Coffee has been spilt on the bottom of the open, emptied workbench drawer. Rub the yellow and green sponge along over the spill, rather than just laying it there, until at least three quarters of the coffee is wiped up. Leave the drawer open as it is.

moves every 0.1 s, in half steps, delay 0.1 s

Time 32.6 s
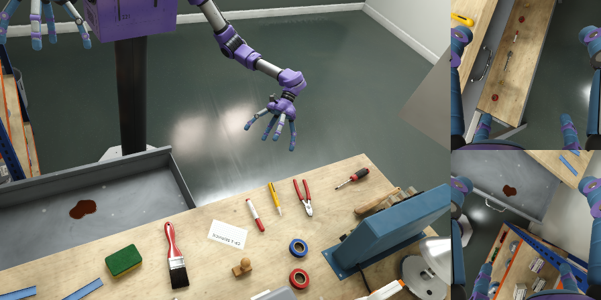C547 R397649470508588454402498480195t500390679i609500679m500609679r391500679 L596757510470566432405481524195t500610679i610500679m500390679r390500679

hold
E510500
E535500
E568500
E594500
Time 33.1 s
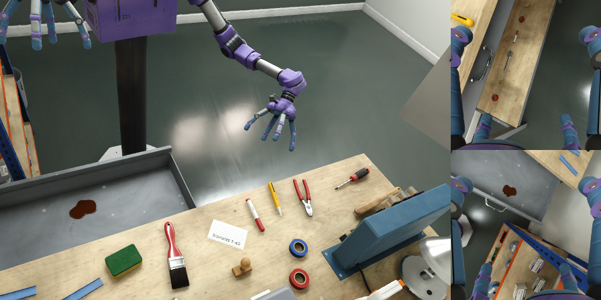C547 R397649470508588454402498480195t500390679i609500679m500609679r391500679 L596757510470566432405481524195t500610679i610500679m500390679r390500679

E604501
E593501
E564500
hold
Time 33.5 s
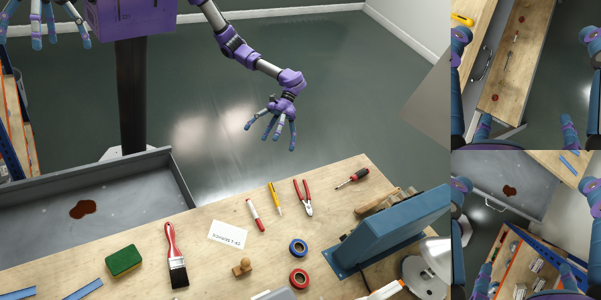C547 R397649470508588454402498480195t500390679i609500679m500609679r391500679 L596757510470566432405481524195t500610679i610500679m500390679r390500679

hold
hold
hold
hold
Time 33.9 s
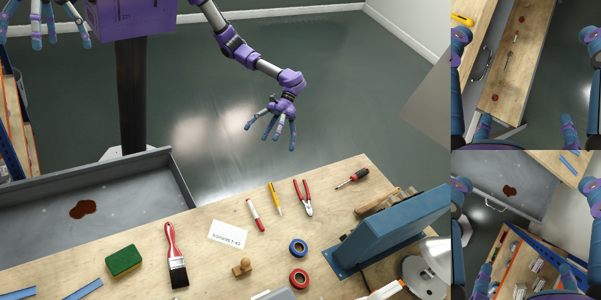C547 R397649470508588454402498480195t500390679i609500679m500609679r391500679 L596757510470566432405481524195t500610679i610500679m500390679r390500679

hold
L493490480494502500500
L487478456487504499500
L479464434481504499500
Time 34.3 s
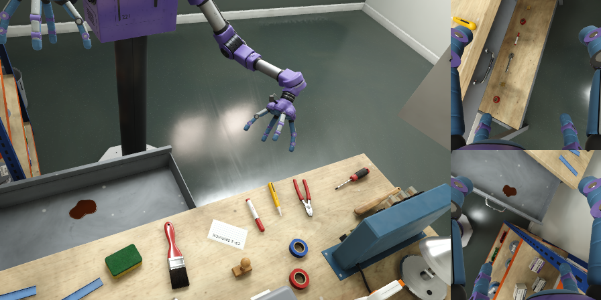C547 R397649470508588454402498480195t500390679i609500679m500609679r391500679 L594755505469563429405483526195t500610679i610500679m500390679r390500679

L474454421477506499500
L469446415472506500500
L468444414472506500500
L466442418473506498500
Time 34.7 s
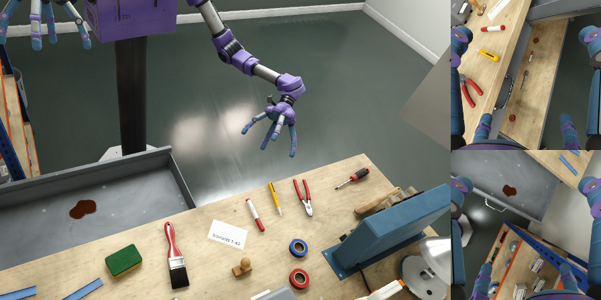C547 R397649470507588454402498480195t500390679i609500679m500609679r391500679 L588744487465549420406489533195t500610679i610500679m500390679r390500679

L466436418473506498500
L465436421475504499500
L464436423475504499500
L463434425475504497500
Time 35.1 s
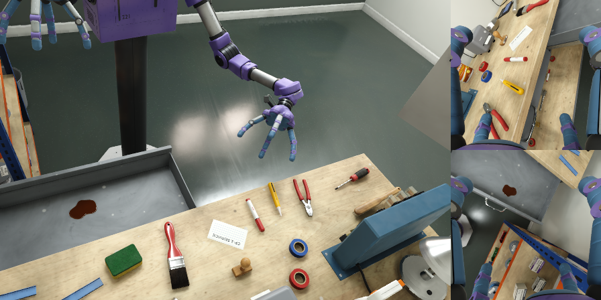C547 R397649470507588454402498480195t500390679i609500679m500609679r391500679 L580729470463534414408497539195t500610679i610500679m500390679r390500679

L462434427475504499500
L459440425476504501500
L455454424480502503500
L449476417483502506500
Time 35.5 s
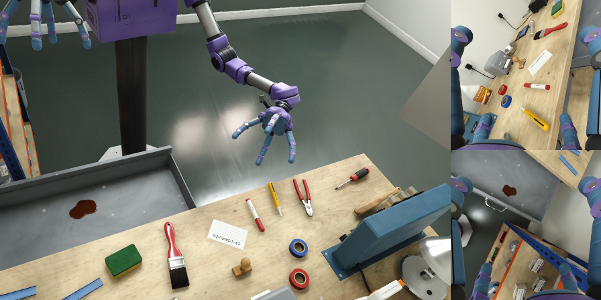C547 R397649470507588454402498480195t500390679i609500679m500609679r391500679 L572716453460519410409504541195t500610679i610500679m500390679r390500679

L442498414486502509500
L435508414487502510500
L430508416490502509500
L423506422491502507500
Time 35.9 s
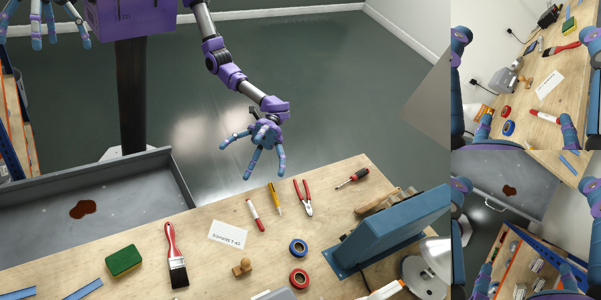C547 R397649470507588454402498480195t500390679i609500679m500609679r391500679 L560716437457508410410502543195t500610679i610500679m500390679r390500679

L420506425493502506500
L416508430496502505500
L414506435496502505500
L410506440496502505500
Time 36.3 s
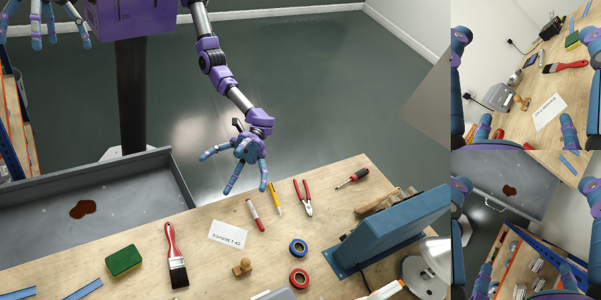C547 R397649470507588454402498480195t500390679i609500679m500609679r391500679 L540717420455501411411500545195t500610679i610500679m500390679r390500679

L408502444497504503500
L405504447499504502500
L403502453499504502500
L399504457500504500500
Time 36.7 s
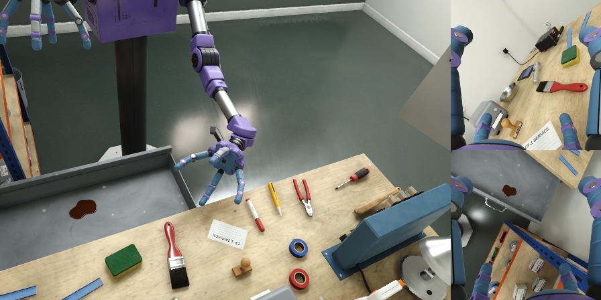C547 R397649470507588454402498480195t500390679i609500679m500609679r391500679 L519718409452498412412499548195t500610679i610500679m500390679r390500679

L402504461500504500500
L417504471500504500500
L439502480500504500500
L467502491
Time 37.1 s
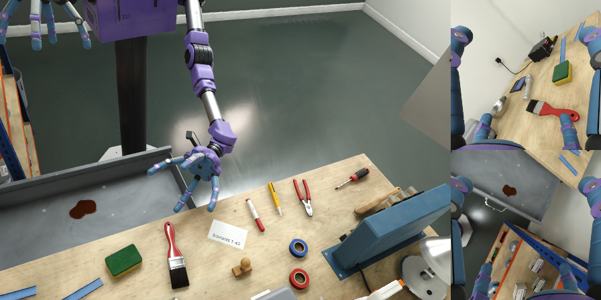C547 R397649470508588454402498480195t500390679i609500679m500609679r391500679 L503718402450498413413500550195t500610679i610500679m500390679r390500679

hold
hold
hold
hold
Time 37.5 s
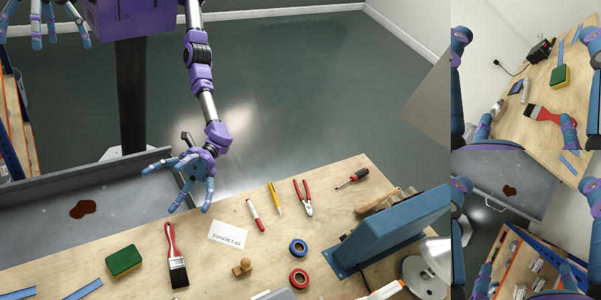C547 R397649470508588454402498480195t500390679i609500679m500609679r391500679 L500718402449498414414500551195t500610679i610500679m500390679r390500679

hold
L498508495501496498500
L494518487501494498500
L491528484503490499500
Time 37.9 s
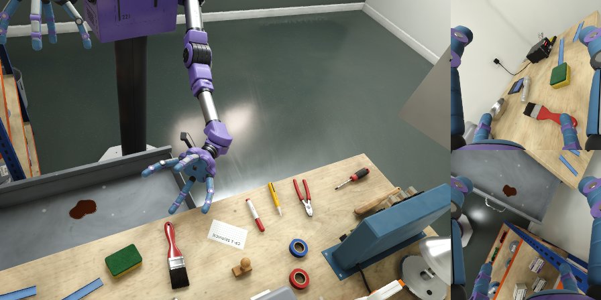C547 R397649470508588454402498480195t500390679i609500679m500609679r391500679 L500720401451499413413500549195t500610679i610500679m500390679r390500679

L492530482503488499500
L492528488502490501500
L495522491500492500500
L499520497
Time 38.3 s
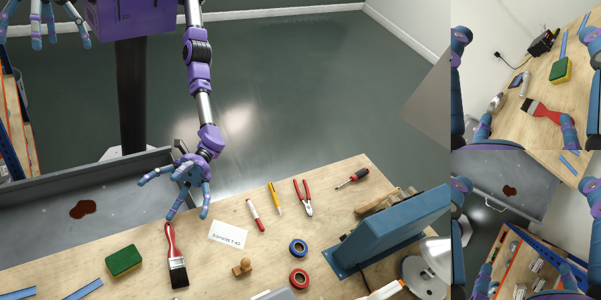C547 R397649470508588454402498480195t500390679i609500679m500609679r391500679 L498726398458500409409500542195t500610679i610500679m500390679r390500679

L500514500501498498500
L502508501
L502504501
hold
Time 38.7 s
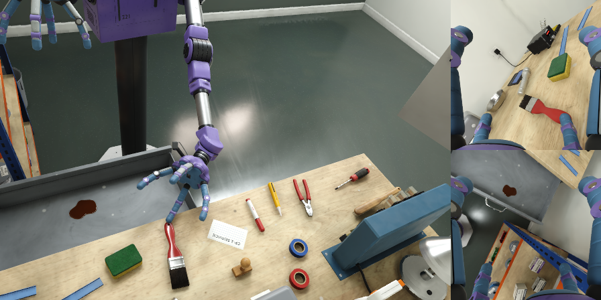C547 R397649470508588454402498480195t500390679i609500679m500609679r391500679 L499728398459500409409500541195t500610679i610500679m500390679r390500679

hold
hold
L498504499502500501500
L498508499
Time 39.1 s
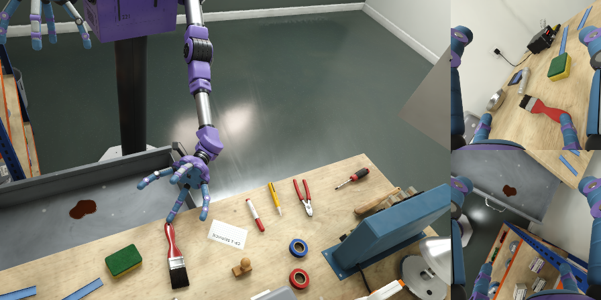C547 R397649470508588454402498480195t500390679i609500679m500609679r391500679 L499728398459501409409500541195t500610679i610500679m500390679r390500679

L500506500503500499500
hold
hold
L500500500
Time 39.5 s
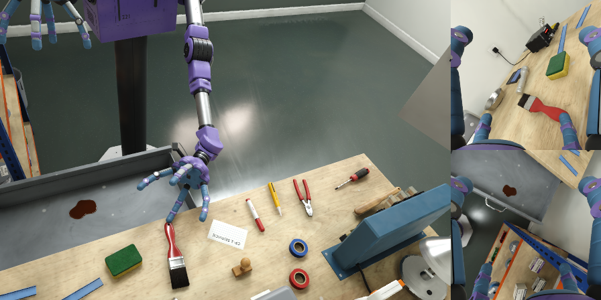C547 R397649470508588454402498480195t500390679i609500679m500609679r391500679 L499729398459502409409500541195t500610679i610500679m500390679r392500679

Lr498500499
hold
L502502501r497500499
L506502502503502499500
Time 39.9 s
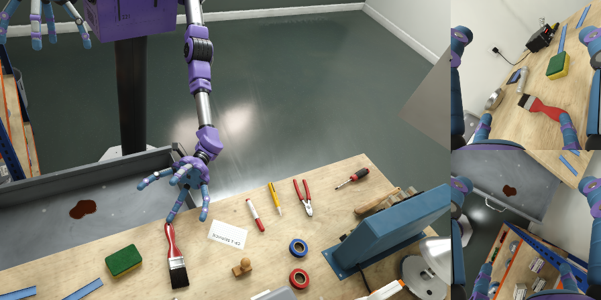C547 R397649470508588454402498480195t500390679i609500679m500609679r391500679 L499729398459502409409500541195t500610679i610500679m500390679r392500679

L509502504505502498500
L513502505505502498500r496500499
L517502507506502496500
L520500508508502497500r499500500
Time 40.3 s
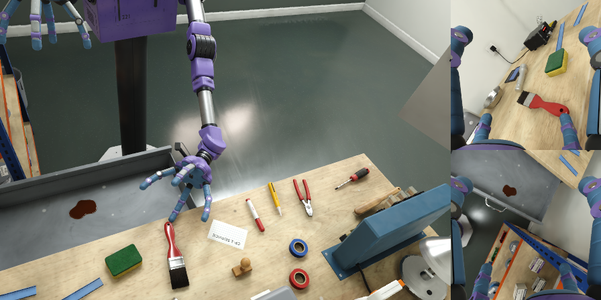C547 R397649470508588454402498480195t500390679i609500679m500609679r391500679 L501730399457506410410500543195t500610679i610500679m500390679r388500679

L522498509508502497500r502500500
L525500512509502495500
L526498515509504495500
L524498516509502495500
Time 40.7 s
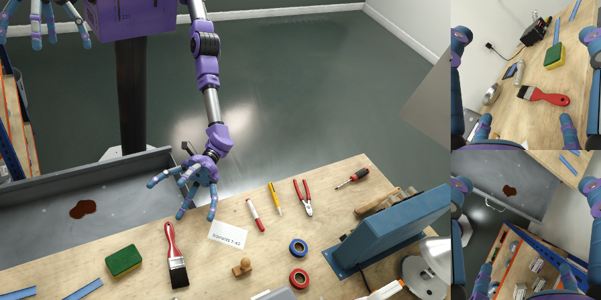C547 R397649470508588454402498480195t500390679i609500679m500609679r391500679 L507730401454511412411500546195t500610679i610500679m500390679r391500679

L518498514509502495500
L512498509
hold
hold
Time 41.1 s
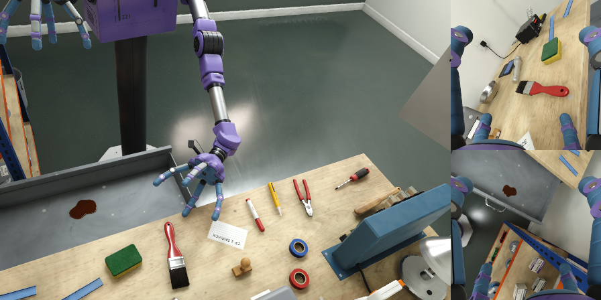C547 R397649470508588454402498480195t500390679i609500679m500609679r391500679 L510730402452515413412500548195t500610679i610500679m500390679r391500679

L495488502497502503500
L493476501491506505500
L487474499486502507500
L480478496483498510500
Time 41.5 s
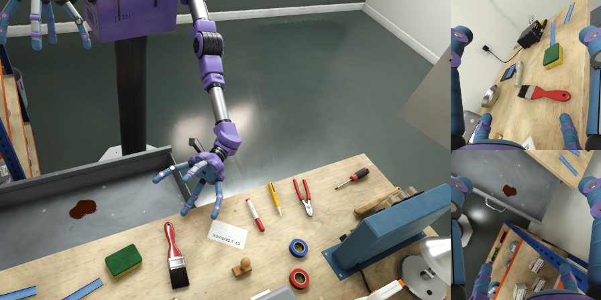C547 R397649470508588454402498480195t500390679i609500679m500609679r391500679 L508726402450509414414500550195t500610679i610500679m500390679r391500679

L468484487483492510500
L460496482484488507500
L461502478490486503500
L467508480497488501500
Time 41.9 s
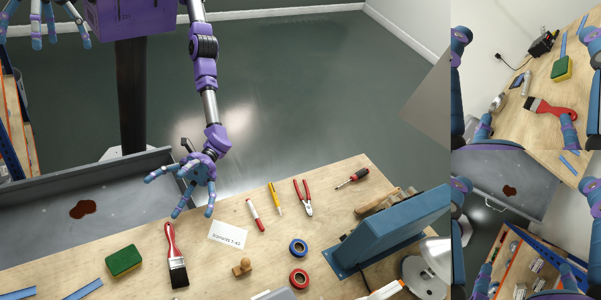C547 R397649470508588454402498480195t500390679i609500679m500609679r391500679 L501724399456497410410500544195t500610679i610500679m500390679r391500679

L480512486502490501500
L488518491504494500500
L497518497503494499500
L501516498503496499500
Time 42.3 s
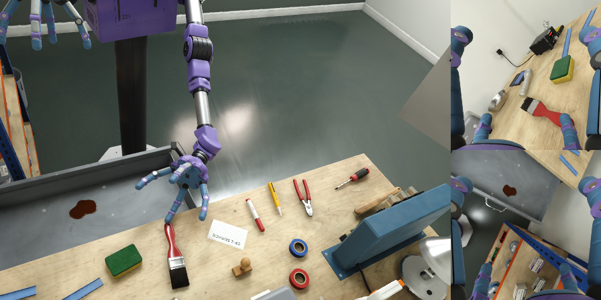C547 R397649470508588454402498480195t500390679i609500679m500609679r391500679 L498727397461499408408500539195t500610679i610500679m500390679r391500679

L500514500503496499500
L499512502503498499500
L499512502503500499500
L501512503503500499500
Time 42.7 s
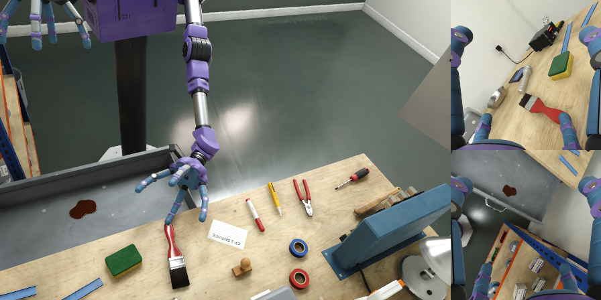C547 R397649470508588454402498480195t500390679i609500679m500609679r391500679 L498729397463501407407500537195t500610679i610500679m500390679r394500680

L501510503503500499500r495500499
Lr493500498
Lr490500497
L500502500r489500496
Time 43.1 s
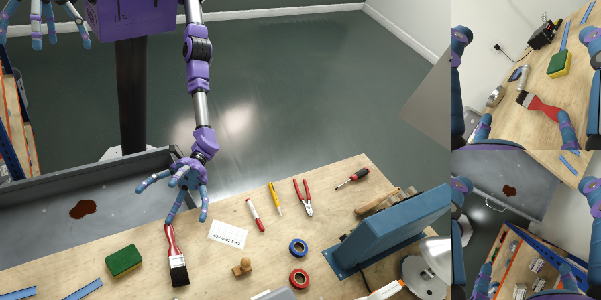C547 R397649470508588454402498480195t500390679i609500679m500609679r391500679 L498731397463502407407500537195t500610679i610500679m500390679r397500681

Lr488500496
Lr487500495
Lr487499495
Lr487499495
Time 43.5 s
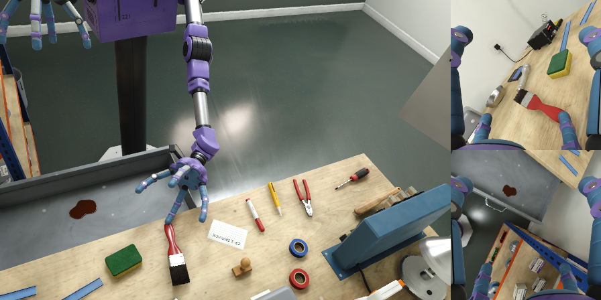C547 R397649470508588454402498480195t500390679i609500679m500609679r391500679 L498730397463502407407500537195t500610679i610500679m500390679r394501681

L501506503503502499500r486499494
L502506505503504499500r485499494
L505506509503506499500r485499493
L506506511503508499500r485500493
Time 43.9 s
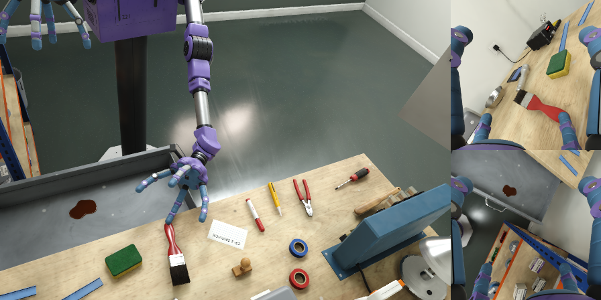C547 R397649470508588454402498480195t500390679i609500679m500609679r391500679 L498730397460503408408500540195t500610679i610500679m500390679r393499680

L507506514503510499500r484500493
L511506515503510499500
L510508517503510499500
L510504519503512499500r497500498
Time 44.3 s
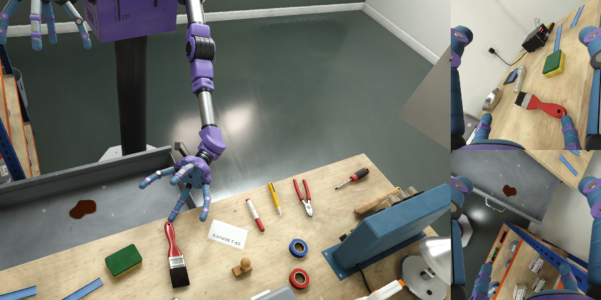C547 R397649470508588454402498480195t500390679i609500679m500609679r391500679 L500730400455504411411500545195t500610679i610500679m500390679r385500677

L510504519503512499500r498500499
L510502517503510499500r499501499
L506502511r499501500
L502500505502504501500
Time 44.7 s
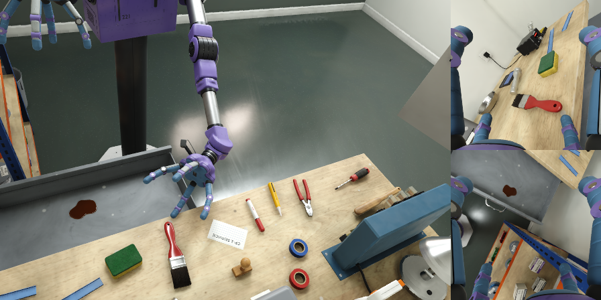C547 R397649470508588454402498480195t500390679i609500679m500609679r391500679 L501731404449505414414500551195t500610679i610500679m500390679r387500678

L501500503r499501500
Lr500501500
hold
Rt500502500i498500500m500498500r502500500 Lt500497500i497500500m500503500r503500500
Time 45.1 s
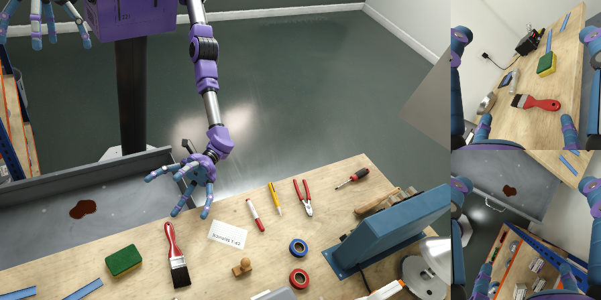C547 R397649470508588454402498480195t500390679i609500679m500609679r391500679 L501731404448505415415500552195t500610679i610500679m500390679r388500678

R511510489501498498500t500512500i488500500m500488500r512500500 L506484496t500488500i488500500m500512500r514500501
R527522476499492497500 L514464491501502498500i488500500m500512500
R547538463499488493500t500510500i489500500m500489500r511500500 L522448487503504499500t500490500i489500500m500511500r513499501
R561552455497486490500t500506499i490500499m500490499r510500499 L523442490508504501500t500494500i489500500m500511500r511499500
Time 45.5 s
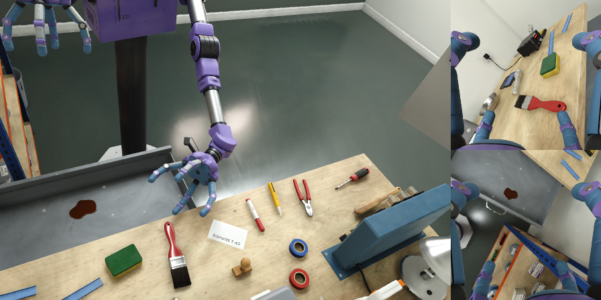C547 R401652467511588454403499477177t500402679i598500679m500598679r402500679 L503726403447506415415500553177t500599679i598500679m500402679r401501679

R569562452499486487500t500505500i489500500m500489500r511500500 L523446492512504503500t500495500i489500500m500511500r511500500
R572564455500486485500t500505500i489500500m500489500r511500500 L519458495516502502500t500495500i489500500m500511500r511500500
R572562460499486482500t500507500i488500500m500488500r512500500 L520474499518500503500t500494500i489500500m500511500r511500500
R569564463499488482500t500508500i489500500m500489500r511500500 L519480501520498504500t500492500i489500500m500511500r511500500
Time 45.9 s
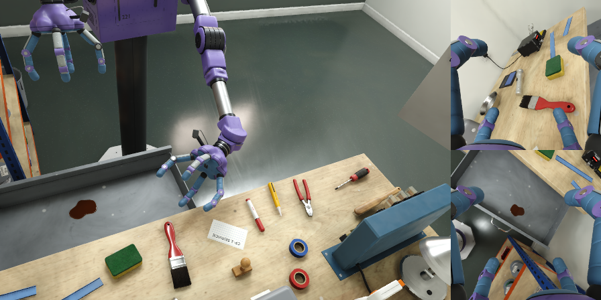C547 R417667456525586456406510466155t500409679i584500679m500584679r416500679 L508716402445514418416492554155t500591679i584500679m500416679r415500679

R566564468499490480500t500509500i489500500m500489500r511500500 L520492504522496504500t500492500i489500500m500511500r511500500
R562564473499490480500t500509500i488500500m500488500r512500500 L519496506522494504500t500491500i489500500m500512500r511500500
R559562476499492480500t500509500i488500500m500488500r512500500 L523500507522490504500t500491500i488500500m500512500r511500500
R556562477497492480500t500509500i488500500m500488500r512500500 L522502509525488503500t500491500i488500500m500512500r512500500
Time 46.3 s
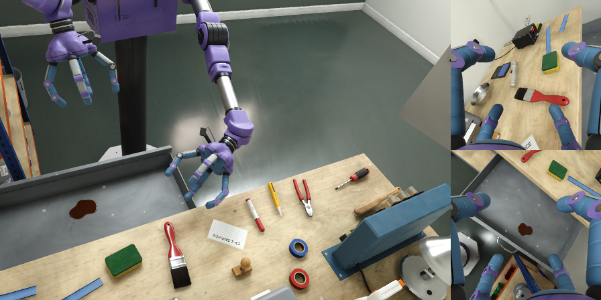C547 R430681450539582458411522460130t500421679i570500679m500570679r430500679 L513715402446525420416480550130t500580679i571500679m500430679r428500679

R553560480497492481500t500509500i488500500m500488500r512500500 L525504512525486503500t500491500i488500500m500512500r512500500
R548558483497492481500t500509500i488500500m500488500r512500500 L525506512523482503500t500491500i488500500m500512500r512500500
R545554485498492484500t500511500i488500500m500488500r512500500 L526512515523478503500t500489500i488500500m500512500r512500500
R540552486496492483500t500512500i488500500m500488500r512500500 L529512518523474503500t500488500i487500500m500513500r513500500
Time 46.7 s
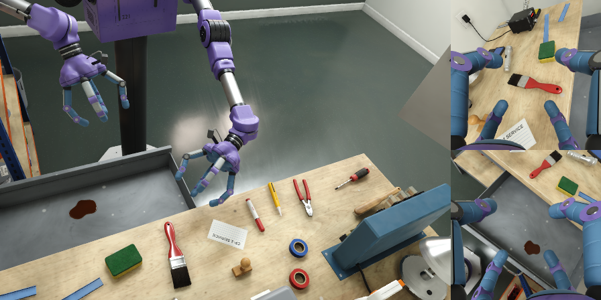C547 R440694446551575459417532455104t500432679i556500679m500556679r444500679 L519718403450538422414468539105t500568679i557500679m500444679r442500679

R537548489495488485500t500512500i487500500m500487500r513500500 L530512521523472503500t500488500i487500500m500513500r513500500
R534546490494486489500t500512500i487500500m500488500r513500500 L532514523521468502500t500488500i489500500m500511500r512500500
R532540489492482493500t500512500i487500500m500487500r513500500 L533514526519464501500t500487500i494500500m500506500r506500500
R532536491491476496500t500512500i494500500m500493500r506500500 L538514528517462500500t500487500i496500500m500504500r505500500
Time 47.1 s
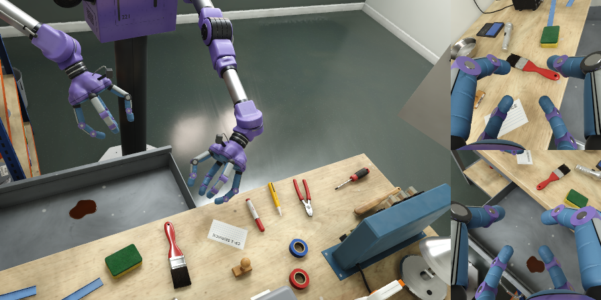C547 R448703444561569462425536445074t500448679i541500679m500542679r459500679 L528722405458551425412457520076t500553679i544500679m500457679r456500679

R525532486488472502500t500512500i494500500m500494500r506500500 L535512531513460501500t500498499i496500499m500504499r504500499
R526530483489470506500t500512500i496500500m500496500r504500500 L534512533511458500500t500491497i484500495m500515495r516500495
R528528479492468510500t500504498i491500497m500492497r509500497 L536514538508456497500t500498499i499500499m500501499r502500499
R525528475496468509500t500501500i498500500m500498500r502500500 L534512539506454496500t500490498i491500497m500509497r509500497
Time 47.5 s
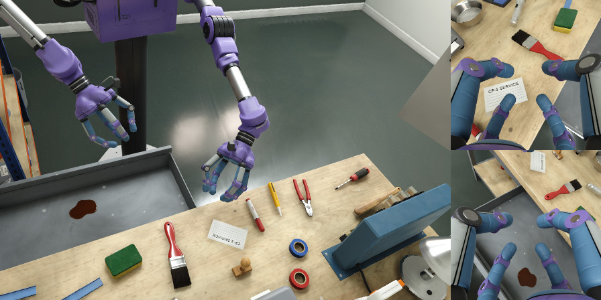C547 R454710441566569471437529428054t500461679i535500679m500535679r465500679 L538726408469563429413452495057t500543677i534500676m500466676r466500677

R524528477501472507500t500505498i493500497m500492497r508500497 L532512543501452496500t500502501i508500502m500492502r493500502
R523530481507474505500t500516495i482500492m500482492r518500492 L533510546498450495500t500500501i501500500m500499500r499500500
R523532486513478499500t500500501i502500501m500502501r498500501 L533510548494450493500i507500502m500492502r493500502
R523534490516480493500t500499501i501500501m500501501r498500501 L531508551490450492500t500499501
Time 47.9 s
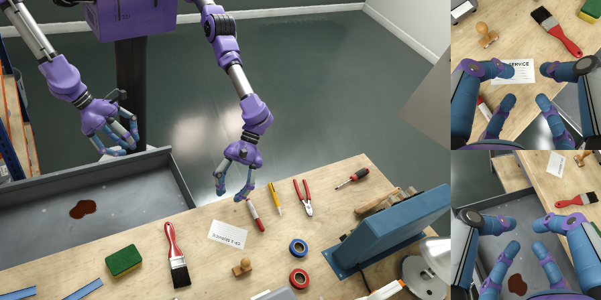C547 R458715437568572485450530418033t500470675i523500674m500523674r477500674 L547729411481572433418451471061t500543678i538500677m500462677r462500677

R522534494518484488500t500495503i512500505m500512505r487500505 L530508555487450490500
R521532496519486484500r493500502 L531506558483450489500i502500501
R517528496519488480500t500500501 L528506561479452487500
R513526494518490477500 L526506564477452487500
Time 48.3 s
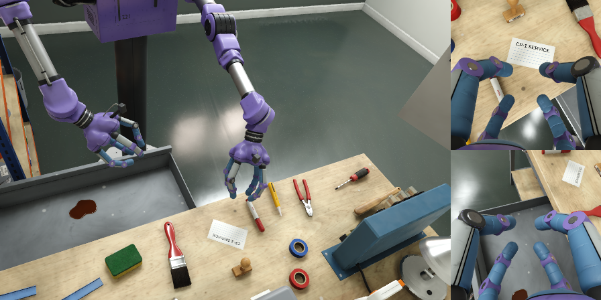C547 R464723437576564505465547419049t500465679i534500679m500534679r466500679 L558732416498581442432456442064t500542679i541500679m500458678r459500678

R508524490517494473500 L525506566474454485500
R503524486514496469500 L525506568468456483500
R497520486509498471500 L519504566465462484500
R494514489505500476500 L510502562462472483500
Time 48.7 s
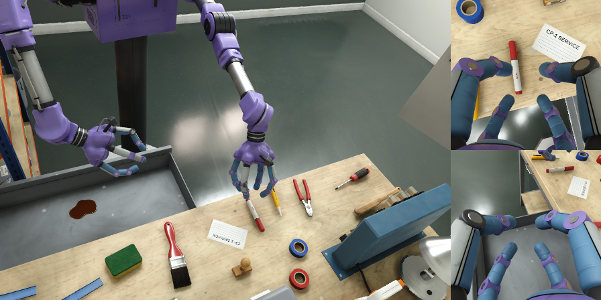C547 R465727435587547514480561424049t500465679i534500679m500534679r465500679 L566735421512586450448463423064t500542679i542500679m500458678r459500678

R495506491503500486500 L507500563459476484500
L496496554457488483500
R500500500
hold
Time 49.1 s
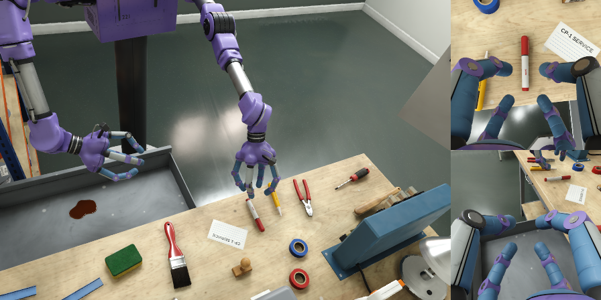C547 R465728434590541515483563424049t500465679i534500679m500534679r465500679 L569736423517587454455465418064t500542679i542500679m500458678r459500678

L488494547
L489496545
L490500541
L491510533
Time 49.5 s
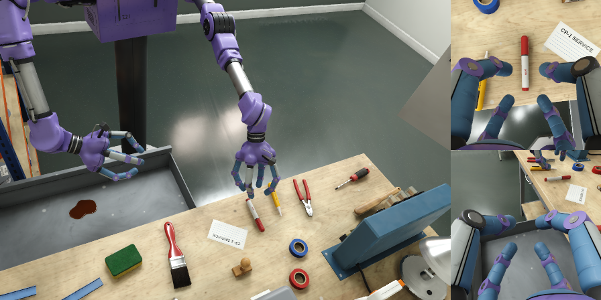C547 R465728434590541515483563424049t500465679i534500679m500534679r465500679 L569736423517587454455465418064t500542679i542500679m500458678r459500678

L495520524
L497534512457496485500
L496536511
L498528506
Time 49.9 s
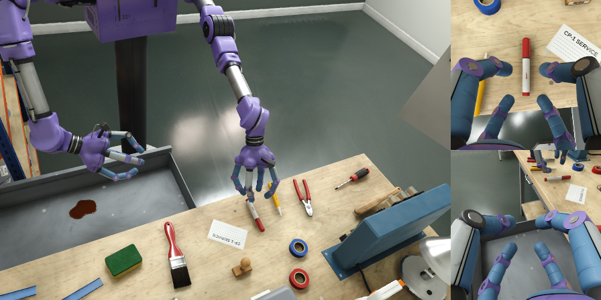C547 R465728434590541515483563424049t500465679i534500679m500534679r465500679 L570740421520583448455461420064t500542679i542500679m500458678r459500678

L496534511
L500518506
L494518515
L497502514
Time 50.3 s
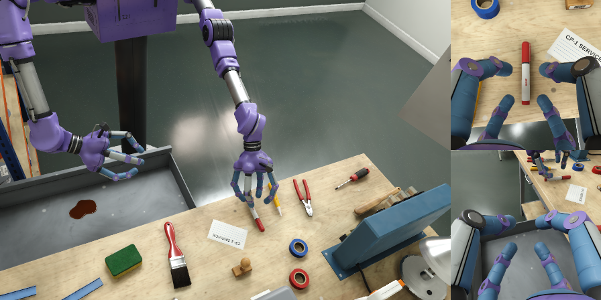C547 R465728434590541515483563424049t500465679i534500679m500534679r465500679 L571744419521580444455458422064t500542679i542500679m500458678r459500678

hold
hold
hold
L496516516t500495500i495500500m500509500r504500500
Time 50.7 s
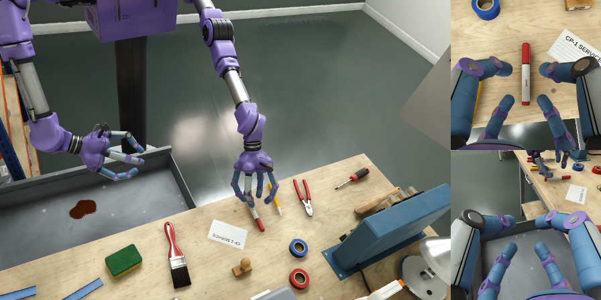C547 R465728434590541515483563424049t500465679i534500679m500534679r465500679 L571744419521580444455458421064t500542679i542500679m500458678r459500678

L496526516
L496528516t500495500i495500500m500504500r504500500
L495524513483498493500t500495500i495500500m500504500r504500500
L495528513483498493500i495500500r504500500
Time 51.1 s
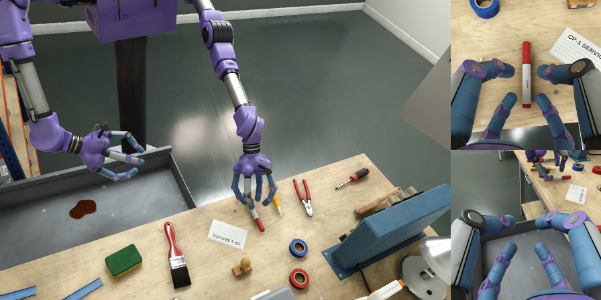C547 R465728434590541515483563424049t500465679i534500679m500534679r465500679 L571749419522579443454456423052t500536679i537500679m500465679r463500678

L496516509481500493500r504500500
L496516509t500497499i495500498m500504499r504500499
L495516513t500495500i495500500m500504500r504500500
L495506513t500488500i488500500m500511500r511500500
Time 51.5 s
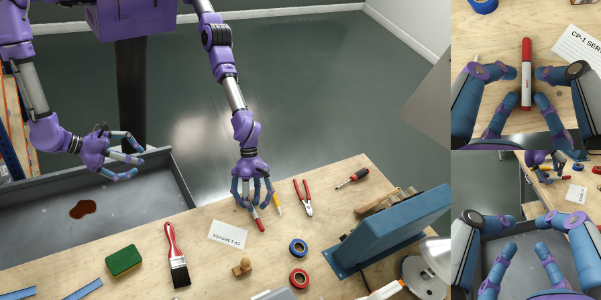C547 R465728434590541515483563424049t500465679i534500679m500534679r465500679 L571753418524576439454454424042t500531678i531500678m500469678r468500678

L493506517m500511501r510500501
L494502515t500495500i495500500m500510500r511500501
L493504517t500496500i495500500r505500500
L493504519493500497500t500499499i497500499m500503498r502500498
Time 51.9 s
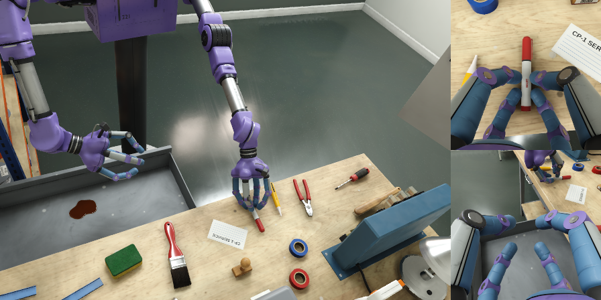C547 R465728434590541515483563424049t500465679i534500679m500534679r465500679 L571754419524576439454454424024t500522679i522500679m501478680r477501680

Lt500496498i493500497m499506496r506499496
Lt500494496i490500494m499510494r510499494
Lt500494496i490500494m498511494r511498494
Lt500495498i493500496r510498495
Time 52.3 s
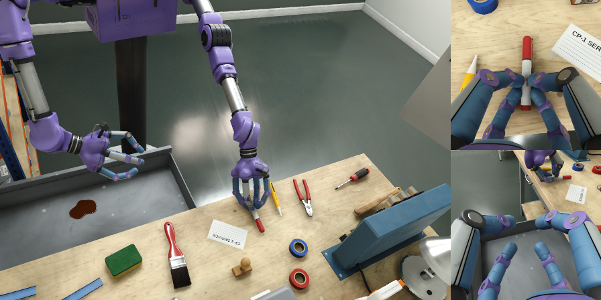C547 R465728434590541515483563424049t500465679i534500679m500534679r465500679 L571754419524576439454454424015t500517676i514500675m503482677r480503677

Li497500499
Lt500499500i499500500
hold
Li498500499
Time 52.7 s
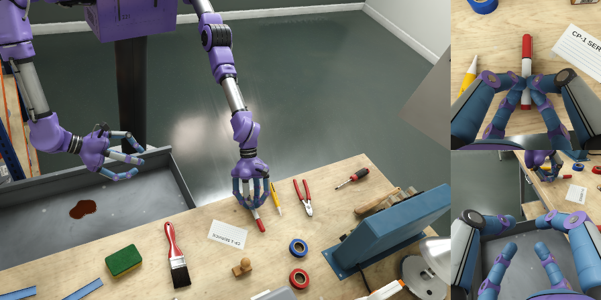C547 R465728434590541515483563424049t500465679i534500679m500534679r465500679 L571754419524576439454454424011t500514675i511500674m504483676r481504677

Lt500499500
L493502517
L498488510495502496500
L502472501498504495500m496508496r508496496
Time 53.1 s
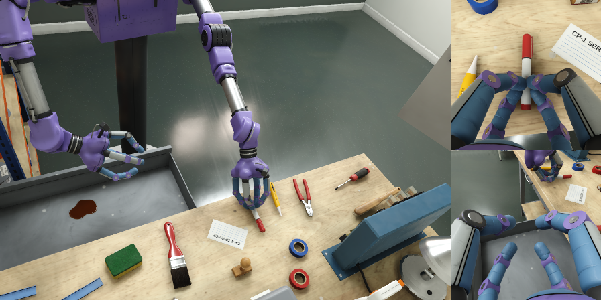C547 R465728434590541515483563424049t500465679i534500679m500534679r465500679 L571754419524576440453454424011t500514675i510500674m504483676r481504677

L506458491498506495500
L504456489499508497500
L498454495508516497500
L488452502514524497500
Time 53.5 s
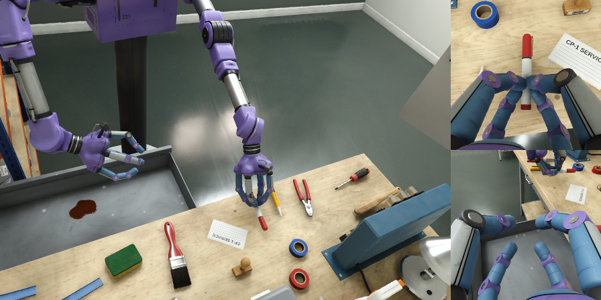C547 R465728434590541515483563424049t500465679i534500679m500534679r465500679 L572744417522577440447457427010t500514675i510500674m504483676r482504676

L479462509516530498500
L473476513515532500500
L469488513512534503500
L467494513509534504500
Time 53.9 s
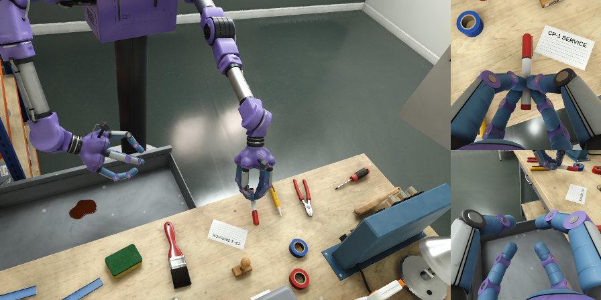C547 R465728434590541515483563424049t500465679i534500679m500534679r465500679 L566739419509583444430465437010t500514675i510500674m504483676r482504676

L464498516509536504500
L461500517507536505500
L459502516504534506500
L459502516501534507500
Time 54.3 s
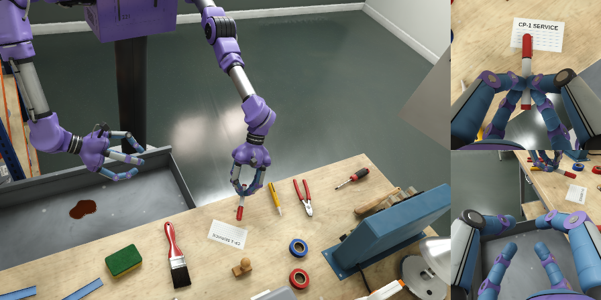C547 R465728434590541515483563424049t500465679i534500679m500534679r465500679 L557739422493585448417466455010t500514675i510500674m504483676r482504676

L457504515501536507500
L458502513499536508500
L457504515497534507500
L457502515494534509500
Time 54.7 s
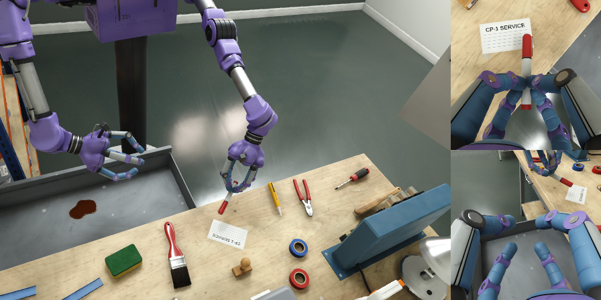C547 R465728434590541515483563424049t500465679i534500679m500534679r465500679 L549739424478584451411462475010t500514675i510500674m504483676r482504676

L455502516493534508500
L455506516492534510500
L455502515489532511500
L457504517489532511500
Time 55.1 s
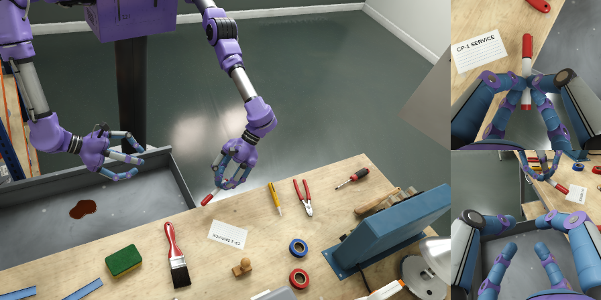C547 R465728434590541515483563424049t500465679i534500679m500534679r465500679 L539740428461580454410457500010t500514675i510500674m504483676r482504676

L457498515487532510500
L455502516486532509500
L457502517483530510500
L457500517482528512500
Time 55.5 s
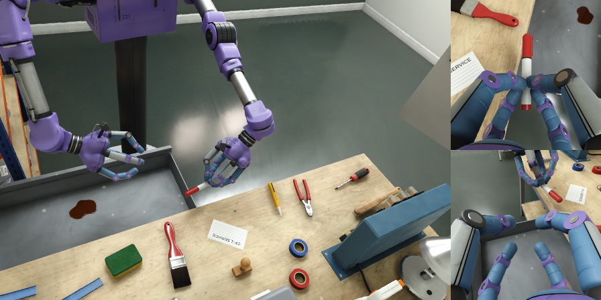C547 R465728434590541515483563424049t500465679i534500679m500534679r465500679 L527740431444571457417452528010t500514675i510500674m504483676r482504676

L457500517480526512500
L455502516480526513500
L455500516480526513500
L454504518477524514500
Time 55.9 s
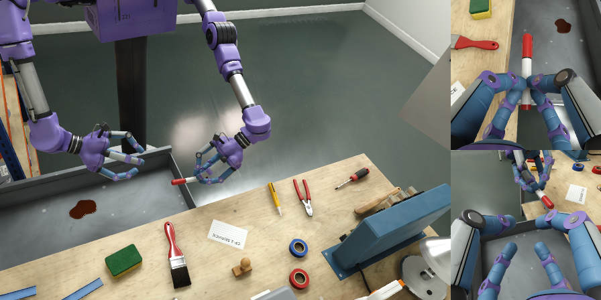C547 R465728434590541515483563424049t500465679i534500679m500534679r465500679 L518739434430560460429451551010t500514675i510500674m504483676r482504676

L452504517476522516500
L448504518476520516500
L436510520480520518500
L427508516486518518500
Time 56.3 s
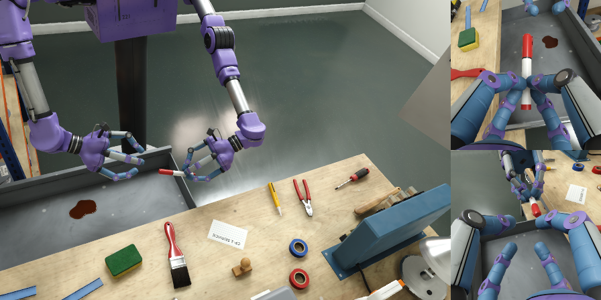C547 R465728434590541515483563424049t500465679i534500679m500534679r465500679 L506740438418544462444454569010t500514675i510500674m504483676r482504676

L430500509497512512500
L442486499504508506500
L457478494507504503500
L465486495508504501500
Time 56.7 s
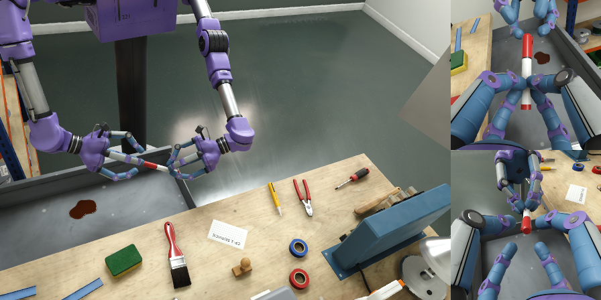C547 R465728434590541515483563424049t500465679i534500679m500534679r465500679 L493738439414539468451450572010t500514675i510500674m504483676r482504676

L478488496
L484494498
L494496500502500501500
hold
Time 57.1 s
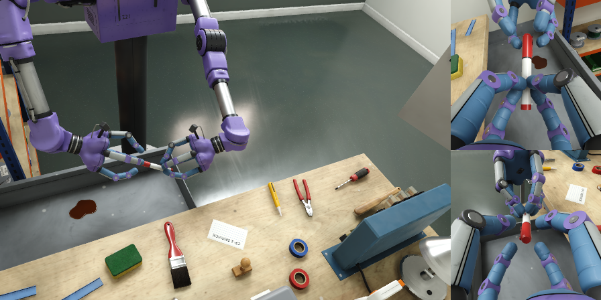C547 R465728434590541515483563424049t500465679i534500679m500534679r465500679 L489736438413540470452449571010t500514675i510500674m504483676r482504676

hold
L500500500
Rt500505500i495500500m500495500r505500500
hold
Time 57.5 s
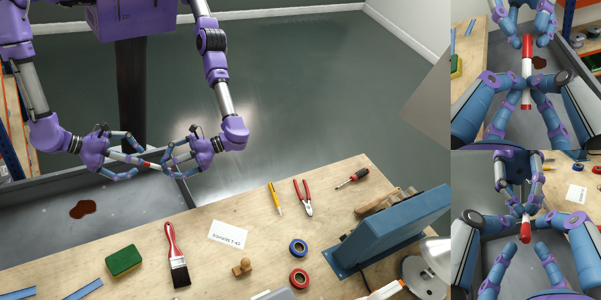C547 R465728434590541515483563424048t500466679i534500679m500534679r466500679 L489736438413540470452448571010t500514675i510500674m504483676r482504676

Rt500505500i495500500m500495500
Rt500505500i495500500m500495500r505500500
Rt500505500i495500500m500495500r505500500
Rt500505500i495500500m500495500r505500500
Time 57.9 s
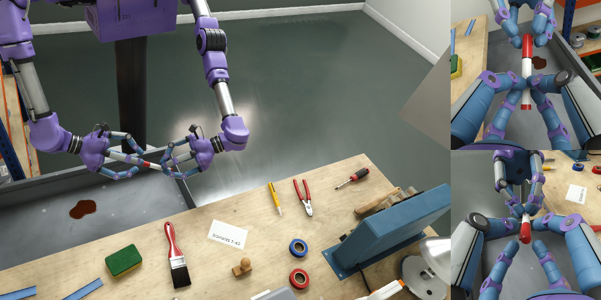C547 R465728434590541515483563424035t500473679i527500679m500527679r472500679 L489736438413540470452448571010t500514675i510500674m504483676r482504676

Rt500505500i494500500m500495500r505500500
Rt500505500i494500500m500495500r505500500
Rt500505500i494500500m500495500r505500500
Rt500505500i494500500m500494500r505500500
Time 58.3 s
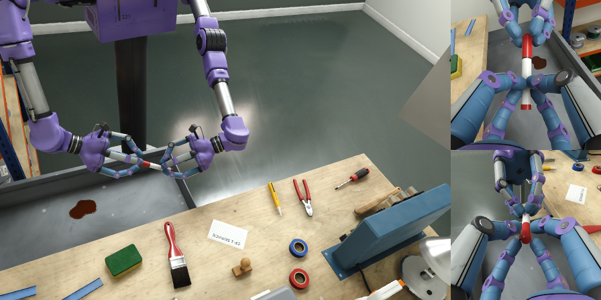C547 R465728434590541515483563424024t500478679i522500679m500523679r477500679 L489736438413540470452448571010t500514675i510500674m504483676r482504676

Rt500505500i494500500m500494500r505500500
Rt500505500i494500500m500494500r506500500
Rt500506499i494500499m500494499r506500499
Rt500502499i497500499m500497499r502500499
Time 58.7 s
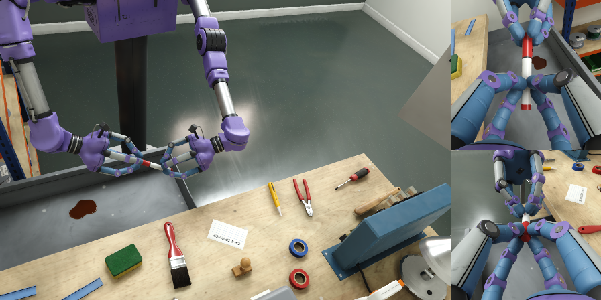C547 R465728434590541515483563424014t500484680i516500680m500518680r482500680 L489736438413540470452448571010t500514675i510500674m504483676r482504676

Rt500506497i491500495m500490495r509500495
Rt500510494i485500491m500484490r515500491
Rt500513492i481500488m500480488r519500489
hold
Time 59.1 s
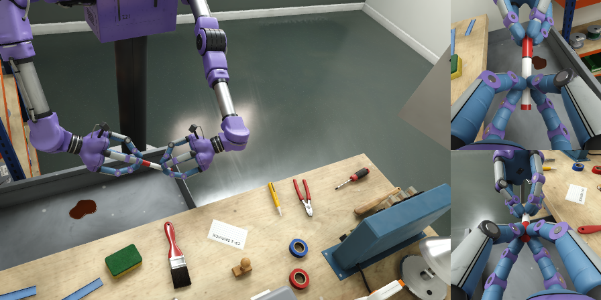C547 R465728434590541515483563424012t500485679i514500679m500516679r483500679 L489736438413540470452448571010t500514675i510500674m504484676r482504676

hold
hold
Lt500505501i505500502m496501499r501496499
Lt500516503i518500504m496488501r489496501
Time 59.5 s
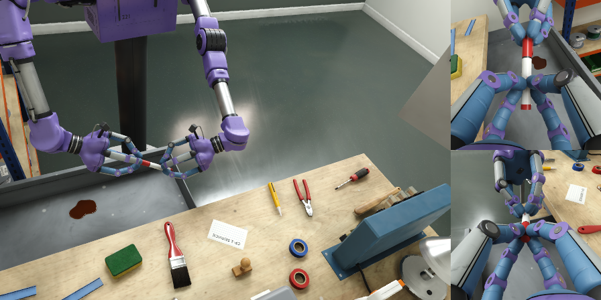C547 R465728434590541515483563424012t500485679i514500679m500516679r483500679 L489736438413540470452448571011t500514676i511500674m504483676r482504676

Lt500521503i526500505m496480502r482496502
Lt500519502i523500503m496479502r481496502
Li514500502
Lm499494501r495499501
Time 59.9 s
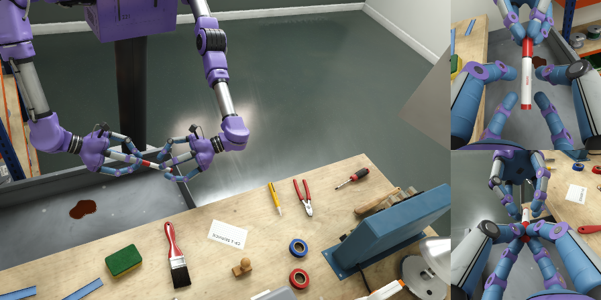C547 R465728434590541515483563424012t500485679i514500679m500516679r483500679 L489736438413540470452448571054t500537678i536500678m500463678r463500678

Lm500499501
hold
hold
hold
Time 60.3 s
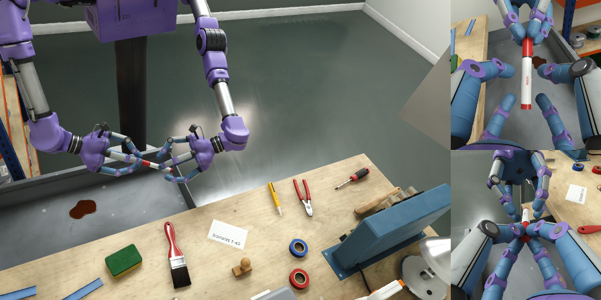C547 R465728434590541515483563424012t500485679i514500679m500516679r483500679 L489736438413540470452448571056t500538678i538500679m500462679r462500679

hold
hold
L503500499
L506502500
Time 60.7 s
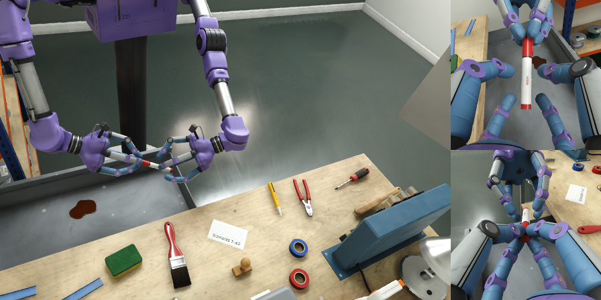C547 R465728434590541515483563424012t500485679i514500679m500516679r483500679 L489736438413540470452448571056t500538678i538500679m500462679r462500679

L514508501497498501500
L522512504496498500500
L531514508494498500500
R500500496500502500500 L538516509492496499500
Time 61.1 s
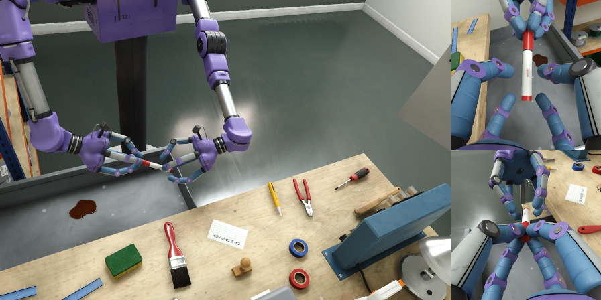C547 R465728434590541515483563424012t500485679i514500679m500516679r483500679 L494738439414539468451451572056t500538678i538500679m500462679r462500679

R496494479502504505500 L542520508492496499500
R492488456504508512500 L540518507492496499500
R486482432505514519500 L532516506493496497500
R480480416507520525500i483500490 L525510503494496498500
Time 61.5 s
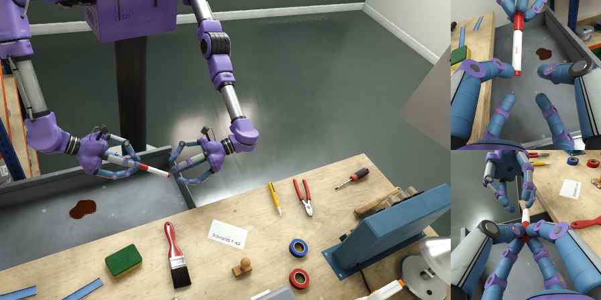C547 R463726427588546512476564427012t500485679i514500679m500516679r483500679 L501742440415538464449455573056t500538678i538500679m500462679r462500679

R472480409507524526500 L512504503
R469484410505526526500
R465486411505528526500
R462488412504530523500
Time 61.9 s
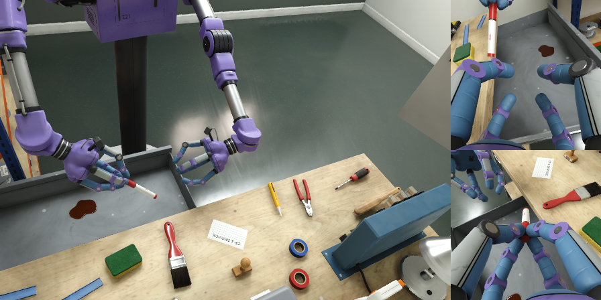C547 R456723405578563498450560438012t500485679i514500679m500516679r483500679 L504743441416538462448456573056t500538678i538500679m500462679r462500679

R461490413503532520500
R459492415501534520500
R456494416500536517500
R453496419499536514500
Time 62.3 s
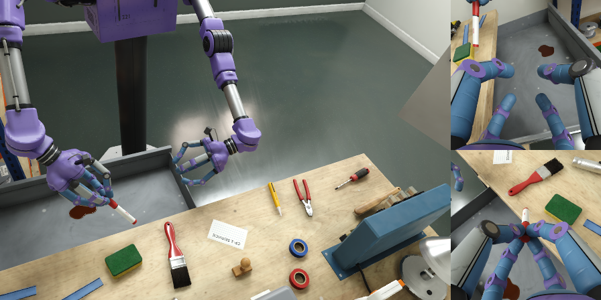C547 R447721386566573482429553453012t500485679i514500679m500516679r483500679 L504743441416538462448456573056t500538678i538500679m500462679r462500679

R451498422499536514500
R451500424497534514500
R458502438497530512500
R468504455497524507500
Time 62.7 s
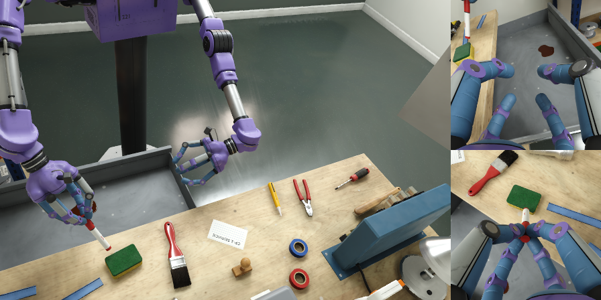C547 R436721370553578467416546472012t500485679i514500679m500516679r483500679 L504743440416538462448456573056t500538678i538500679m500462679r462500679

R484504476
R494502493499504502500
hold
hold
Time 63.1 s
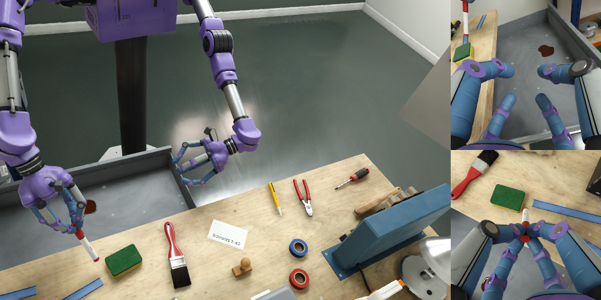C547 R434721367550579464413544476012t500485679i514500679m500516679r483500679 L504743440416538462448456573056t500538678i538500679m500462679r462500679

hold
R500502500
R500502500
R500504500
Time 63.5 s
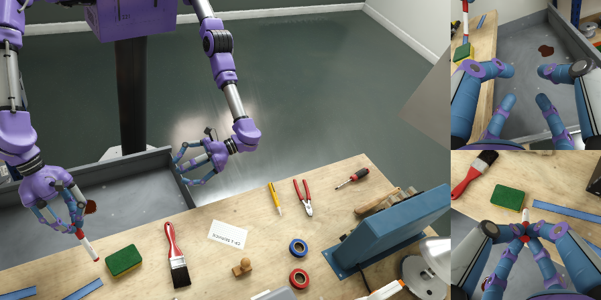C547 R434721367550579463413544476012t500485679i514500679m500516679r483500679 L504743441415538462448456573056t500538678i538500679m500462679r462500679

R500502500
hold
hold
R503506497499502497500
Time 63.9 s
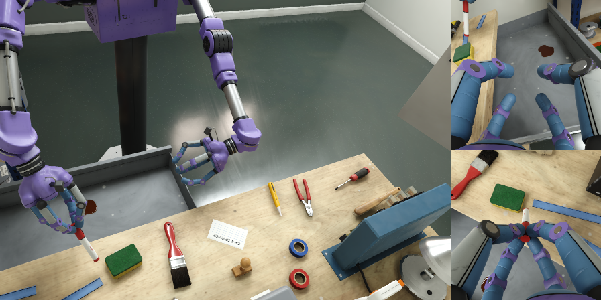C547 R434722367550579463413544476012t500485679i514500679m500516679r483500679 L504743441416538462448456573056t500538678i538500679m500462679r462500679

R507514494496504494500
R510528491493504491500
R511536489490504487500
R513542494488506487500
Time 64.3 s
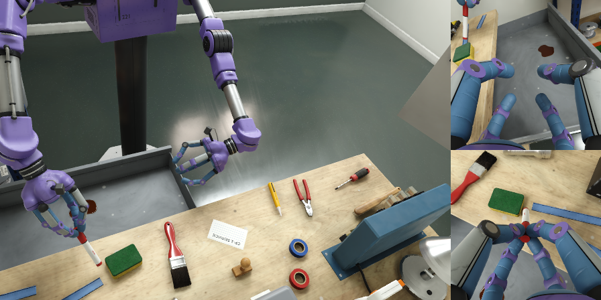C547 R436727365554574459416548477012t500485679i514500679m500516679r483500679 L504743441416538462448456573056t500538678i538500679m500462679r462500679

R513540501488510487500
R509532506491508490500
R505520509
R504506512500494500500
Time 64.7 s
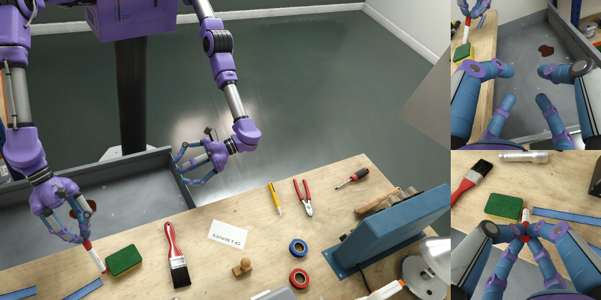C547 R438733366556567452418552478012t500485679i514500679m500516679r483500679 L504743440416538462448456573056t500538678i538500679m500462679r462500679

R505496515505488504500
R504492512506486507500
R501492513506486507500
R500494515504488506500
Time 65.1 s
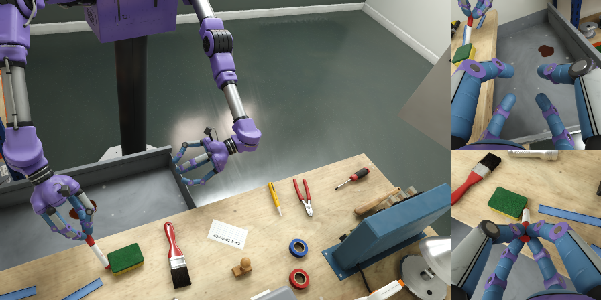C547 R439732369558571459418550472012t500485679i514500679m500516679r483500679 L504743441415538462448456573056t500538678i538500679m500462679r462500679

R502496516502492505500
R503496519502492505500
R505494519505492504500
R503496519505492504500
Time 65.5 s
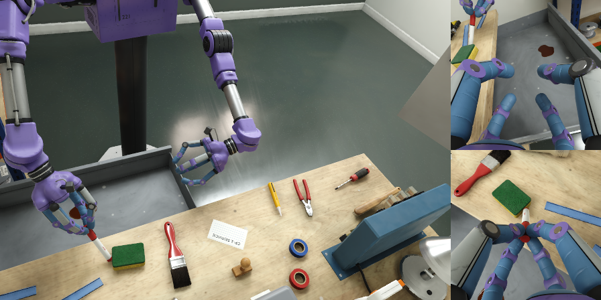C547 R439731373557574464418548468012t500485679i514500679m500516679r483500679 L504743441415538462448456573056t500538678i538500679m500462679r462500679

R503498519503492503500
R505498519503490503500
R503496519503492503500
R504496512501494503500t499511493i484500490m499481488r519500488
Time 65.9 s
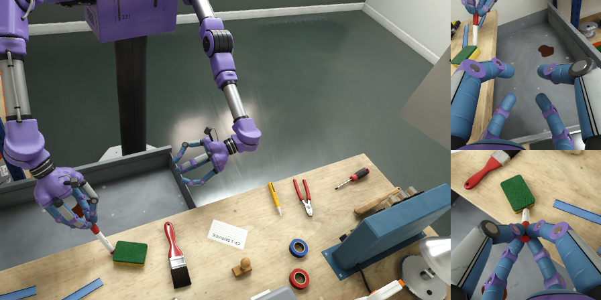C547 R440731377557576470419546464012t500485679i514500679m500516679r483500679 L504743441415538462448456573056t500538678i538500679m500462679r462500679

R503498510
R500502504502498501500
R499500502t499512494r518501490
R500500500
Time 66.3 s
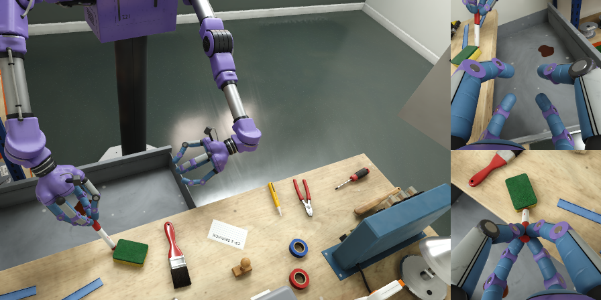C547 R440731378557577471419546463012t500484678i514500679m500516679r483499678 L504743441415538462448456573056t500538678i538500679m500462679r462500679

hold
R500500500
R498496499
R497488497499500502500
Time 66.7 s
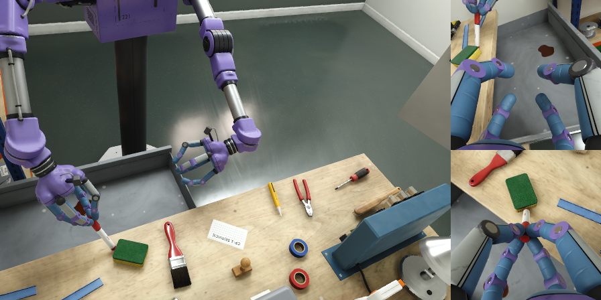C547 R440731378557577471419546463012t500484679i514500679m500516679r483500679 L504743441416538462448456573056t500538678i538500679m500462679r462500679

R497480492
R499474487
R501476481499502497500
R505482476497504492500
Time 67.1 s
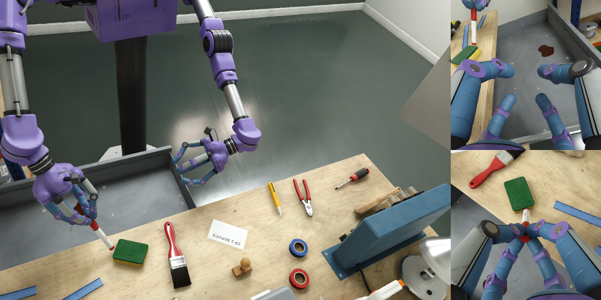C547 R440726376557577470419546463012t500484679i514500679m500516679r483500679 L504743441415538462448456573056t500538678i538500679m500462679r462500679

R511494477493504486500
R516508476490506483500
R518520481488508480500
R519526490487512480500
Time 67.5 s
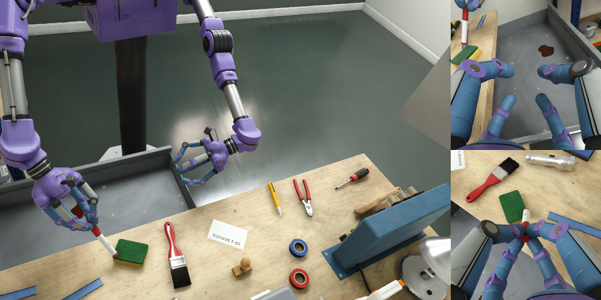C547 R443726371564568463423552463012t500484679i514500679m500516679r483500679 L504743441416538462448456573056t500538678i538500679m500462679r462500679

R515532500487514480500
R510534506488514482500
R504534510492512488500
R500526511496508494500t499512493i484501491m499482489
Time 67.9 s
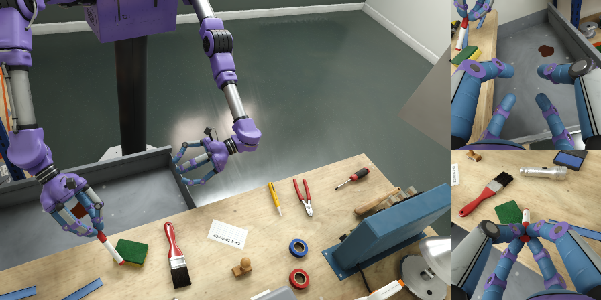C547 R446733371567557452426559466012t500484679i514500679m500516679r483500679 L504743440416538462448456573056t500538678i538500679m500462679r462500679

R499514508500502500500
R497502507504496506500
R495494507508492512500
R491488505509488514500
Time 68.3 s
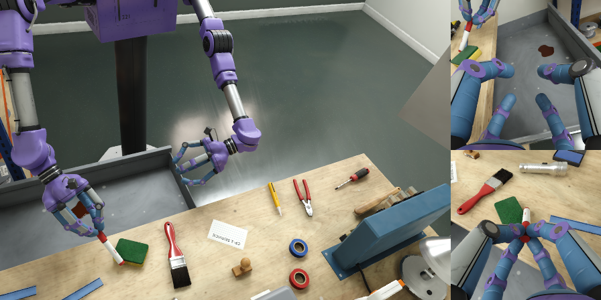C547 R445734373566560455425557466012t500485679i514500679m500516679r483500679 L504743441415538462448456573056t500538678i538500679m500462679r462500679

R490486503509488514500
R490488504509486514500
R492488510510488513500
R491490512508492512500
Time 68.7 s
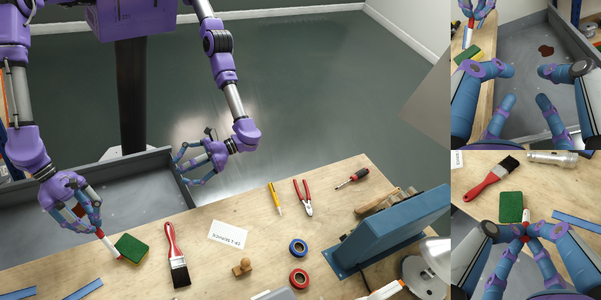C547 R443732374563569465423551463012t500485679i514500679m500516679r483500679 L504743441416538462448456573056t500538678i538500679m500462679r462500679

R492490514506494511500
R494492515504496510500
R496496511503496508500
R497496507
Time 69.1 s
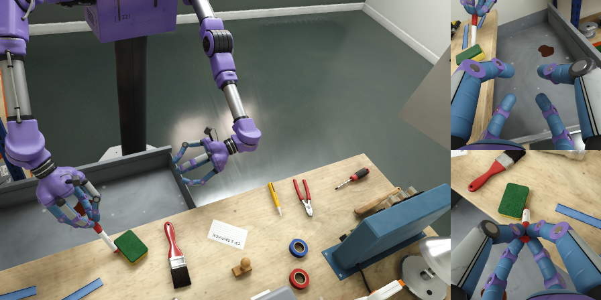C547 R442730377559575469421547461012t500485679i514500679m500516679r483500679 L504743441415538462448456573056t500538678i538500679m500462679r462500679

R498498506503498503500
hold
hold
Rt499512493i484500491m500481489r519501489
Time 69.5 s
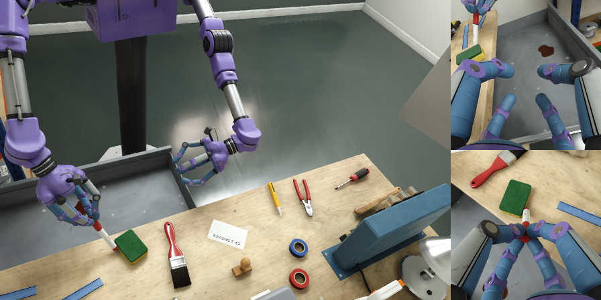C547 R441730378558576471420546461012t500485679i514500679m500516679r483500679 L504743441415538462448456573056t500538678i538500679m500462679r462500679

Rt499512493
Rt499512493
Rt499512493
R500498500t499512493
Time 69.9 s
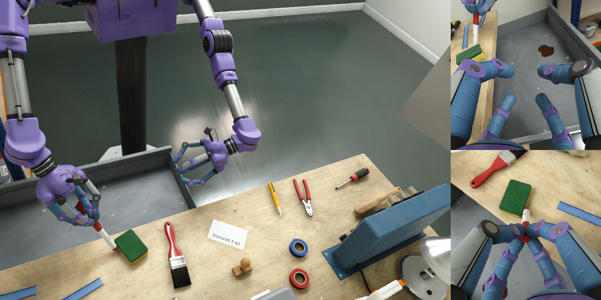C547 R441730378558576471420546461012t500485679i514500679m500516679r483500679 L504743441416538462448456573056t500538678i538500679m500462679r462500679

Rt499512493
Rt499512493
Rt499512493
Rt499512493r519500489
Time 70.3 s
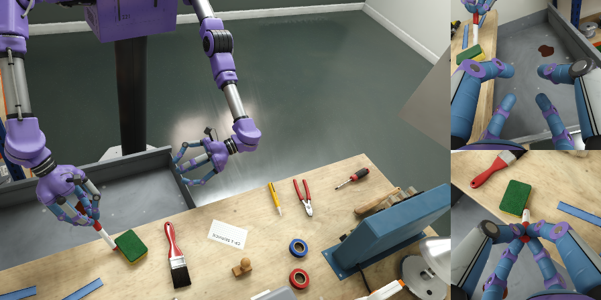C547 R441730378558576471420546461012t500485679i514500679m500516679r483500679 L504743441416538462448456573056t500538678i538500679m500462679r462500679

R500498500t499512493
R499494497t499512493
R499486497t499512493
R501476498500498500500t499512493
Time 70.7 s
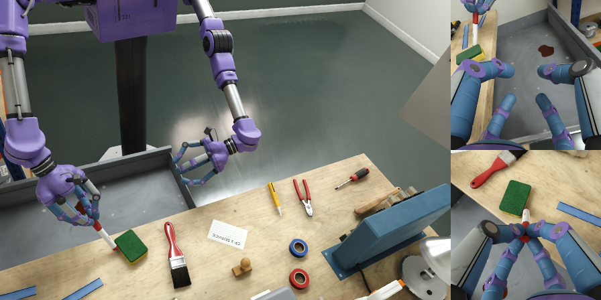C547 R441729378558576471420546461012t500485679i514500679m500516679r483500679 L504743441415538462448456573056t500538678i538500679m500462679r462500679

R504472500500494500500t499512493
R512476503497492497500t499512493
R520488508497490490500t499512493
R529504514495488485500t499512493
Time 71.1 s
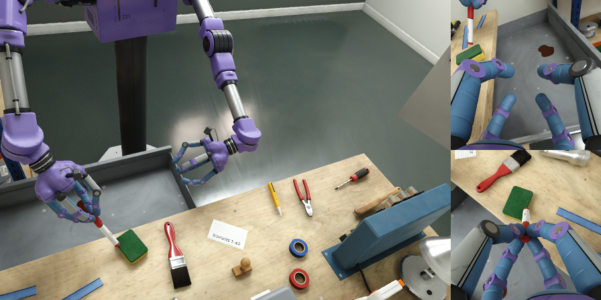C547 R444724379562574473424548457012t500485679i514500679m500516679r483500679 L504743441415538462448456573056t500538678i538500679m500462679r462500679

R532516517492488482500t499512493
R535522520491490479500t499512493
R533526524492496477500t499512493
R532532528491504475500t499512493
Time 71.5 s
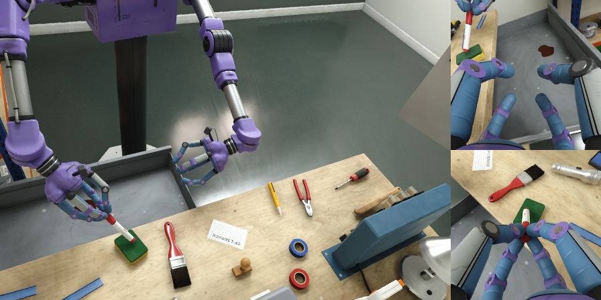C547 R451727382572564474433554449012t500485679i514500679m500516679r483500679 L504743441416538462448456573056t500538678i538500679m500462679r462500679

R526532527492508477500t499512493
R514534525492510482500t499512493
R506530517494510487500t499512493
R499524508497508492500t499512493
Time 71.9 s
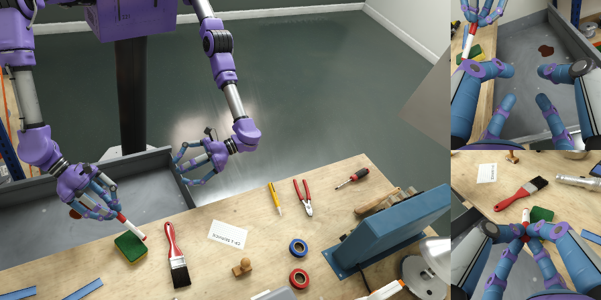C547 R455734388579551465438561450012t500485679i514500679m500516679r483500679 L504743441415538462448456573056t500538678i538500679m500462679r462500679

R496514500499506497500t499512493
R492504493502502505500t499512493
R490496487504500510500t499512493r519501489
R487490484507498514500t499512493
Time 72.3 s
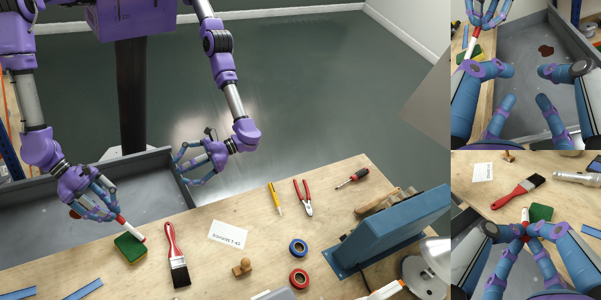C547 R454736386577553464436560452012t500485678i514500679m500516679r483500679 L504743441416538462448456573056t500538678i538500679m500462679r462500679

R485488483507498514500t498512493i484499491
R482488480506500513500t498512494
R482490480506500513500t498512494
R482490480506500513500t498512494
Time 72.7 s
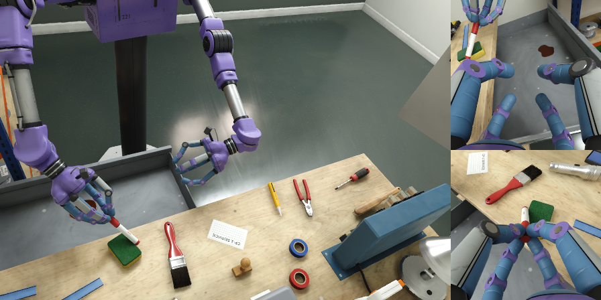C547 R451734383572560467432557454012t500485679i514500679m500516679r483500679 L504743441416538462448456573056t500538678i538500679m500462679r462500679

R482490480506500513500t498512493
R481492482504500510500t498512493i484500491r519500489
R483492484504502510500t498512493
R483494489504506510500t498512493
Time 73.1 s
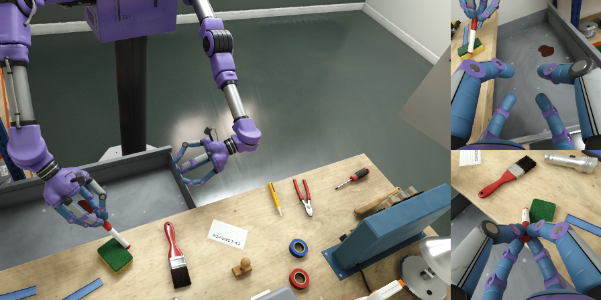C547 R446732379567568470427552456012t500485679i515500679m500516679r483500679 L504743441416538462448456573056t500538678i538500679m500462679r462500679

R487492490503506508500t498512493
R490496494502504505500t498512493
R493498495501504503500t498512493
Rt498512493
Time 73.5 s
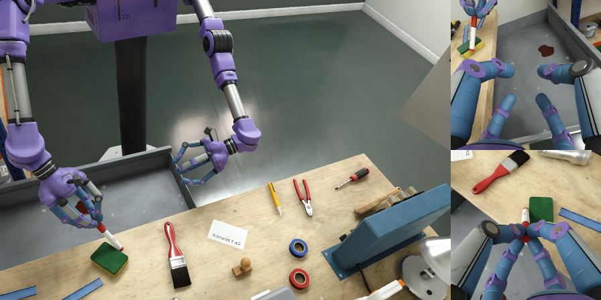C547 R443731377563571469423550460012t500485679i515500679m500516679r483500679 L504743441415538462448456573056t500538678i538500679m500462679r462500679

Rt498512493
Rt498512493
Rt498512493
R500498500t498512493
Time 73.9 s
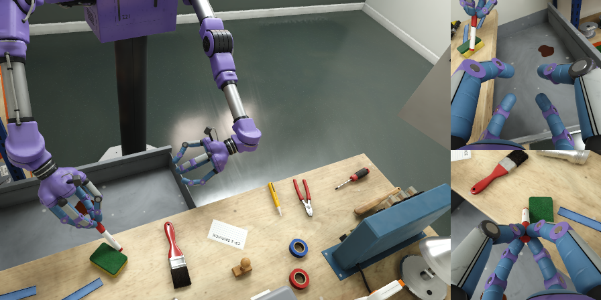C547 R443731377562571468423550460012t500485679i515500679m500516679r483500679 L504743441416538462448456573056t500538678i538500679m500462679r462500679

R500492500501498503500t498512493
R503486499501496503500t498512493
R505478498500496500500t498512493
R507478494499496497500t498512493
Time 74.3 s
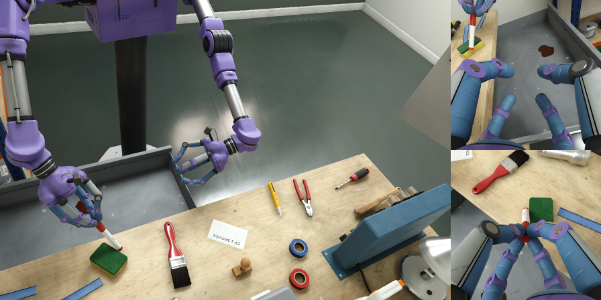C547 R444729377562572470423549459012t500485679i515500679m500516679r483500679 L504743441415538462448456573056t500538678i538500679m500462679r462500679

R508482486497500492500t498512493
R512494481494504487500t498512493
R514510482491512484500t498512493
R513522484488518480500t498512493
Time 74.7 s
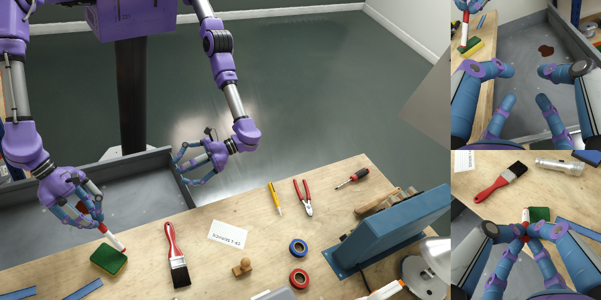C547 R446726374566567467426553459012t500485679i515500679m500516679r483500679 L504743441416538462448456573056t500538678i538500679m500462679r462500679

R510530491488518480500t498512493
R504530495488518480500t498512493
R499528502489514485500t498512493
R499522504491510490500t498512493
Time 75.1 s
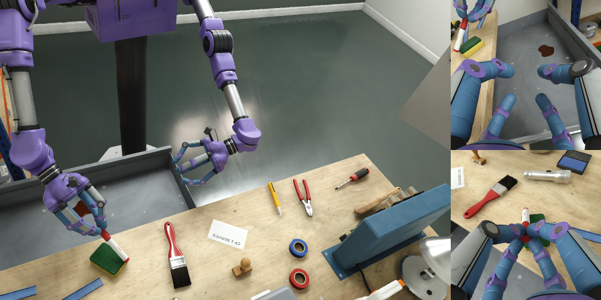C547 R448732372570553452429560463012t500485679i515500679m500516679r483500679 L504743441416538462448456573056t500538678i538500679m500462679r462500679

R497514503t498512493
R497506501500502500500t498512493
R496496499504500506500t498512493
R495488496509496510500t498512493
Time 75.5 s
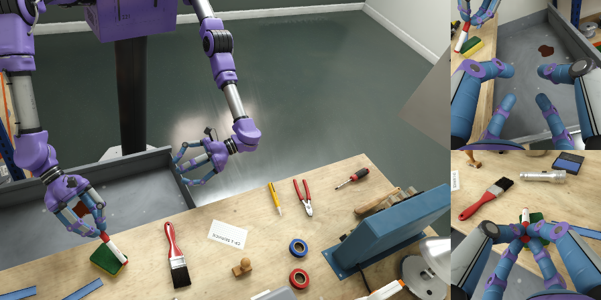C547 R447734372569552450429561465012t500485679i515500679m500516679r483500679 L504743441415538462448456573056t500538678i538500679m500462679r462500679

R492484493510494513500t498512493
R488484493509494514500t498512493
R486482492509494514500t498512493i485500491
R484482491509494514500t498512493
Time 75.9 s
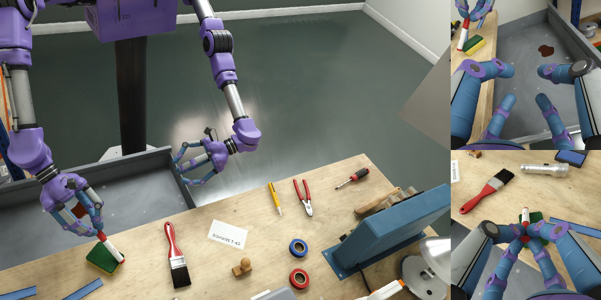C547 R445731371565562457424556465012t500485679i515500679m500516679r483500679 L504743441415538462448456573056t500538678i538500679m500462679r462500679

R481486493509496514500t498512493
R483488495507498514500t498512493
R485490500508500512500t498512493
R487490501507502509500t498512493
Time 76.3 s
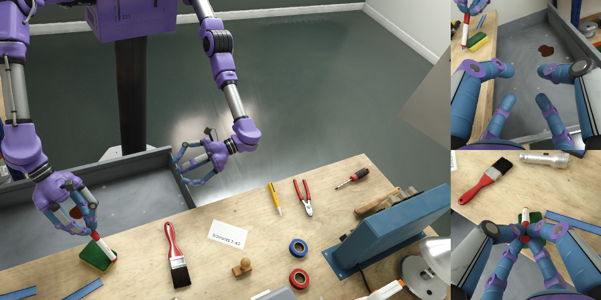C547 R441728370560571463420550467012t500485679i515500679m500516679r483500679 L504743441415538462448456573056t500538678i538500679m500462679r462500679

R489494500503502508500t498512493
R491496501502500505500t498512493
R497498501503500503500t498512493
Rt498512493
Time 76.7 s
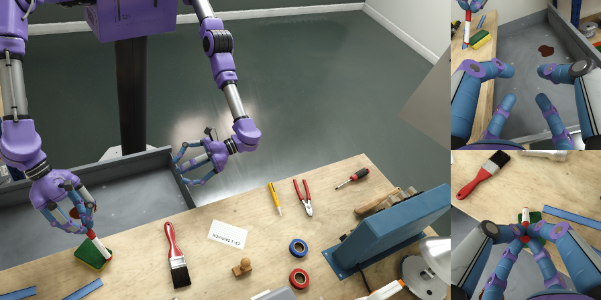C547 R439727370557574464418548469012t500485679i515500679m500516679r483500679 L504743441415538462448456573056t500538678i538500679m500462679r462500679

R500500500t498512493
Rt498512493
Rt498512493
Rt498512493
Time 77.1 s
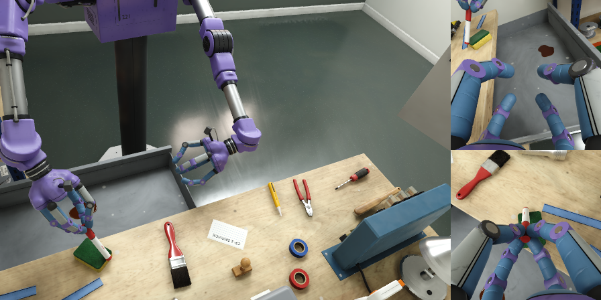C547 R439727370557574464418548469012t500485679i515500679m500516679r483500679 L504743441416538462448456573056t500538678i538500679m500462679r462500679

R496498499501502503500t498512493
R492496499502504505500t498512493i485500492
R488496497504506506500t498512493
R486496497504506506500t498512493
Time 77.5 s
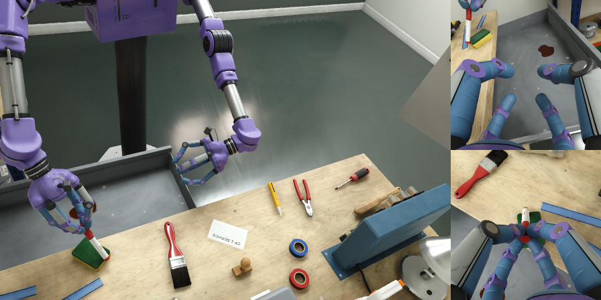C547 R438727370554576464416546471012t500485679i515500679m500516679r483500679 L504743441415538462448456573056t500538678i538500679m500462679r462500679

R484496496504506506500t498512493m499480488
R484494496504508506500t498512493
R484496496504508506500t498512493
R484496496506508507500t498512493
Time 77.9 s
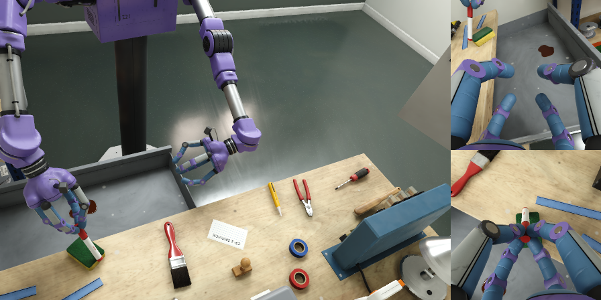C547 R434726369549579463413543478012t500485679i515500679m500516679r483500679 L504743441415538462448456573056t500538678i538500679m500462679r462500679

R484496496506508507500t498512493
R484496498504508506500t498512493
R484496498504510506500t498512493
R484496496504510506500t498512493
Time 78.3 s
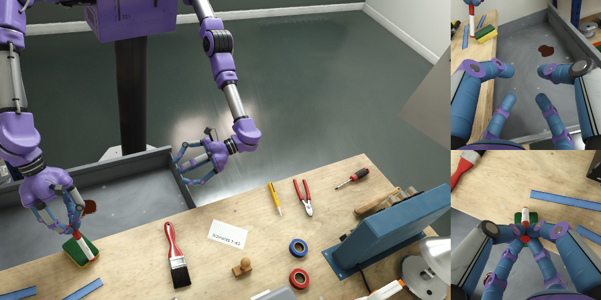C547 R431725368544582464410541484012t500485678i515500679m500516679r483500679 L504743441415538462448456573056t500538678i538500679m500462679r462500679

R486498497504508506500t498512493
R488498497503506503500t498512493m500480488
R492498499501506503500t498511493
R496500499t498511493
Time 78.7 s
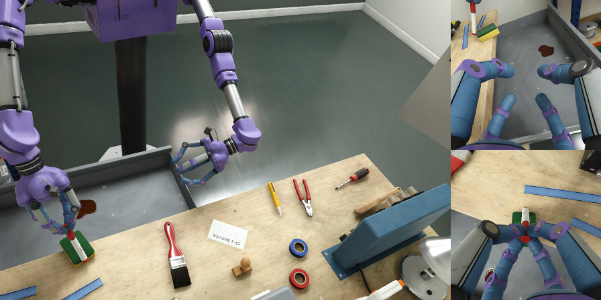C547 R428725368539584463408539490012t500485678i515500679m500516679r483500679 L504743441415538462448456573056t500538678i538500679m500462679r462500679

Rt498512493
Rt498512493
Rt498512493
Rt498512493
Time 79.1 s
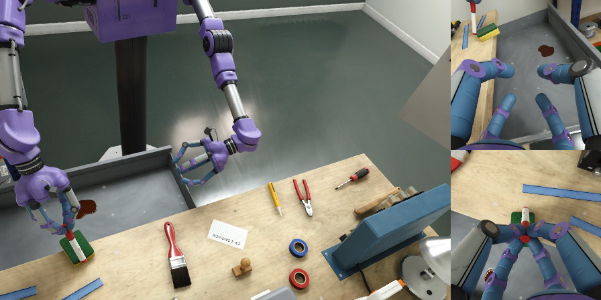C547 R427725368538584463408538491012t500485678i515500679m500516679r483500679 L504743441416538462448456573056t500538678i538500679m500462679r462500679

R502498501t498512494
R504496500500498500500t498512494
R508492501499492497500t498512493
R513490505499488497500t498512493
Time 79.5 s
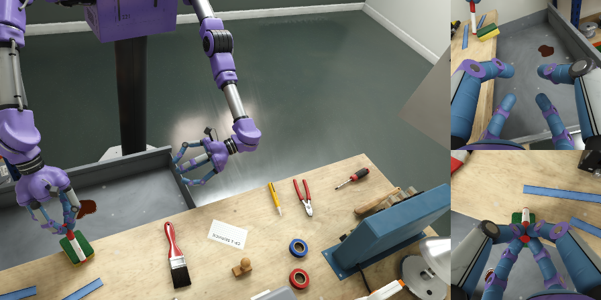C547 R428724368540584463408539489012t500485679i515500679m500516679r483500679 L504743441415538462448456573056t500538678i538500679m500462679r462500679

R516490513499486497500t498512493
R519492518498484499500t498512493
R516498526500482500500t498512493
R512504529502484501500t498512493
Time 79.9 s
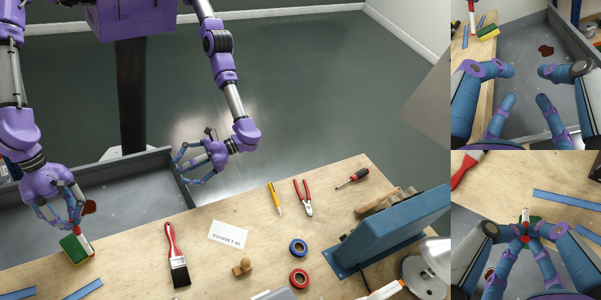C547 R432722372544584468411539478012t500485678i515500679m500516679r483500679 L504743441415538462448456573056t500538678i538500679m500462679r462500679

R507512526501488503500t498512493
R503518519501494503500t498512493
R500520511t498512493
R497516503502502501500t498512493
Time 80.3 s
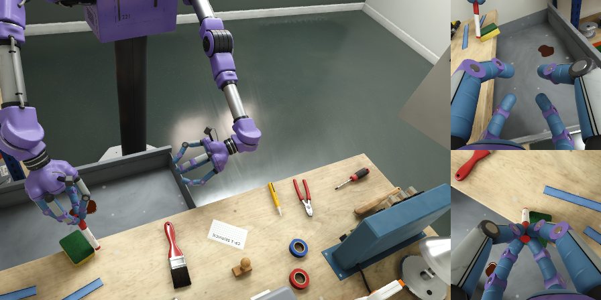C547 R433726376545584471411538473012t500485678i515500679m500516679r483500679 L504743441415538462448456573056t500538678i538500679m500462679r462500679

R493510497502506501500t498512493
R492502493502508501500t498512493
R491498490502508501500t498512493
R493498491501506503500t498512493
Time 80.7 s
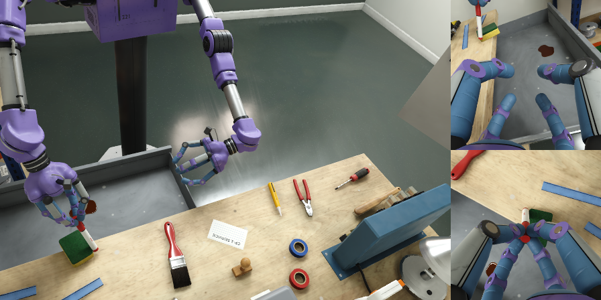C547 R432727375543585470410538478012t500485678i515500679m500516679r483500679 L504743441416538462448456573056t500538678i538500679m500462679r462500679

R494500493499506502500t498512493
R495500496t498512493
R498496499500500500500t498512493
R505492504500496500500t498512493m499480488
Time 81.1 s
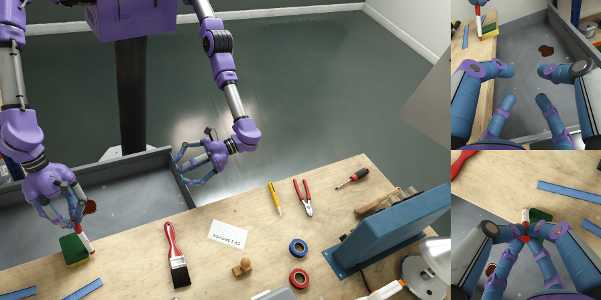C547 R430727374542585468409537480012t500485678i515500679m500516679r483500679 L504743441416538462448456573056t500538678i538500679m500462679r462500679

R508480507500492500500t498512493
R508468507500488500500t498512493
R512458509500484500500t498512493
R516456515503480499500t498512493
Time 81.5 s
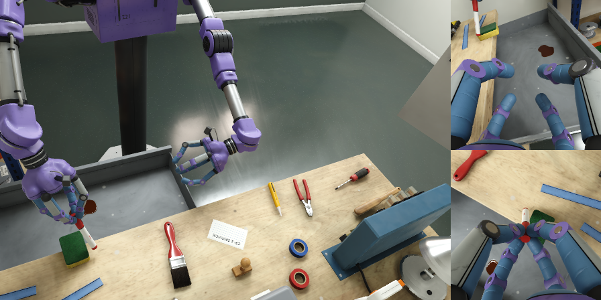C547 R432720376544585472411537473012t500485678i515500679m500516679r483500679 L504743441415538462448456573056t500538678i538500679m500462679r462500679

R526464532504476495500t498512493
R535476548504470491500t498512493r518501489
R542490562503466486500t498512493
R546500568503466482500t498511493
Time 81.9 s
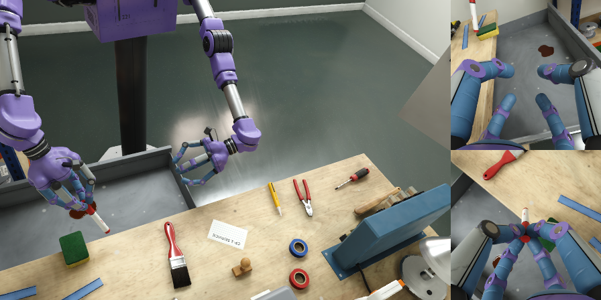C547 R440715385553583484421542456012t500485678i515500679m500516679r483500678 L504743441415538462448456573056t500538678i538500679m500462679r462500679

R547510571504468480500t498511494
R546516572503470477500t498511494r518501490
R546520574501470475500t498512494
R543522575501472475500t498512493
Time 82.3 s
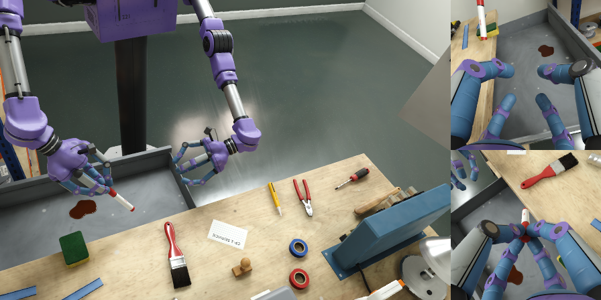C547 R450717401567574498440553441012t500485679i515500679m500516679r483500679 L504743441415538462448456573056t500538678i538500679m500462679r462500679

R539522574500476474500t498512493
R538524573498478471500t498512493
R534526572497480471500t498512494i484500491
R530528570496484473500t498511494
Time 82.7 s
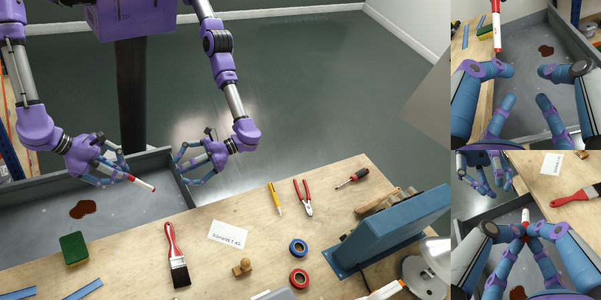C547 R459721417579560509462562431012t500485679i515500679m500516679r483500679 L504743441415538462448456573056t500538678i538500679m500462679r462500679

R525528568494486472500t498512493
R520530564494488472500t498512493
R515526553494492476500t498512493
R512520541494496483500t498512493
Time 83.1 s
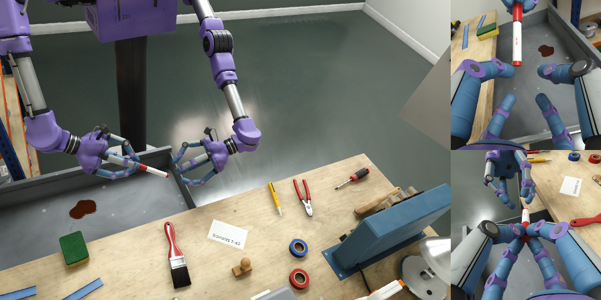C547 R464726429588546514478564426012t500485679i515500679m500516679r483500679 L504743440416538462448456573056t500538678i538500679m500462679r462500679

R506512524496498490500t498512493 L500500500
Rt498512493
Rt498512493
Rt498512493
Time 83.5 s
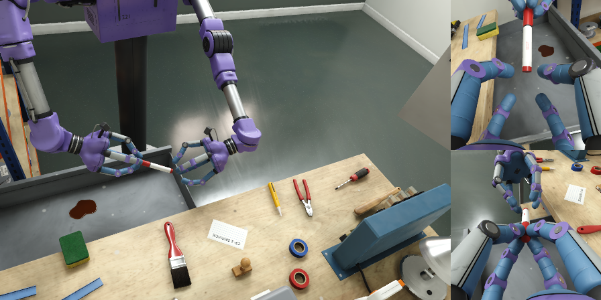C547 R465728434590541514483563424012t500485679i515500679m500516679r483500679 L504743440415538462448456573056t500538678i538500679m500462679r462500679

Rt498512493 Lt500497500i497500500m500504500r504500500
Rt498512493r518500490 L493500497497500503500t500491500i495500500m500506500r505500500
Rt498512493 L481500493494502504500t500496500r505500500
Rt498512493 L469494492499502504500t500496500i495500500m500506500r505500500
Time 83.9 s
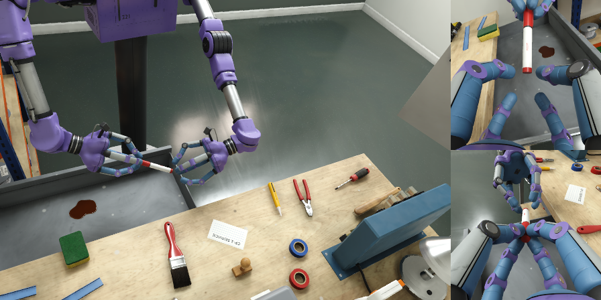C547 R465728434590541514483563424012t500485679i515500679m500516679r483500679 L503743440415536462448457574047t500533679i535500679m500466679r466500679

Rt498512493 L462484493505504504500t500493500i492500500m500508500r509500500
Rt498512493 L458478492508504501500t500489500i488500500m500513500r512500500
Rt498512493 L458480492510504502500t500489500i488500500r512500500
Rt498512493 L464482494508504501500t500495500i494500499m500507499r506500499
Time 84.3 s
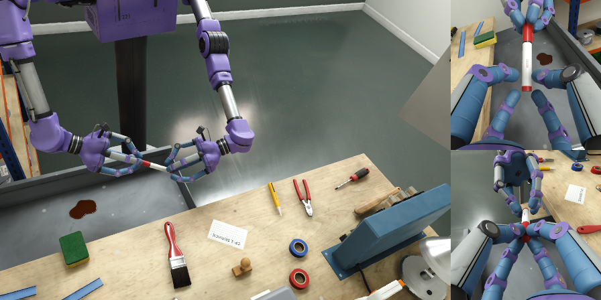C547 R465728434590541514483563424012t500485679i515500679m500516679r483500679 L493739438413536466451452573025t500522679i524500679m500477680r477500680

Rt498512493 L474488496506504500500t500500499
Rt498511493 L484490496t500499499i496500498m500506497r505500497
Rt498511493 L492496499t500495497i492500496m500510495r509500495
Rt498511493 L497498501t500493497i490500495m500512494r512500494
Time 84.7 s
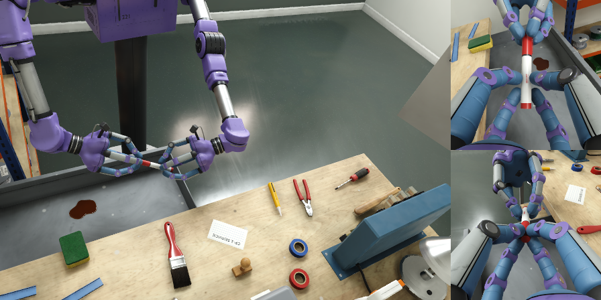C547 R465728433590541514483563424012t500485678i514500679m500516679r483500679 L489737438413537469453450573019t500520678i519500677m500481678r480500678

Rt498511494 Lt500497499i496500498m500506497r506500497
Rt498511494i485500491 Lt500498499
Rt498511494
Rt498511494
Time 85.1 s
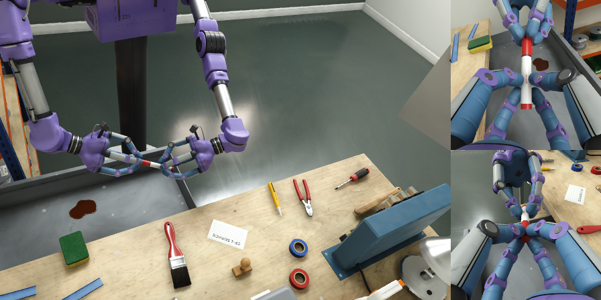C547 R465728433590541514483563424012t500485678i514500679m500516679r483500679 L489737438412537469453450573018t500520677i518500677m500482678r481500678

Rt498511494
Rt498511494
Rt498511494 Li497501498
Rt498510495i487500493m500482490r516501491 Lr505499497
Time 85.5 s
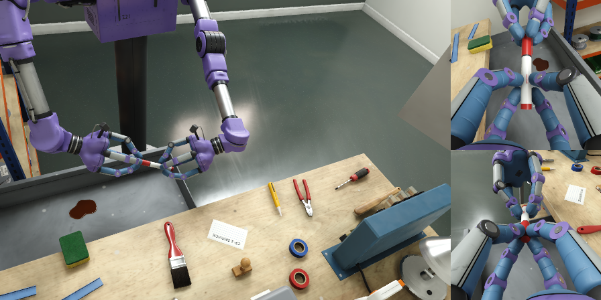C547 R465728434590541514483563424012t500485678i514500679m500516679r483500679 L489737438412537469453450573018t500520677i518500677m500482678r481500678

Rt499504498i495500497m500492496r507500496 Lm499506497
Rt500499500i501500500m500501500r499500500
Rt500497500i503500500m500503500r497500500
Rt500495500i504500500m500504500r496500500 Lm499505497
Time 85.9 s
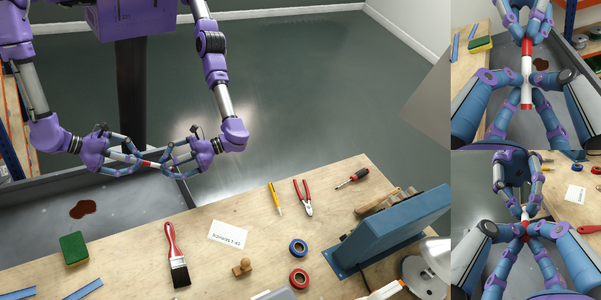C547 R465728433590541514483563424016t500483679i516500679m500518680r481500679 L489737438412537469453450573018t500520677i518500677m500482678r481500677

Rt500485500i516500500m500514499r486500500
Rt500475500i527500500m500525499r475500500
Rt500470500i532500500m500530499r470500500 Lt500497498m498505498r505499498
Rt500479500m500523500r478500500 Lm498504498r504499499
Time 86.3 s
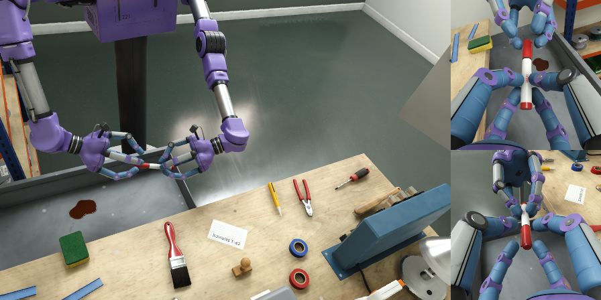C547 R465728433590541514483563424060t500459679i539500679m500539678r460500679 L489737438412537469453450573014t500519677i517500676m500485676r483500676

Lt500497499m500502499
Rr496500500
Rm500501500 Lr502500499
hold
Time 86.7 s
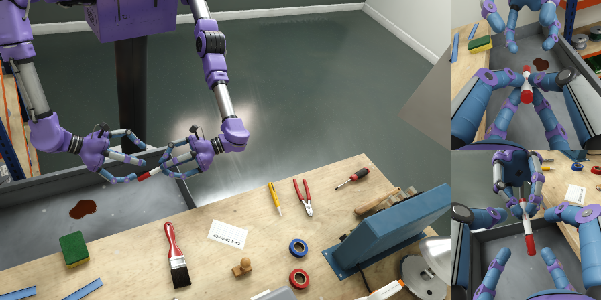C547 R465728434590541514483563424084t500448679i552500679m500552679r448500679 L489737438412537469453450573014t500518677i517500676m500485676r483499677

hold
Lr502501499
Lm500502499
hold
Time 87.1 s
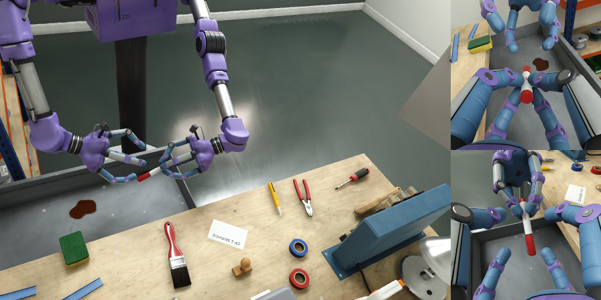C547 R465728433590541514483563424084t500448679i552500679m500552679r448500679 L489737438412537469453450573014t500518677i517500676m500485676r483500677

L504502500
L509504499498498499500
L518510503496498500500
L524512505496498500500t500497498
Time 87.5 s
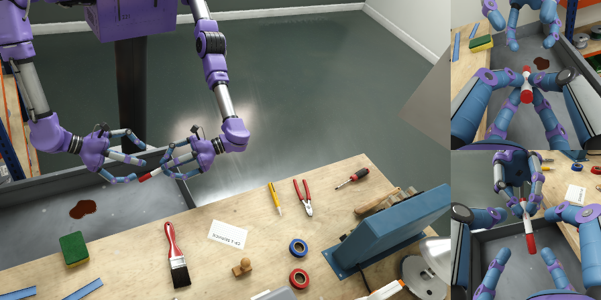C547 R465728433590541514483563424084t500448679i552500679m500552679r448500679 L491738438413536467452451573014t500518677i517500676m500485676r483500677

R503496486496504499500 L526514506496498500500
R507490466491510496500 L524512505494498500500m501501499
R507482445483518493500 L516508502496498499500
R507478428477524493500 Lr502501499
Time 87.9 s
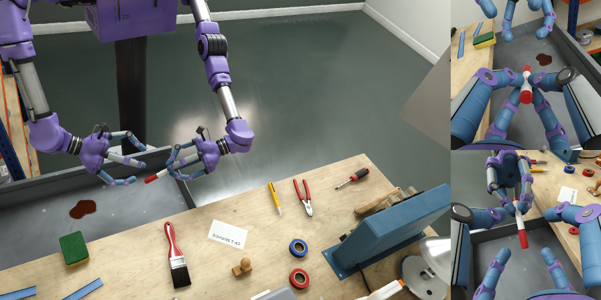C547 R466726426592539505479558422084t500448679i552500679m500552679r448500679 L496740439413536465451454574014t500518677i517500676m500484676r483500677

R501478421474528496500
R498482419475530499500
R490484418476530501500
R483486418475530503500
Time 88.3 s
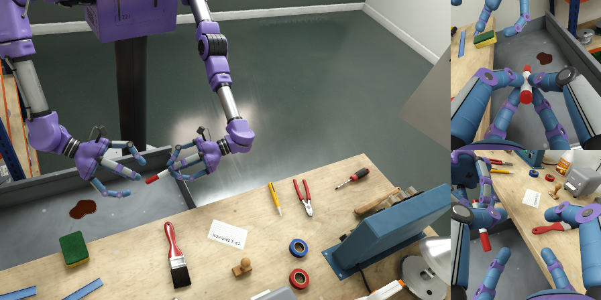C547 R466721408591536479464544418084t500448679i552500679m500552679r448500679 L496740439414536465451454574014t500518677i517500676m500484676r483500677

R476488419476532506500 Lm500502500
R469492421479534509500
R461498424482534512500
R457504431483532515500
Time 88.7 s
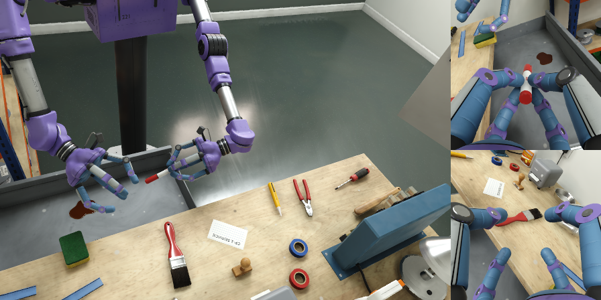C547 R459720390581536454443529423084t500448679i552500679m500552679r448500679 L496740439414536465451454574014t500518677i517500676m500484677r483500677

R450510437488532519500 Li497500499
R445516444491532522500 Lm501502499
R441522453495530524500
R439530463499528523500
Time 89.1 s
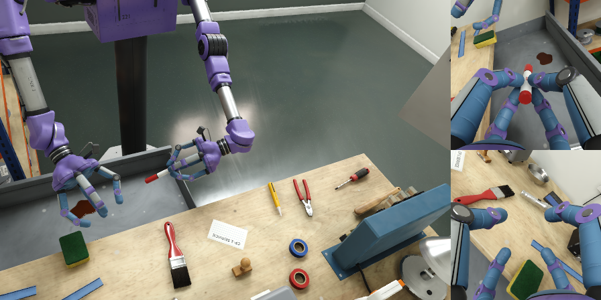C547 R447723378563543435425514436084t500448679i552500679m500552679r448500679 L496740439414536465451454574014t500518677i517500676m500484677r483500677

R441536474504526523500
R442540483507522525500
R447544494512518524500
R447548503514516523500
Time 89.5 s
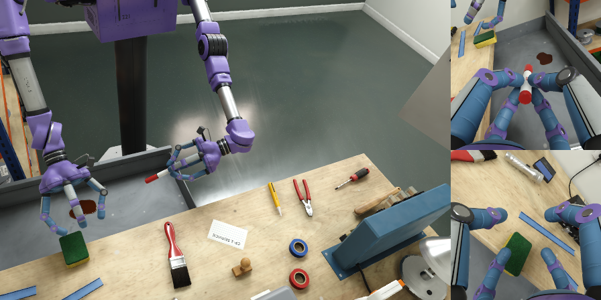C547 R434731373545555429414503448084t500448679i552500679m500552679r448500679 L496740439414536465451454574014t500518677i517500676m500484677r483500677

R454552512517514522500
R458556520520512519500 Lr501502500
R466552521517508516500
R474546517515504510500
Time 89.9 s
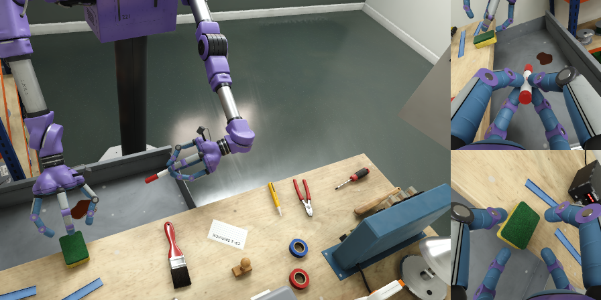C547 R425743377531569434411497455084t500448679i552500679m500552679r448500679 L496740439414536465451454574014t500518677i517500676m500484677r483501677

R486530509510502506500 Lr502500499
hold
R500502500
Lm500502499
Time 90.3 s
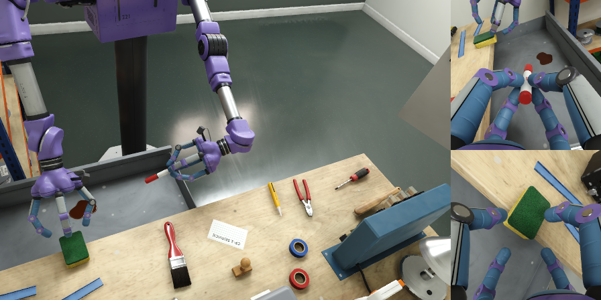C547 R423747378528572437410497456084t500448679i552500679m500552679r448500679 L496740439414536465451454574014t500518676i517500676m500484677r483501677

Rt500503500i497500500m500497500r503500500
R501504498i496500499m500496499r505500499
R502508494498498499500t500502500i498500500m500498500r502500500 Li497501499
R504512491t500503499i495500499m500495499r505500499
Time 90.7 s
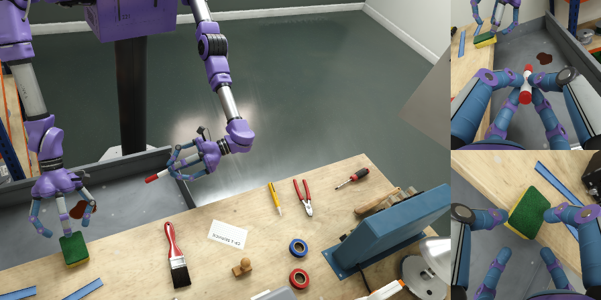C547 R423748378529572437411497455078t500451679i549500678m500549678r452500678 L496740439414536465451454574014t500518676i517500676m500484677r483501677

R504514489499496497500t500500501i500500501m500500501r500500501
R506518490499496497500 Li497501498
R506520490501496496500t500499501
R506518490501496496500r499500500
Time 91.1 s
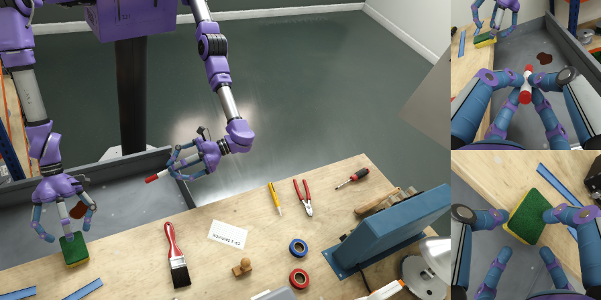C547 R424751376531571437412498453078t500451679i549500679m500548679r452500679 L496740439414536465451454574014t500518676i517500676m500484677r483501677

R506516491501496498500t500505500i496500500m500496500r505500500 Lr502499499
R505516493503496499500t500506500i494500500m500495500r506500500 Lt501498499
R503510493t500506500m500494500 Lt501498499
R499506497t500506500i494500500m500494500r506500500 Lt501498499
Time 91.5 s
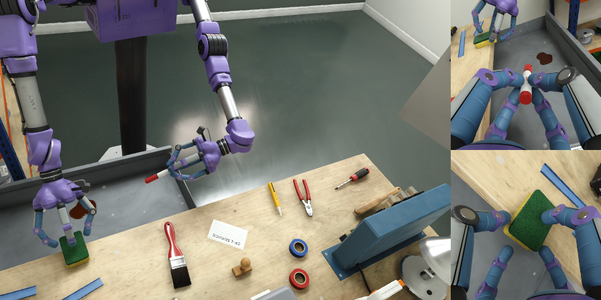C547 R425755374534572440413500451068t500457679i544500679m500544679r457500679 L496740439414536465451454574014t500518676i517500676m500484677r483500677

Rt500506500i494500500m500494500r506500500
R500500500t500506500i494500500m500494500r506500500
Rt500507500i494500500m500494500r506500500
Rt500507499i494500499m500494499r506500499 Lt501498499
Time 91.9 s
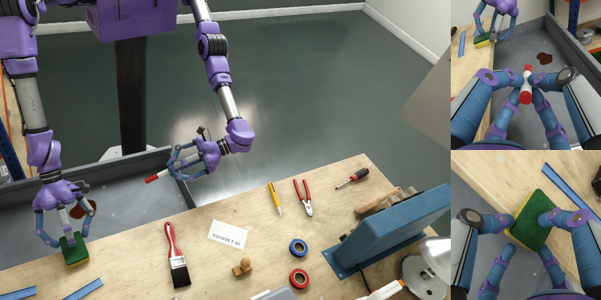C547 R425755374534572439413500451057t500463680i538500679m500540680r463500679 L496740439414536465451454574014t500518676i517500676m500484677r483500677

Rt500507499i494500499m500493499r506500499 Lt501498499
Rt500507499i495500500m500493499r506500500 Lt501498499
Rt500507499i496500500m500493499r505500500 Lt501498499
Rt500507499i496500500m500493499r505500500 Lt501498499
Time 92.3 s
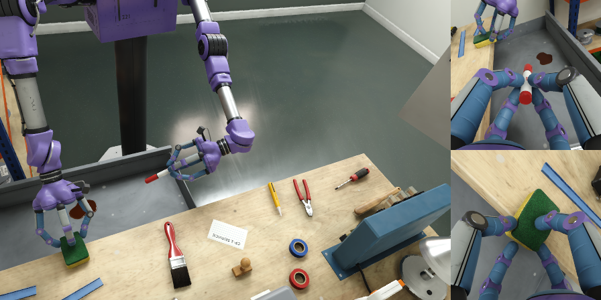C547 R425755374534572439413500451048t500468680i532500679m500536680r470500679 L496740439414536465451454574014t500518677i517500676m500484677r483500677

Rt500502499i495500500m500492499r505500500 Lt501498499
Ri495500500m500497499r505500500 Lt501498499
R500498500t500500499i495500500r506500500 Lt501498499
R506488500501500498500i495500500r507500499 Lt501498499
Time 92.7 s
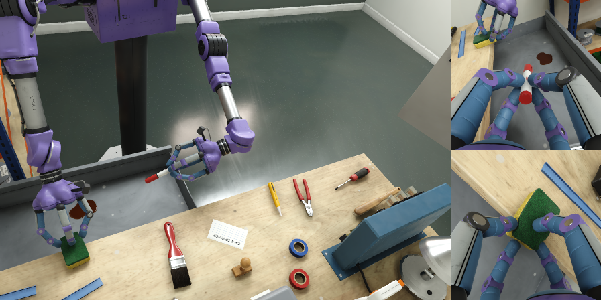C547 R425755374534572439413500451048t500468680i527500679m500535680r473500680 L496740439414536465451454574014t500518677i517500676m500484677r483500677

R513474501501500496500i494500500r507500499 Lt501498499
R523460511506504491500i494500500r508500499 Lt501498499
R528454528512510487500i493500499r508500499 Lt501498499
R529460550523522479500i492500498r509500498 Lt501498499
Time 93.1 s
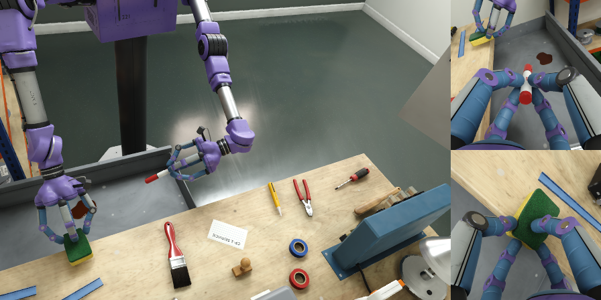C547 R430747377536572441412507454049t500467680i524500681m500536680r478500681 L496740439414536465451454574014t500518677i517500676m500484677r483500677

R526474571535536473500i491500498r510500498 Lt501498499
R517492576542546470500i491500498r504500498 Lt501498499
R505506573548554467500t500505498i493500496m500493497r508500496 Lt501498499
R496516563547558469500t500510496i486500492m500485494r515500492 L500500500t501498499
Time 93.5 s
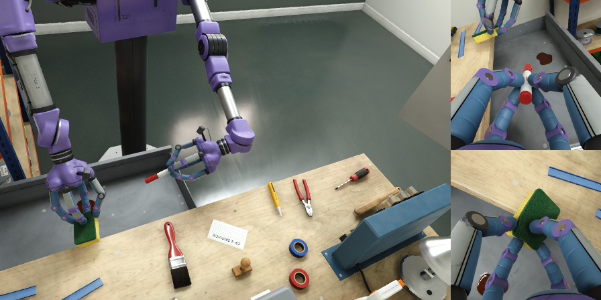C547 R433745391535580451407536491048t500468680i521500681m500536680r480500681 L496740439414536465451454574014t500518677i517500676m500484677r483500677

R492518553543558474500t500514494i481500488m500479491r522500488 Lt501498499
R491518544537554478500t500514494i480500489m500479491r522500488 Lt501498499
R490514535531550482500r519500489 Lt501498499
R489512528525546486500 Lt501498499
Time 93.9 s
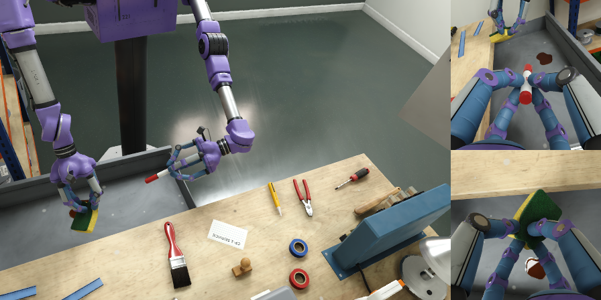C547 R432749401532586461421547538032t500474677i517500678m500526677r486500678 L496740439414536465451454574014t500518677i517500676m500484677r483500677

R489514528527550487500 Lt501498499
R486520531530560484500t500509496i483500490 Lt501498499
R485522533533568483500 Lt501498499
R483522532535572484500 Lt501498499
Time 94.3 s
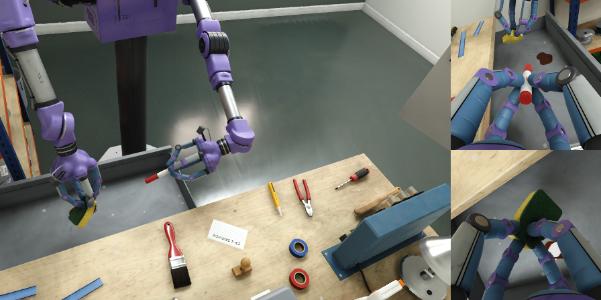C547 R428753408527591467451542576031t500475677i516499678m501526677r486500678 L496740439414536465451454574014t500518677i517500676m500484677r483500677

R483520527532574485500i482501490r518500490 Lt501498499
R481522525531576487500 Lt501498499
R481522525529576488500 Lt501498499
R481520525528578490500t500509496 Lt501498499
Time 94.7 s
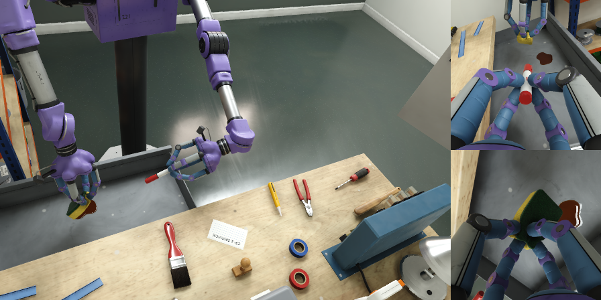C547 R424757414521594475505524597031t500475677i516500678m501525677r486500679 L496740439414536465451454574014t500518677i517500676m500484677r483500677

R480520524526578489500 Lt501498499i498502499
R480520522525578491500m499486494 Lt501498499
R480522522525578493500r518500489 Lt501498499
R481520520521580496500t500509495 Lt501498499i497501499
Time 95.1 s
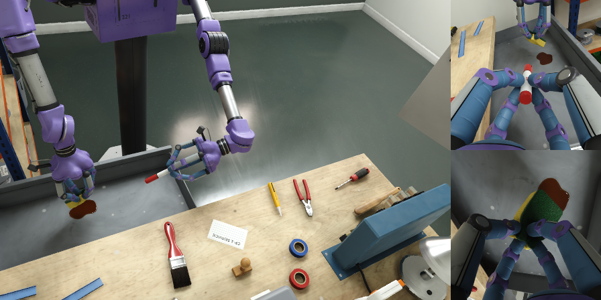C547 R420761418517597482553507584030t500476678i516500678m500525677r486500679 L496740439414536465451454574014t500518677i517501676m500484677r483500677

R481520520521580496500 Lt501498499
R481520520519580497500 Lt501498499
R482520519518576499500i482500490 Lt501498499
R484518519516570498500 Lt501498499
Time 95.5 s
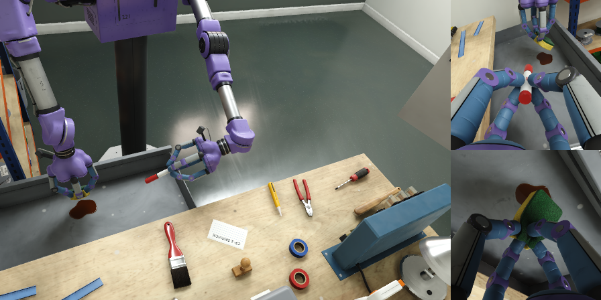C547 R416766423510599489594494534029t500476677i516500679m500525677r486500679 L496740439414536465451454574014t500518677i517501677m500484677r483500677

R487514516512558498500 Lt501498499
R490512513509544499500 Lt501498499i497500499
R494508509506528500500 Lt501498499
Lt501498499i497500498
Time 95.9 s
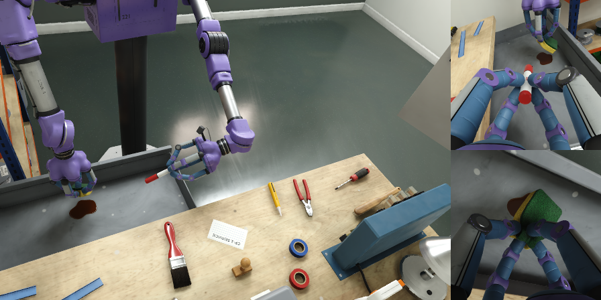C547 R413769426508599493600492500029t500476677i516499679m500525677r486500679 L496740439414536465451454574014t500518677i517501677m500484677r483500677

R499500502 Lt501498499
R500500500500500500500 Lt501498499i497500498r502500499
R500500500 Lt501498499
Lt501498499
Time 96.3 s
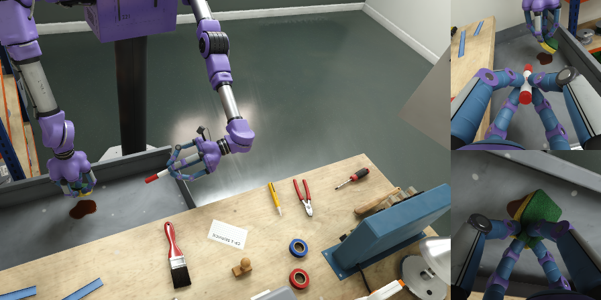C547 R413769426508599493600492499029t500476677i516499679m500525677r486500679 L496740439414536465451454574014t500518677i517500676m500484677r483500677

R503504503498494499500 Lt501498499
R509516506493484497500 Lt501498499
R509528510489474496500 Lt501498499
R508538512486468497500 Lt501498499
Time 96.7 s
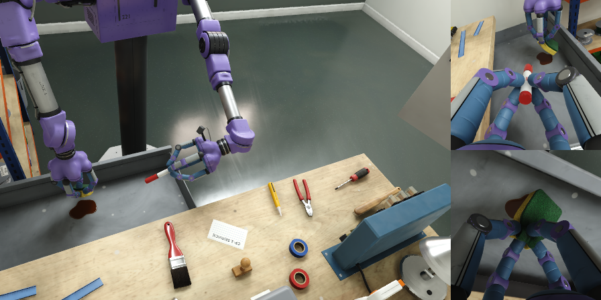C547 R415772427510599489599491510029t500476677i516499679m500525677r486500679 L496740439414536465451454574014t500518677i517500676m500484677r483500677

R509538510486466497500 Lt501498499
R509534506486466497500 Lt501498499
R507522492486466497500 Lt501498499
R508508480486466499500 Lt501498499
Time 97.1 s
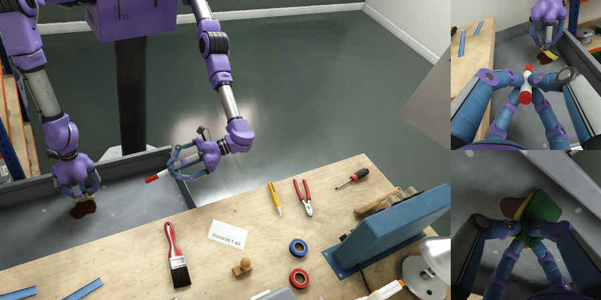C547 R416779429515597484594491532029t500476677i516499679m500525677r486500679 L496740439414536465451454574014t500518677i517500676m500484677r483500677

R509498467485466500500 Lt501498499i497499499
R509496462484466502500 Lt501498499
R506498457483470500500 Lt501498499
R503498454484476498500 Lt501498499i497500498m500502499
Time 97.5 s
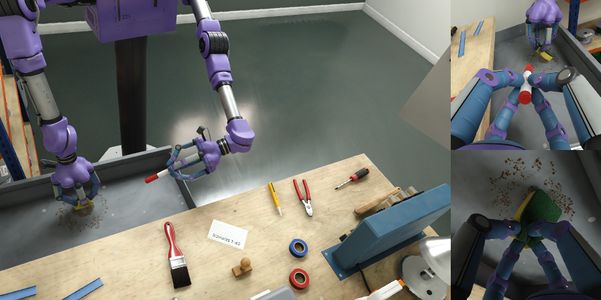C547 R418779420520595476582497558029t500476677i516499679m500525677r486500679 L496740439414536465451454574014t500518677i517500677m500484677r483500677

R500498457484488496500 Lt501498499
R496498457486500492500 Lt501498499
R491500462485508490500 Lt501498499
R488500470484516491500 Lt501498499
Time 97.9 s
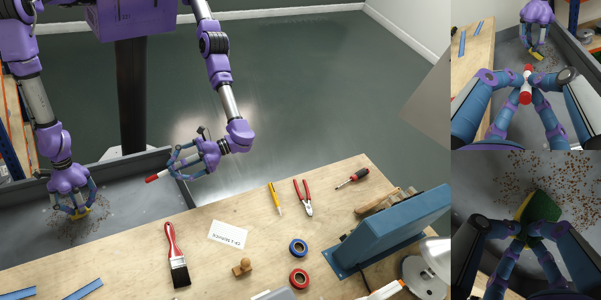C547 R418778411526591467579499561029t500476677i516499679m500525677r486500679 L496740439414536465451454574014t500518676i517500676m500484677r483500677

R490498472481522493500 Lt501498499
R488490476481530494500 Lt501498499
R488480482481534494500 Lt501498499
R490478492486528497500 Lt501498499
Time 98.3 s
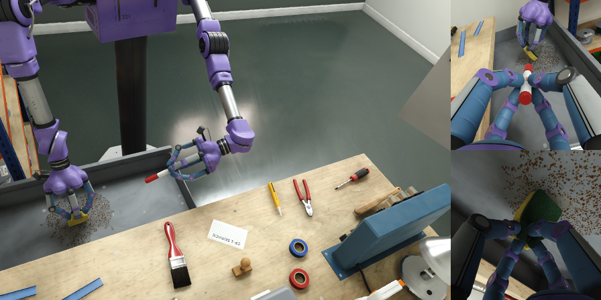C547 R417777407525586455587500550029t500476677i516499679m500525677r486500679 L496740439414536465451454574014t500517676i517500676m500484677r483500677

R496488500494514500500 Lt501498499
Lt501498499
Lt501498499
Lt501498499
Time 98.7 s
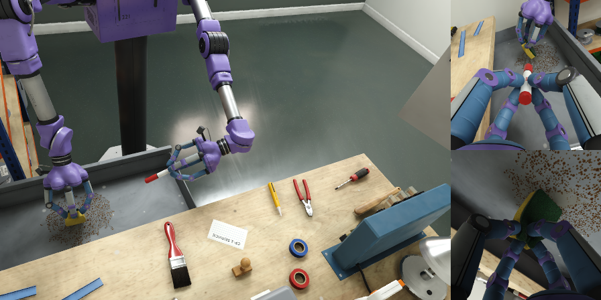C547 R416774406521583449591502541029t500476677i516499679m500525677r486500679 L496740439414536465451454574014t500517676i517500676m500484677r483500677

Lt501498499
Lt501498499
Lt501498499
Lt501498499
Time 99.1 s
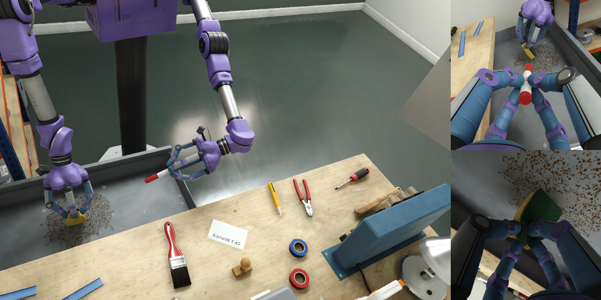C547 R416774406521583449591502541029t500476677i516499679m500525677r486500679 L496740439414536465451454574014t500517676i517500676m500484677r483500677

Lt501498499
R496500499500504500500 Lt501498499
R487502495504516500500 Lt501498499
R478504491507526499500 Lt501498499
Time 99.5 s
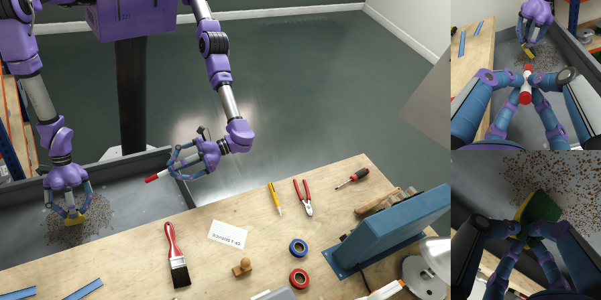C547 R415774406520584449592502539029t500476677i516499679m500525677r486500679 L496740439414536465451454574014t500517676i517500676m500484677r483500677

R468506494507528499500 Lt501498499r503499499
R464510499506528500500 Lt501498499
R465514501506526502500 Lt501498499
R472516506504522501500 Lt501498499
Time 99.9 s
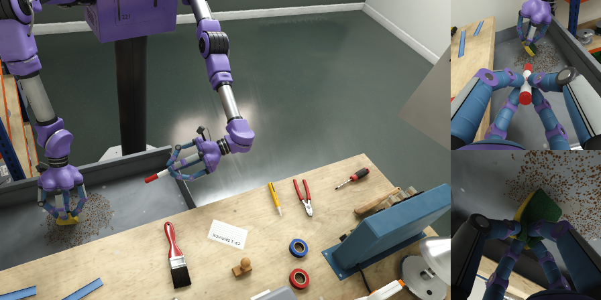C547 R407777405509586450599500517029t500476677i516499679m500525677r486500679 L496740439414536465451454574014t500517676i517500676m500484677r483500677

R486512514502512501500 Lt501498499
R498506521 Lt501499499
R505502526 Lt501499499
R506502533502500501500 Lt501499499
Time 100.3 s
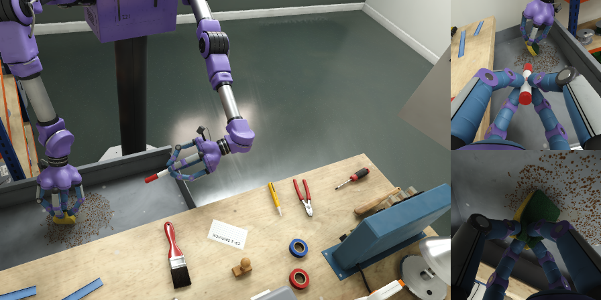C547 R405778409506587451599500512029t500476677i516499679m500525677r486500679 L496740439414536465451454574014t500518676i517500676m500484677r483500677

R506500535 Lt501498499
R506500535 Lt501498499
R505502530 Lt501498499
R505502526 Lt501499500r503500498
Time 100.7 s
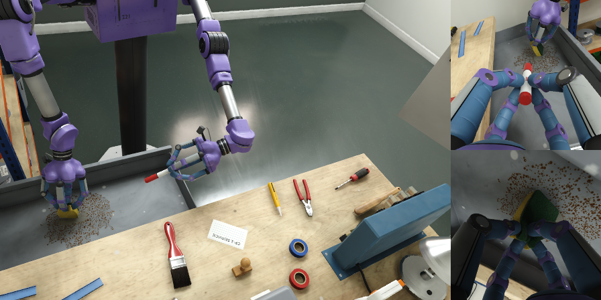C547 R406778416506587451599500512029t500476677i516499679m500525677r486500679 L496740439414536465451454574014t500517676i517500676m500484677r483500677

R503502520 Lt501499500
R502498512 Lt501499499
R504492501 Lt501498499
R505486493 Lt501498499
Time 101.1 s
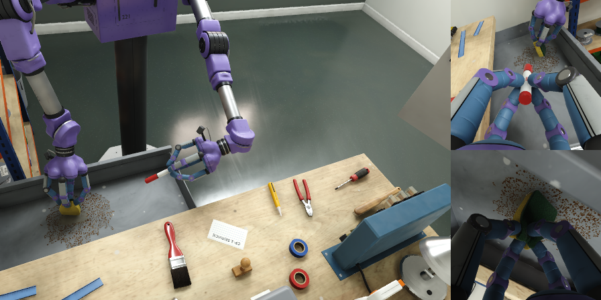C547 R407778419506587451599500512029t500476677i516499679m500525677r486500679 L496740439414536465451454574014t500518676i517500676m500484677r483500677

R508480486
R506478485 Lt501499499
R504486491 Lt501499499m501503498
R501496496 Lt501499499
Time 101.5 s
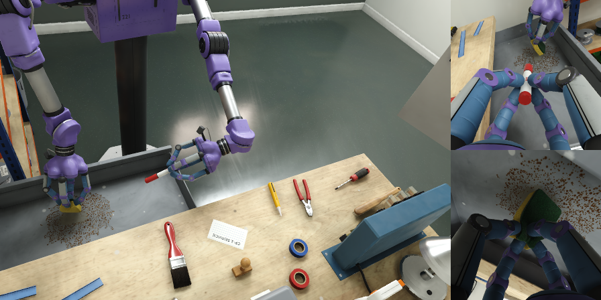C547 R408774417506587451599500512029t500476677i516499679m500525677r486500679 L496740439414536465451454574014t500518676i517500676m500484677r483500677

Lt501498500
Lt501498500m500502499r502499499
Lt501498499
Lt501498499
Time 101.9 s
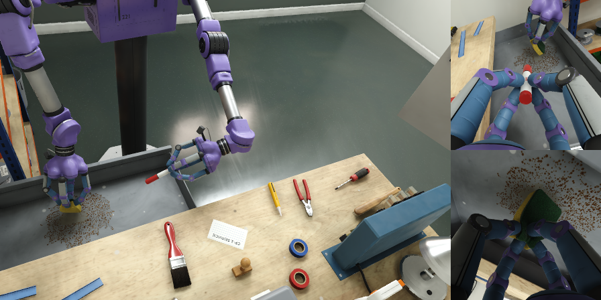C547 R408774416506587451599500512029t500476677i516499679m500525677r486500679 L496740439414536465451454574014t500517677i517500676m500484677r483500677

Lt501499499
hold
Lt501499499
R499500502 Lt501498499
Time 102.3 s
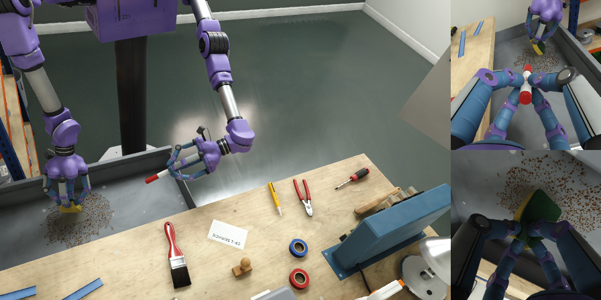C547 R408774416506587451599500512029t500476677i516499679m500525677r486500679 L496740439414536465451454574014t500518676i517500676m500484677r483500677

R497508507502500501500
R493516512506500502500
R490520513509502504500
R489518511512506503500
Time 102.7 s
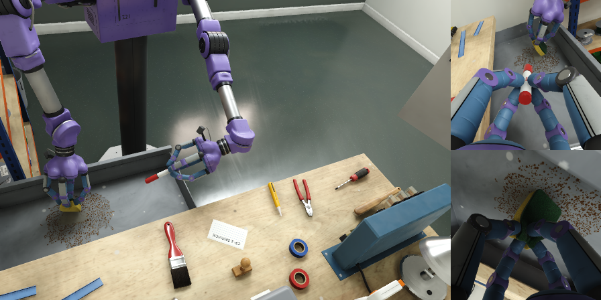C547 R407776418505589454599501512029t500476677i516499679m500525677r486500679 L496740439414536465451454574014t500517676i517500676m500484677r483500677

R488512513513518501500
R487506516515528500500
R487504521518532499500
R486504518518532499500
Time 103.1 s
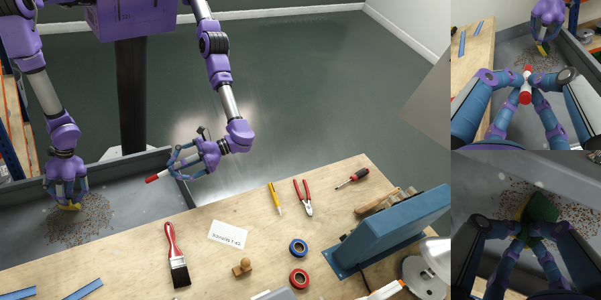C547 R404779422498593464600500494029t500476677i516499679m500525677r486500679 L496740439414536465451454574014t500517676i517500676m500484677r483500677

R487504512515528500500
R488504504511522500500
R485504500508518501500
R485502500506514500500
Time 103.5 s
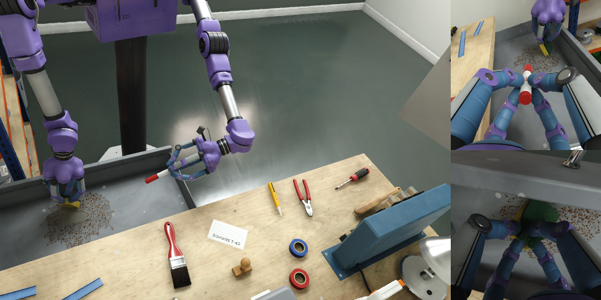C547 R401779424493596472598500478029t500476677i516500679m500525677r486500679 L496740439414536465451454574014t500517676i517500676m500484677r483500677

R487502501504510500500
R487502501502506501500 Lr503500499
R488502502502504501500
R488500497502504501500
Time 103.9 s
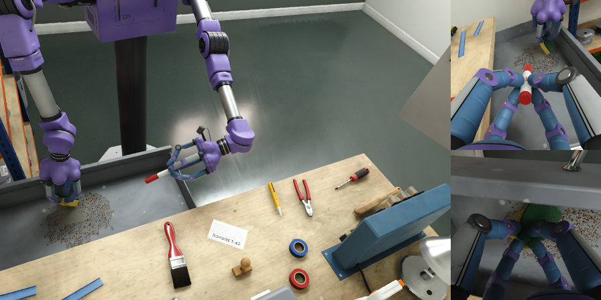C547 R398780424492597476596501471029t500476677i515500679m500525677r486500679 L496740439414536465451454574014t500517676i517500676m500484677r483500677

R480500490497512501500 Lt501499499r503500498
R471498482495520502500 Lt501499499
R466498478494524504500 Lt501499499
R467498476491524505500 Lt501499500
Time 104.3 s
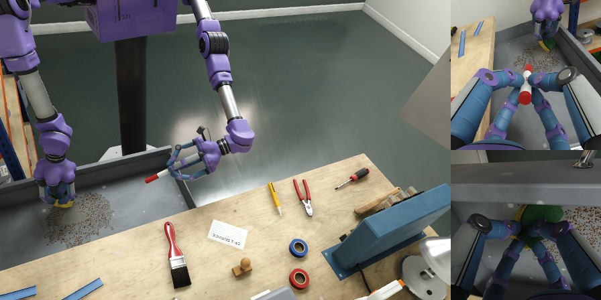C547 R393779422488596475592501462029t500476677i515499679m500525677r486500679 L496740439414536465451454574014t500518676i517500676m500484677r483500677

R468498477491522505500 Lt501499500
R469496475491520505500 Lt501498500
R472498474491514507500 Lt501498499
R479498477489506506500 Lt501498499
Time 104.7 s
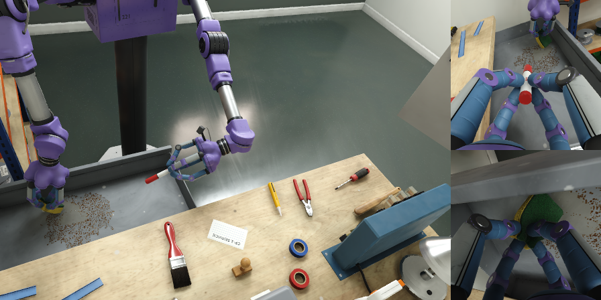C547 R386779416480594471585502447029t500476677i515499679m500525677r486500679 L496740439414536465451454574014t500517677i517500676m500484677r483500677

R500498474490490504500 Lt501499499
R520498471492478503500 Lt501499499
R531498471492470503500 Lt501499499
R531498471492466503500 Lt501499499
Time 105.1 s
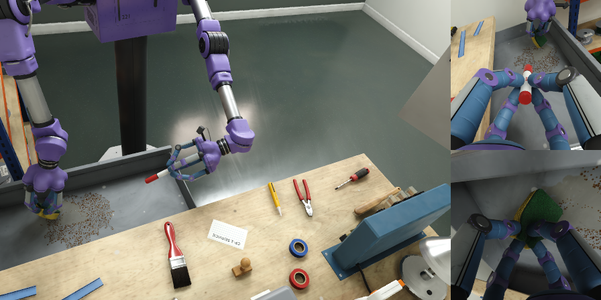C547 R388778409482591462591501458029t500476677i515499679m500525677r486500679 L496740439414536465451454574014t500518676i517500676m500484677r483500677

R528498473493468501500
R527498476495470502500 Lr502500499
R525500497498478499500 Lt501498500
R520500521503486499500 Lt501498500
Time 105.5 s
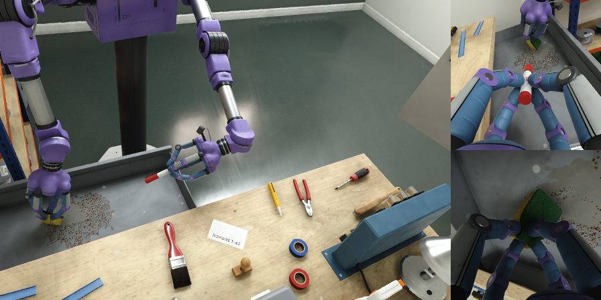C547 R394778405489589456598501478029t500476677i515499679m500525677r486500679 L496740439414536465451454574014t500518676i517500676m500484677r483500677

R515500534505492498500
R514502536507494499500 Lt501499499
R514504536507492499500 Lt501499499
R516502535505492498500 Lt501499499
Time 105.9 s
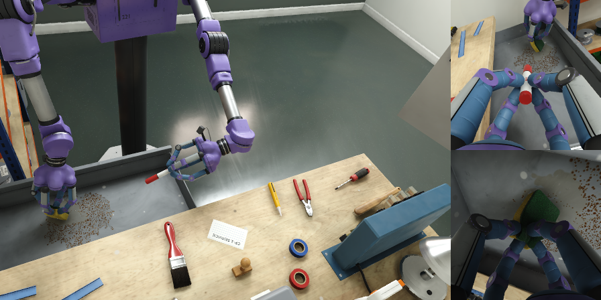C547 R398778413492591460599501484029t500476677i515499679m500525677r486500679 L496740439414536465451454574014t500518677i517500676m500484677r483500677

R516502536507494499500 Lt501498499
R515502534506494500500 Lt501498499
R509502521504494500500 Lt501498499
Lt501499499
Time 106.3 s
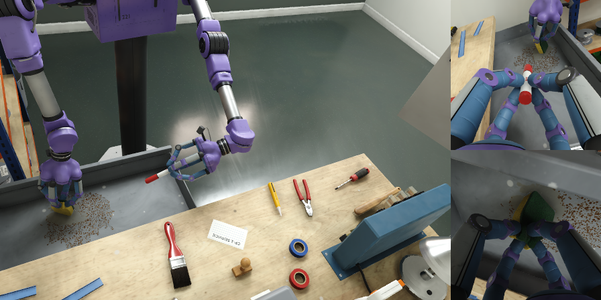C547 R401779419494593462599501489029t500476677i515499679m500525677r486500679 L496740439414536465451454574014t500517676i517500676m500484677r483500677

R499502502 Lt501499499
Lt501499499
L503498499
R508502507503496499500 L512488487505496498500
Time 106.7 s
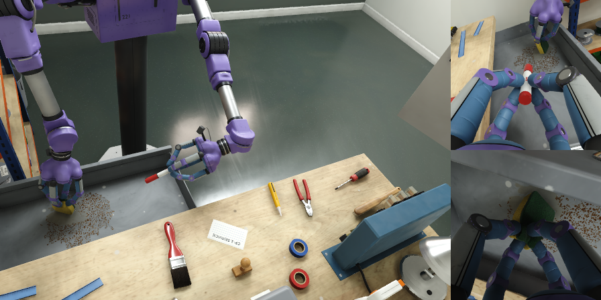C547 R401779419495593463599501489029t500476677i515499679m500525677r486500679 L496740439414536465451454574014t500518676i517500676m500484677r483500677

R516502515504490500500 L522476477510490491500t501498500
R517500517505490498500 L534466468516484487500t501498500
R515502517506492496500 L541464462520478487500t501498499r503500498
R514502514507500494500 L545468462523476486500t501498498
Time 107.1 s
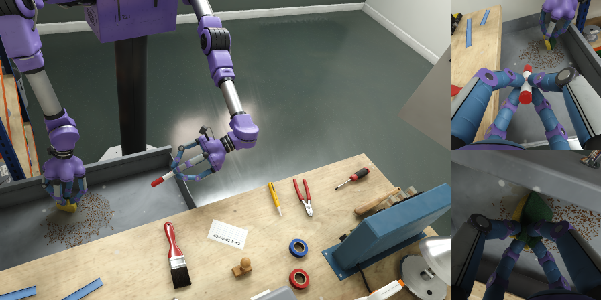C547 R404779423498594466600500496029t500476677i515499679m500525677r486500679 L503734432421546460440451563014t500517677i517500676m500484677r483500677

R513502510507504494500 L546474465523474486500t501497498i496499498m500504498r504500498
R514502508507500494500 L548478467520472487500t501497498i494500497m500505497r505500497
R515502506506490496500 L544480470520472488500t501497498m500506497r506500497
R520500504503478497500 L545484473519470490500t501497498
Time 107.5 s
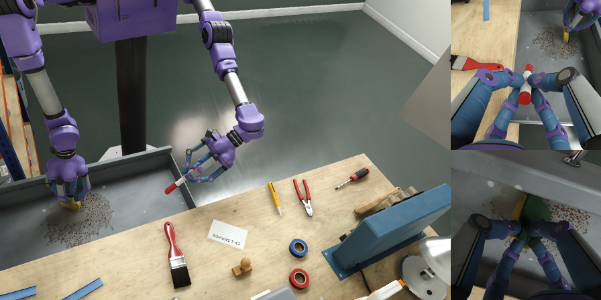C547 R407779425502595470600497496029t500476677i515499679m500525677r486500679 L512730426432558455426448544013t500517676i516500676m500484677r483500676

R525500503501470498500 L547486474517470490500t501498499i496500498m501504498r504499498
R526500504498466499500 L548488476517468490500t501497499i495500498m501505498r505499498
R526500504498462499500 L548492476514468491500t501497499i494500497
R525500501496462499500 L548492478512466492500t501497498r506500497
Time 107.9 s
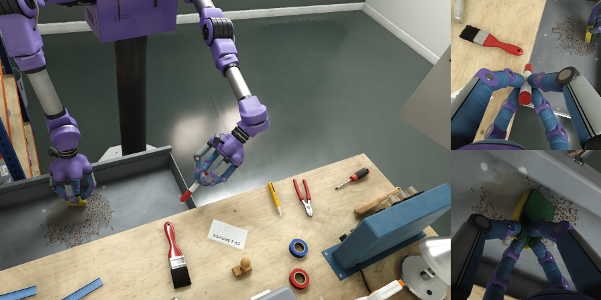C547 R413779426510595471598497522029t500476677i515499679m500525677r486500679 L524727421449570449415450516013t500517676i516500676m500484677r484500677

R526500495493464497500 L549494481512466492500t501497498
R526498484493464497500 L550492481511466494500t501497498
R524498477495464496500 L550498483509466493500t501497499
R520498478497470497500 L543496485507470494500t501497499
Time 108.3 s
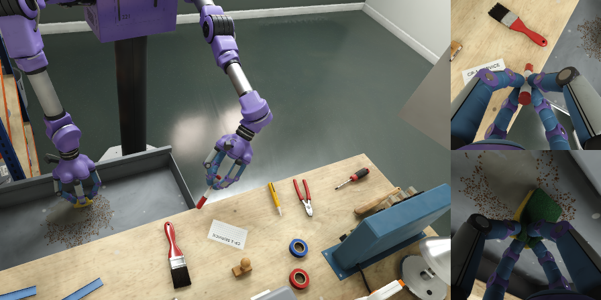C547 R418779423518594470590497544029t500476677i515499679m501525677r486500679 L533727417464575445412453493013t500517676i516500676m500484677r484500676

R512498481499476497500 L530496488504478495500t501497499r505499497
R511496483501480498500 L528498490501480496500t501498499i496500498m500504498r503499498
R513496479500478496500 L532498489501476496500t501499500i497500499m500502499r502499499
R515496478498470495500 L541496488504470495500t501499499i497500498m500503498
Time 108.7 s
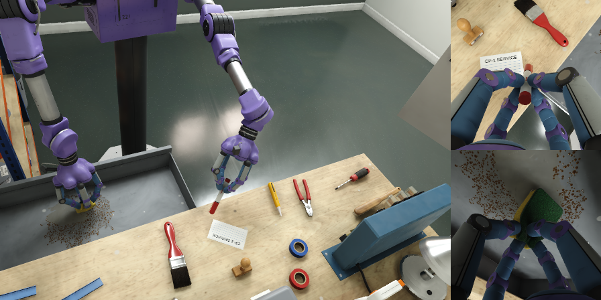C547 R422779419525593475578495562029t500476677i515499679m501525677r486500679 L542726414478578442414456474013t500517676i516500676m500484677r483500677

R517498479496470494500 L549500490502466494500t501498499i495500498m500504498r504500498
R516496483492482493500 L552500488500464496500t501497498i494500497m500505497r505500497
R516494491491486494500 L552496488497464497500t501496498i494500497m500506497r506500497
R520496510491478494500 L551500490497464497500t501496498
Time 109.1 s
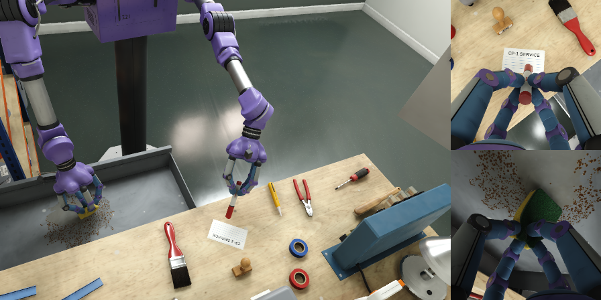C547 R426778416533591476567495574029t500476677i515499679m501525677r486500679 L553726412495579439422458453013t500517676i516500676m500484677r483500676

R525498523493468495500 L551502490495464496500t501497498
R524500531493464497500 L549502491493464497500t501497498
R523500533493462497500 L546506493493464497500t501497498
R521500534493462497500 L545510494491464496500t501497498
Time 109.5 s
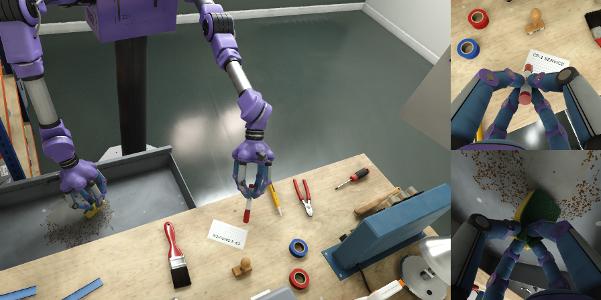C547 R430778421540589479550498587029t500476677i515499679m501525677r486500679 L563726411510577437435457438013t500517676i516500676m500484677r483500676

R513500533496464499500 L543520496488464497500t501497498
R500500528500468504500 L539530500487466501500t501497498
R489502522503476510500 L529544503488470502500t501497498
R485504522502488512500 L517546505493480501500t501497498i494500496
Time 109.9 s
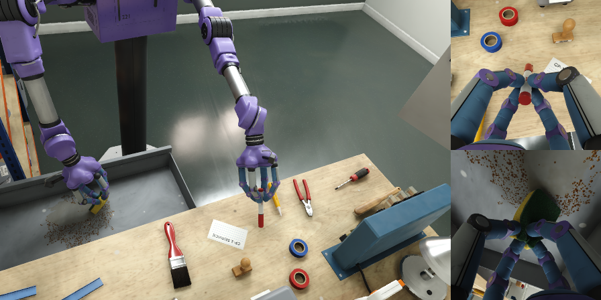C547 R432778429542590489525500597029t500476677i515499679m501525677r486500679 L573732411528571435454451426013t500517676i516500676m500485677r483500676

R480504524501496513500 L504542506496490500500t501497498
R478504523503500514500 L500532504t501498499i496500497m501504498r503499498
R478504523504504510500 L499522502498498499500t501499500i497500499m501502499r502499499
R478504522503506508500 L499516502t501499500
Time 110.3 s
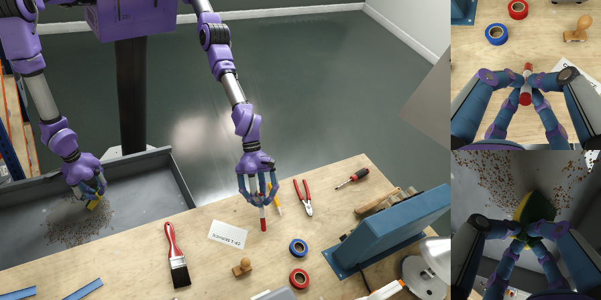C547 R427779433534593491525501597029t500476677i515499679m500525677r486500679 L574739412531570435458449425013t500518676i516500676m500484677r483500676

R482504519501508507500 L499512504t501499500i497500499
R494502515502510505500 L497510507504500501500t501499500m500502499
R506502513502512501500 L497512512507500503500t501499499
R512502509500510500500 L495520517511500504500t501499499
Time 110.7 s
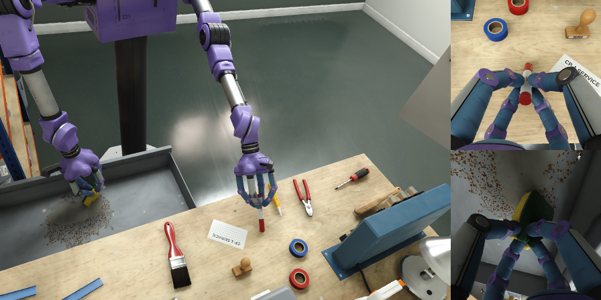C547 R425779437531594489532501595029t500476677i515499679m500525677r486500679 L573741413530571437458450424014t500518676i516500676m500484677r483500677

R512502509 L492528520511500504500t501499499
R510500506501500498500 L492530520511500504500t501499500r502500499
R512500507502494494500 L493528517509500504500t501499500
R519498506502484490500 L494532515t501499500
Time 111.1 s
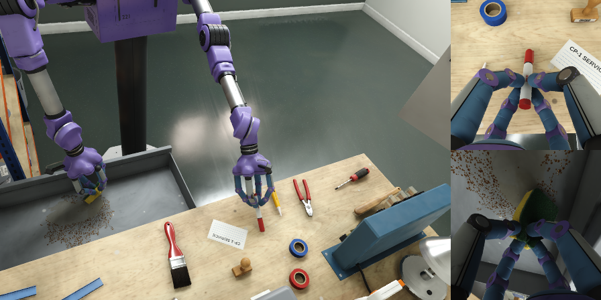C547 R427779438532594489533500594029t500476677i515499679m500525677r486500679 L572747417528576442460455421015t500518676i516500676m500483677r482499677

R526498504499476487500 L497532514504500501500t501499500i499500499m500502499r502500499
R530498501495472485500 L496528509t501500500i501500500m500502499r502500499
R530498501494474483500 L498520506i502500501r502500499
R530496499493480480500 Lt500501500
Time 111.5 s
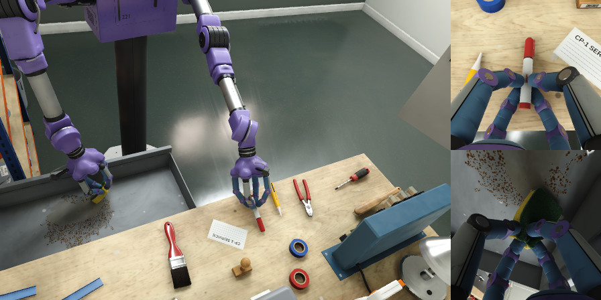C547 R434778439543590494514500599029t500476677i515499679m500525677r486500679 L571753419527578444460456420017t500518677i517500676m501482678r481499678

R524498499494488483500 Lm499503498
L499500502
Lt500499500i499500499m499504498r503500498
Li498500499m499505498r504500498
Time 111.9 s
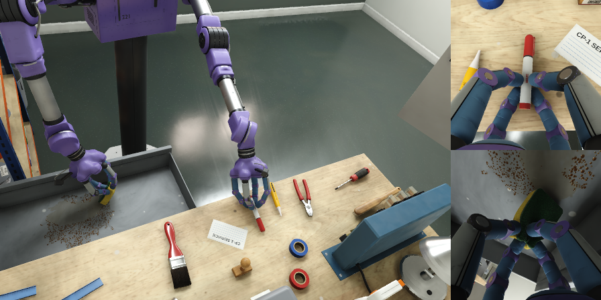C547 R437778439550586495509501600029t500476677i515499679m500525677r486500679 L571754419527578443460456420018t500519677i518500677m501482678r481500678

Lt501498500i497500499r505500498
Lm499505497
Li498500499
Lt501499500i499500500m498503498r503500498
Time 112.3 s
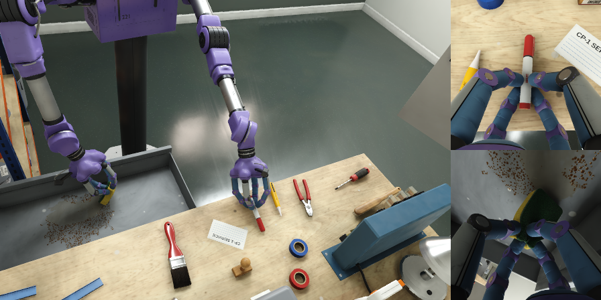C547 R437778439550586495509501600029t500476677i515499679m500525677r486500679 L571753419527578443460456420017t500519677i518500677m501482678r481500678

Lt501500500i501500500m498502499r502500499
Lr501500499
R507492499501502498500 Lm499501499
R516478498505508493500 L500500500i499500500m500501500r501500500
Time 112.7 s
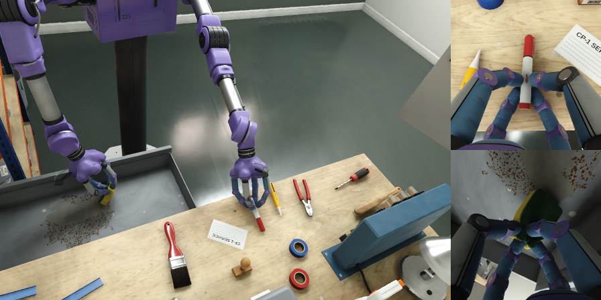C547 R438777439551586494509501600029t500476677i515499679m500525677r486500679 L571754419527578443460456420018t500519677i519499677m500481678r481500678

R524464499509516488500 Lt500502500i502500500m500498500r498500500
R530456499511522483500 L500498500t500504500i504500500m500496500r496500500
R534454501514524480500 L500496500t500512501i512500501m500488500r488500500
R532458500517524479500 L500496500t500524501i523500502m500476500r477500501
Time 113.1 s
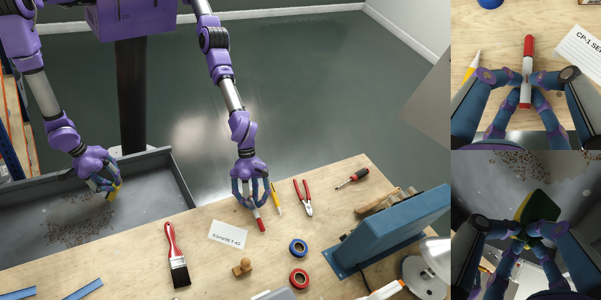C547 R444768439559581493523491597029t500476677i515499679m500525677r486500679 L571753419527578444460456420027t500524677i522499677m500477678r477500678

R530462499518524477500 L501496498i521501502r479500501
R528466500518524477500 Lt500513501i515501501
R525470501517524479500 L500500500i507500500
R523472501517524479500 Lr496500500
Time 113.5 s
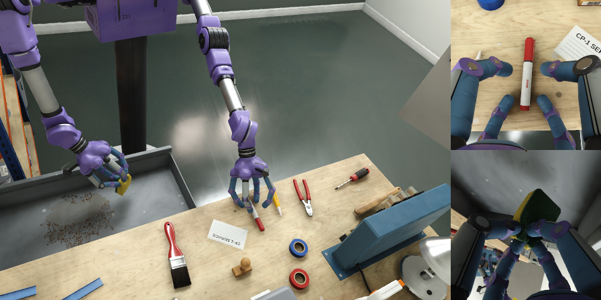C547 R451761439569571491538474589029t500476677i515499679m500525677r486500679 L571753419527578444460456420068t500544679i543500679m500456678r457500679

R522476500517524479500 L499488502503502503500t500507500i509500500m500492500r489500500
R521478502518522477500 L498472506509508506500r488500500
R519478501518522477500 L496454511513514510500r492500500
R517478500520522478500 L486446518516520515500r498500500
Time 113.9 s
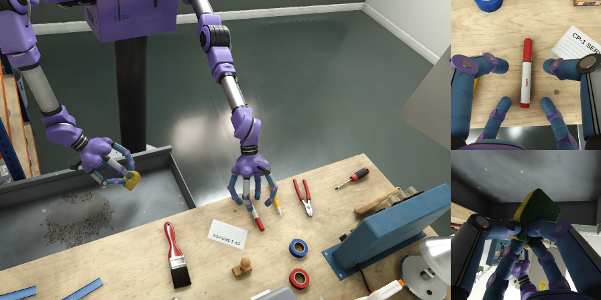C547 R456755439578561487546456577029t500476677i515499679m500525677r486500679 L570748420521582447457459420082t500551679i551500679m500449678r447500679

R516480502520522478500 L476442523515524521500t500501500r501500500
R514482503518522477500 L467446523514526525500
R512482503518522477500 L461456523509526525500r501500500
R512482503520522478500 L455464521507526526500
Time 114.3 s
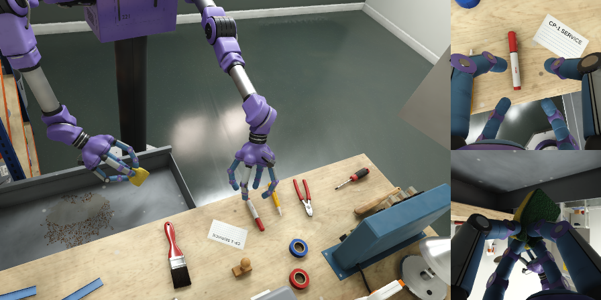C547 R459751439585550482549439562029t500476677i515499679m500525677r486500679 L563737425499588452450458424083t500552679i552500679m500449678r448500679

R509480504520520478500 L450468519503526529500
R507480503518520477500 L447480520501526530500
R506480502518522477500 L445482519496524531500
R502482505518522477500 L441488519496522531500
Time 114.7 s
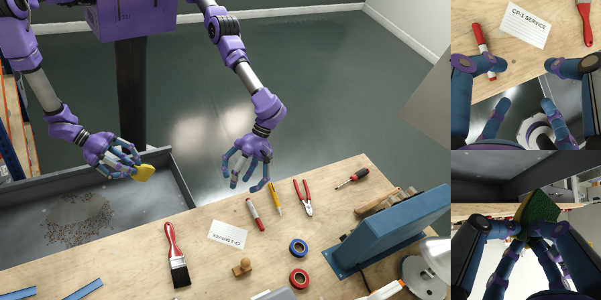C547 R461746439589539474546423544029t500476677i515499679m500525677r486500679 L552731428473585455446448434083t500552679i552500679m500448678r448500679

R500482506519520475500 L439490519494522532500
R499480504519520475500 L437494518494522532500
R498480506519520475500 L437496518492522531500
R495480507518520477500 L434500519492520531500
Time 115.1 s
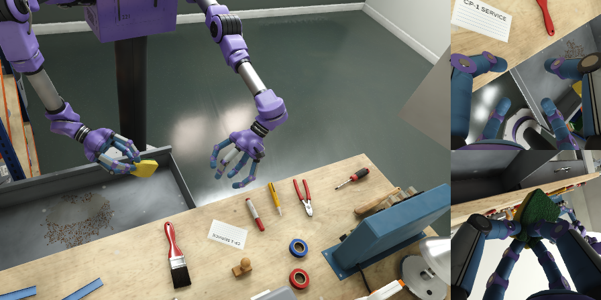C547 R461741440590527465537411526029t500476677i515499679m500525677r486500679 L538729432449574457449433445083t500552679i552500679m500448678r448500679

R493478506518520477500 L432502520491520533500
R493478508519518475500 L431502522489520532500
R491478507519518475500 L431504522489520532500
R489478506520518476500 L428502523487520532500
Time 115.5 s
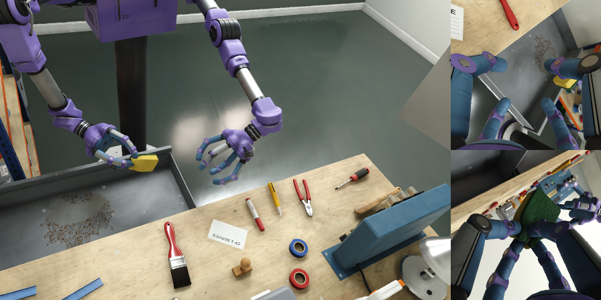C547 R459737441588518457525404510029t500476677i515499679m500525677r486500679 L525729435431560460457421456083t500552679i552500679m500448678r448500679

R488476508520518476500 L425506526487520532500
R488474508519518475500 L425502526487518532500
R489478506518516477500 L421506526486518531500
R492482503514512480500 L421504526486518531500
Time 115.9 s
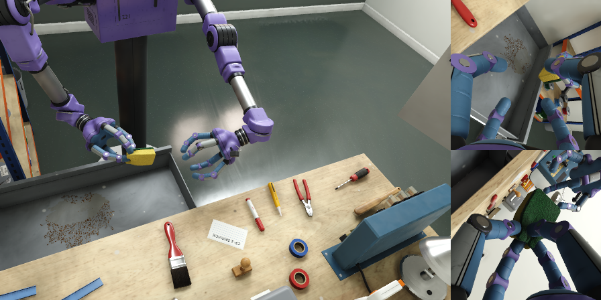C547 R457731442584510447508401493029t500476677i515499679m500525677r486500679 L509729440415539466471410469083t500552679i552500679m500448678r448500679

R495488502510508487500 L419504530486518529500
L416504531486518529500
L421502526485516526500
L433504523488512523500
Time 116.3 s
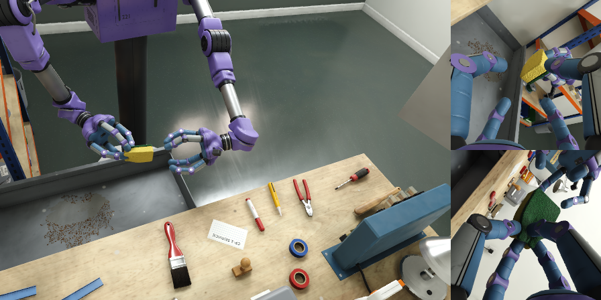C547 R456729443582507443500401487029t500476677i515499679m500525677r486500679 L489729447404515475489402483083t500552679i552500679m500448678r448500679

L455500516493508517500
L479500509
hold
L499500502
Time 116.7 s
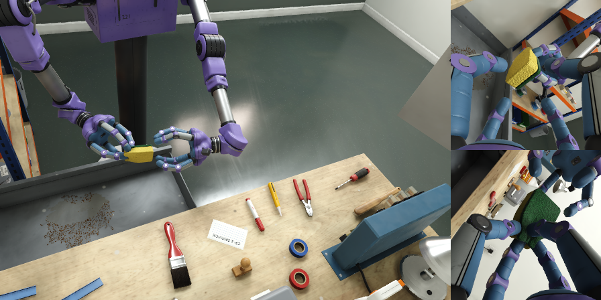C547 R456729443582507444500401487029t500476677i515499679m500525677r486500679 L483728449403507478496401487083t500552679i552500679m500448678r448500679

hold
hold
hold
L493504495499496504500
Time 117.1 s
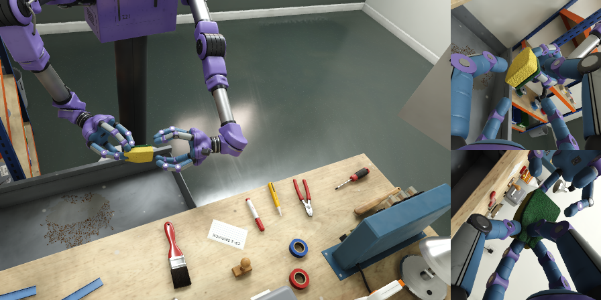C547 R456729443582507444500401487029t500476677i515499679m500525677r486500679 L483729449403507478496401486083t500552679i552500679m500448678r448500679

L487508490496494509500
L477508487498492510500
L471508486498492510500t500495500i495500500m500504500r504500500
L469502486
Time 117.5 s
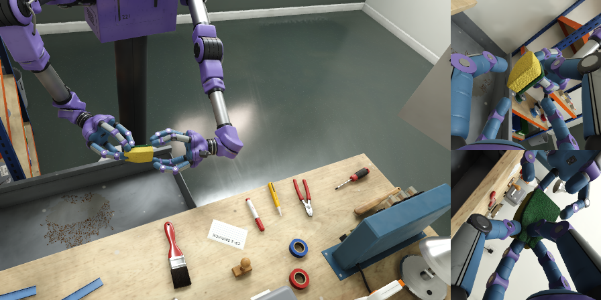C547 R456729443582507444500401487029t500476677i515499679m500525677r486500679 L479730446404500473503401488082t500551679i551500679m500449678r448500679

L472504489499496504500t500495500r504500500
L480502490t500495500i495500500m500504500r504500500
L485502494t500495500i496500500m500504500r504500500
Lt500495500i496500500r504500500
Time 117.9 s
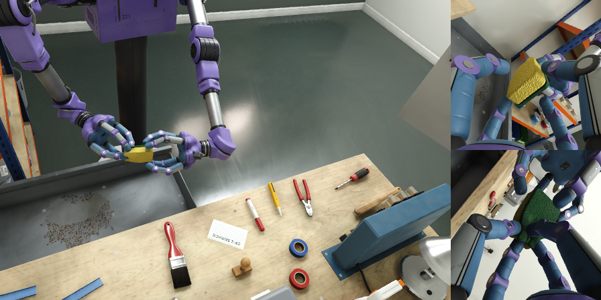C547 R456729443582507444500401487029t500476677i515499679m500525677r486500679 L474730444404498472505401489070t500544679i545500679m500454678r454500678

Lt500495500i496500500m500504500r504500500
Lt500495500i496500500m500504500r504500500
Lt500495500i496500500r504500500
Lt500495500i496500500m500504500r504500500
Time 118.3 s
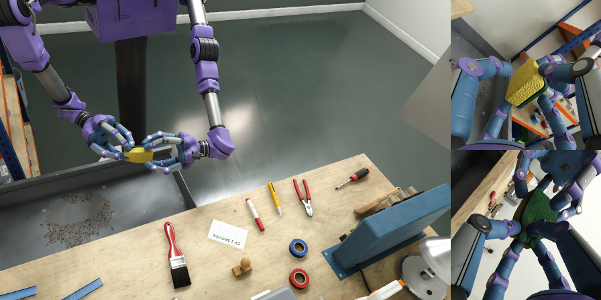C547 R456729443582507444500401487029t500476677i515499679m501525677r486500679 L474730444404498472505401489062t500539679i541500679m500457679r458500678

Lt500494499i496500500m500504500r504500500
Lt500494499i496500500m500505500r504500500
Lt500494499i496500500m500505500r504500500
Li495500500m500506499r504500500
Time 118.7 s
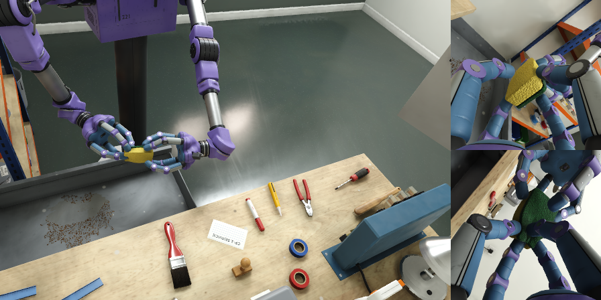C547 R456729443582507444500401487029t500476677i515499679m501525677r486500679 L474730444404498472505401489055t500534679i536500679m500459679r463500678

Lt500494500m500507499r504500500
Li495500500r504500500
Lt500499499i495500500m500507499r504500500
Lt500500499i495500500m500507499r504500500
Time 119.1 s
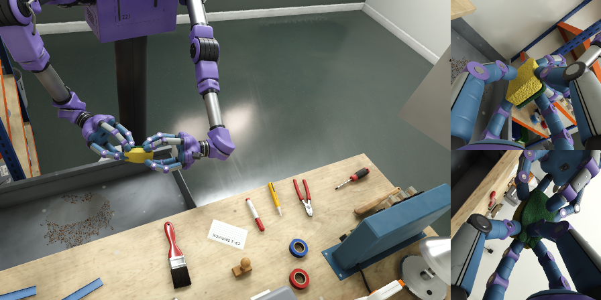C547 R456729443582507444500401487029t500476677i515499679m501525677r486500679 L474730444404498472505401489050t500532680i532500679m500462680r467500679

Li495500500m500507499r504500500
Li495500500m500507499r504500500
Li495500500m500508499r504500500
Li495500500m499503499r504500500
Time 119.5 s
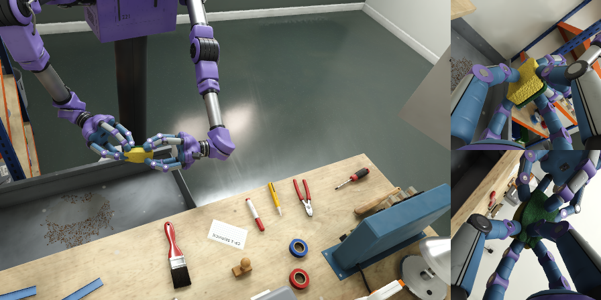C547 R456729443582507443500401487029t500476677i515499679m501525677r486500679 L474730444404498472505401489049t500534680i525500679m501465680r472500679

Li495500500r505500500
Li494500500r505500500
Li494500500r505500500
Li493500499r506500500
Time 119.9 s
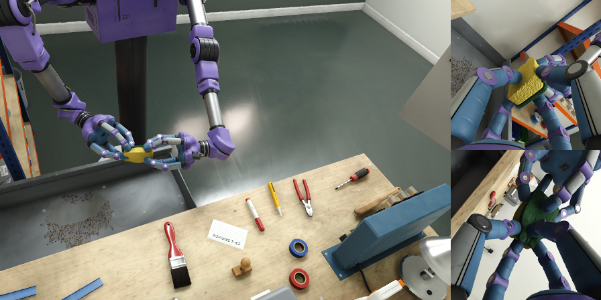C547 R456729443582507443500401487029t500476677i515499679m501525677r486500679 L474730444404498472505401489051t500535680i522500680m500464680r475500679

R500500500 Li492500499r506500500
Rt500505497i488501492m499491495r513500492 Li491500499r507500499
Rt500492500i507501498m499504499r493500498 Li496500498r509500498
Rt500480501i527501500m499518501r472500500 Lt500496499i494500497m500505498r505500498
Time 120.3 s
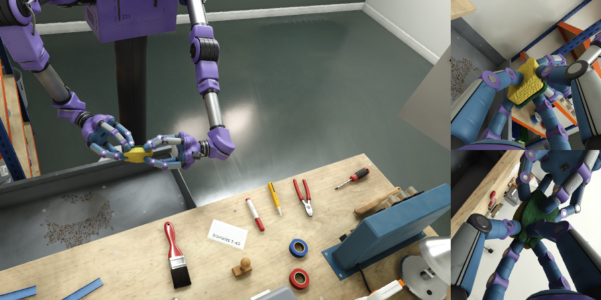C547 R455729443582507443500401487034t500473677i517499678m500527677r484500679 L474730444404499472505401489051t500535680i518500682m500464680r478500681

Rt500479502i531501501m500521502r468500500 Lt500493497i490500494m500510496r509500495
Rt500482501i531501501m500519501r469500500 Lt500490496i485500493m500514495r513500493
R500500500t500491501i515500501r484500500 Lt500489495i483500491m500516494r515500492
Rt500498500i505500500m500503500r495500500
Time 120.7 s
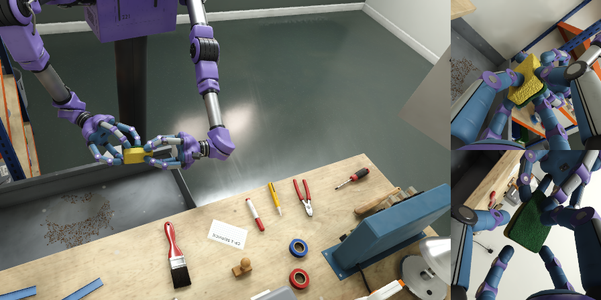C547 R456729443582507444500401487079t500450679i549500679m500549679r451500678 L474730444404499472505401489042t500530678i515500679m500469679r481500679

Ri499500500
Rt500502500m500498500r502500501 L507500503
L520500510
R501500503r501500500 L535502516500502500500
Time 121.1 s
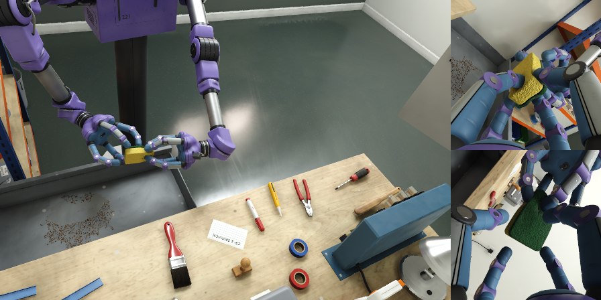C547 R455729443582507444500401487077t500452679i548500679m500548679r452500679 L475730445404498472505401489038t500529678i513500678m500471678r482500679

R503500503503498499500 L547502523499504502500
R507498509507496499500 L546504525494504500500
R510498513510494496500 L538500519484502496500
R512496518513494494500 L523498512468502489500
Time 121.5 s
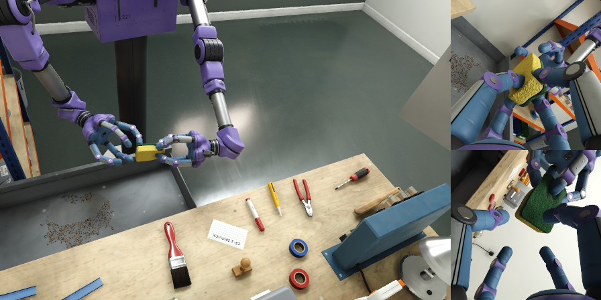C547 R457729444584508446498401483077t500452679i548500679m500548679r452500679 L484731450404498474504400494038t500529678i513500678m500471678r482500679

R515498521515492495500 L511498504454502481500
R515496521517492496500 L501498503440504478500
R515496521517492496500 L497500501429506474500
R513496520516492498500 L499498497424506474500
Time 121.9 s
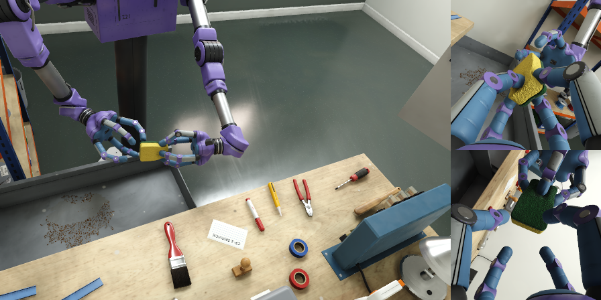C547 R460728449587511452496404471077t500452679i548500679m500548679r452500679 L486731450403503476488408536038t500529678i513500678m500471678r482500679

R512498520514492497500 L499498497422508473500
R507498514510494497500 L498498499428508476500
R507500509507496499500 L500498500435508478500
R504500506504498500500 L502500501449508482500
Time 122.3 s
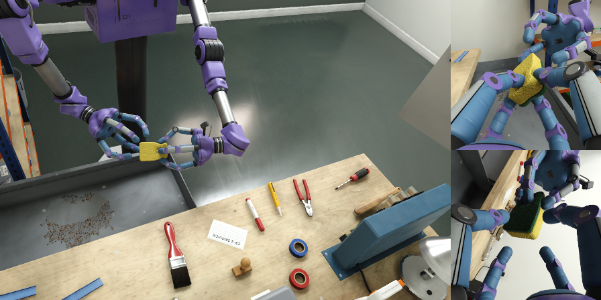C547 R462728453589514456496407463077t500452679i548500679m500548679r452500679 L486730450403509478477442579038t500529678i513500678m500471678r482500679

L500498500464506488500
L500500500481504494500
L500500500493502497500
hold
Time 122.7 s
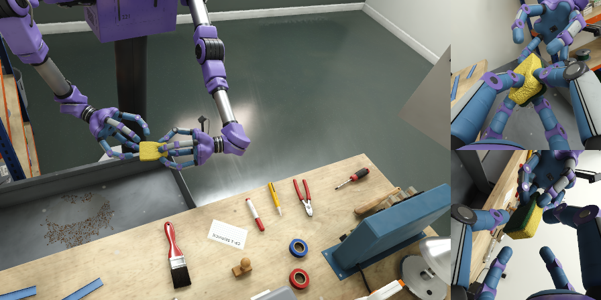C547 R462728453589514457496407462077t500452679i548500679m500548679r452500679 L486730450403511480477459588038t500529678i513500678m500471678r482500679

hold
hold
R504500500502498501500
R509502499504496501500
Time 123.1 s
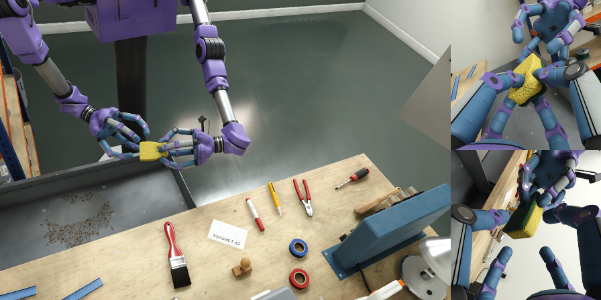C547 R463728453589514457497408462077t500452679i548500679m500548679r452500679 L486730450403511480477459588038t500529678i513500678m500471678r482500679

R516504498507494503500
R519506497509494504500
R516506498507496503500
R512504498506496502500t500505500i495500500m500495500r505500500
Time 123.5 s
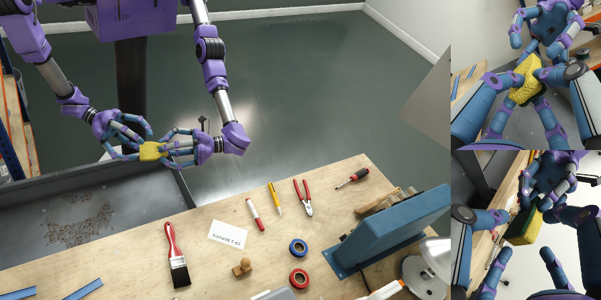C547 R466729452590518462500410457077t500452679i548500679m500548679r452500679 L486730450403511480477459588038t500529678i513500678m500471678r482500679

R507502499
R504500500502498501500t500505500m500495500
Rt500505500i495500500m500495500r505500500
Rt500505500i495500500m500495500r505500500
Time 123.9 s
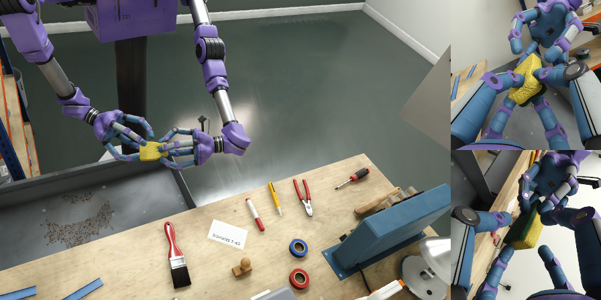C547 R467730452591520463501411455066t500457679i544500679m500543679r457500679 L486730450403511480477459588038t500529678i513500678m500471678r482500679

Rt500505500m500495500r505500500
Rt500505500i495500500m500495500r505500500
Rt500505500i495500500m500495500r505500500
Rt500505500m500495500r506500500
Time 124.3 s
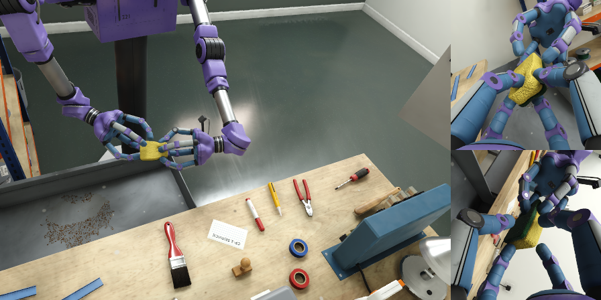C547 R467730452591520463501411455053t500465679i537500679m500537679r461500679 L486730450403511480477459588038t500529678i513500678m500471678r482500678

Rt500505500i495500500m500495500r506500500
Rt500505500i495500500m500495500r506500499
Rt500505500i495500500m500495500r507500499
Rt500505500i495500500m500495500r507500499
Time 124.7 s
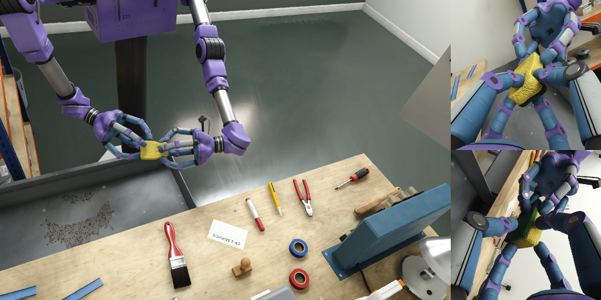C547 R467730452591520463501411455042t500470679i533500679m500532679r465500680 L486730450403511480477459588038t500529678i513500678m500471678r482500678

Rt500505500i495500500m500495500r507500499
Rt500505500i494500500m500495500r507500499
Rt500505500i494500500m500495500r508500499
Rt500506500i493500499m500495500r503500499
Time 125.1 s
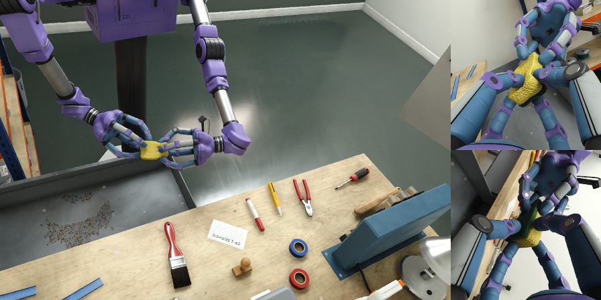C547 R467730452591520463501411455031t500476679i529500680m500526679r468500680 L486730450403511480477459588038t500529678i513500678m500471678r482500678

Rt500506500i492500499m500494500
Rt500507499i492500498m500493499
Rt500508499i492500499m500492499
Rt500508498i491500498m500492498
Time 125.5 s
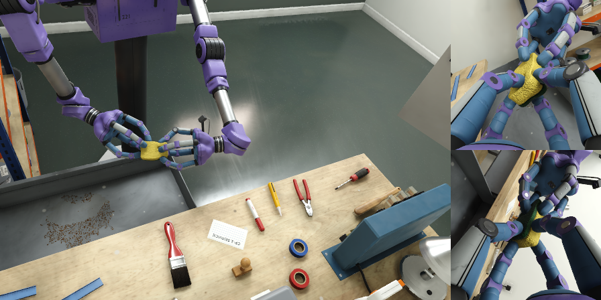C547 R467730452591520463501411455022t500481680i525500681m500523680r467500681 L486730450403511480477459588038t500529678i513500678m500471678r482500678

Rt500502498i496500498m500491498
Rt500505497i492499496m501493496r507500497
R501500498t500510495i486499493m501487493r514500494
Rt500515493i479500490m501481490r521500491
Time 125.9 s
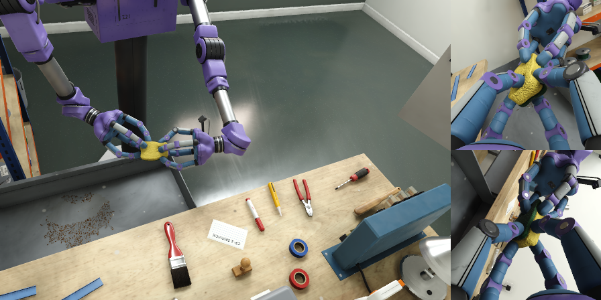C547 R467730452591520463501411455017t500482680i523500680m499520680r468500680 L486730450403511480477459588038t500529678i513500678m500471678r482500678

Rt500515492i478500488m501480489r521500490
hold
hold
Lm500509496
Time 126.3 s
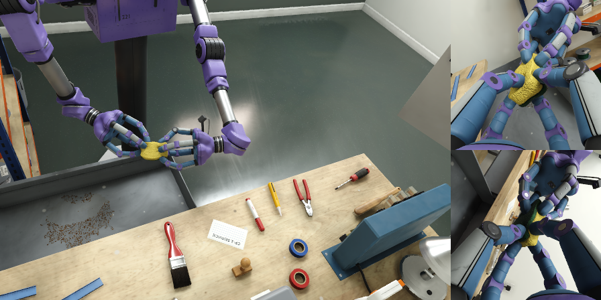C547 R467730452591520463501411455009t500487678i520501679m499516678r476500677 L486730450403511480477459588038t500529678i513500678m500471678r482500678

Lt500500499i498500497m500503497r502500497
Lt500512501i520500501m500489500r483500500
Lt500521501i536500501m500479501r469500501
Lt500519501i536500501m500479501r468500501
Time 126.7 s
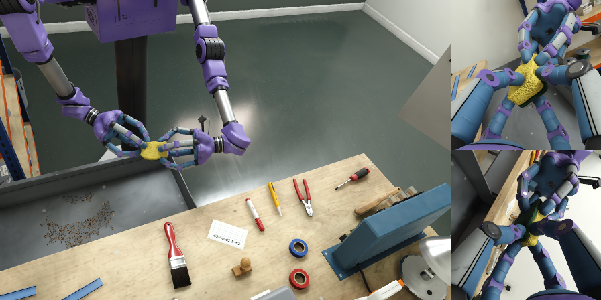C547 R467730452591520463501411455009t500487678i519501679m499516678r476500677 L486730450403511480477459588059t500541679i528500679m500461678r469500678

Lt500514500i525500500m500483500
Lt500505500i511500500m500493500r490500500
Lt500501500i503500500m500499500
Lt500499500
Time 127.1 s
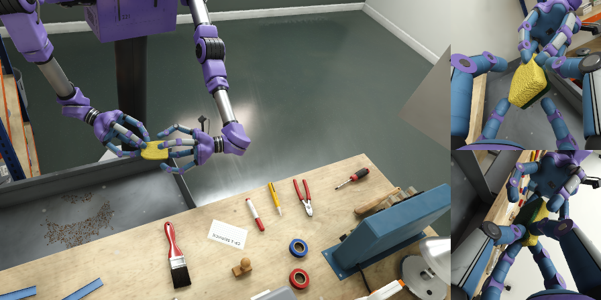C547 R467730452591520463501411455009t500487678i519501679m499516678r477500677 L486730450403511480477459588087t500553679i552500679m500447679r448500679

L506500500
L514498501500498500500t500499500
L526498504
L534498507500498500500
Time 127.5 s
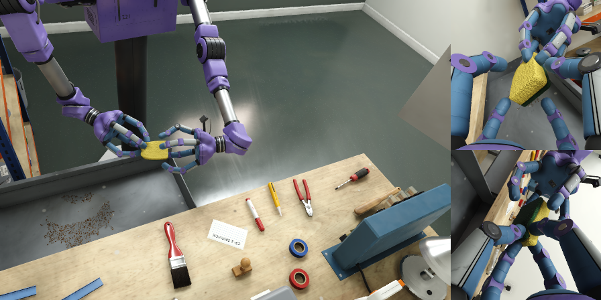C547 R467730452591520463501411455009t500487678i519501679m499516678r477500677 L489730451403511479476459588084t500552679i552500679m500448679r448500679

L540498507501498498500
L540498507501496498500
L532498506
L520498504498498499500
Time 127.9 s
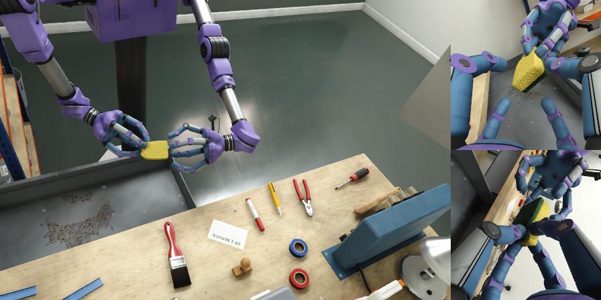C547 R467730452591520463501411455009t500487678i519501679m499516678r477500677 L496730452403512477474458587084t500552679i552500679m500448679r448500679

L510498502
L504500501
hold
hold
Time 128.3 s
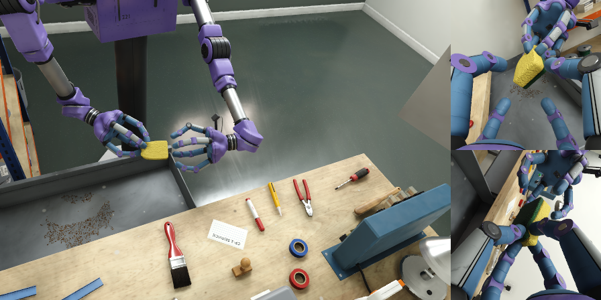C547 R467730452591520463501411455009t500487678i519501679m499516678r477500677 L498730452404512476474459587084t500552679i552500679m500448679r448500679

R499510497493496506500
R496522494484492513500
R491534490473488519500
R488542487467482523500
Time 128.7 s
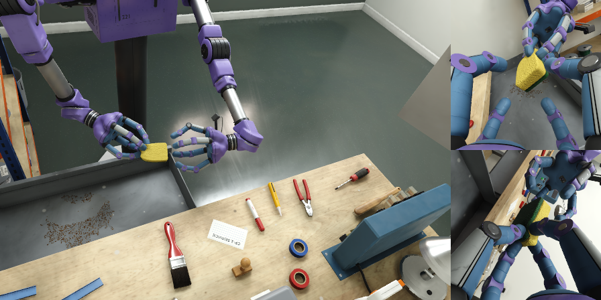C547 R466734451591523466511407466009t500487678i519501679m499516678r477500677 L498729452404512476473459587084t500552679i552500679m500448679r448500679

R486548481463476528500
R485550479460472531500
R485548479460468531500
R484542481461466532500
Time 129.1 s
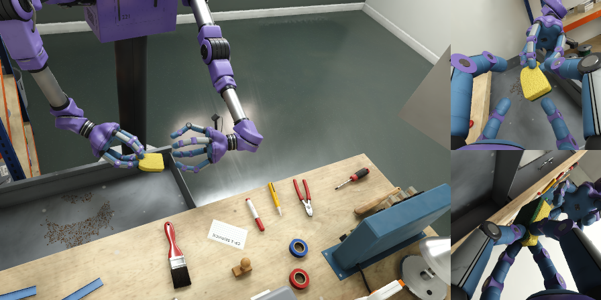C547 R464743448591532475532405494009t500487678i519501679m499516678r477500677 L498729452404512476473459587084t500552679i552500679m500448679r448500679

R482536480462464530500
R480532479463462528500r513500493
R478530478463462528500
R477526482463462528500
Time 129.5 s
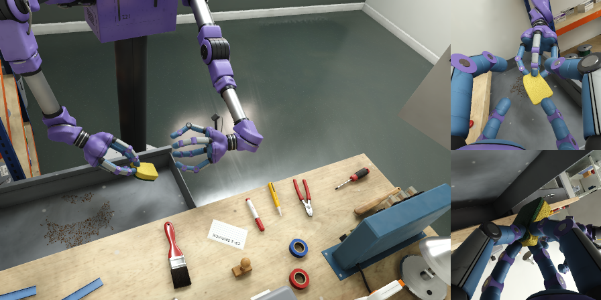C547 R459753444587548490548420536009t500487678i519501679m499516678r477500677 L498729452404512476473459587084t500552679i552500679m500448679r448500679

R474520483465460529500
R470520484465460529500
R467520485465458527500
R465522486465458527500
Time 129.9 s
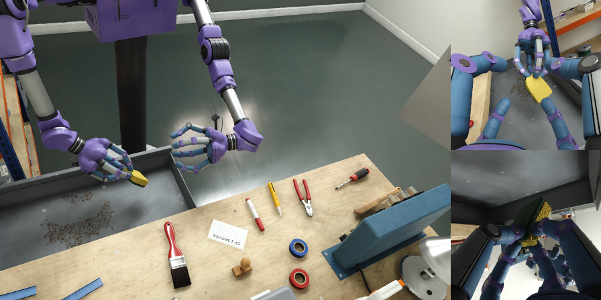C547 R452758441577563500546444569009t500487678i519501679m499516678r477500677 L498729452404512476473459587084t500552679i552500679m500448679r448500679

R461524484465458527500
R460526488465458527500
R456530491468460526500
R455534493469464524500
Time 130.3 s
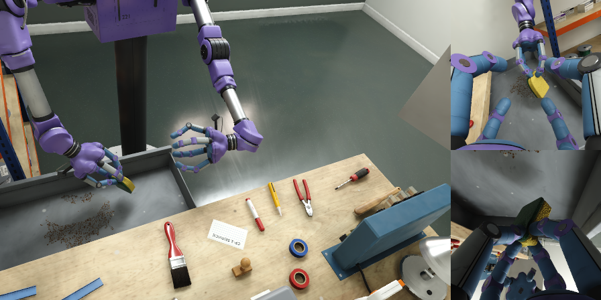C547 R444763438565576503531469590009t500487678i519501679m499516678r477500677 L498729452404512476473459587084t500552679i552500679m500448679r448500679

R455536493471468523500
R459538494474474522500
R472540495484488513500
R484540498495502502500
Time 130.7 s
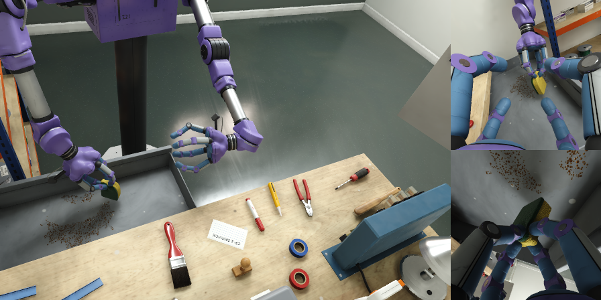C547 R434772437552586500514492599009t500487678i519501679m499516678r477500677 L498729452404512476473459587084t500552679i552500679m500448679r448500679

R493534497499510497500
R496526499499510497500
R497514501
R499504497500504500500
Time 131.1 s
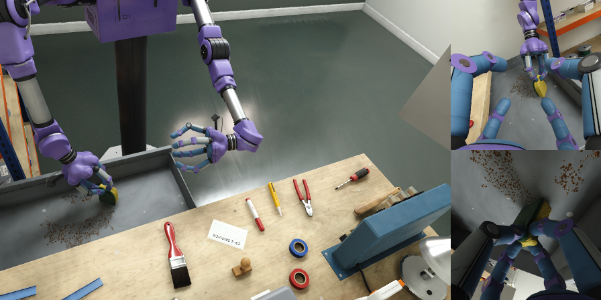C547 R433778436553585496519493598009t500487678i519501679m499516678r477500677 L498729452404512476473459587084t500552679i552500679m500448679r448500679

R503500488500514500500
R506498479498524499500
R506500474500530500500
R505500472500532500500
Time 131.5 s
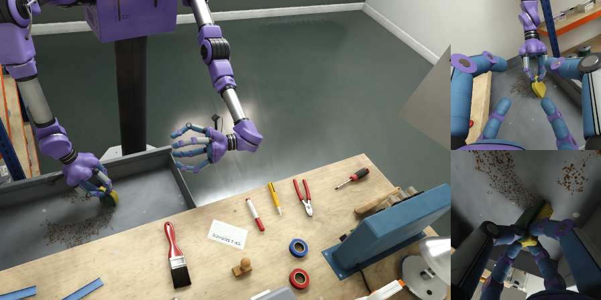C547 R434778432552585488533493594009t500487678i519501679m499516678r477500677 L498729452404512476473459587084t500552679i552500679m500448679r448500679

R501500470501530503500
R497498471501528503500
R497498469499526504500
R497498469500524504500
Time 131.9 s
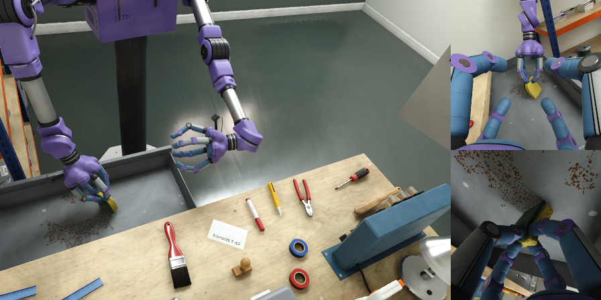C547 R433778426547586478552493585009t500487678i519501679m499516678r477500677 L498729452404512476473459587084t500552679i552500679m500448679r448500679

R493498469501526503500
R488498471499528502500
R483500474499526502500
R484498476502524501500
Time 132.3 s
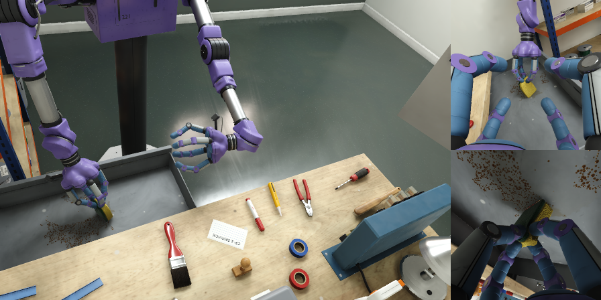C547 R431778419541586470568493573009t500487678i519501679m499516678r477500677 L498729452404512476473459587084t500552679i552500679m500448679r448500679

R490500483502516501500
hold
hold
hold
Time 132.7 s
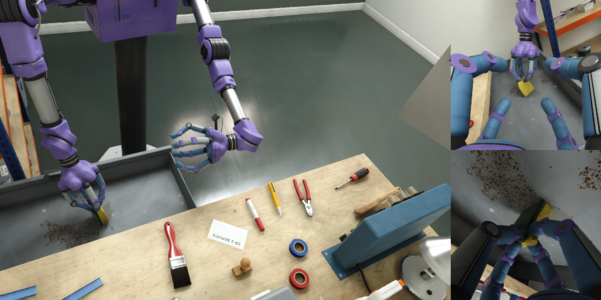C547 R429778417538587469573493568009t500487678i519501679m499516678r477500677 L498729452404512476473459587084t500552679i552500679m500448679r448500679

hold
hold
R491498490499508502500
R482498480499518502500
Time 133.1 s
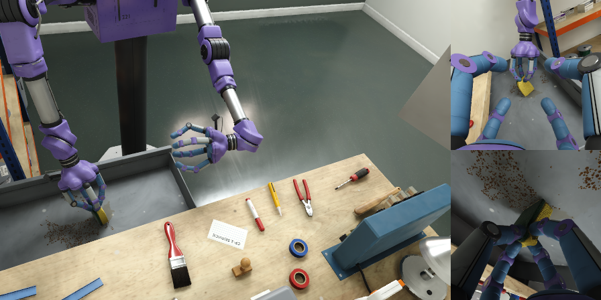C547 R429777416537587468574493567009t500487678i519501679m499516678r477500677 L498729452404512476473459587084t500552679i552500679m500448679r448500679

R480498475502522501500
R480500475504522501500
R479500477503522503500
R477500478501520503500
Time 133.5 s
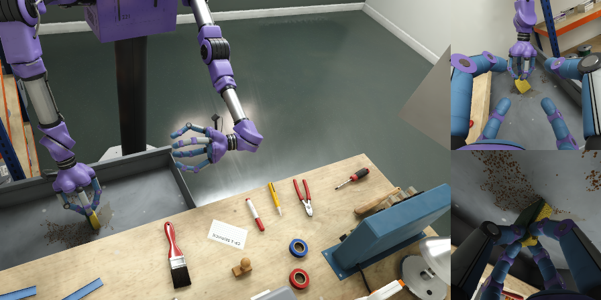C547 R425777412532588464583493555009t500487678i519501679m499516678r477500677 L498729452404512476473459587084t500552679i552500679m500448679r448500679

R473500476499514502500
R468502477500510500500
R466502478502508501500
R466500478502508501500
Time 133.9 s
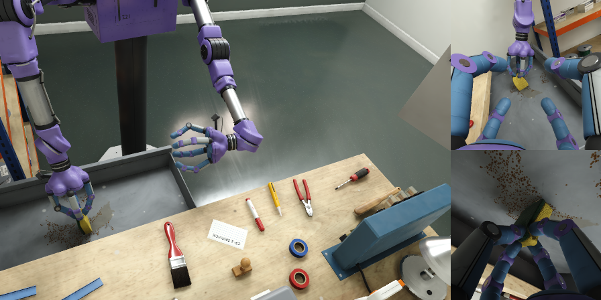C547 R417777407527588462588493546009t500487678i519501679m499516678r477500677 L498729452404512476473459587084t500552679i552500679m500448679r448500679

R470498477504508501500
R474498479505508504500
R476498480507508505500
R479500483506510507500
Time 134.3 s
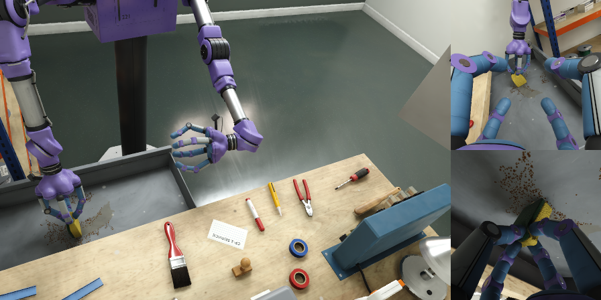C547 R412777403524590463591493542009t500487678i519501679m499516678r477500677 L498729452404512476473459587084t500552679i552500679m500448679r448500679

R480500486504510506500
R481500488502512505500
R480500490500514506500
R478500491498518506500
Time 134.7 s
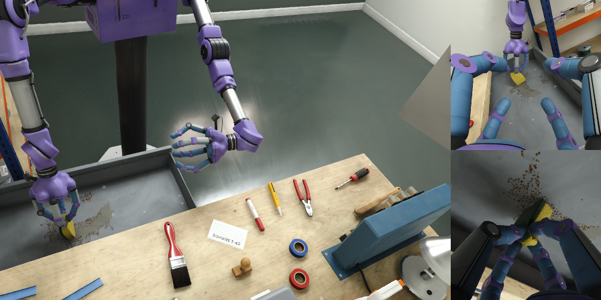C547 R407777400517592465594495533009t500487678i519501679m499516678r477500677 L498729452404512476473459587084t500552679i552500679m500448679r448500679

R474500490499526504500
R470500490499536502500
R470500490499540502500
R471500493498540499500
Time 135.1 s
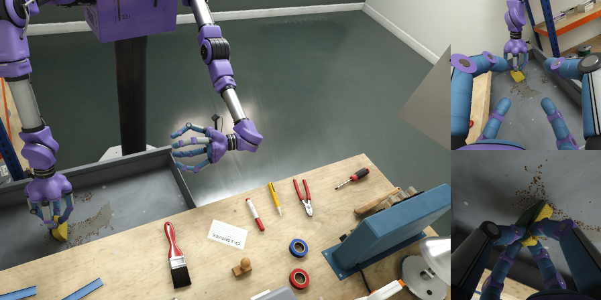C547 R401777399509592462599496515009t500487678i519501679m499516678r477500677 L498729452404512476473459587084t500552679i552500679m500448679r448500679

R469500496498538499500
R470500501500538500500
R473500504502534501500
R476500512502532501500
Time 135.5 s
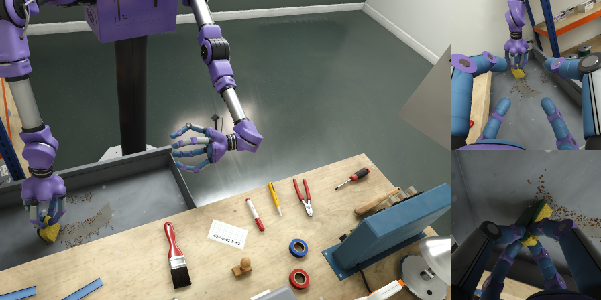C547 R394777398498592461599496485009t500487678i519501679m499516678r477500677 L498729452404512476473459587084t500552679i552500679m500448679r448500679

R477500521500536500500
R481500527497536501500
R487502533495532502500
R491504538495526502500
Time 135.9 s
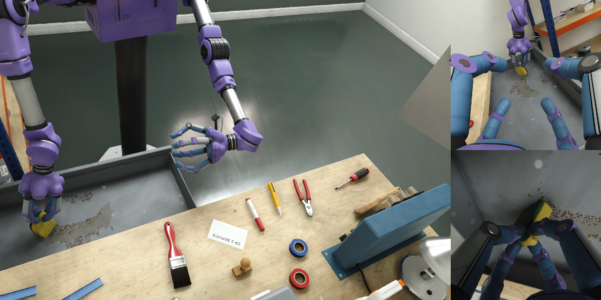C547 R389777404488591461592496461009t500487678i519501679m499516678r477500677 L498729452404512476473459587084t500552679i552500679m500448679r448500679

R494504541495518502500
R499504545494510504500
R504504549491504507500
R510504540489496506500
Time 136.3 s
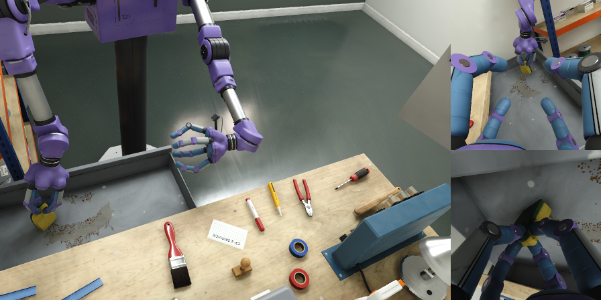C547 R389777413482589457588496454009t500487678i519501679m499516678r477500677 L498729452404512476474459587084t500552679i552500679m500448679r448500679

R511506526488488504500
R513506510487482501500
R513506494487478501500
R514504482491478501500
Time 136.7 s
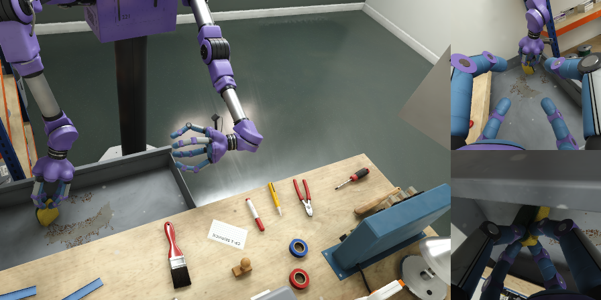C547 R392778415485584447594494465009t500487678i519501679m499516678r477500677 L498729452404512476473459587084t500552679i552500679m500448679r448500679

R514502475496478500500
R516500472498476499500
R517502474500476500500
R519500475501476498500
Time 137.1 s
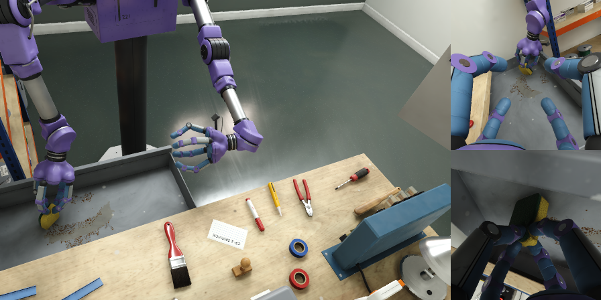C547 R395779410494582444598494481009t500487678i519501679m499516678r477500677 L498729452404512476473459587084t500552679i552500679m500448679r448500679

R524500484501476498500
R526498489501476498500
R529498492503476499500
R529500497501476498500
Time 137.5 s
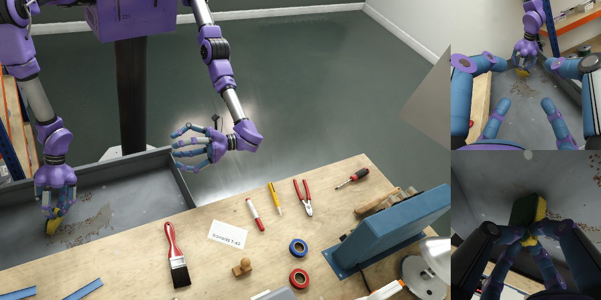C547 R400778407503583444600494497009t500487678i519501679m499516678r477500677 L498729452404512476473459587084t500552679i552500679m500448679r448500679

R528500505500476500500
R528500511500474500500
R528500511498476499500
R527502513498478499500
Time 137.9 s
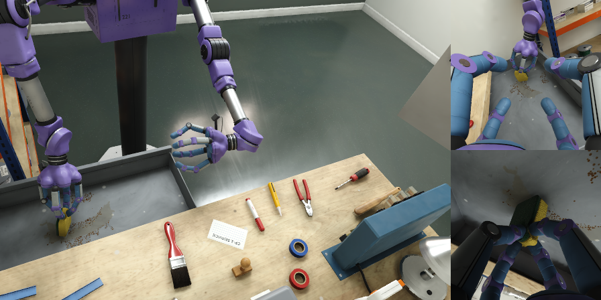C547 R408778408514583446598494517009t500487678i519501679m499516678r477500677 L498729452404512476473459587084t500552679i552500679m500448679r448500679

R527500513498478499500
R527500513501476498500
R525500514501476498500
R525500514501478498500
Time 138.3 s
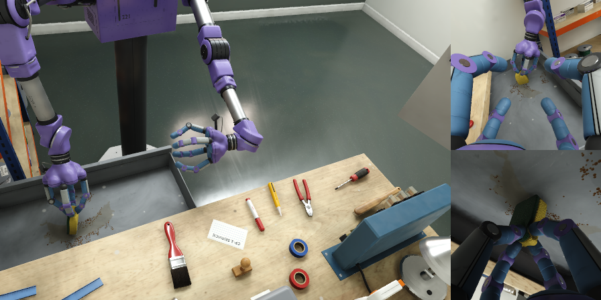C547 R413778411522583448595494531009t500487678i519501679m499516678r477500677 L498729452404512476473459587084t500552679i552500679m500448679r448500679

R526500517498478499500
R526500517498478499500
R526500517501478498500
R523500518501478498500
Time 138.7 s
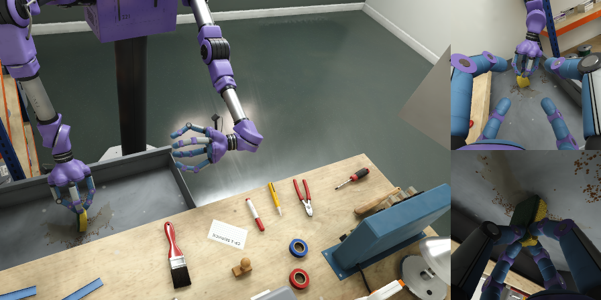C547 R419778415532582453588494548009t500487678i519501679m499516678r477500677 L498729452404512476473459587084t500552679i552500679m500448679r448500679

R522500522501478498500
R521500523501478498500
R521500523500480500500
R520500525500482500500
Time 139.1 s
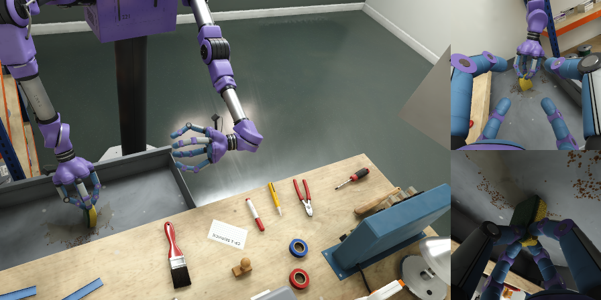C547 R424778419538582458580494560009t500487678i519501679m499516678r477500677 L498729452404512476473459587084t500552679i552500679m500448679r448500679

R517500526500482500500
R515500527500482500500
R514500529501484498500
R512500524503488499500
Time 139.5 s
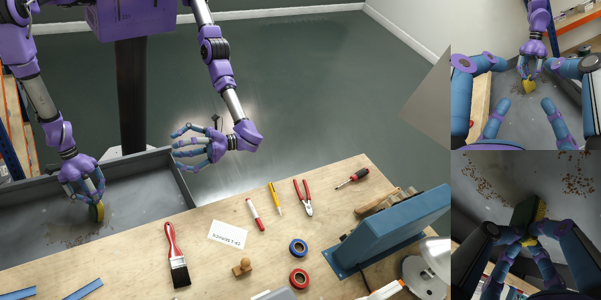C547 R428779425543582462572494570009t500487678i519501679m499516678r477500677 L498729452404512476473459587084t500552679i552500679m500448679r448500679

hold
R501498503500498500500
hold
hold
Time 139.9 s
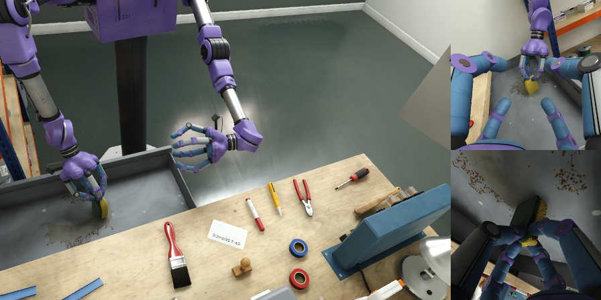C547 R429778428545582465569494572009t500487678i519501679m499516678r477500677 L498729452404512476473459587084t500552679i552500679m500448679r448500679

hold
R502486501503500503500
R506474502506498507500
R503476508505494509500
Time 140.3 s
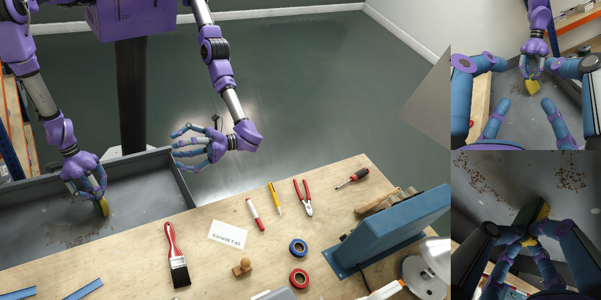C547 R429776428543584467569494573009t500487678i519501679m499516678r477500677 L498729452404512476473459587084t500552679i552500679m500448679r448500679

R499488513503490510500
R498494516503486510500
R500494517501484509500
R496494516501478513500
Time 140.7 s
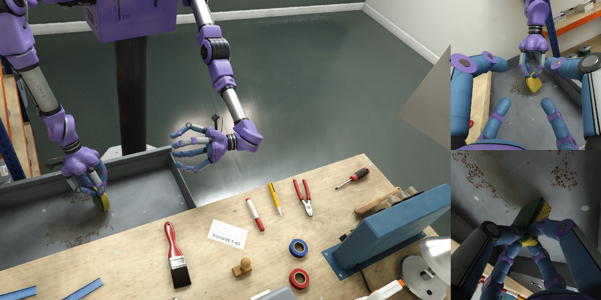C547 R429774431540587472562497579009t500487678i519501679m499516678r477500677 L498729452404512476473459587084t500552679i552500679m500448679r448500679

R490492515502472516500
R489490517501468518500
R488494519500468517500
R492496520499466514500
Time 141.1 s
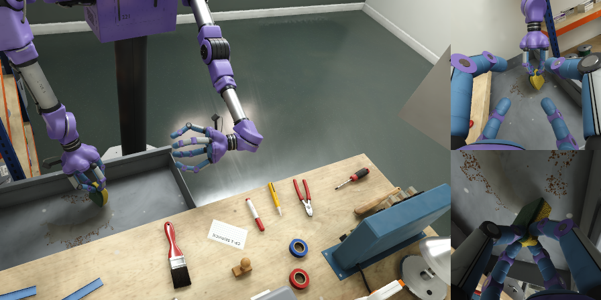C547 R427772435535591479545503589009t500487678i519501679m499516678r477500677 L498729452404512476473459587084t500552679i552500679m500448679r448500679

R491498522497466514500
R492500520499470513500
R494502519502474512500
R494504515506478511500
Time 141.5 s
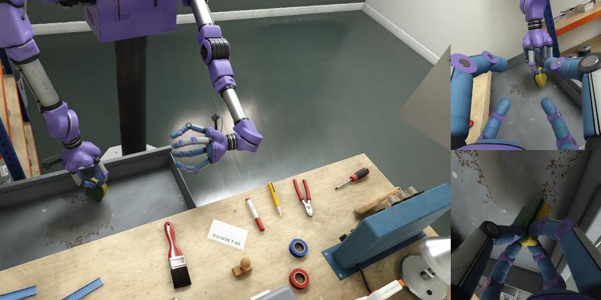C547 R425772440529595486521508597009t500487678i519501679m499516678r477500677 L498729452404512476473459587084t500552679i552500679m500448679r448500679

R491506505513490512500
R490510498520500510500
R487512490520500510500
R480512486516496509500
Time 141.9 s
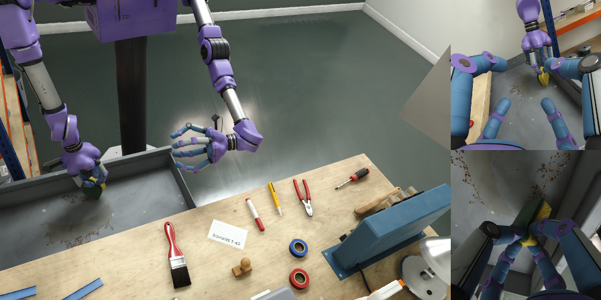C547 R422774440522598498517498599009t500487678i519501679m499516678r477500677 L498729452404512476473459587084t500552679i552500679m500448679r448500679

R473508481512486507500
R468504477507474505500
R467500476502468505500
R466500478500470504500
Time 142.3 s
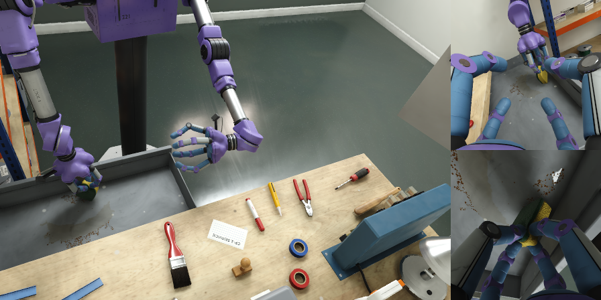C547 R416776436518598507501492600009t500487678i519501679m499516678r477500677 L498729452404512476473459587084t500552679i552500679m500448679r448500679

R467500480500478506500
R468500483501488509500
R471500486499488513500
R474500485500482515500
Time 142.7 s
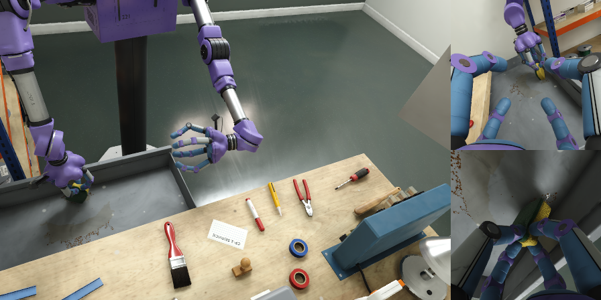C547 R409775432511599509488492599009t500487678i519501679m499516678r477500677 L498729452404512476473459587084t500552679i552500679m500448679r448500679

R475500486501484518500
R475502488503494519500
R471502491504506517500
R470502488505516515500
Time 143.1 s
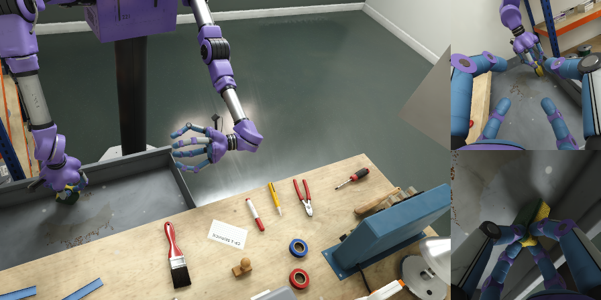C547 R403776430500599512483488598009t500487678i519501679m499516678r477500677 L498729452404512476473459587084t500552679i552500679m500448679r448500679

R479502494504516510500
R493500501506510502500
R506498507506504496500
R518500509506500491500
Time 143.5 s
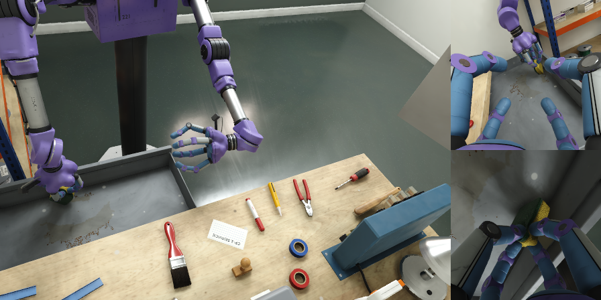C547 R400776430497599516493483598009t500487678i519501679m499516678r477500677 L498729452404512476473459587084t500552679i552500679m500448679r448500679

R525500512506498490500
R526500515504498489500
R526500515505500487500
R527500513505502487500
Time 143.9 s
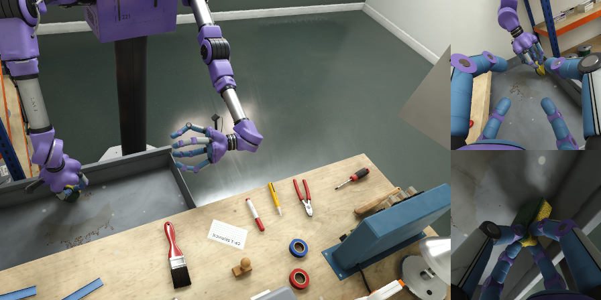C547 R405776432503598520491481598009t500487678i519501679m499516678r477500677 L498729452404512476473459587084t500552679i552500679m500448679r448500679

R528500511503502486500
R529500514501498486500
R529500514501496486500
R528500511500498485500
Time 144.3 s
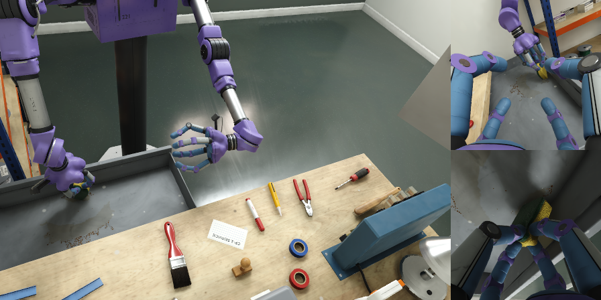C547 R412776435514597522488480597009t500487678i519501679m499516678r477500677 L498729452404512476473459587084t500552679i552500679m500448679r448500679

R528502511501500486500
R527502513501502486500
R520502508
R509500506500502496500
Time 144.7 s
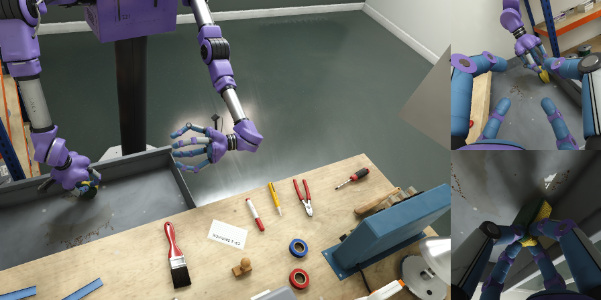C547 R418776438522595522487480597009t500487678i519501679m499516678r477500677 L498729452404512476473459587084t500552679i552500679m500448679r448500679

hold
hold
R503482493
R507462488497496501500
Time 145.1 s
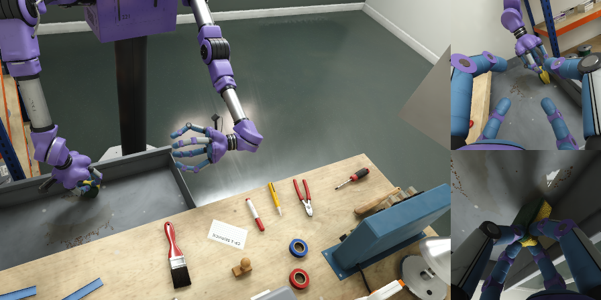C547 R418776438523595522487480597009t500487678i519501679m499516678r477500677 L498729452404512476473459587084t500552679i552500679m500448679r448500679

R510442480495494502500
R512432475492496503500
R512424464490498504500
R509422461490498504500
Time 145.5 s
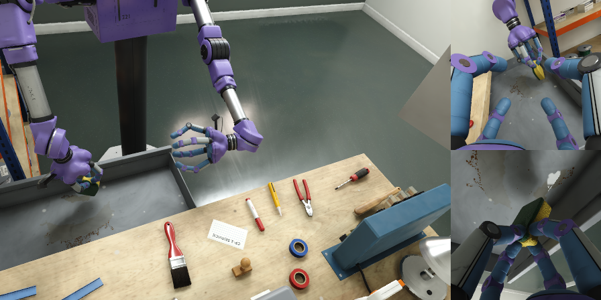C547 R421763433521596518485485598009t500487678i519501679m499516678r477500677 L498729452404512476473459587084t500552679i552500679m500448679r448500679

R511424457488500502500
R510426452485502500500
R510428448483502500500
R510432444481504499500
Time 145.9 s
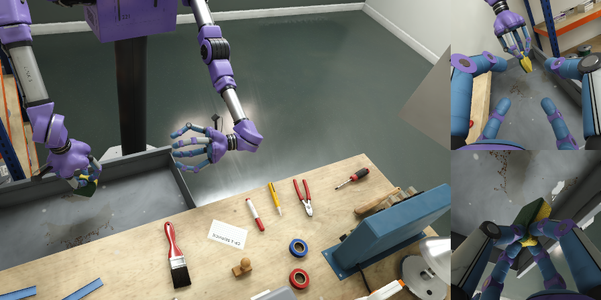C547 R423747423520598508485495599009t500487678i519501679m499516678r477500677 L498729452404512476474459587084t500552679i552500679m500448679r448500679

R509436439479504498500
R510440437477506497500
R511446434474506496500
R513454430470504494500
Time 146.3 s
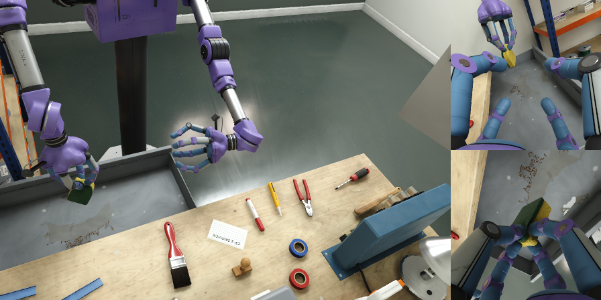C547 R425733409522597492489511599009t500487678i519501679m499516678r477500677 L498729452404512476473459587084t500552679i552500679m500448679r448500679

R514462428466502493500
R514470426464500492500
R514482428464496494500
R511494434463494496500
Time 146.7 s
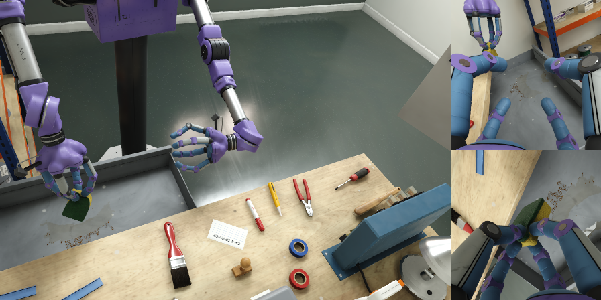C547 R428725391526590466490538592009t500487678i519501679m499516678r477500677 L498729452404512476473459587084t500552679i552500679m500448679r448500679

R511506440463490496500
R511514444464486499500
R509522445464484499500
R508528447466482499500
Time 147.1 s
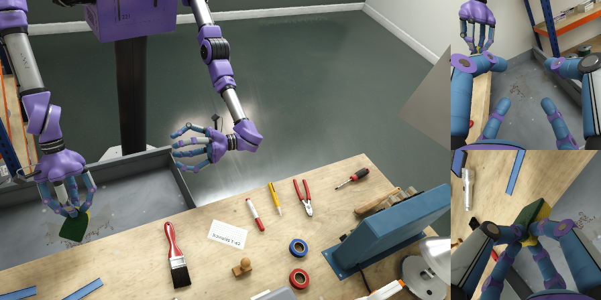C547 R431726378532578446483560578009t500487678i519501679m499516678r477500677 L498729452404512476473459587084t500552679i552500679m500448679r448500679

R507534451466482499500
R506540453468480500500
R504544458472480500500
R501546464474480500500
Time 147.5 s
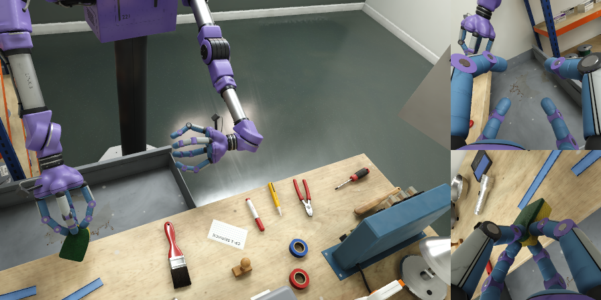C547 R433733368540565435473576560009t500487678i519501679m499516678r477500677 L498729452404512476473459587084t500552679i552500679m500448679r448500679

R500546472478482500500
R497544481485486500500
R493536497495492502500
R489532511506498507500
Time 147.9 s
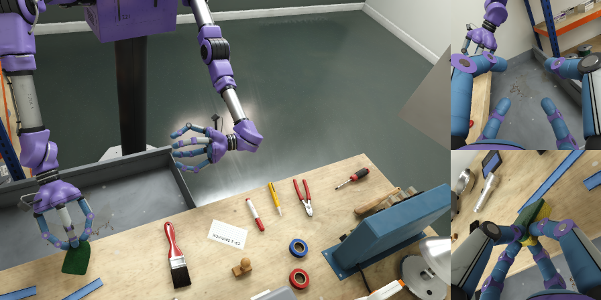C547 R433741364546558433467581548009t500487678i519501679m499516678r477500677 L498730452404512476473459587084t500552679i552500679m500448679r448500679

R489528517512500509500
R489526517513500510500
R486526518512500509500
R486524518512500507500
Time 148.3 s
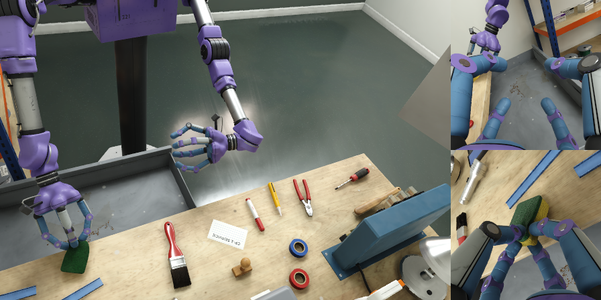C547 R430747367543566438462575554009t500487678i519501679m499516678r477500677 L498729452404512476473459587084t500552679i552500679m500448679r448500679

R489522517512500507500
R490518513510500508500
R494512510507500505500
hold
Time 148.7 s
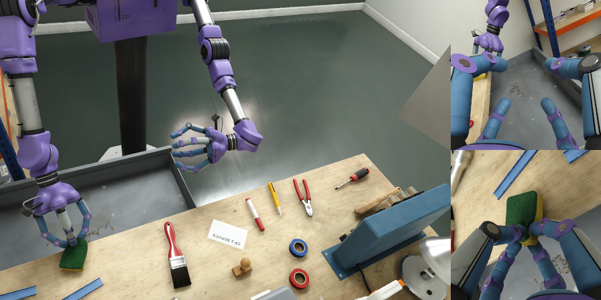C547 R428752371540572443459569559008t500488678i519501679m499516678r477500677 L498729452404512476473459587084t500552679i552500679m500448679r448500679

hold
hold
Rt500507496i486499492m501488492r510500495
Rt500490500i503499497m501505498r496500499
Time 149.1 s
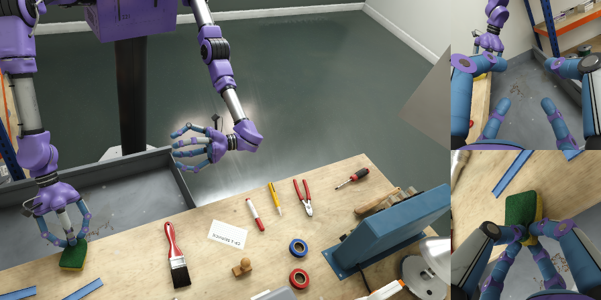C547 R428752371540572444459569560009t500488678i519501679m499516678r477500677 L498729452404512476473459587084t500552679i552500679m500448679r448500679

Rt500478500i521499500m501525500r481500502
Rt500474500i527499500m501530500r477500502
Rt500469501i526500501m501529501r478500502
Rt500482501i515500501m501516501r488500501
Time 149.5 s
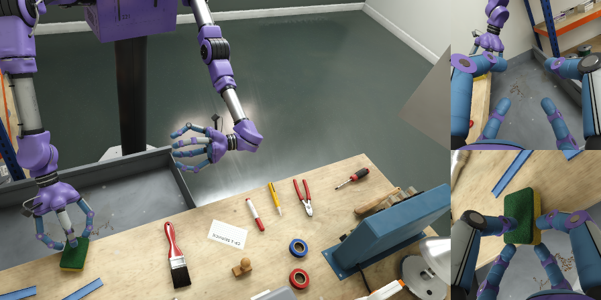C547 R427752371540573444459569560064t500460678i543500679m500543678r456500679 L498729452404512476473459587084t500552679i552500679m500448679r448500679

Rt500492501i505500500m500505500r496500500
Rm500499500
Ri499500500r501500500
Rr501500500
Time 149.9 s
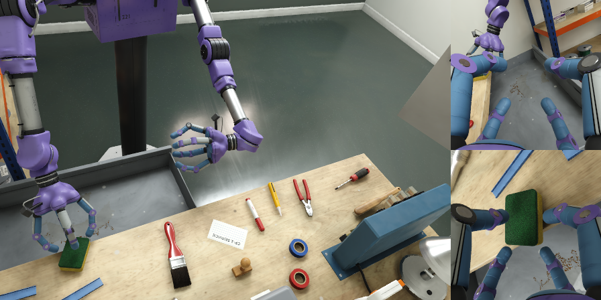C547 R428752371540573444459569560077t500452679i549500679m500548679r451500679 L498729452404512476473459587084t500552679i552500679m500448679r448500679

hold
hold
R499496502500502500500
R497490507503504499500
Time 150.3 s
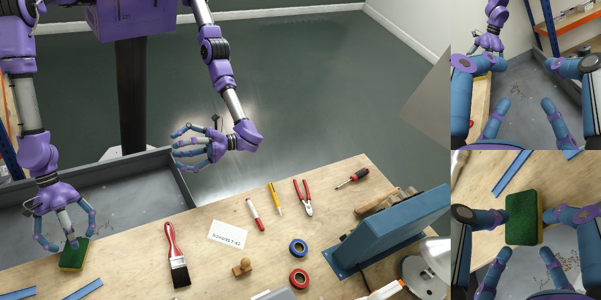C547 R428752371539573444459569560076t500452679i548500679m500548679r452500679 L498729452404512476473459587084t500552679i552500679m500448679r448500679

R493478512505506498500
R489466517507510499500
R483452526511516500500
R481438536514522503500
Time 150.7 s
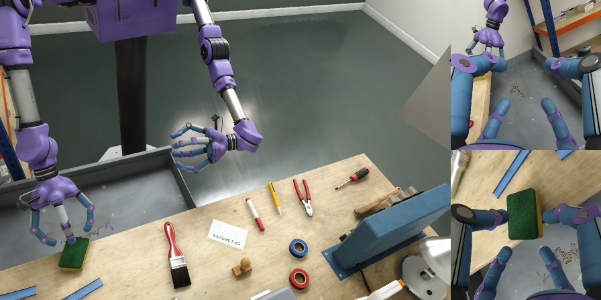C547 R425745375536575444465566566076t500452679i548500679m500548679r452500679 L498729452404512476473459587084t500552679i552500679m500448679r448500679

R479426541514526508500
R478420545514526512500
R478422545514522514500
R479432541512518513500
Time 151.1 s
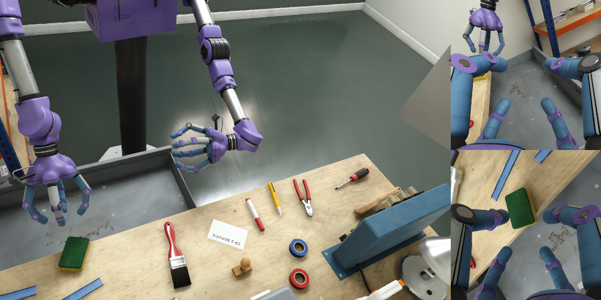C547 R420728383520582447474557578076t500452679i548500679m500548679r452500679 L498729452404512476474459587084t500552679i552500679m500448679r448500679

R484448530508510512500
R490464520504502510500
R494482510501500507500
R497492503500500504500
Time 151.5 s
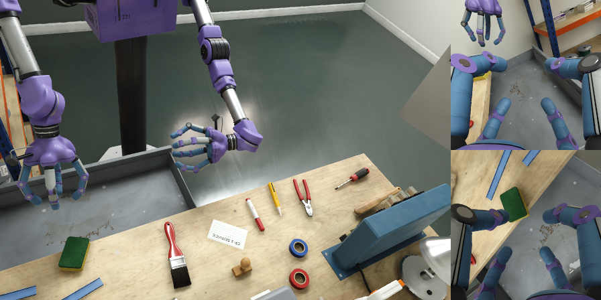C547 R417720388513585449473553581076t500452679i548500679m500548679r452500679 L498729452404512476474459587084t500552679i552500679m500448679r448500679

hold
hold
hold
hold
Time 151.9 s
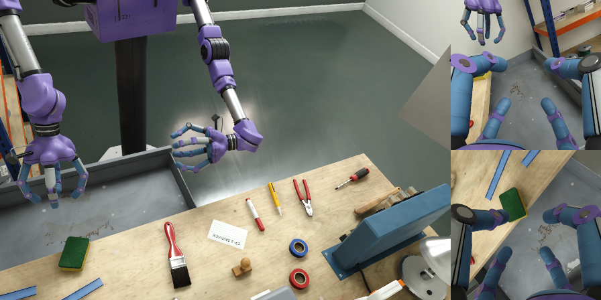C547 R417720388512585449473552581076t500452679i548500679m500548679r452500679 L498729452404512476473459587084t500552679i552500679m500448679r448500679

hold
hold
hold
hold
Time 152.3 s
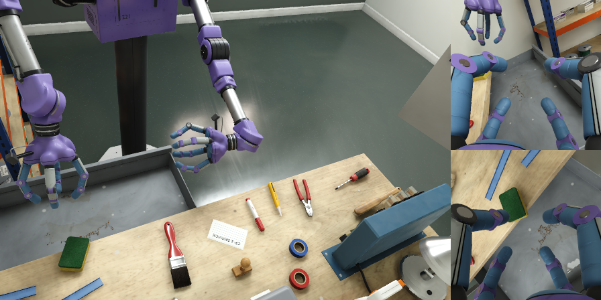C547 R417720388512585449473552581076t500452679i548500679m500548679r452500679 L498729452404512476473459587084t500552679i552500679m500448679r448500679

hold
hold
hold
hold
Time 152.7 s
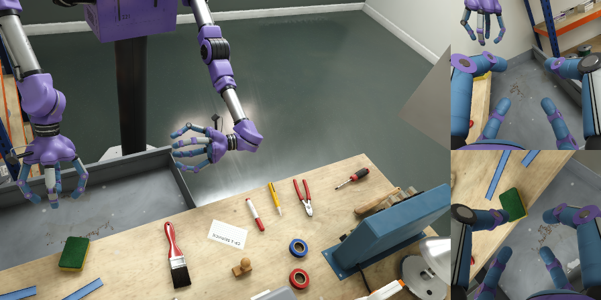C547 R417720388512585449473552581076t500452679i548500679m500548679r452500679 L498729452404512476473459587084t500552679i552500679m500448679r448500679

hold
hold
hold
hold
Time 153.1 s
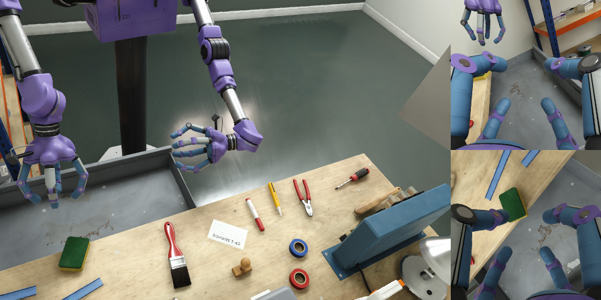C547 R417720388512585449473552581076t500452679i548500679m500548679r452500679 L498729452404512476473459587084t500552679i552500679m500448679r448500679

done
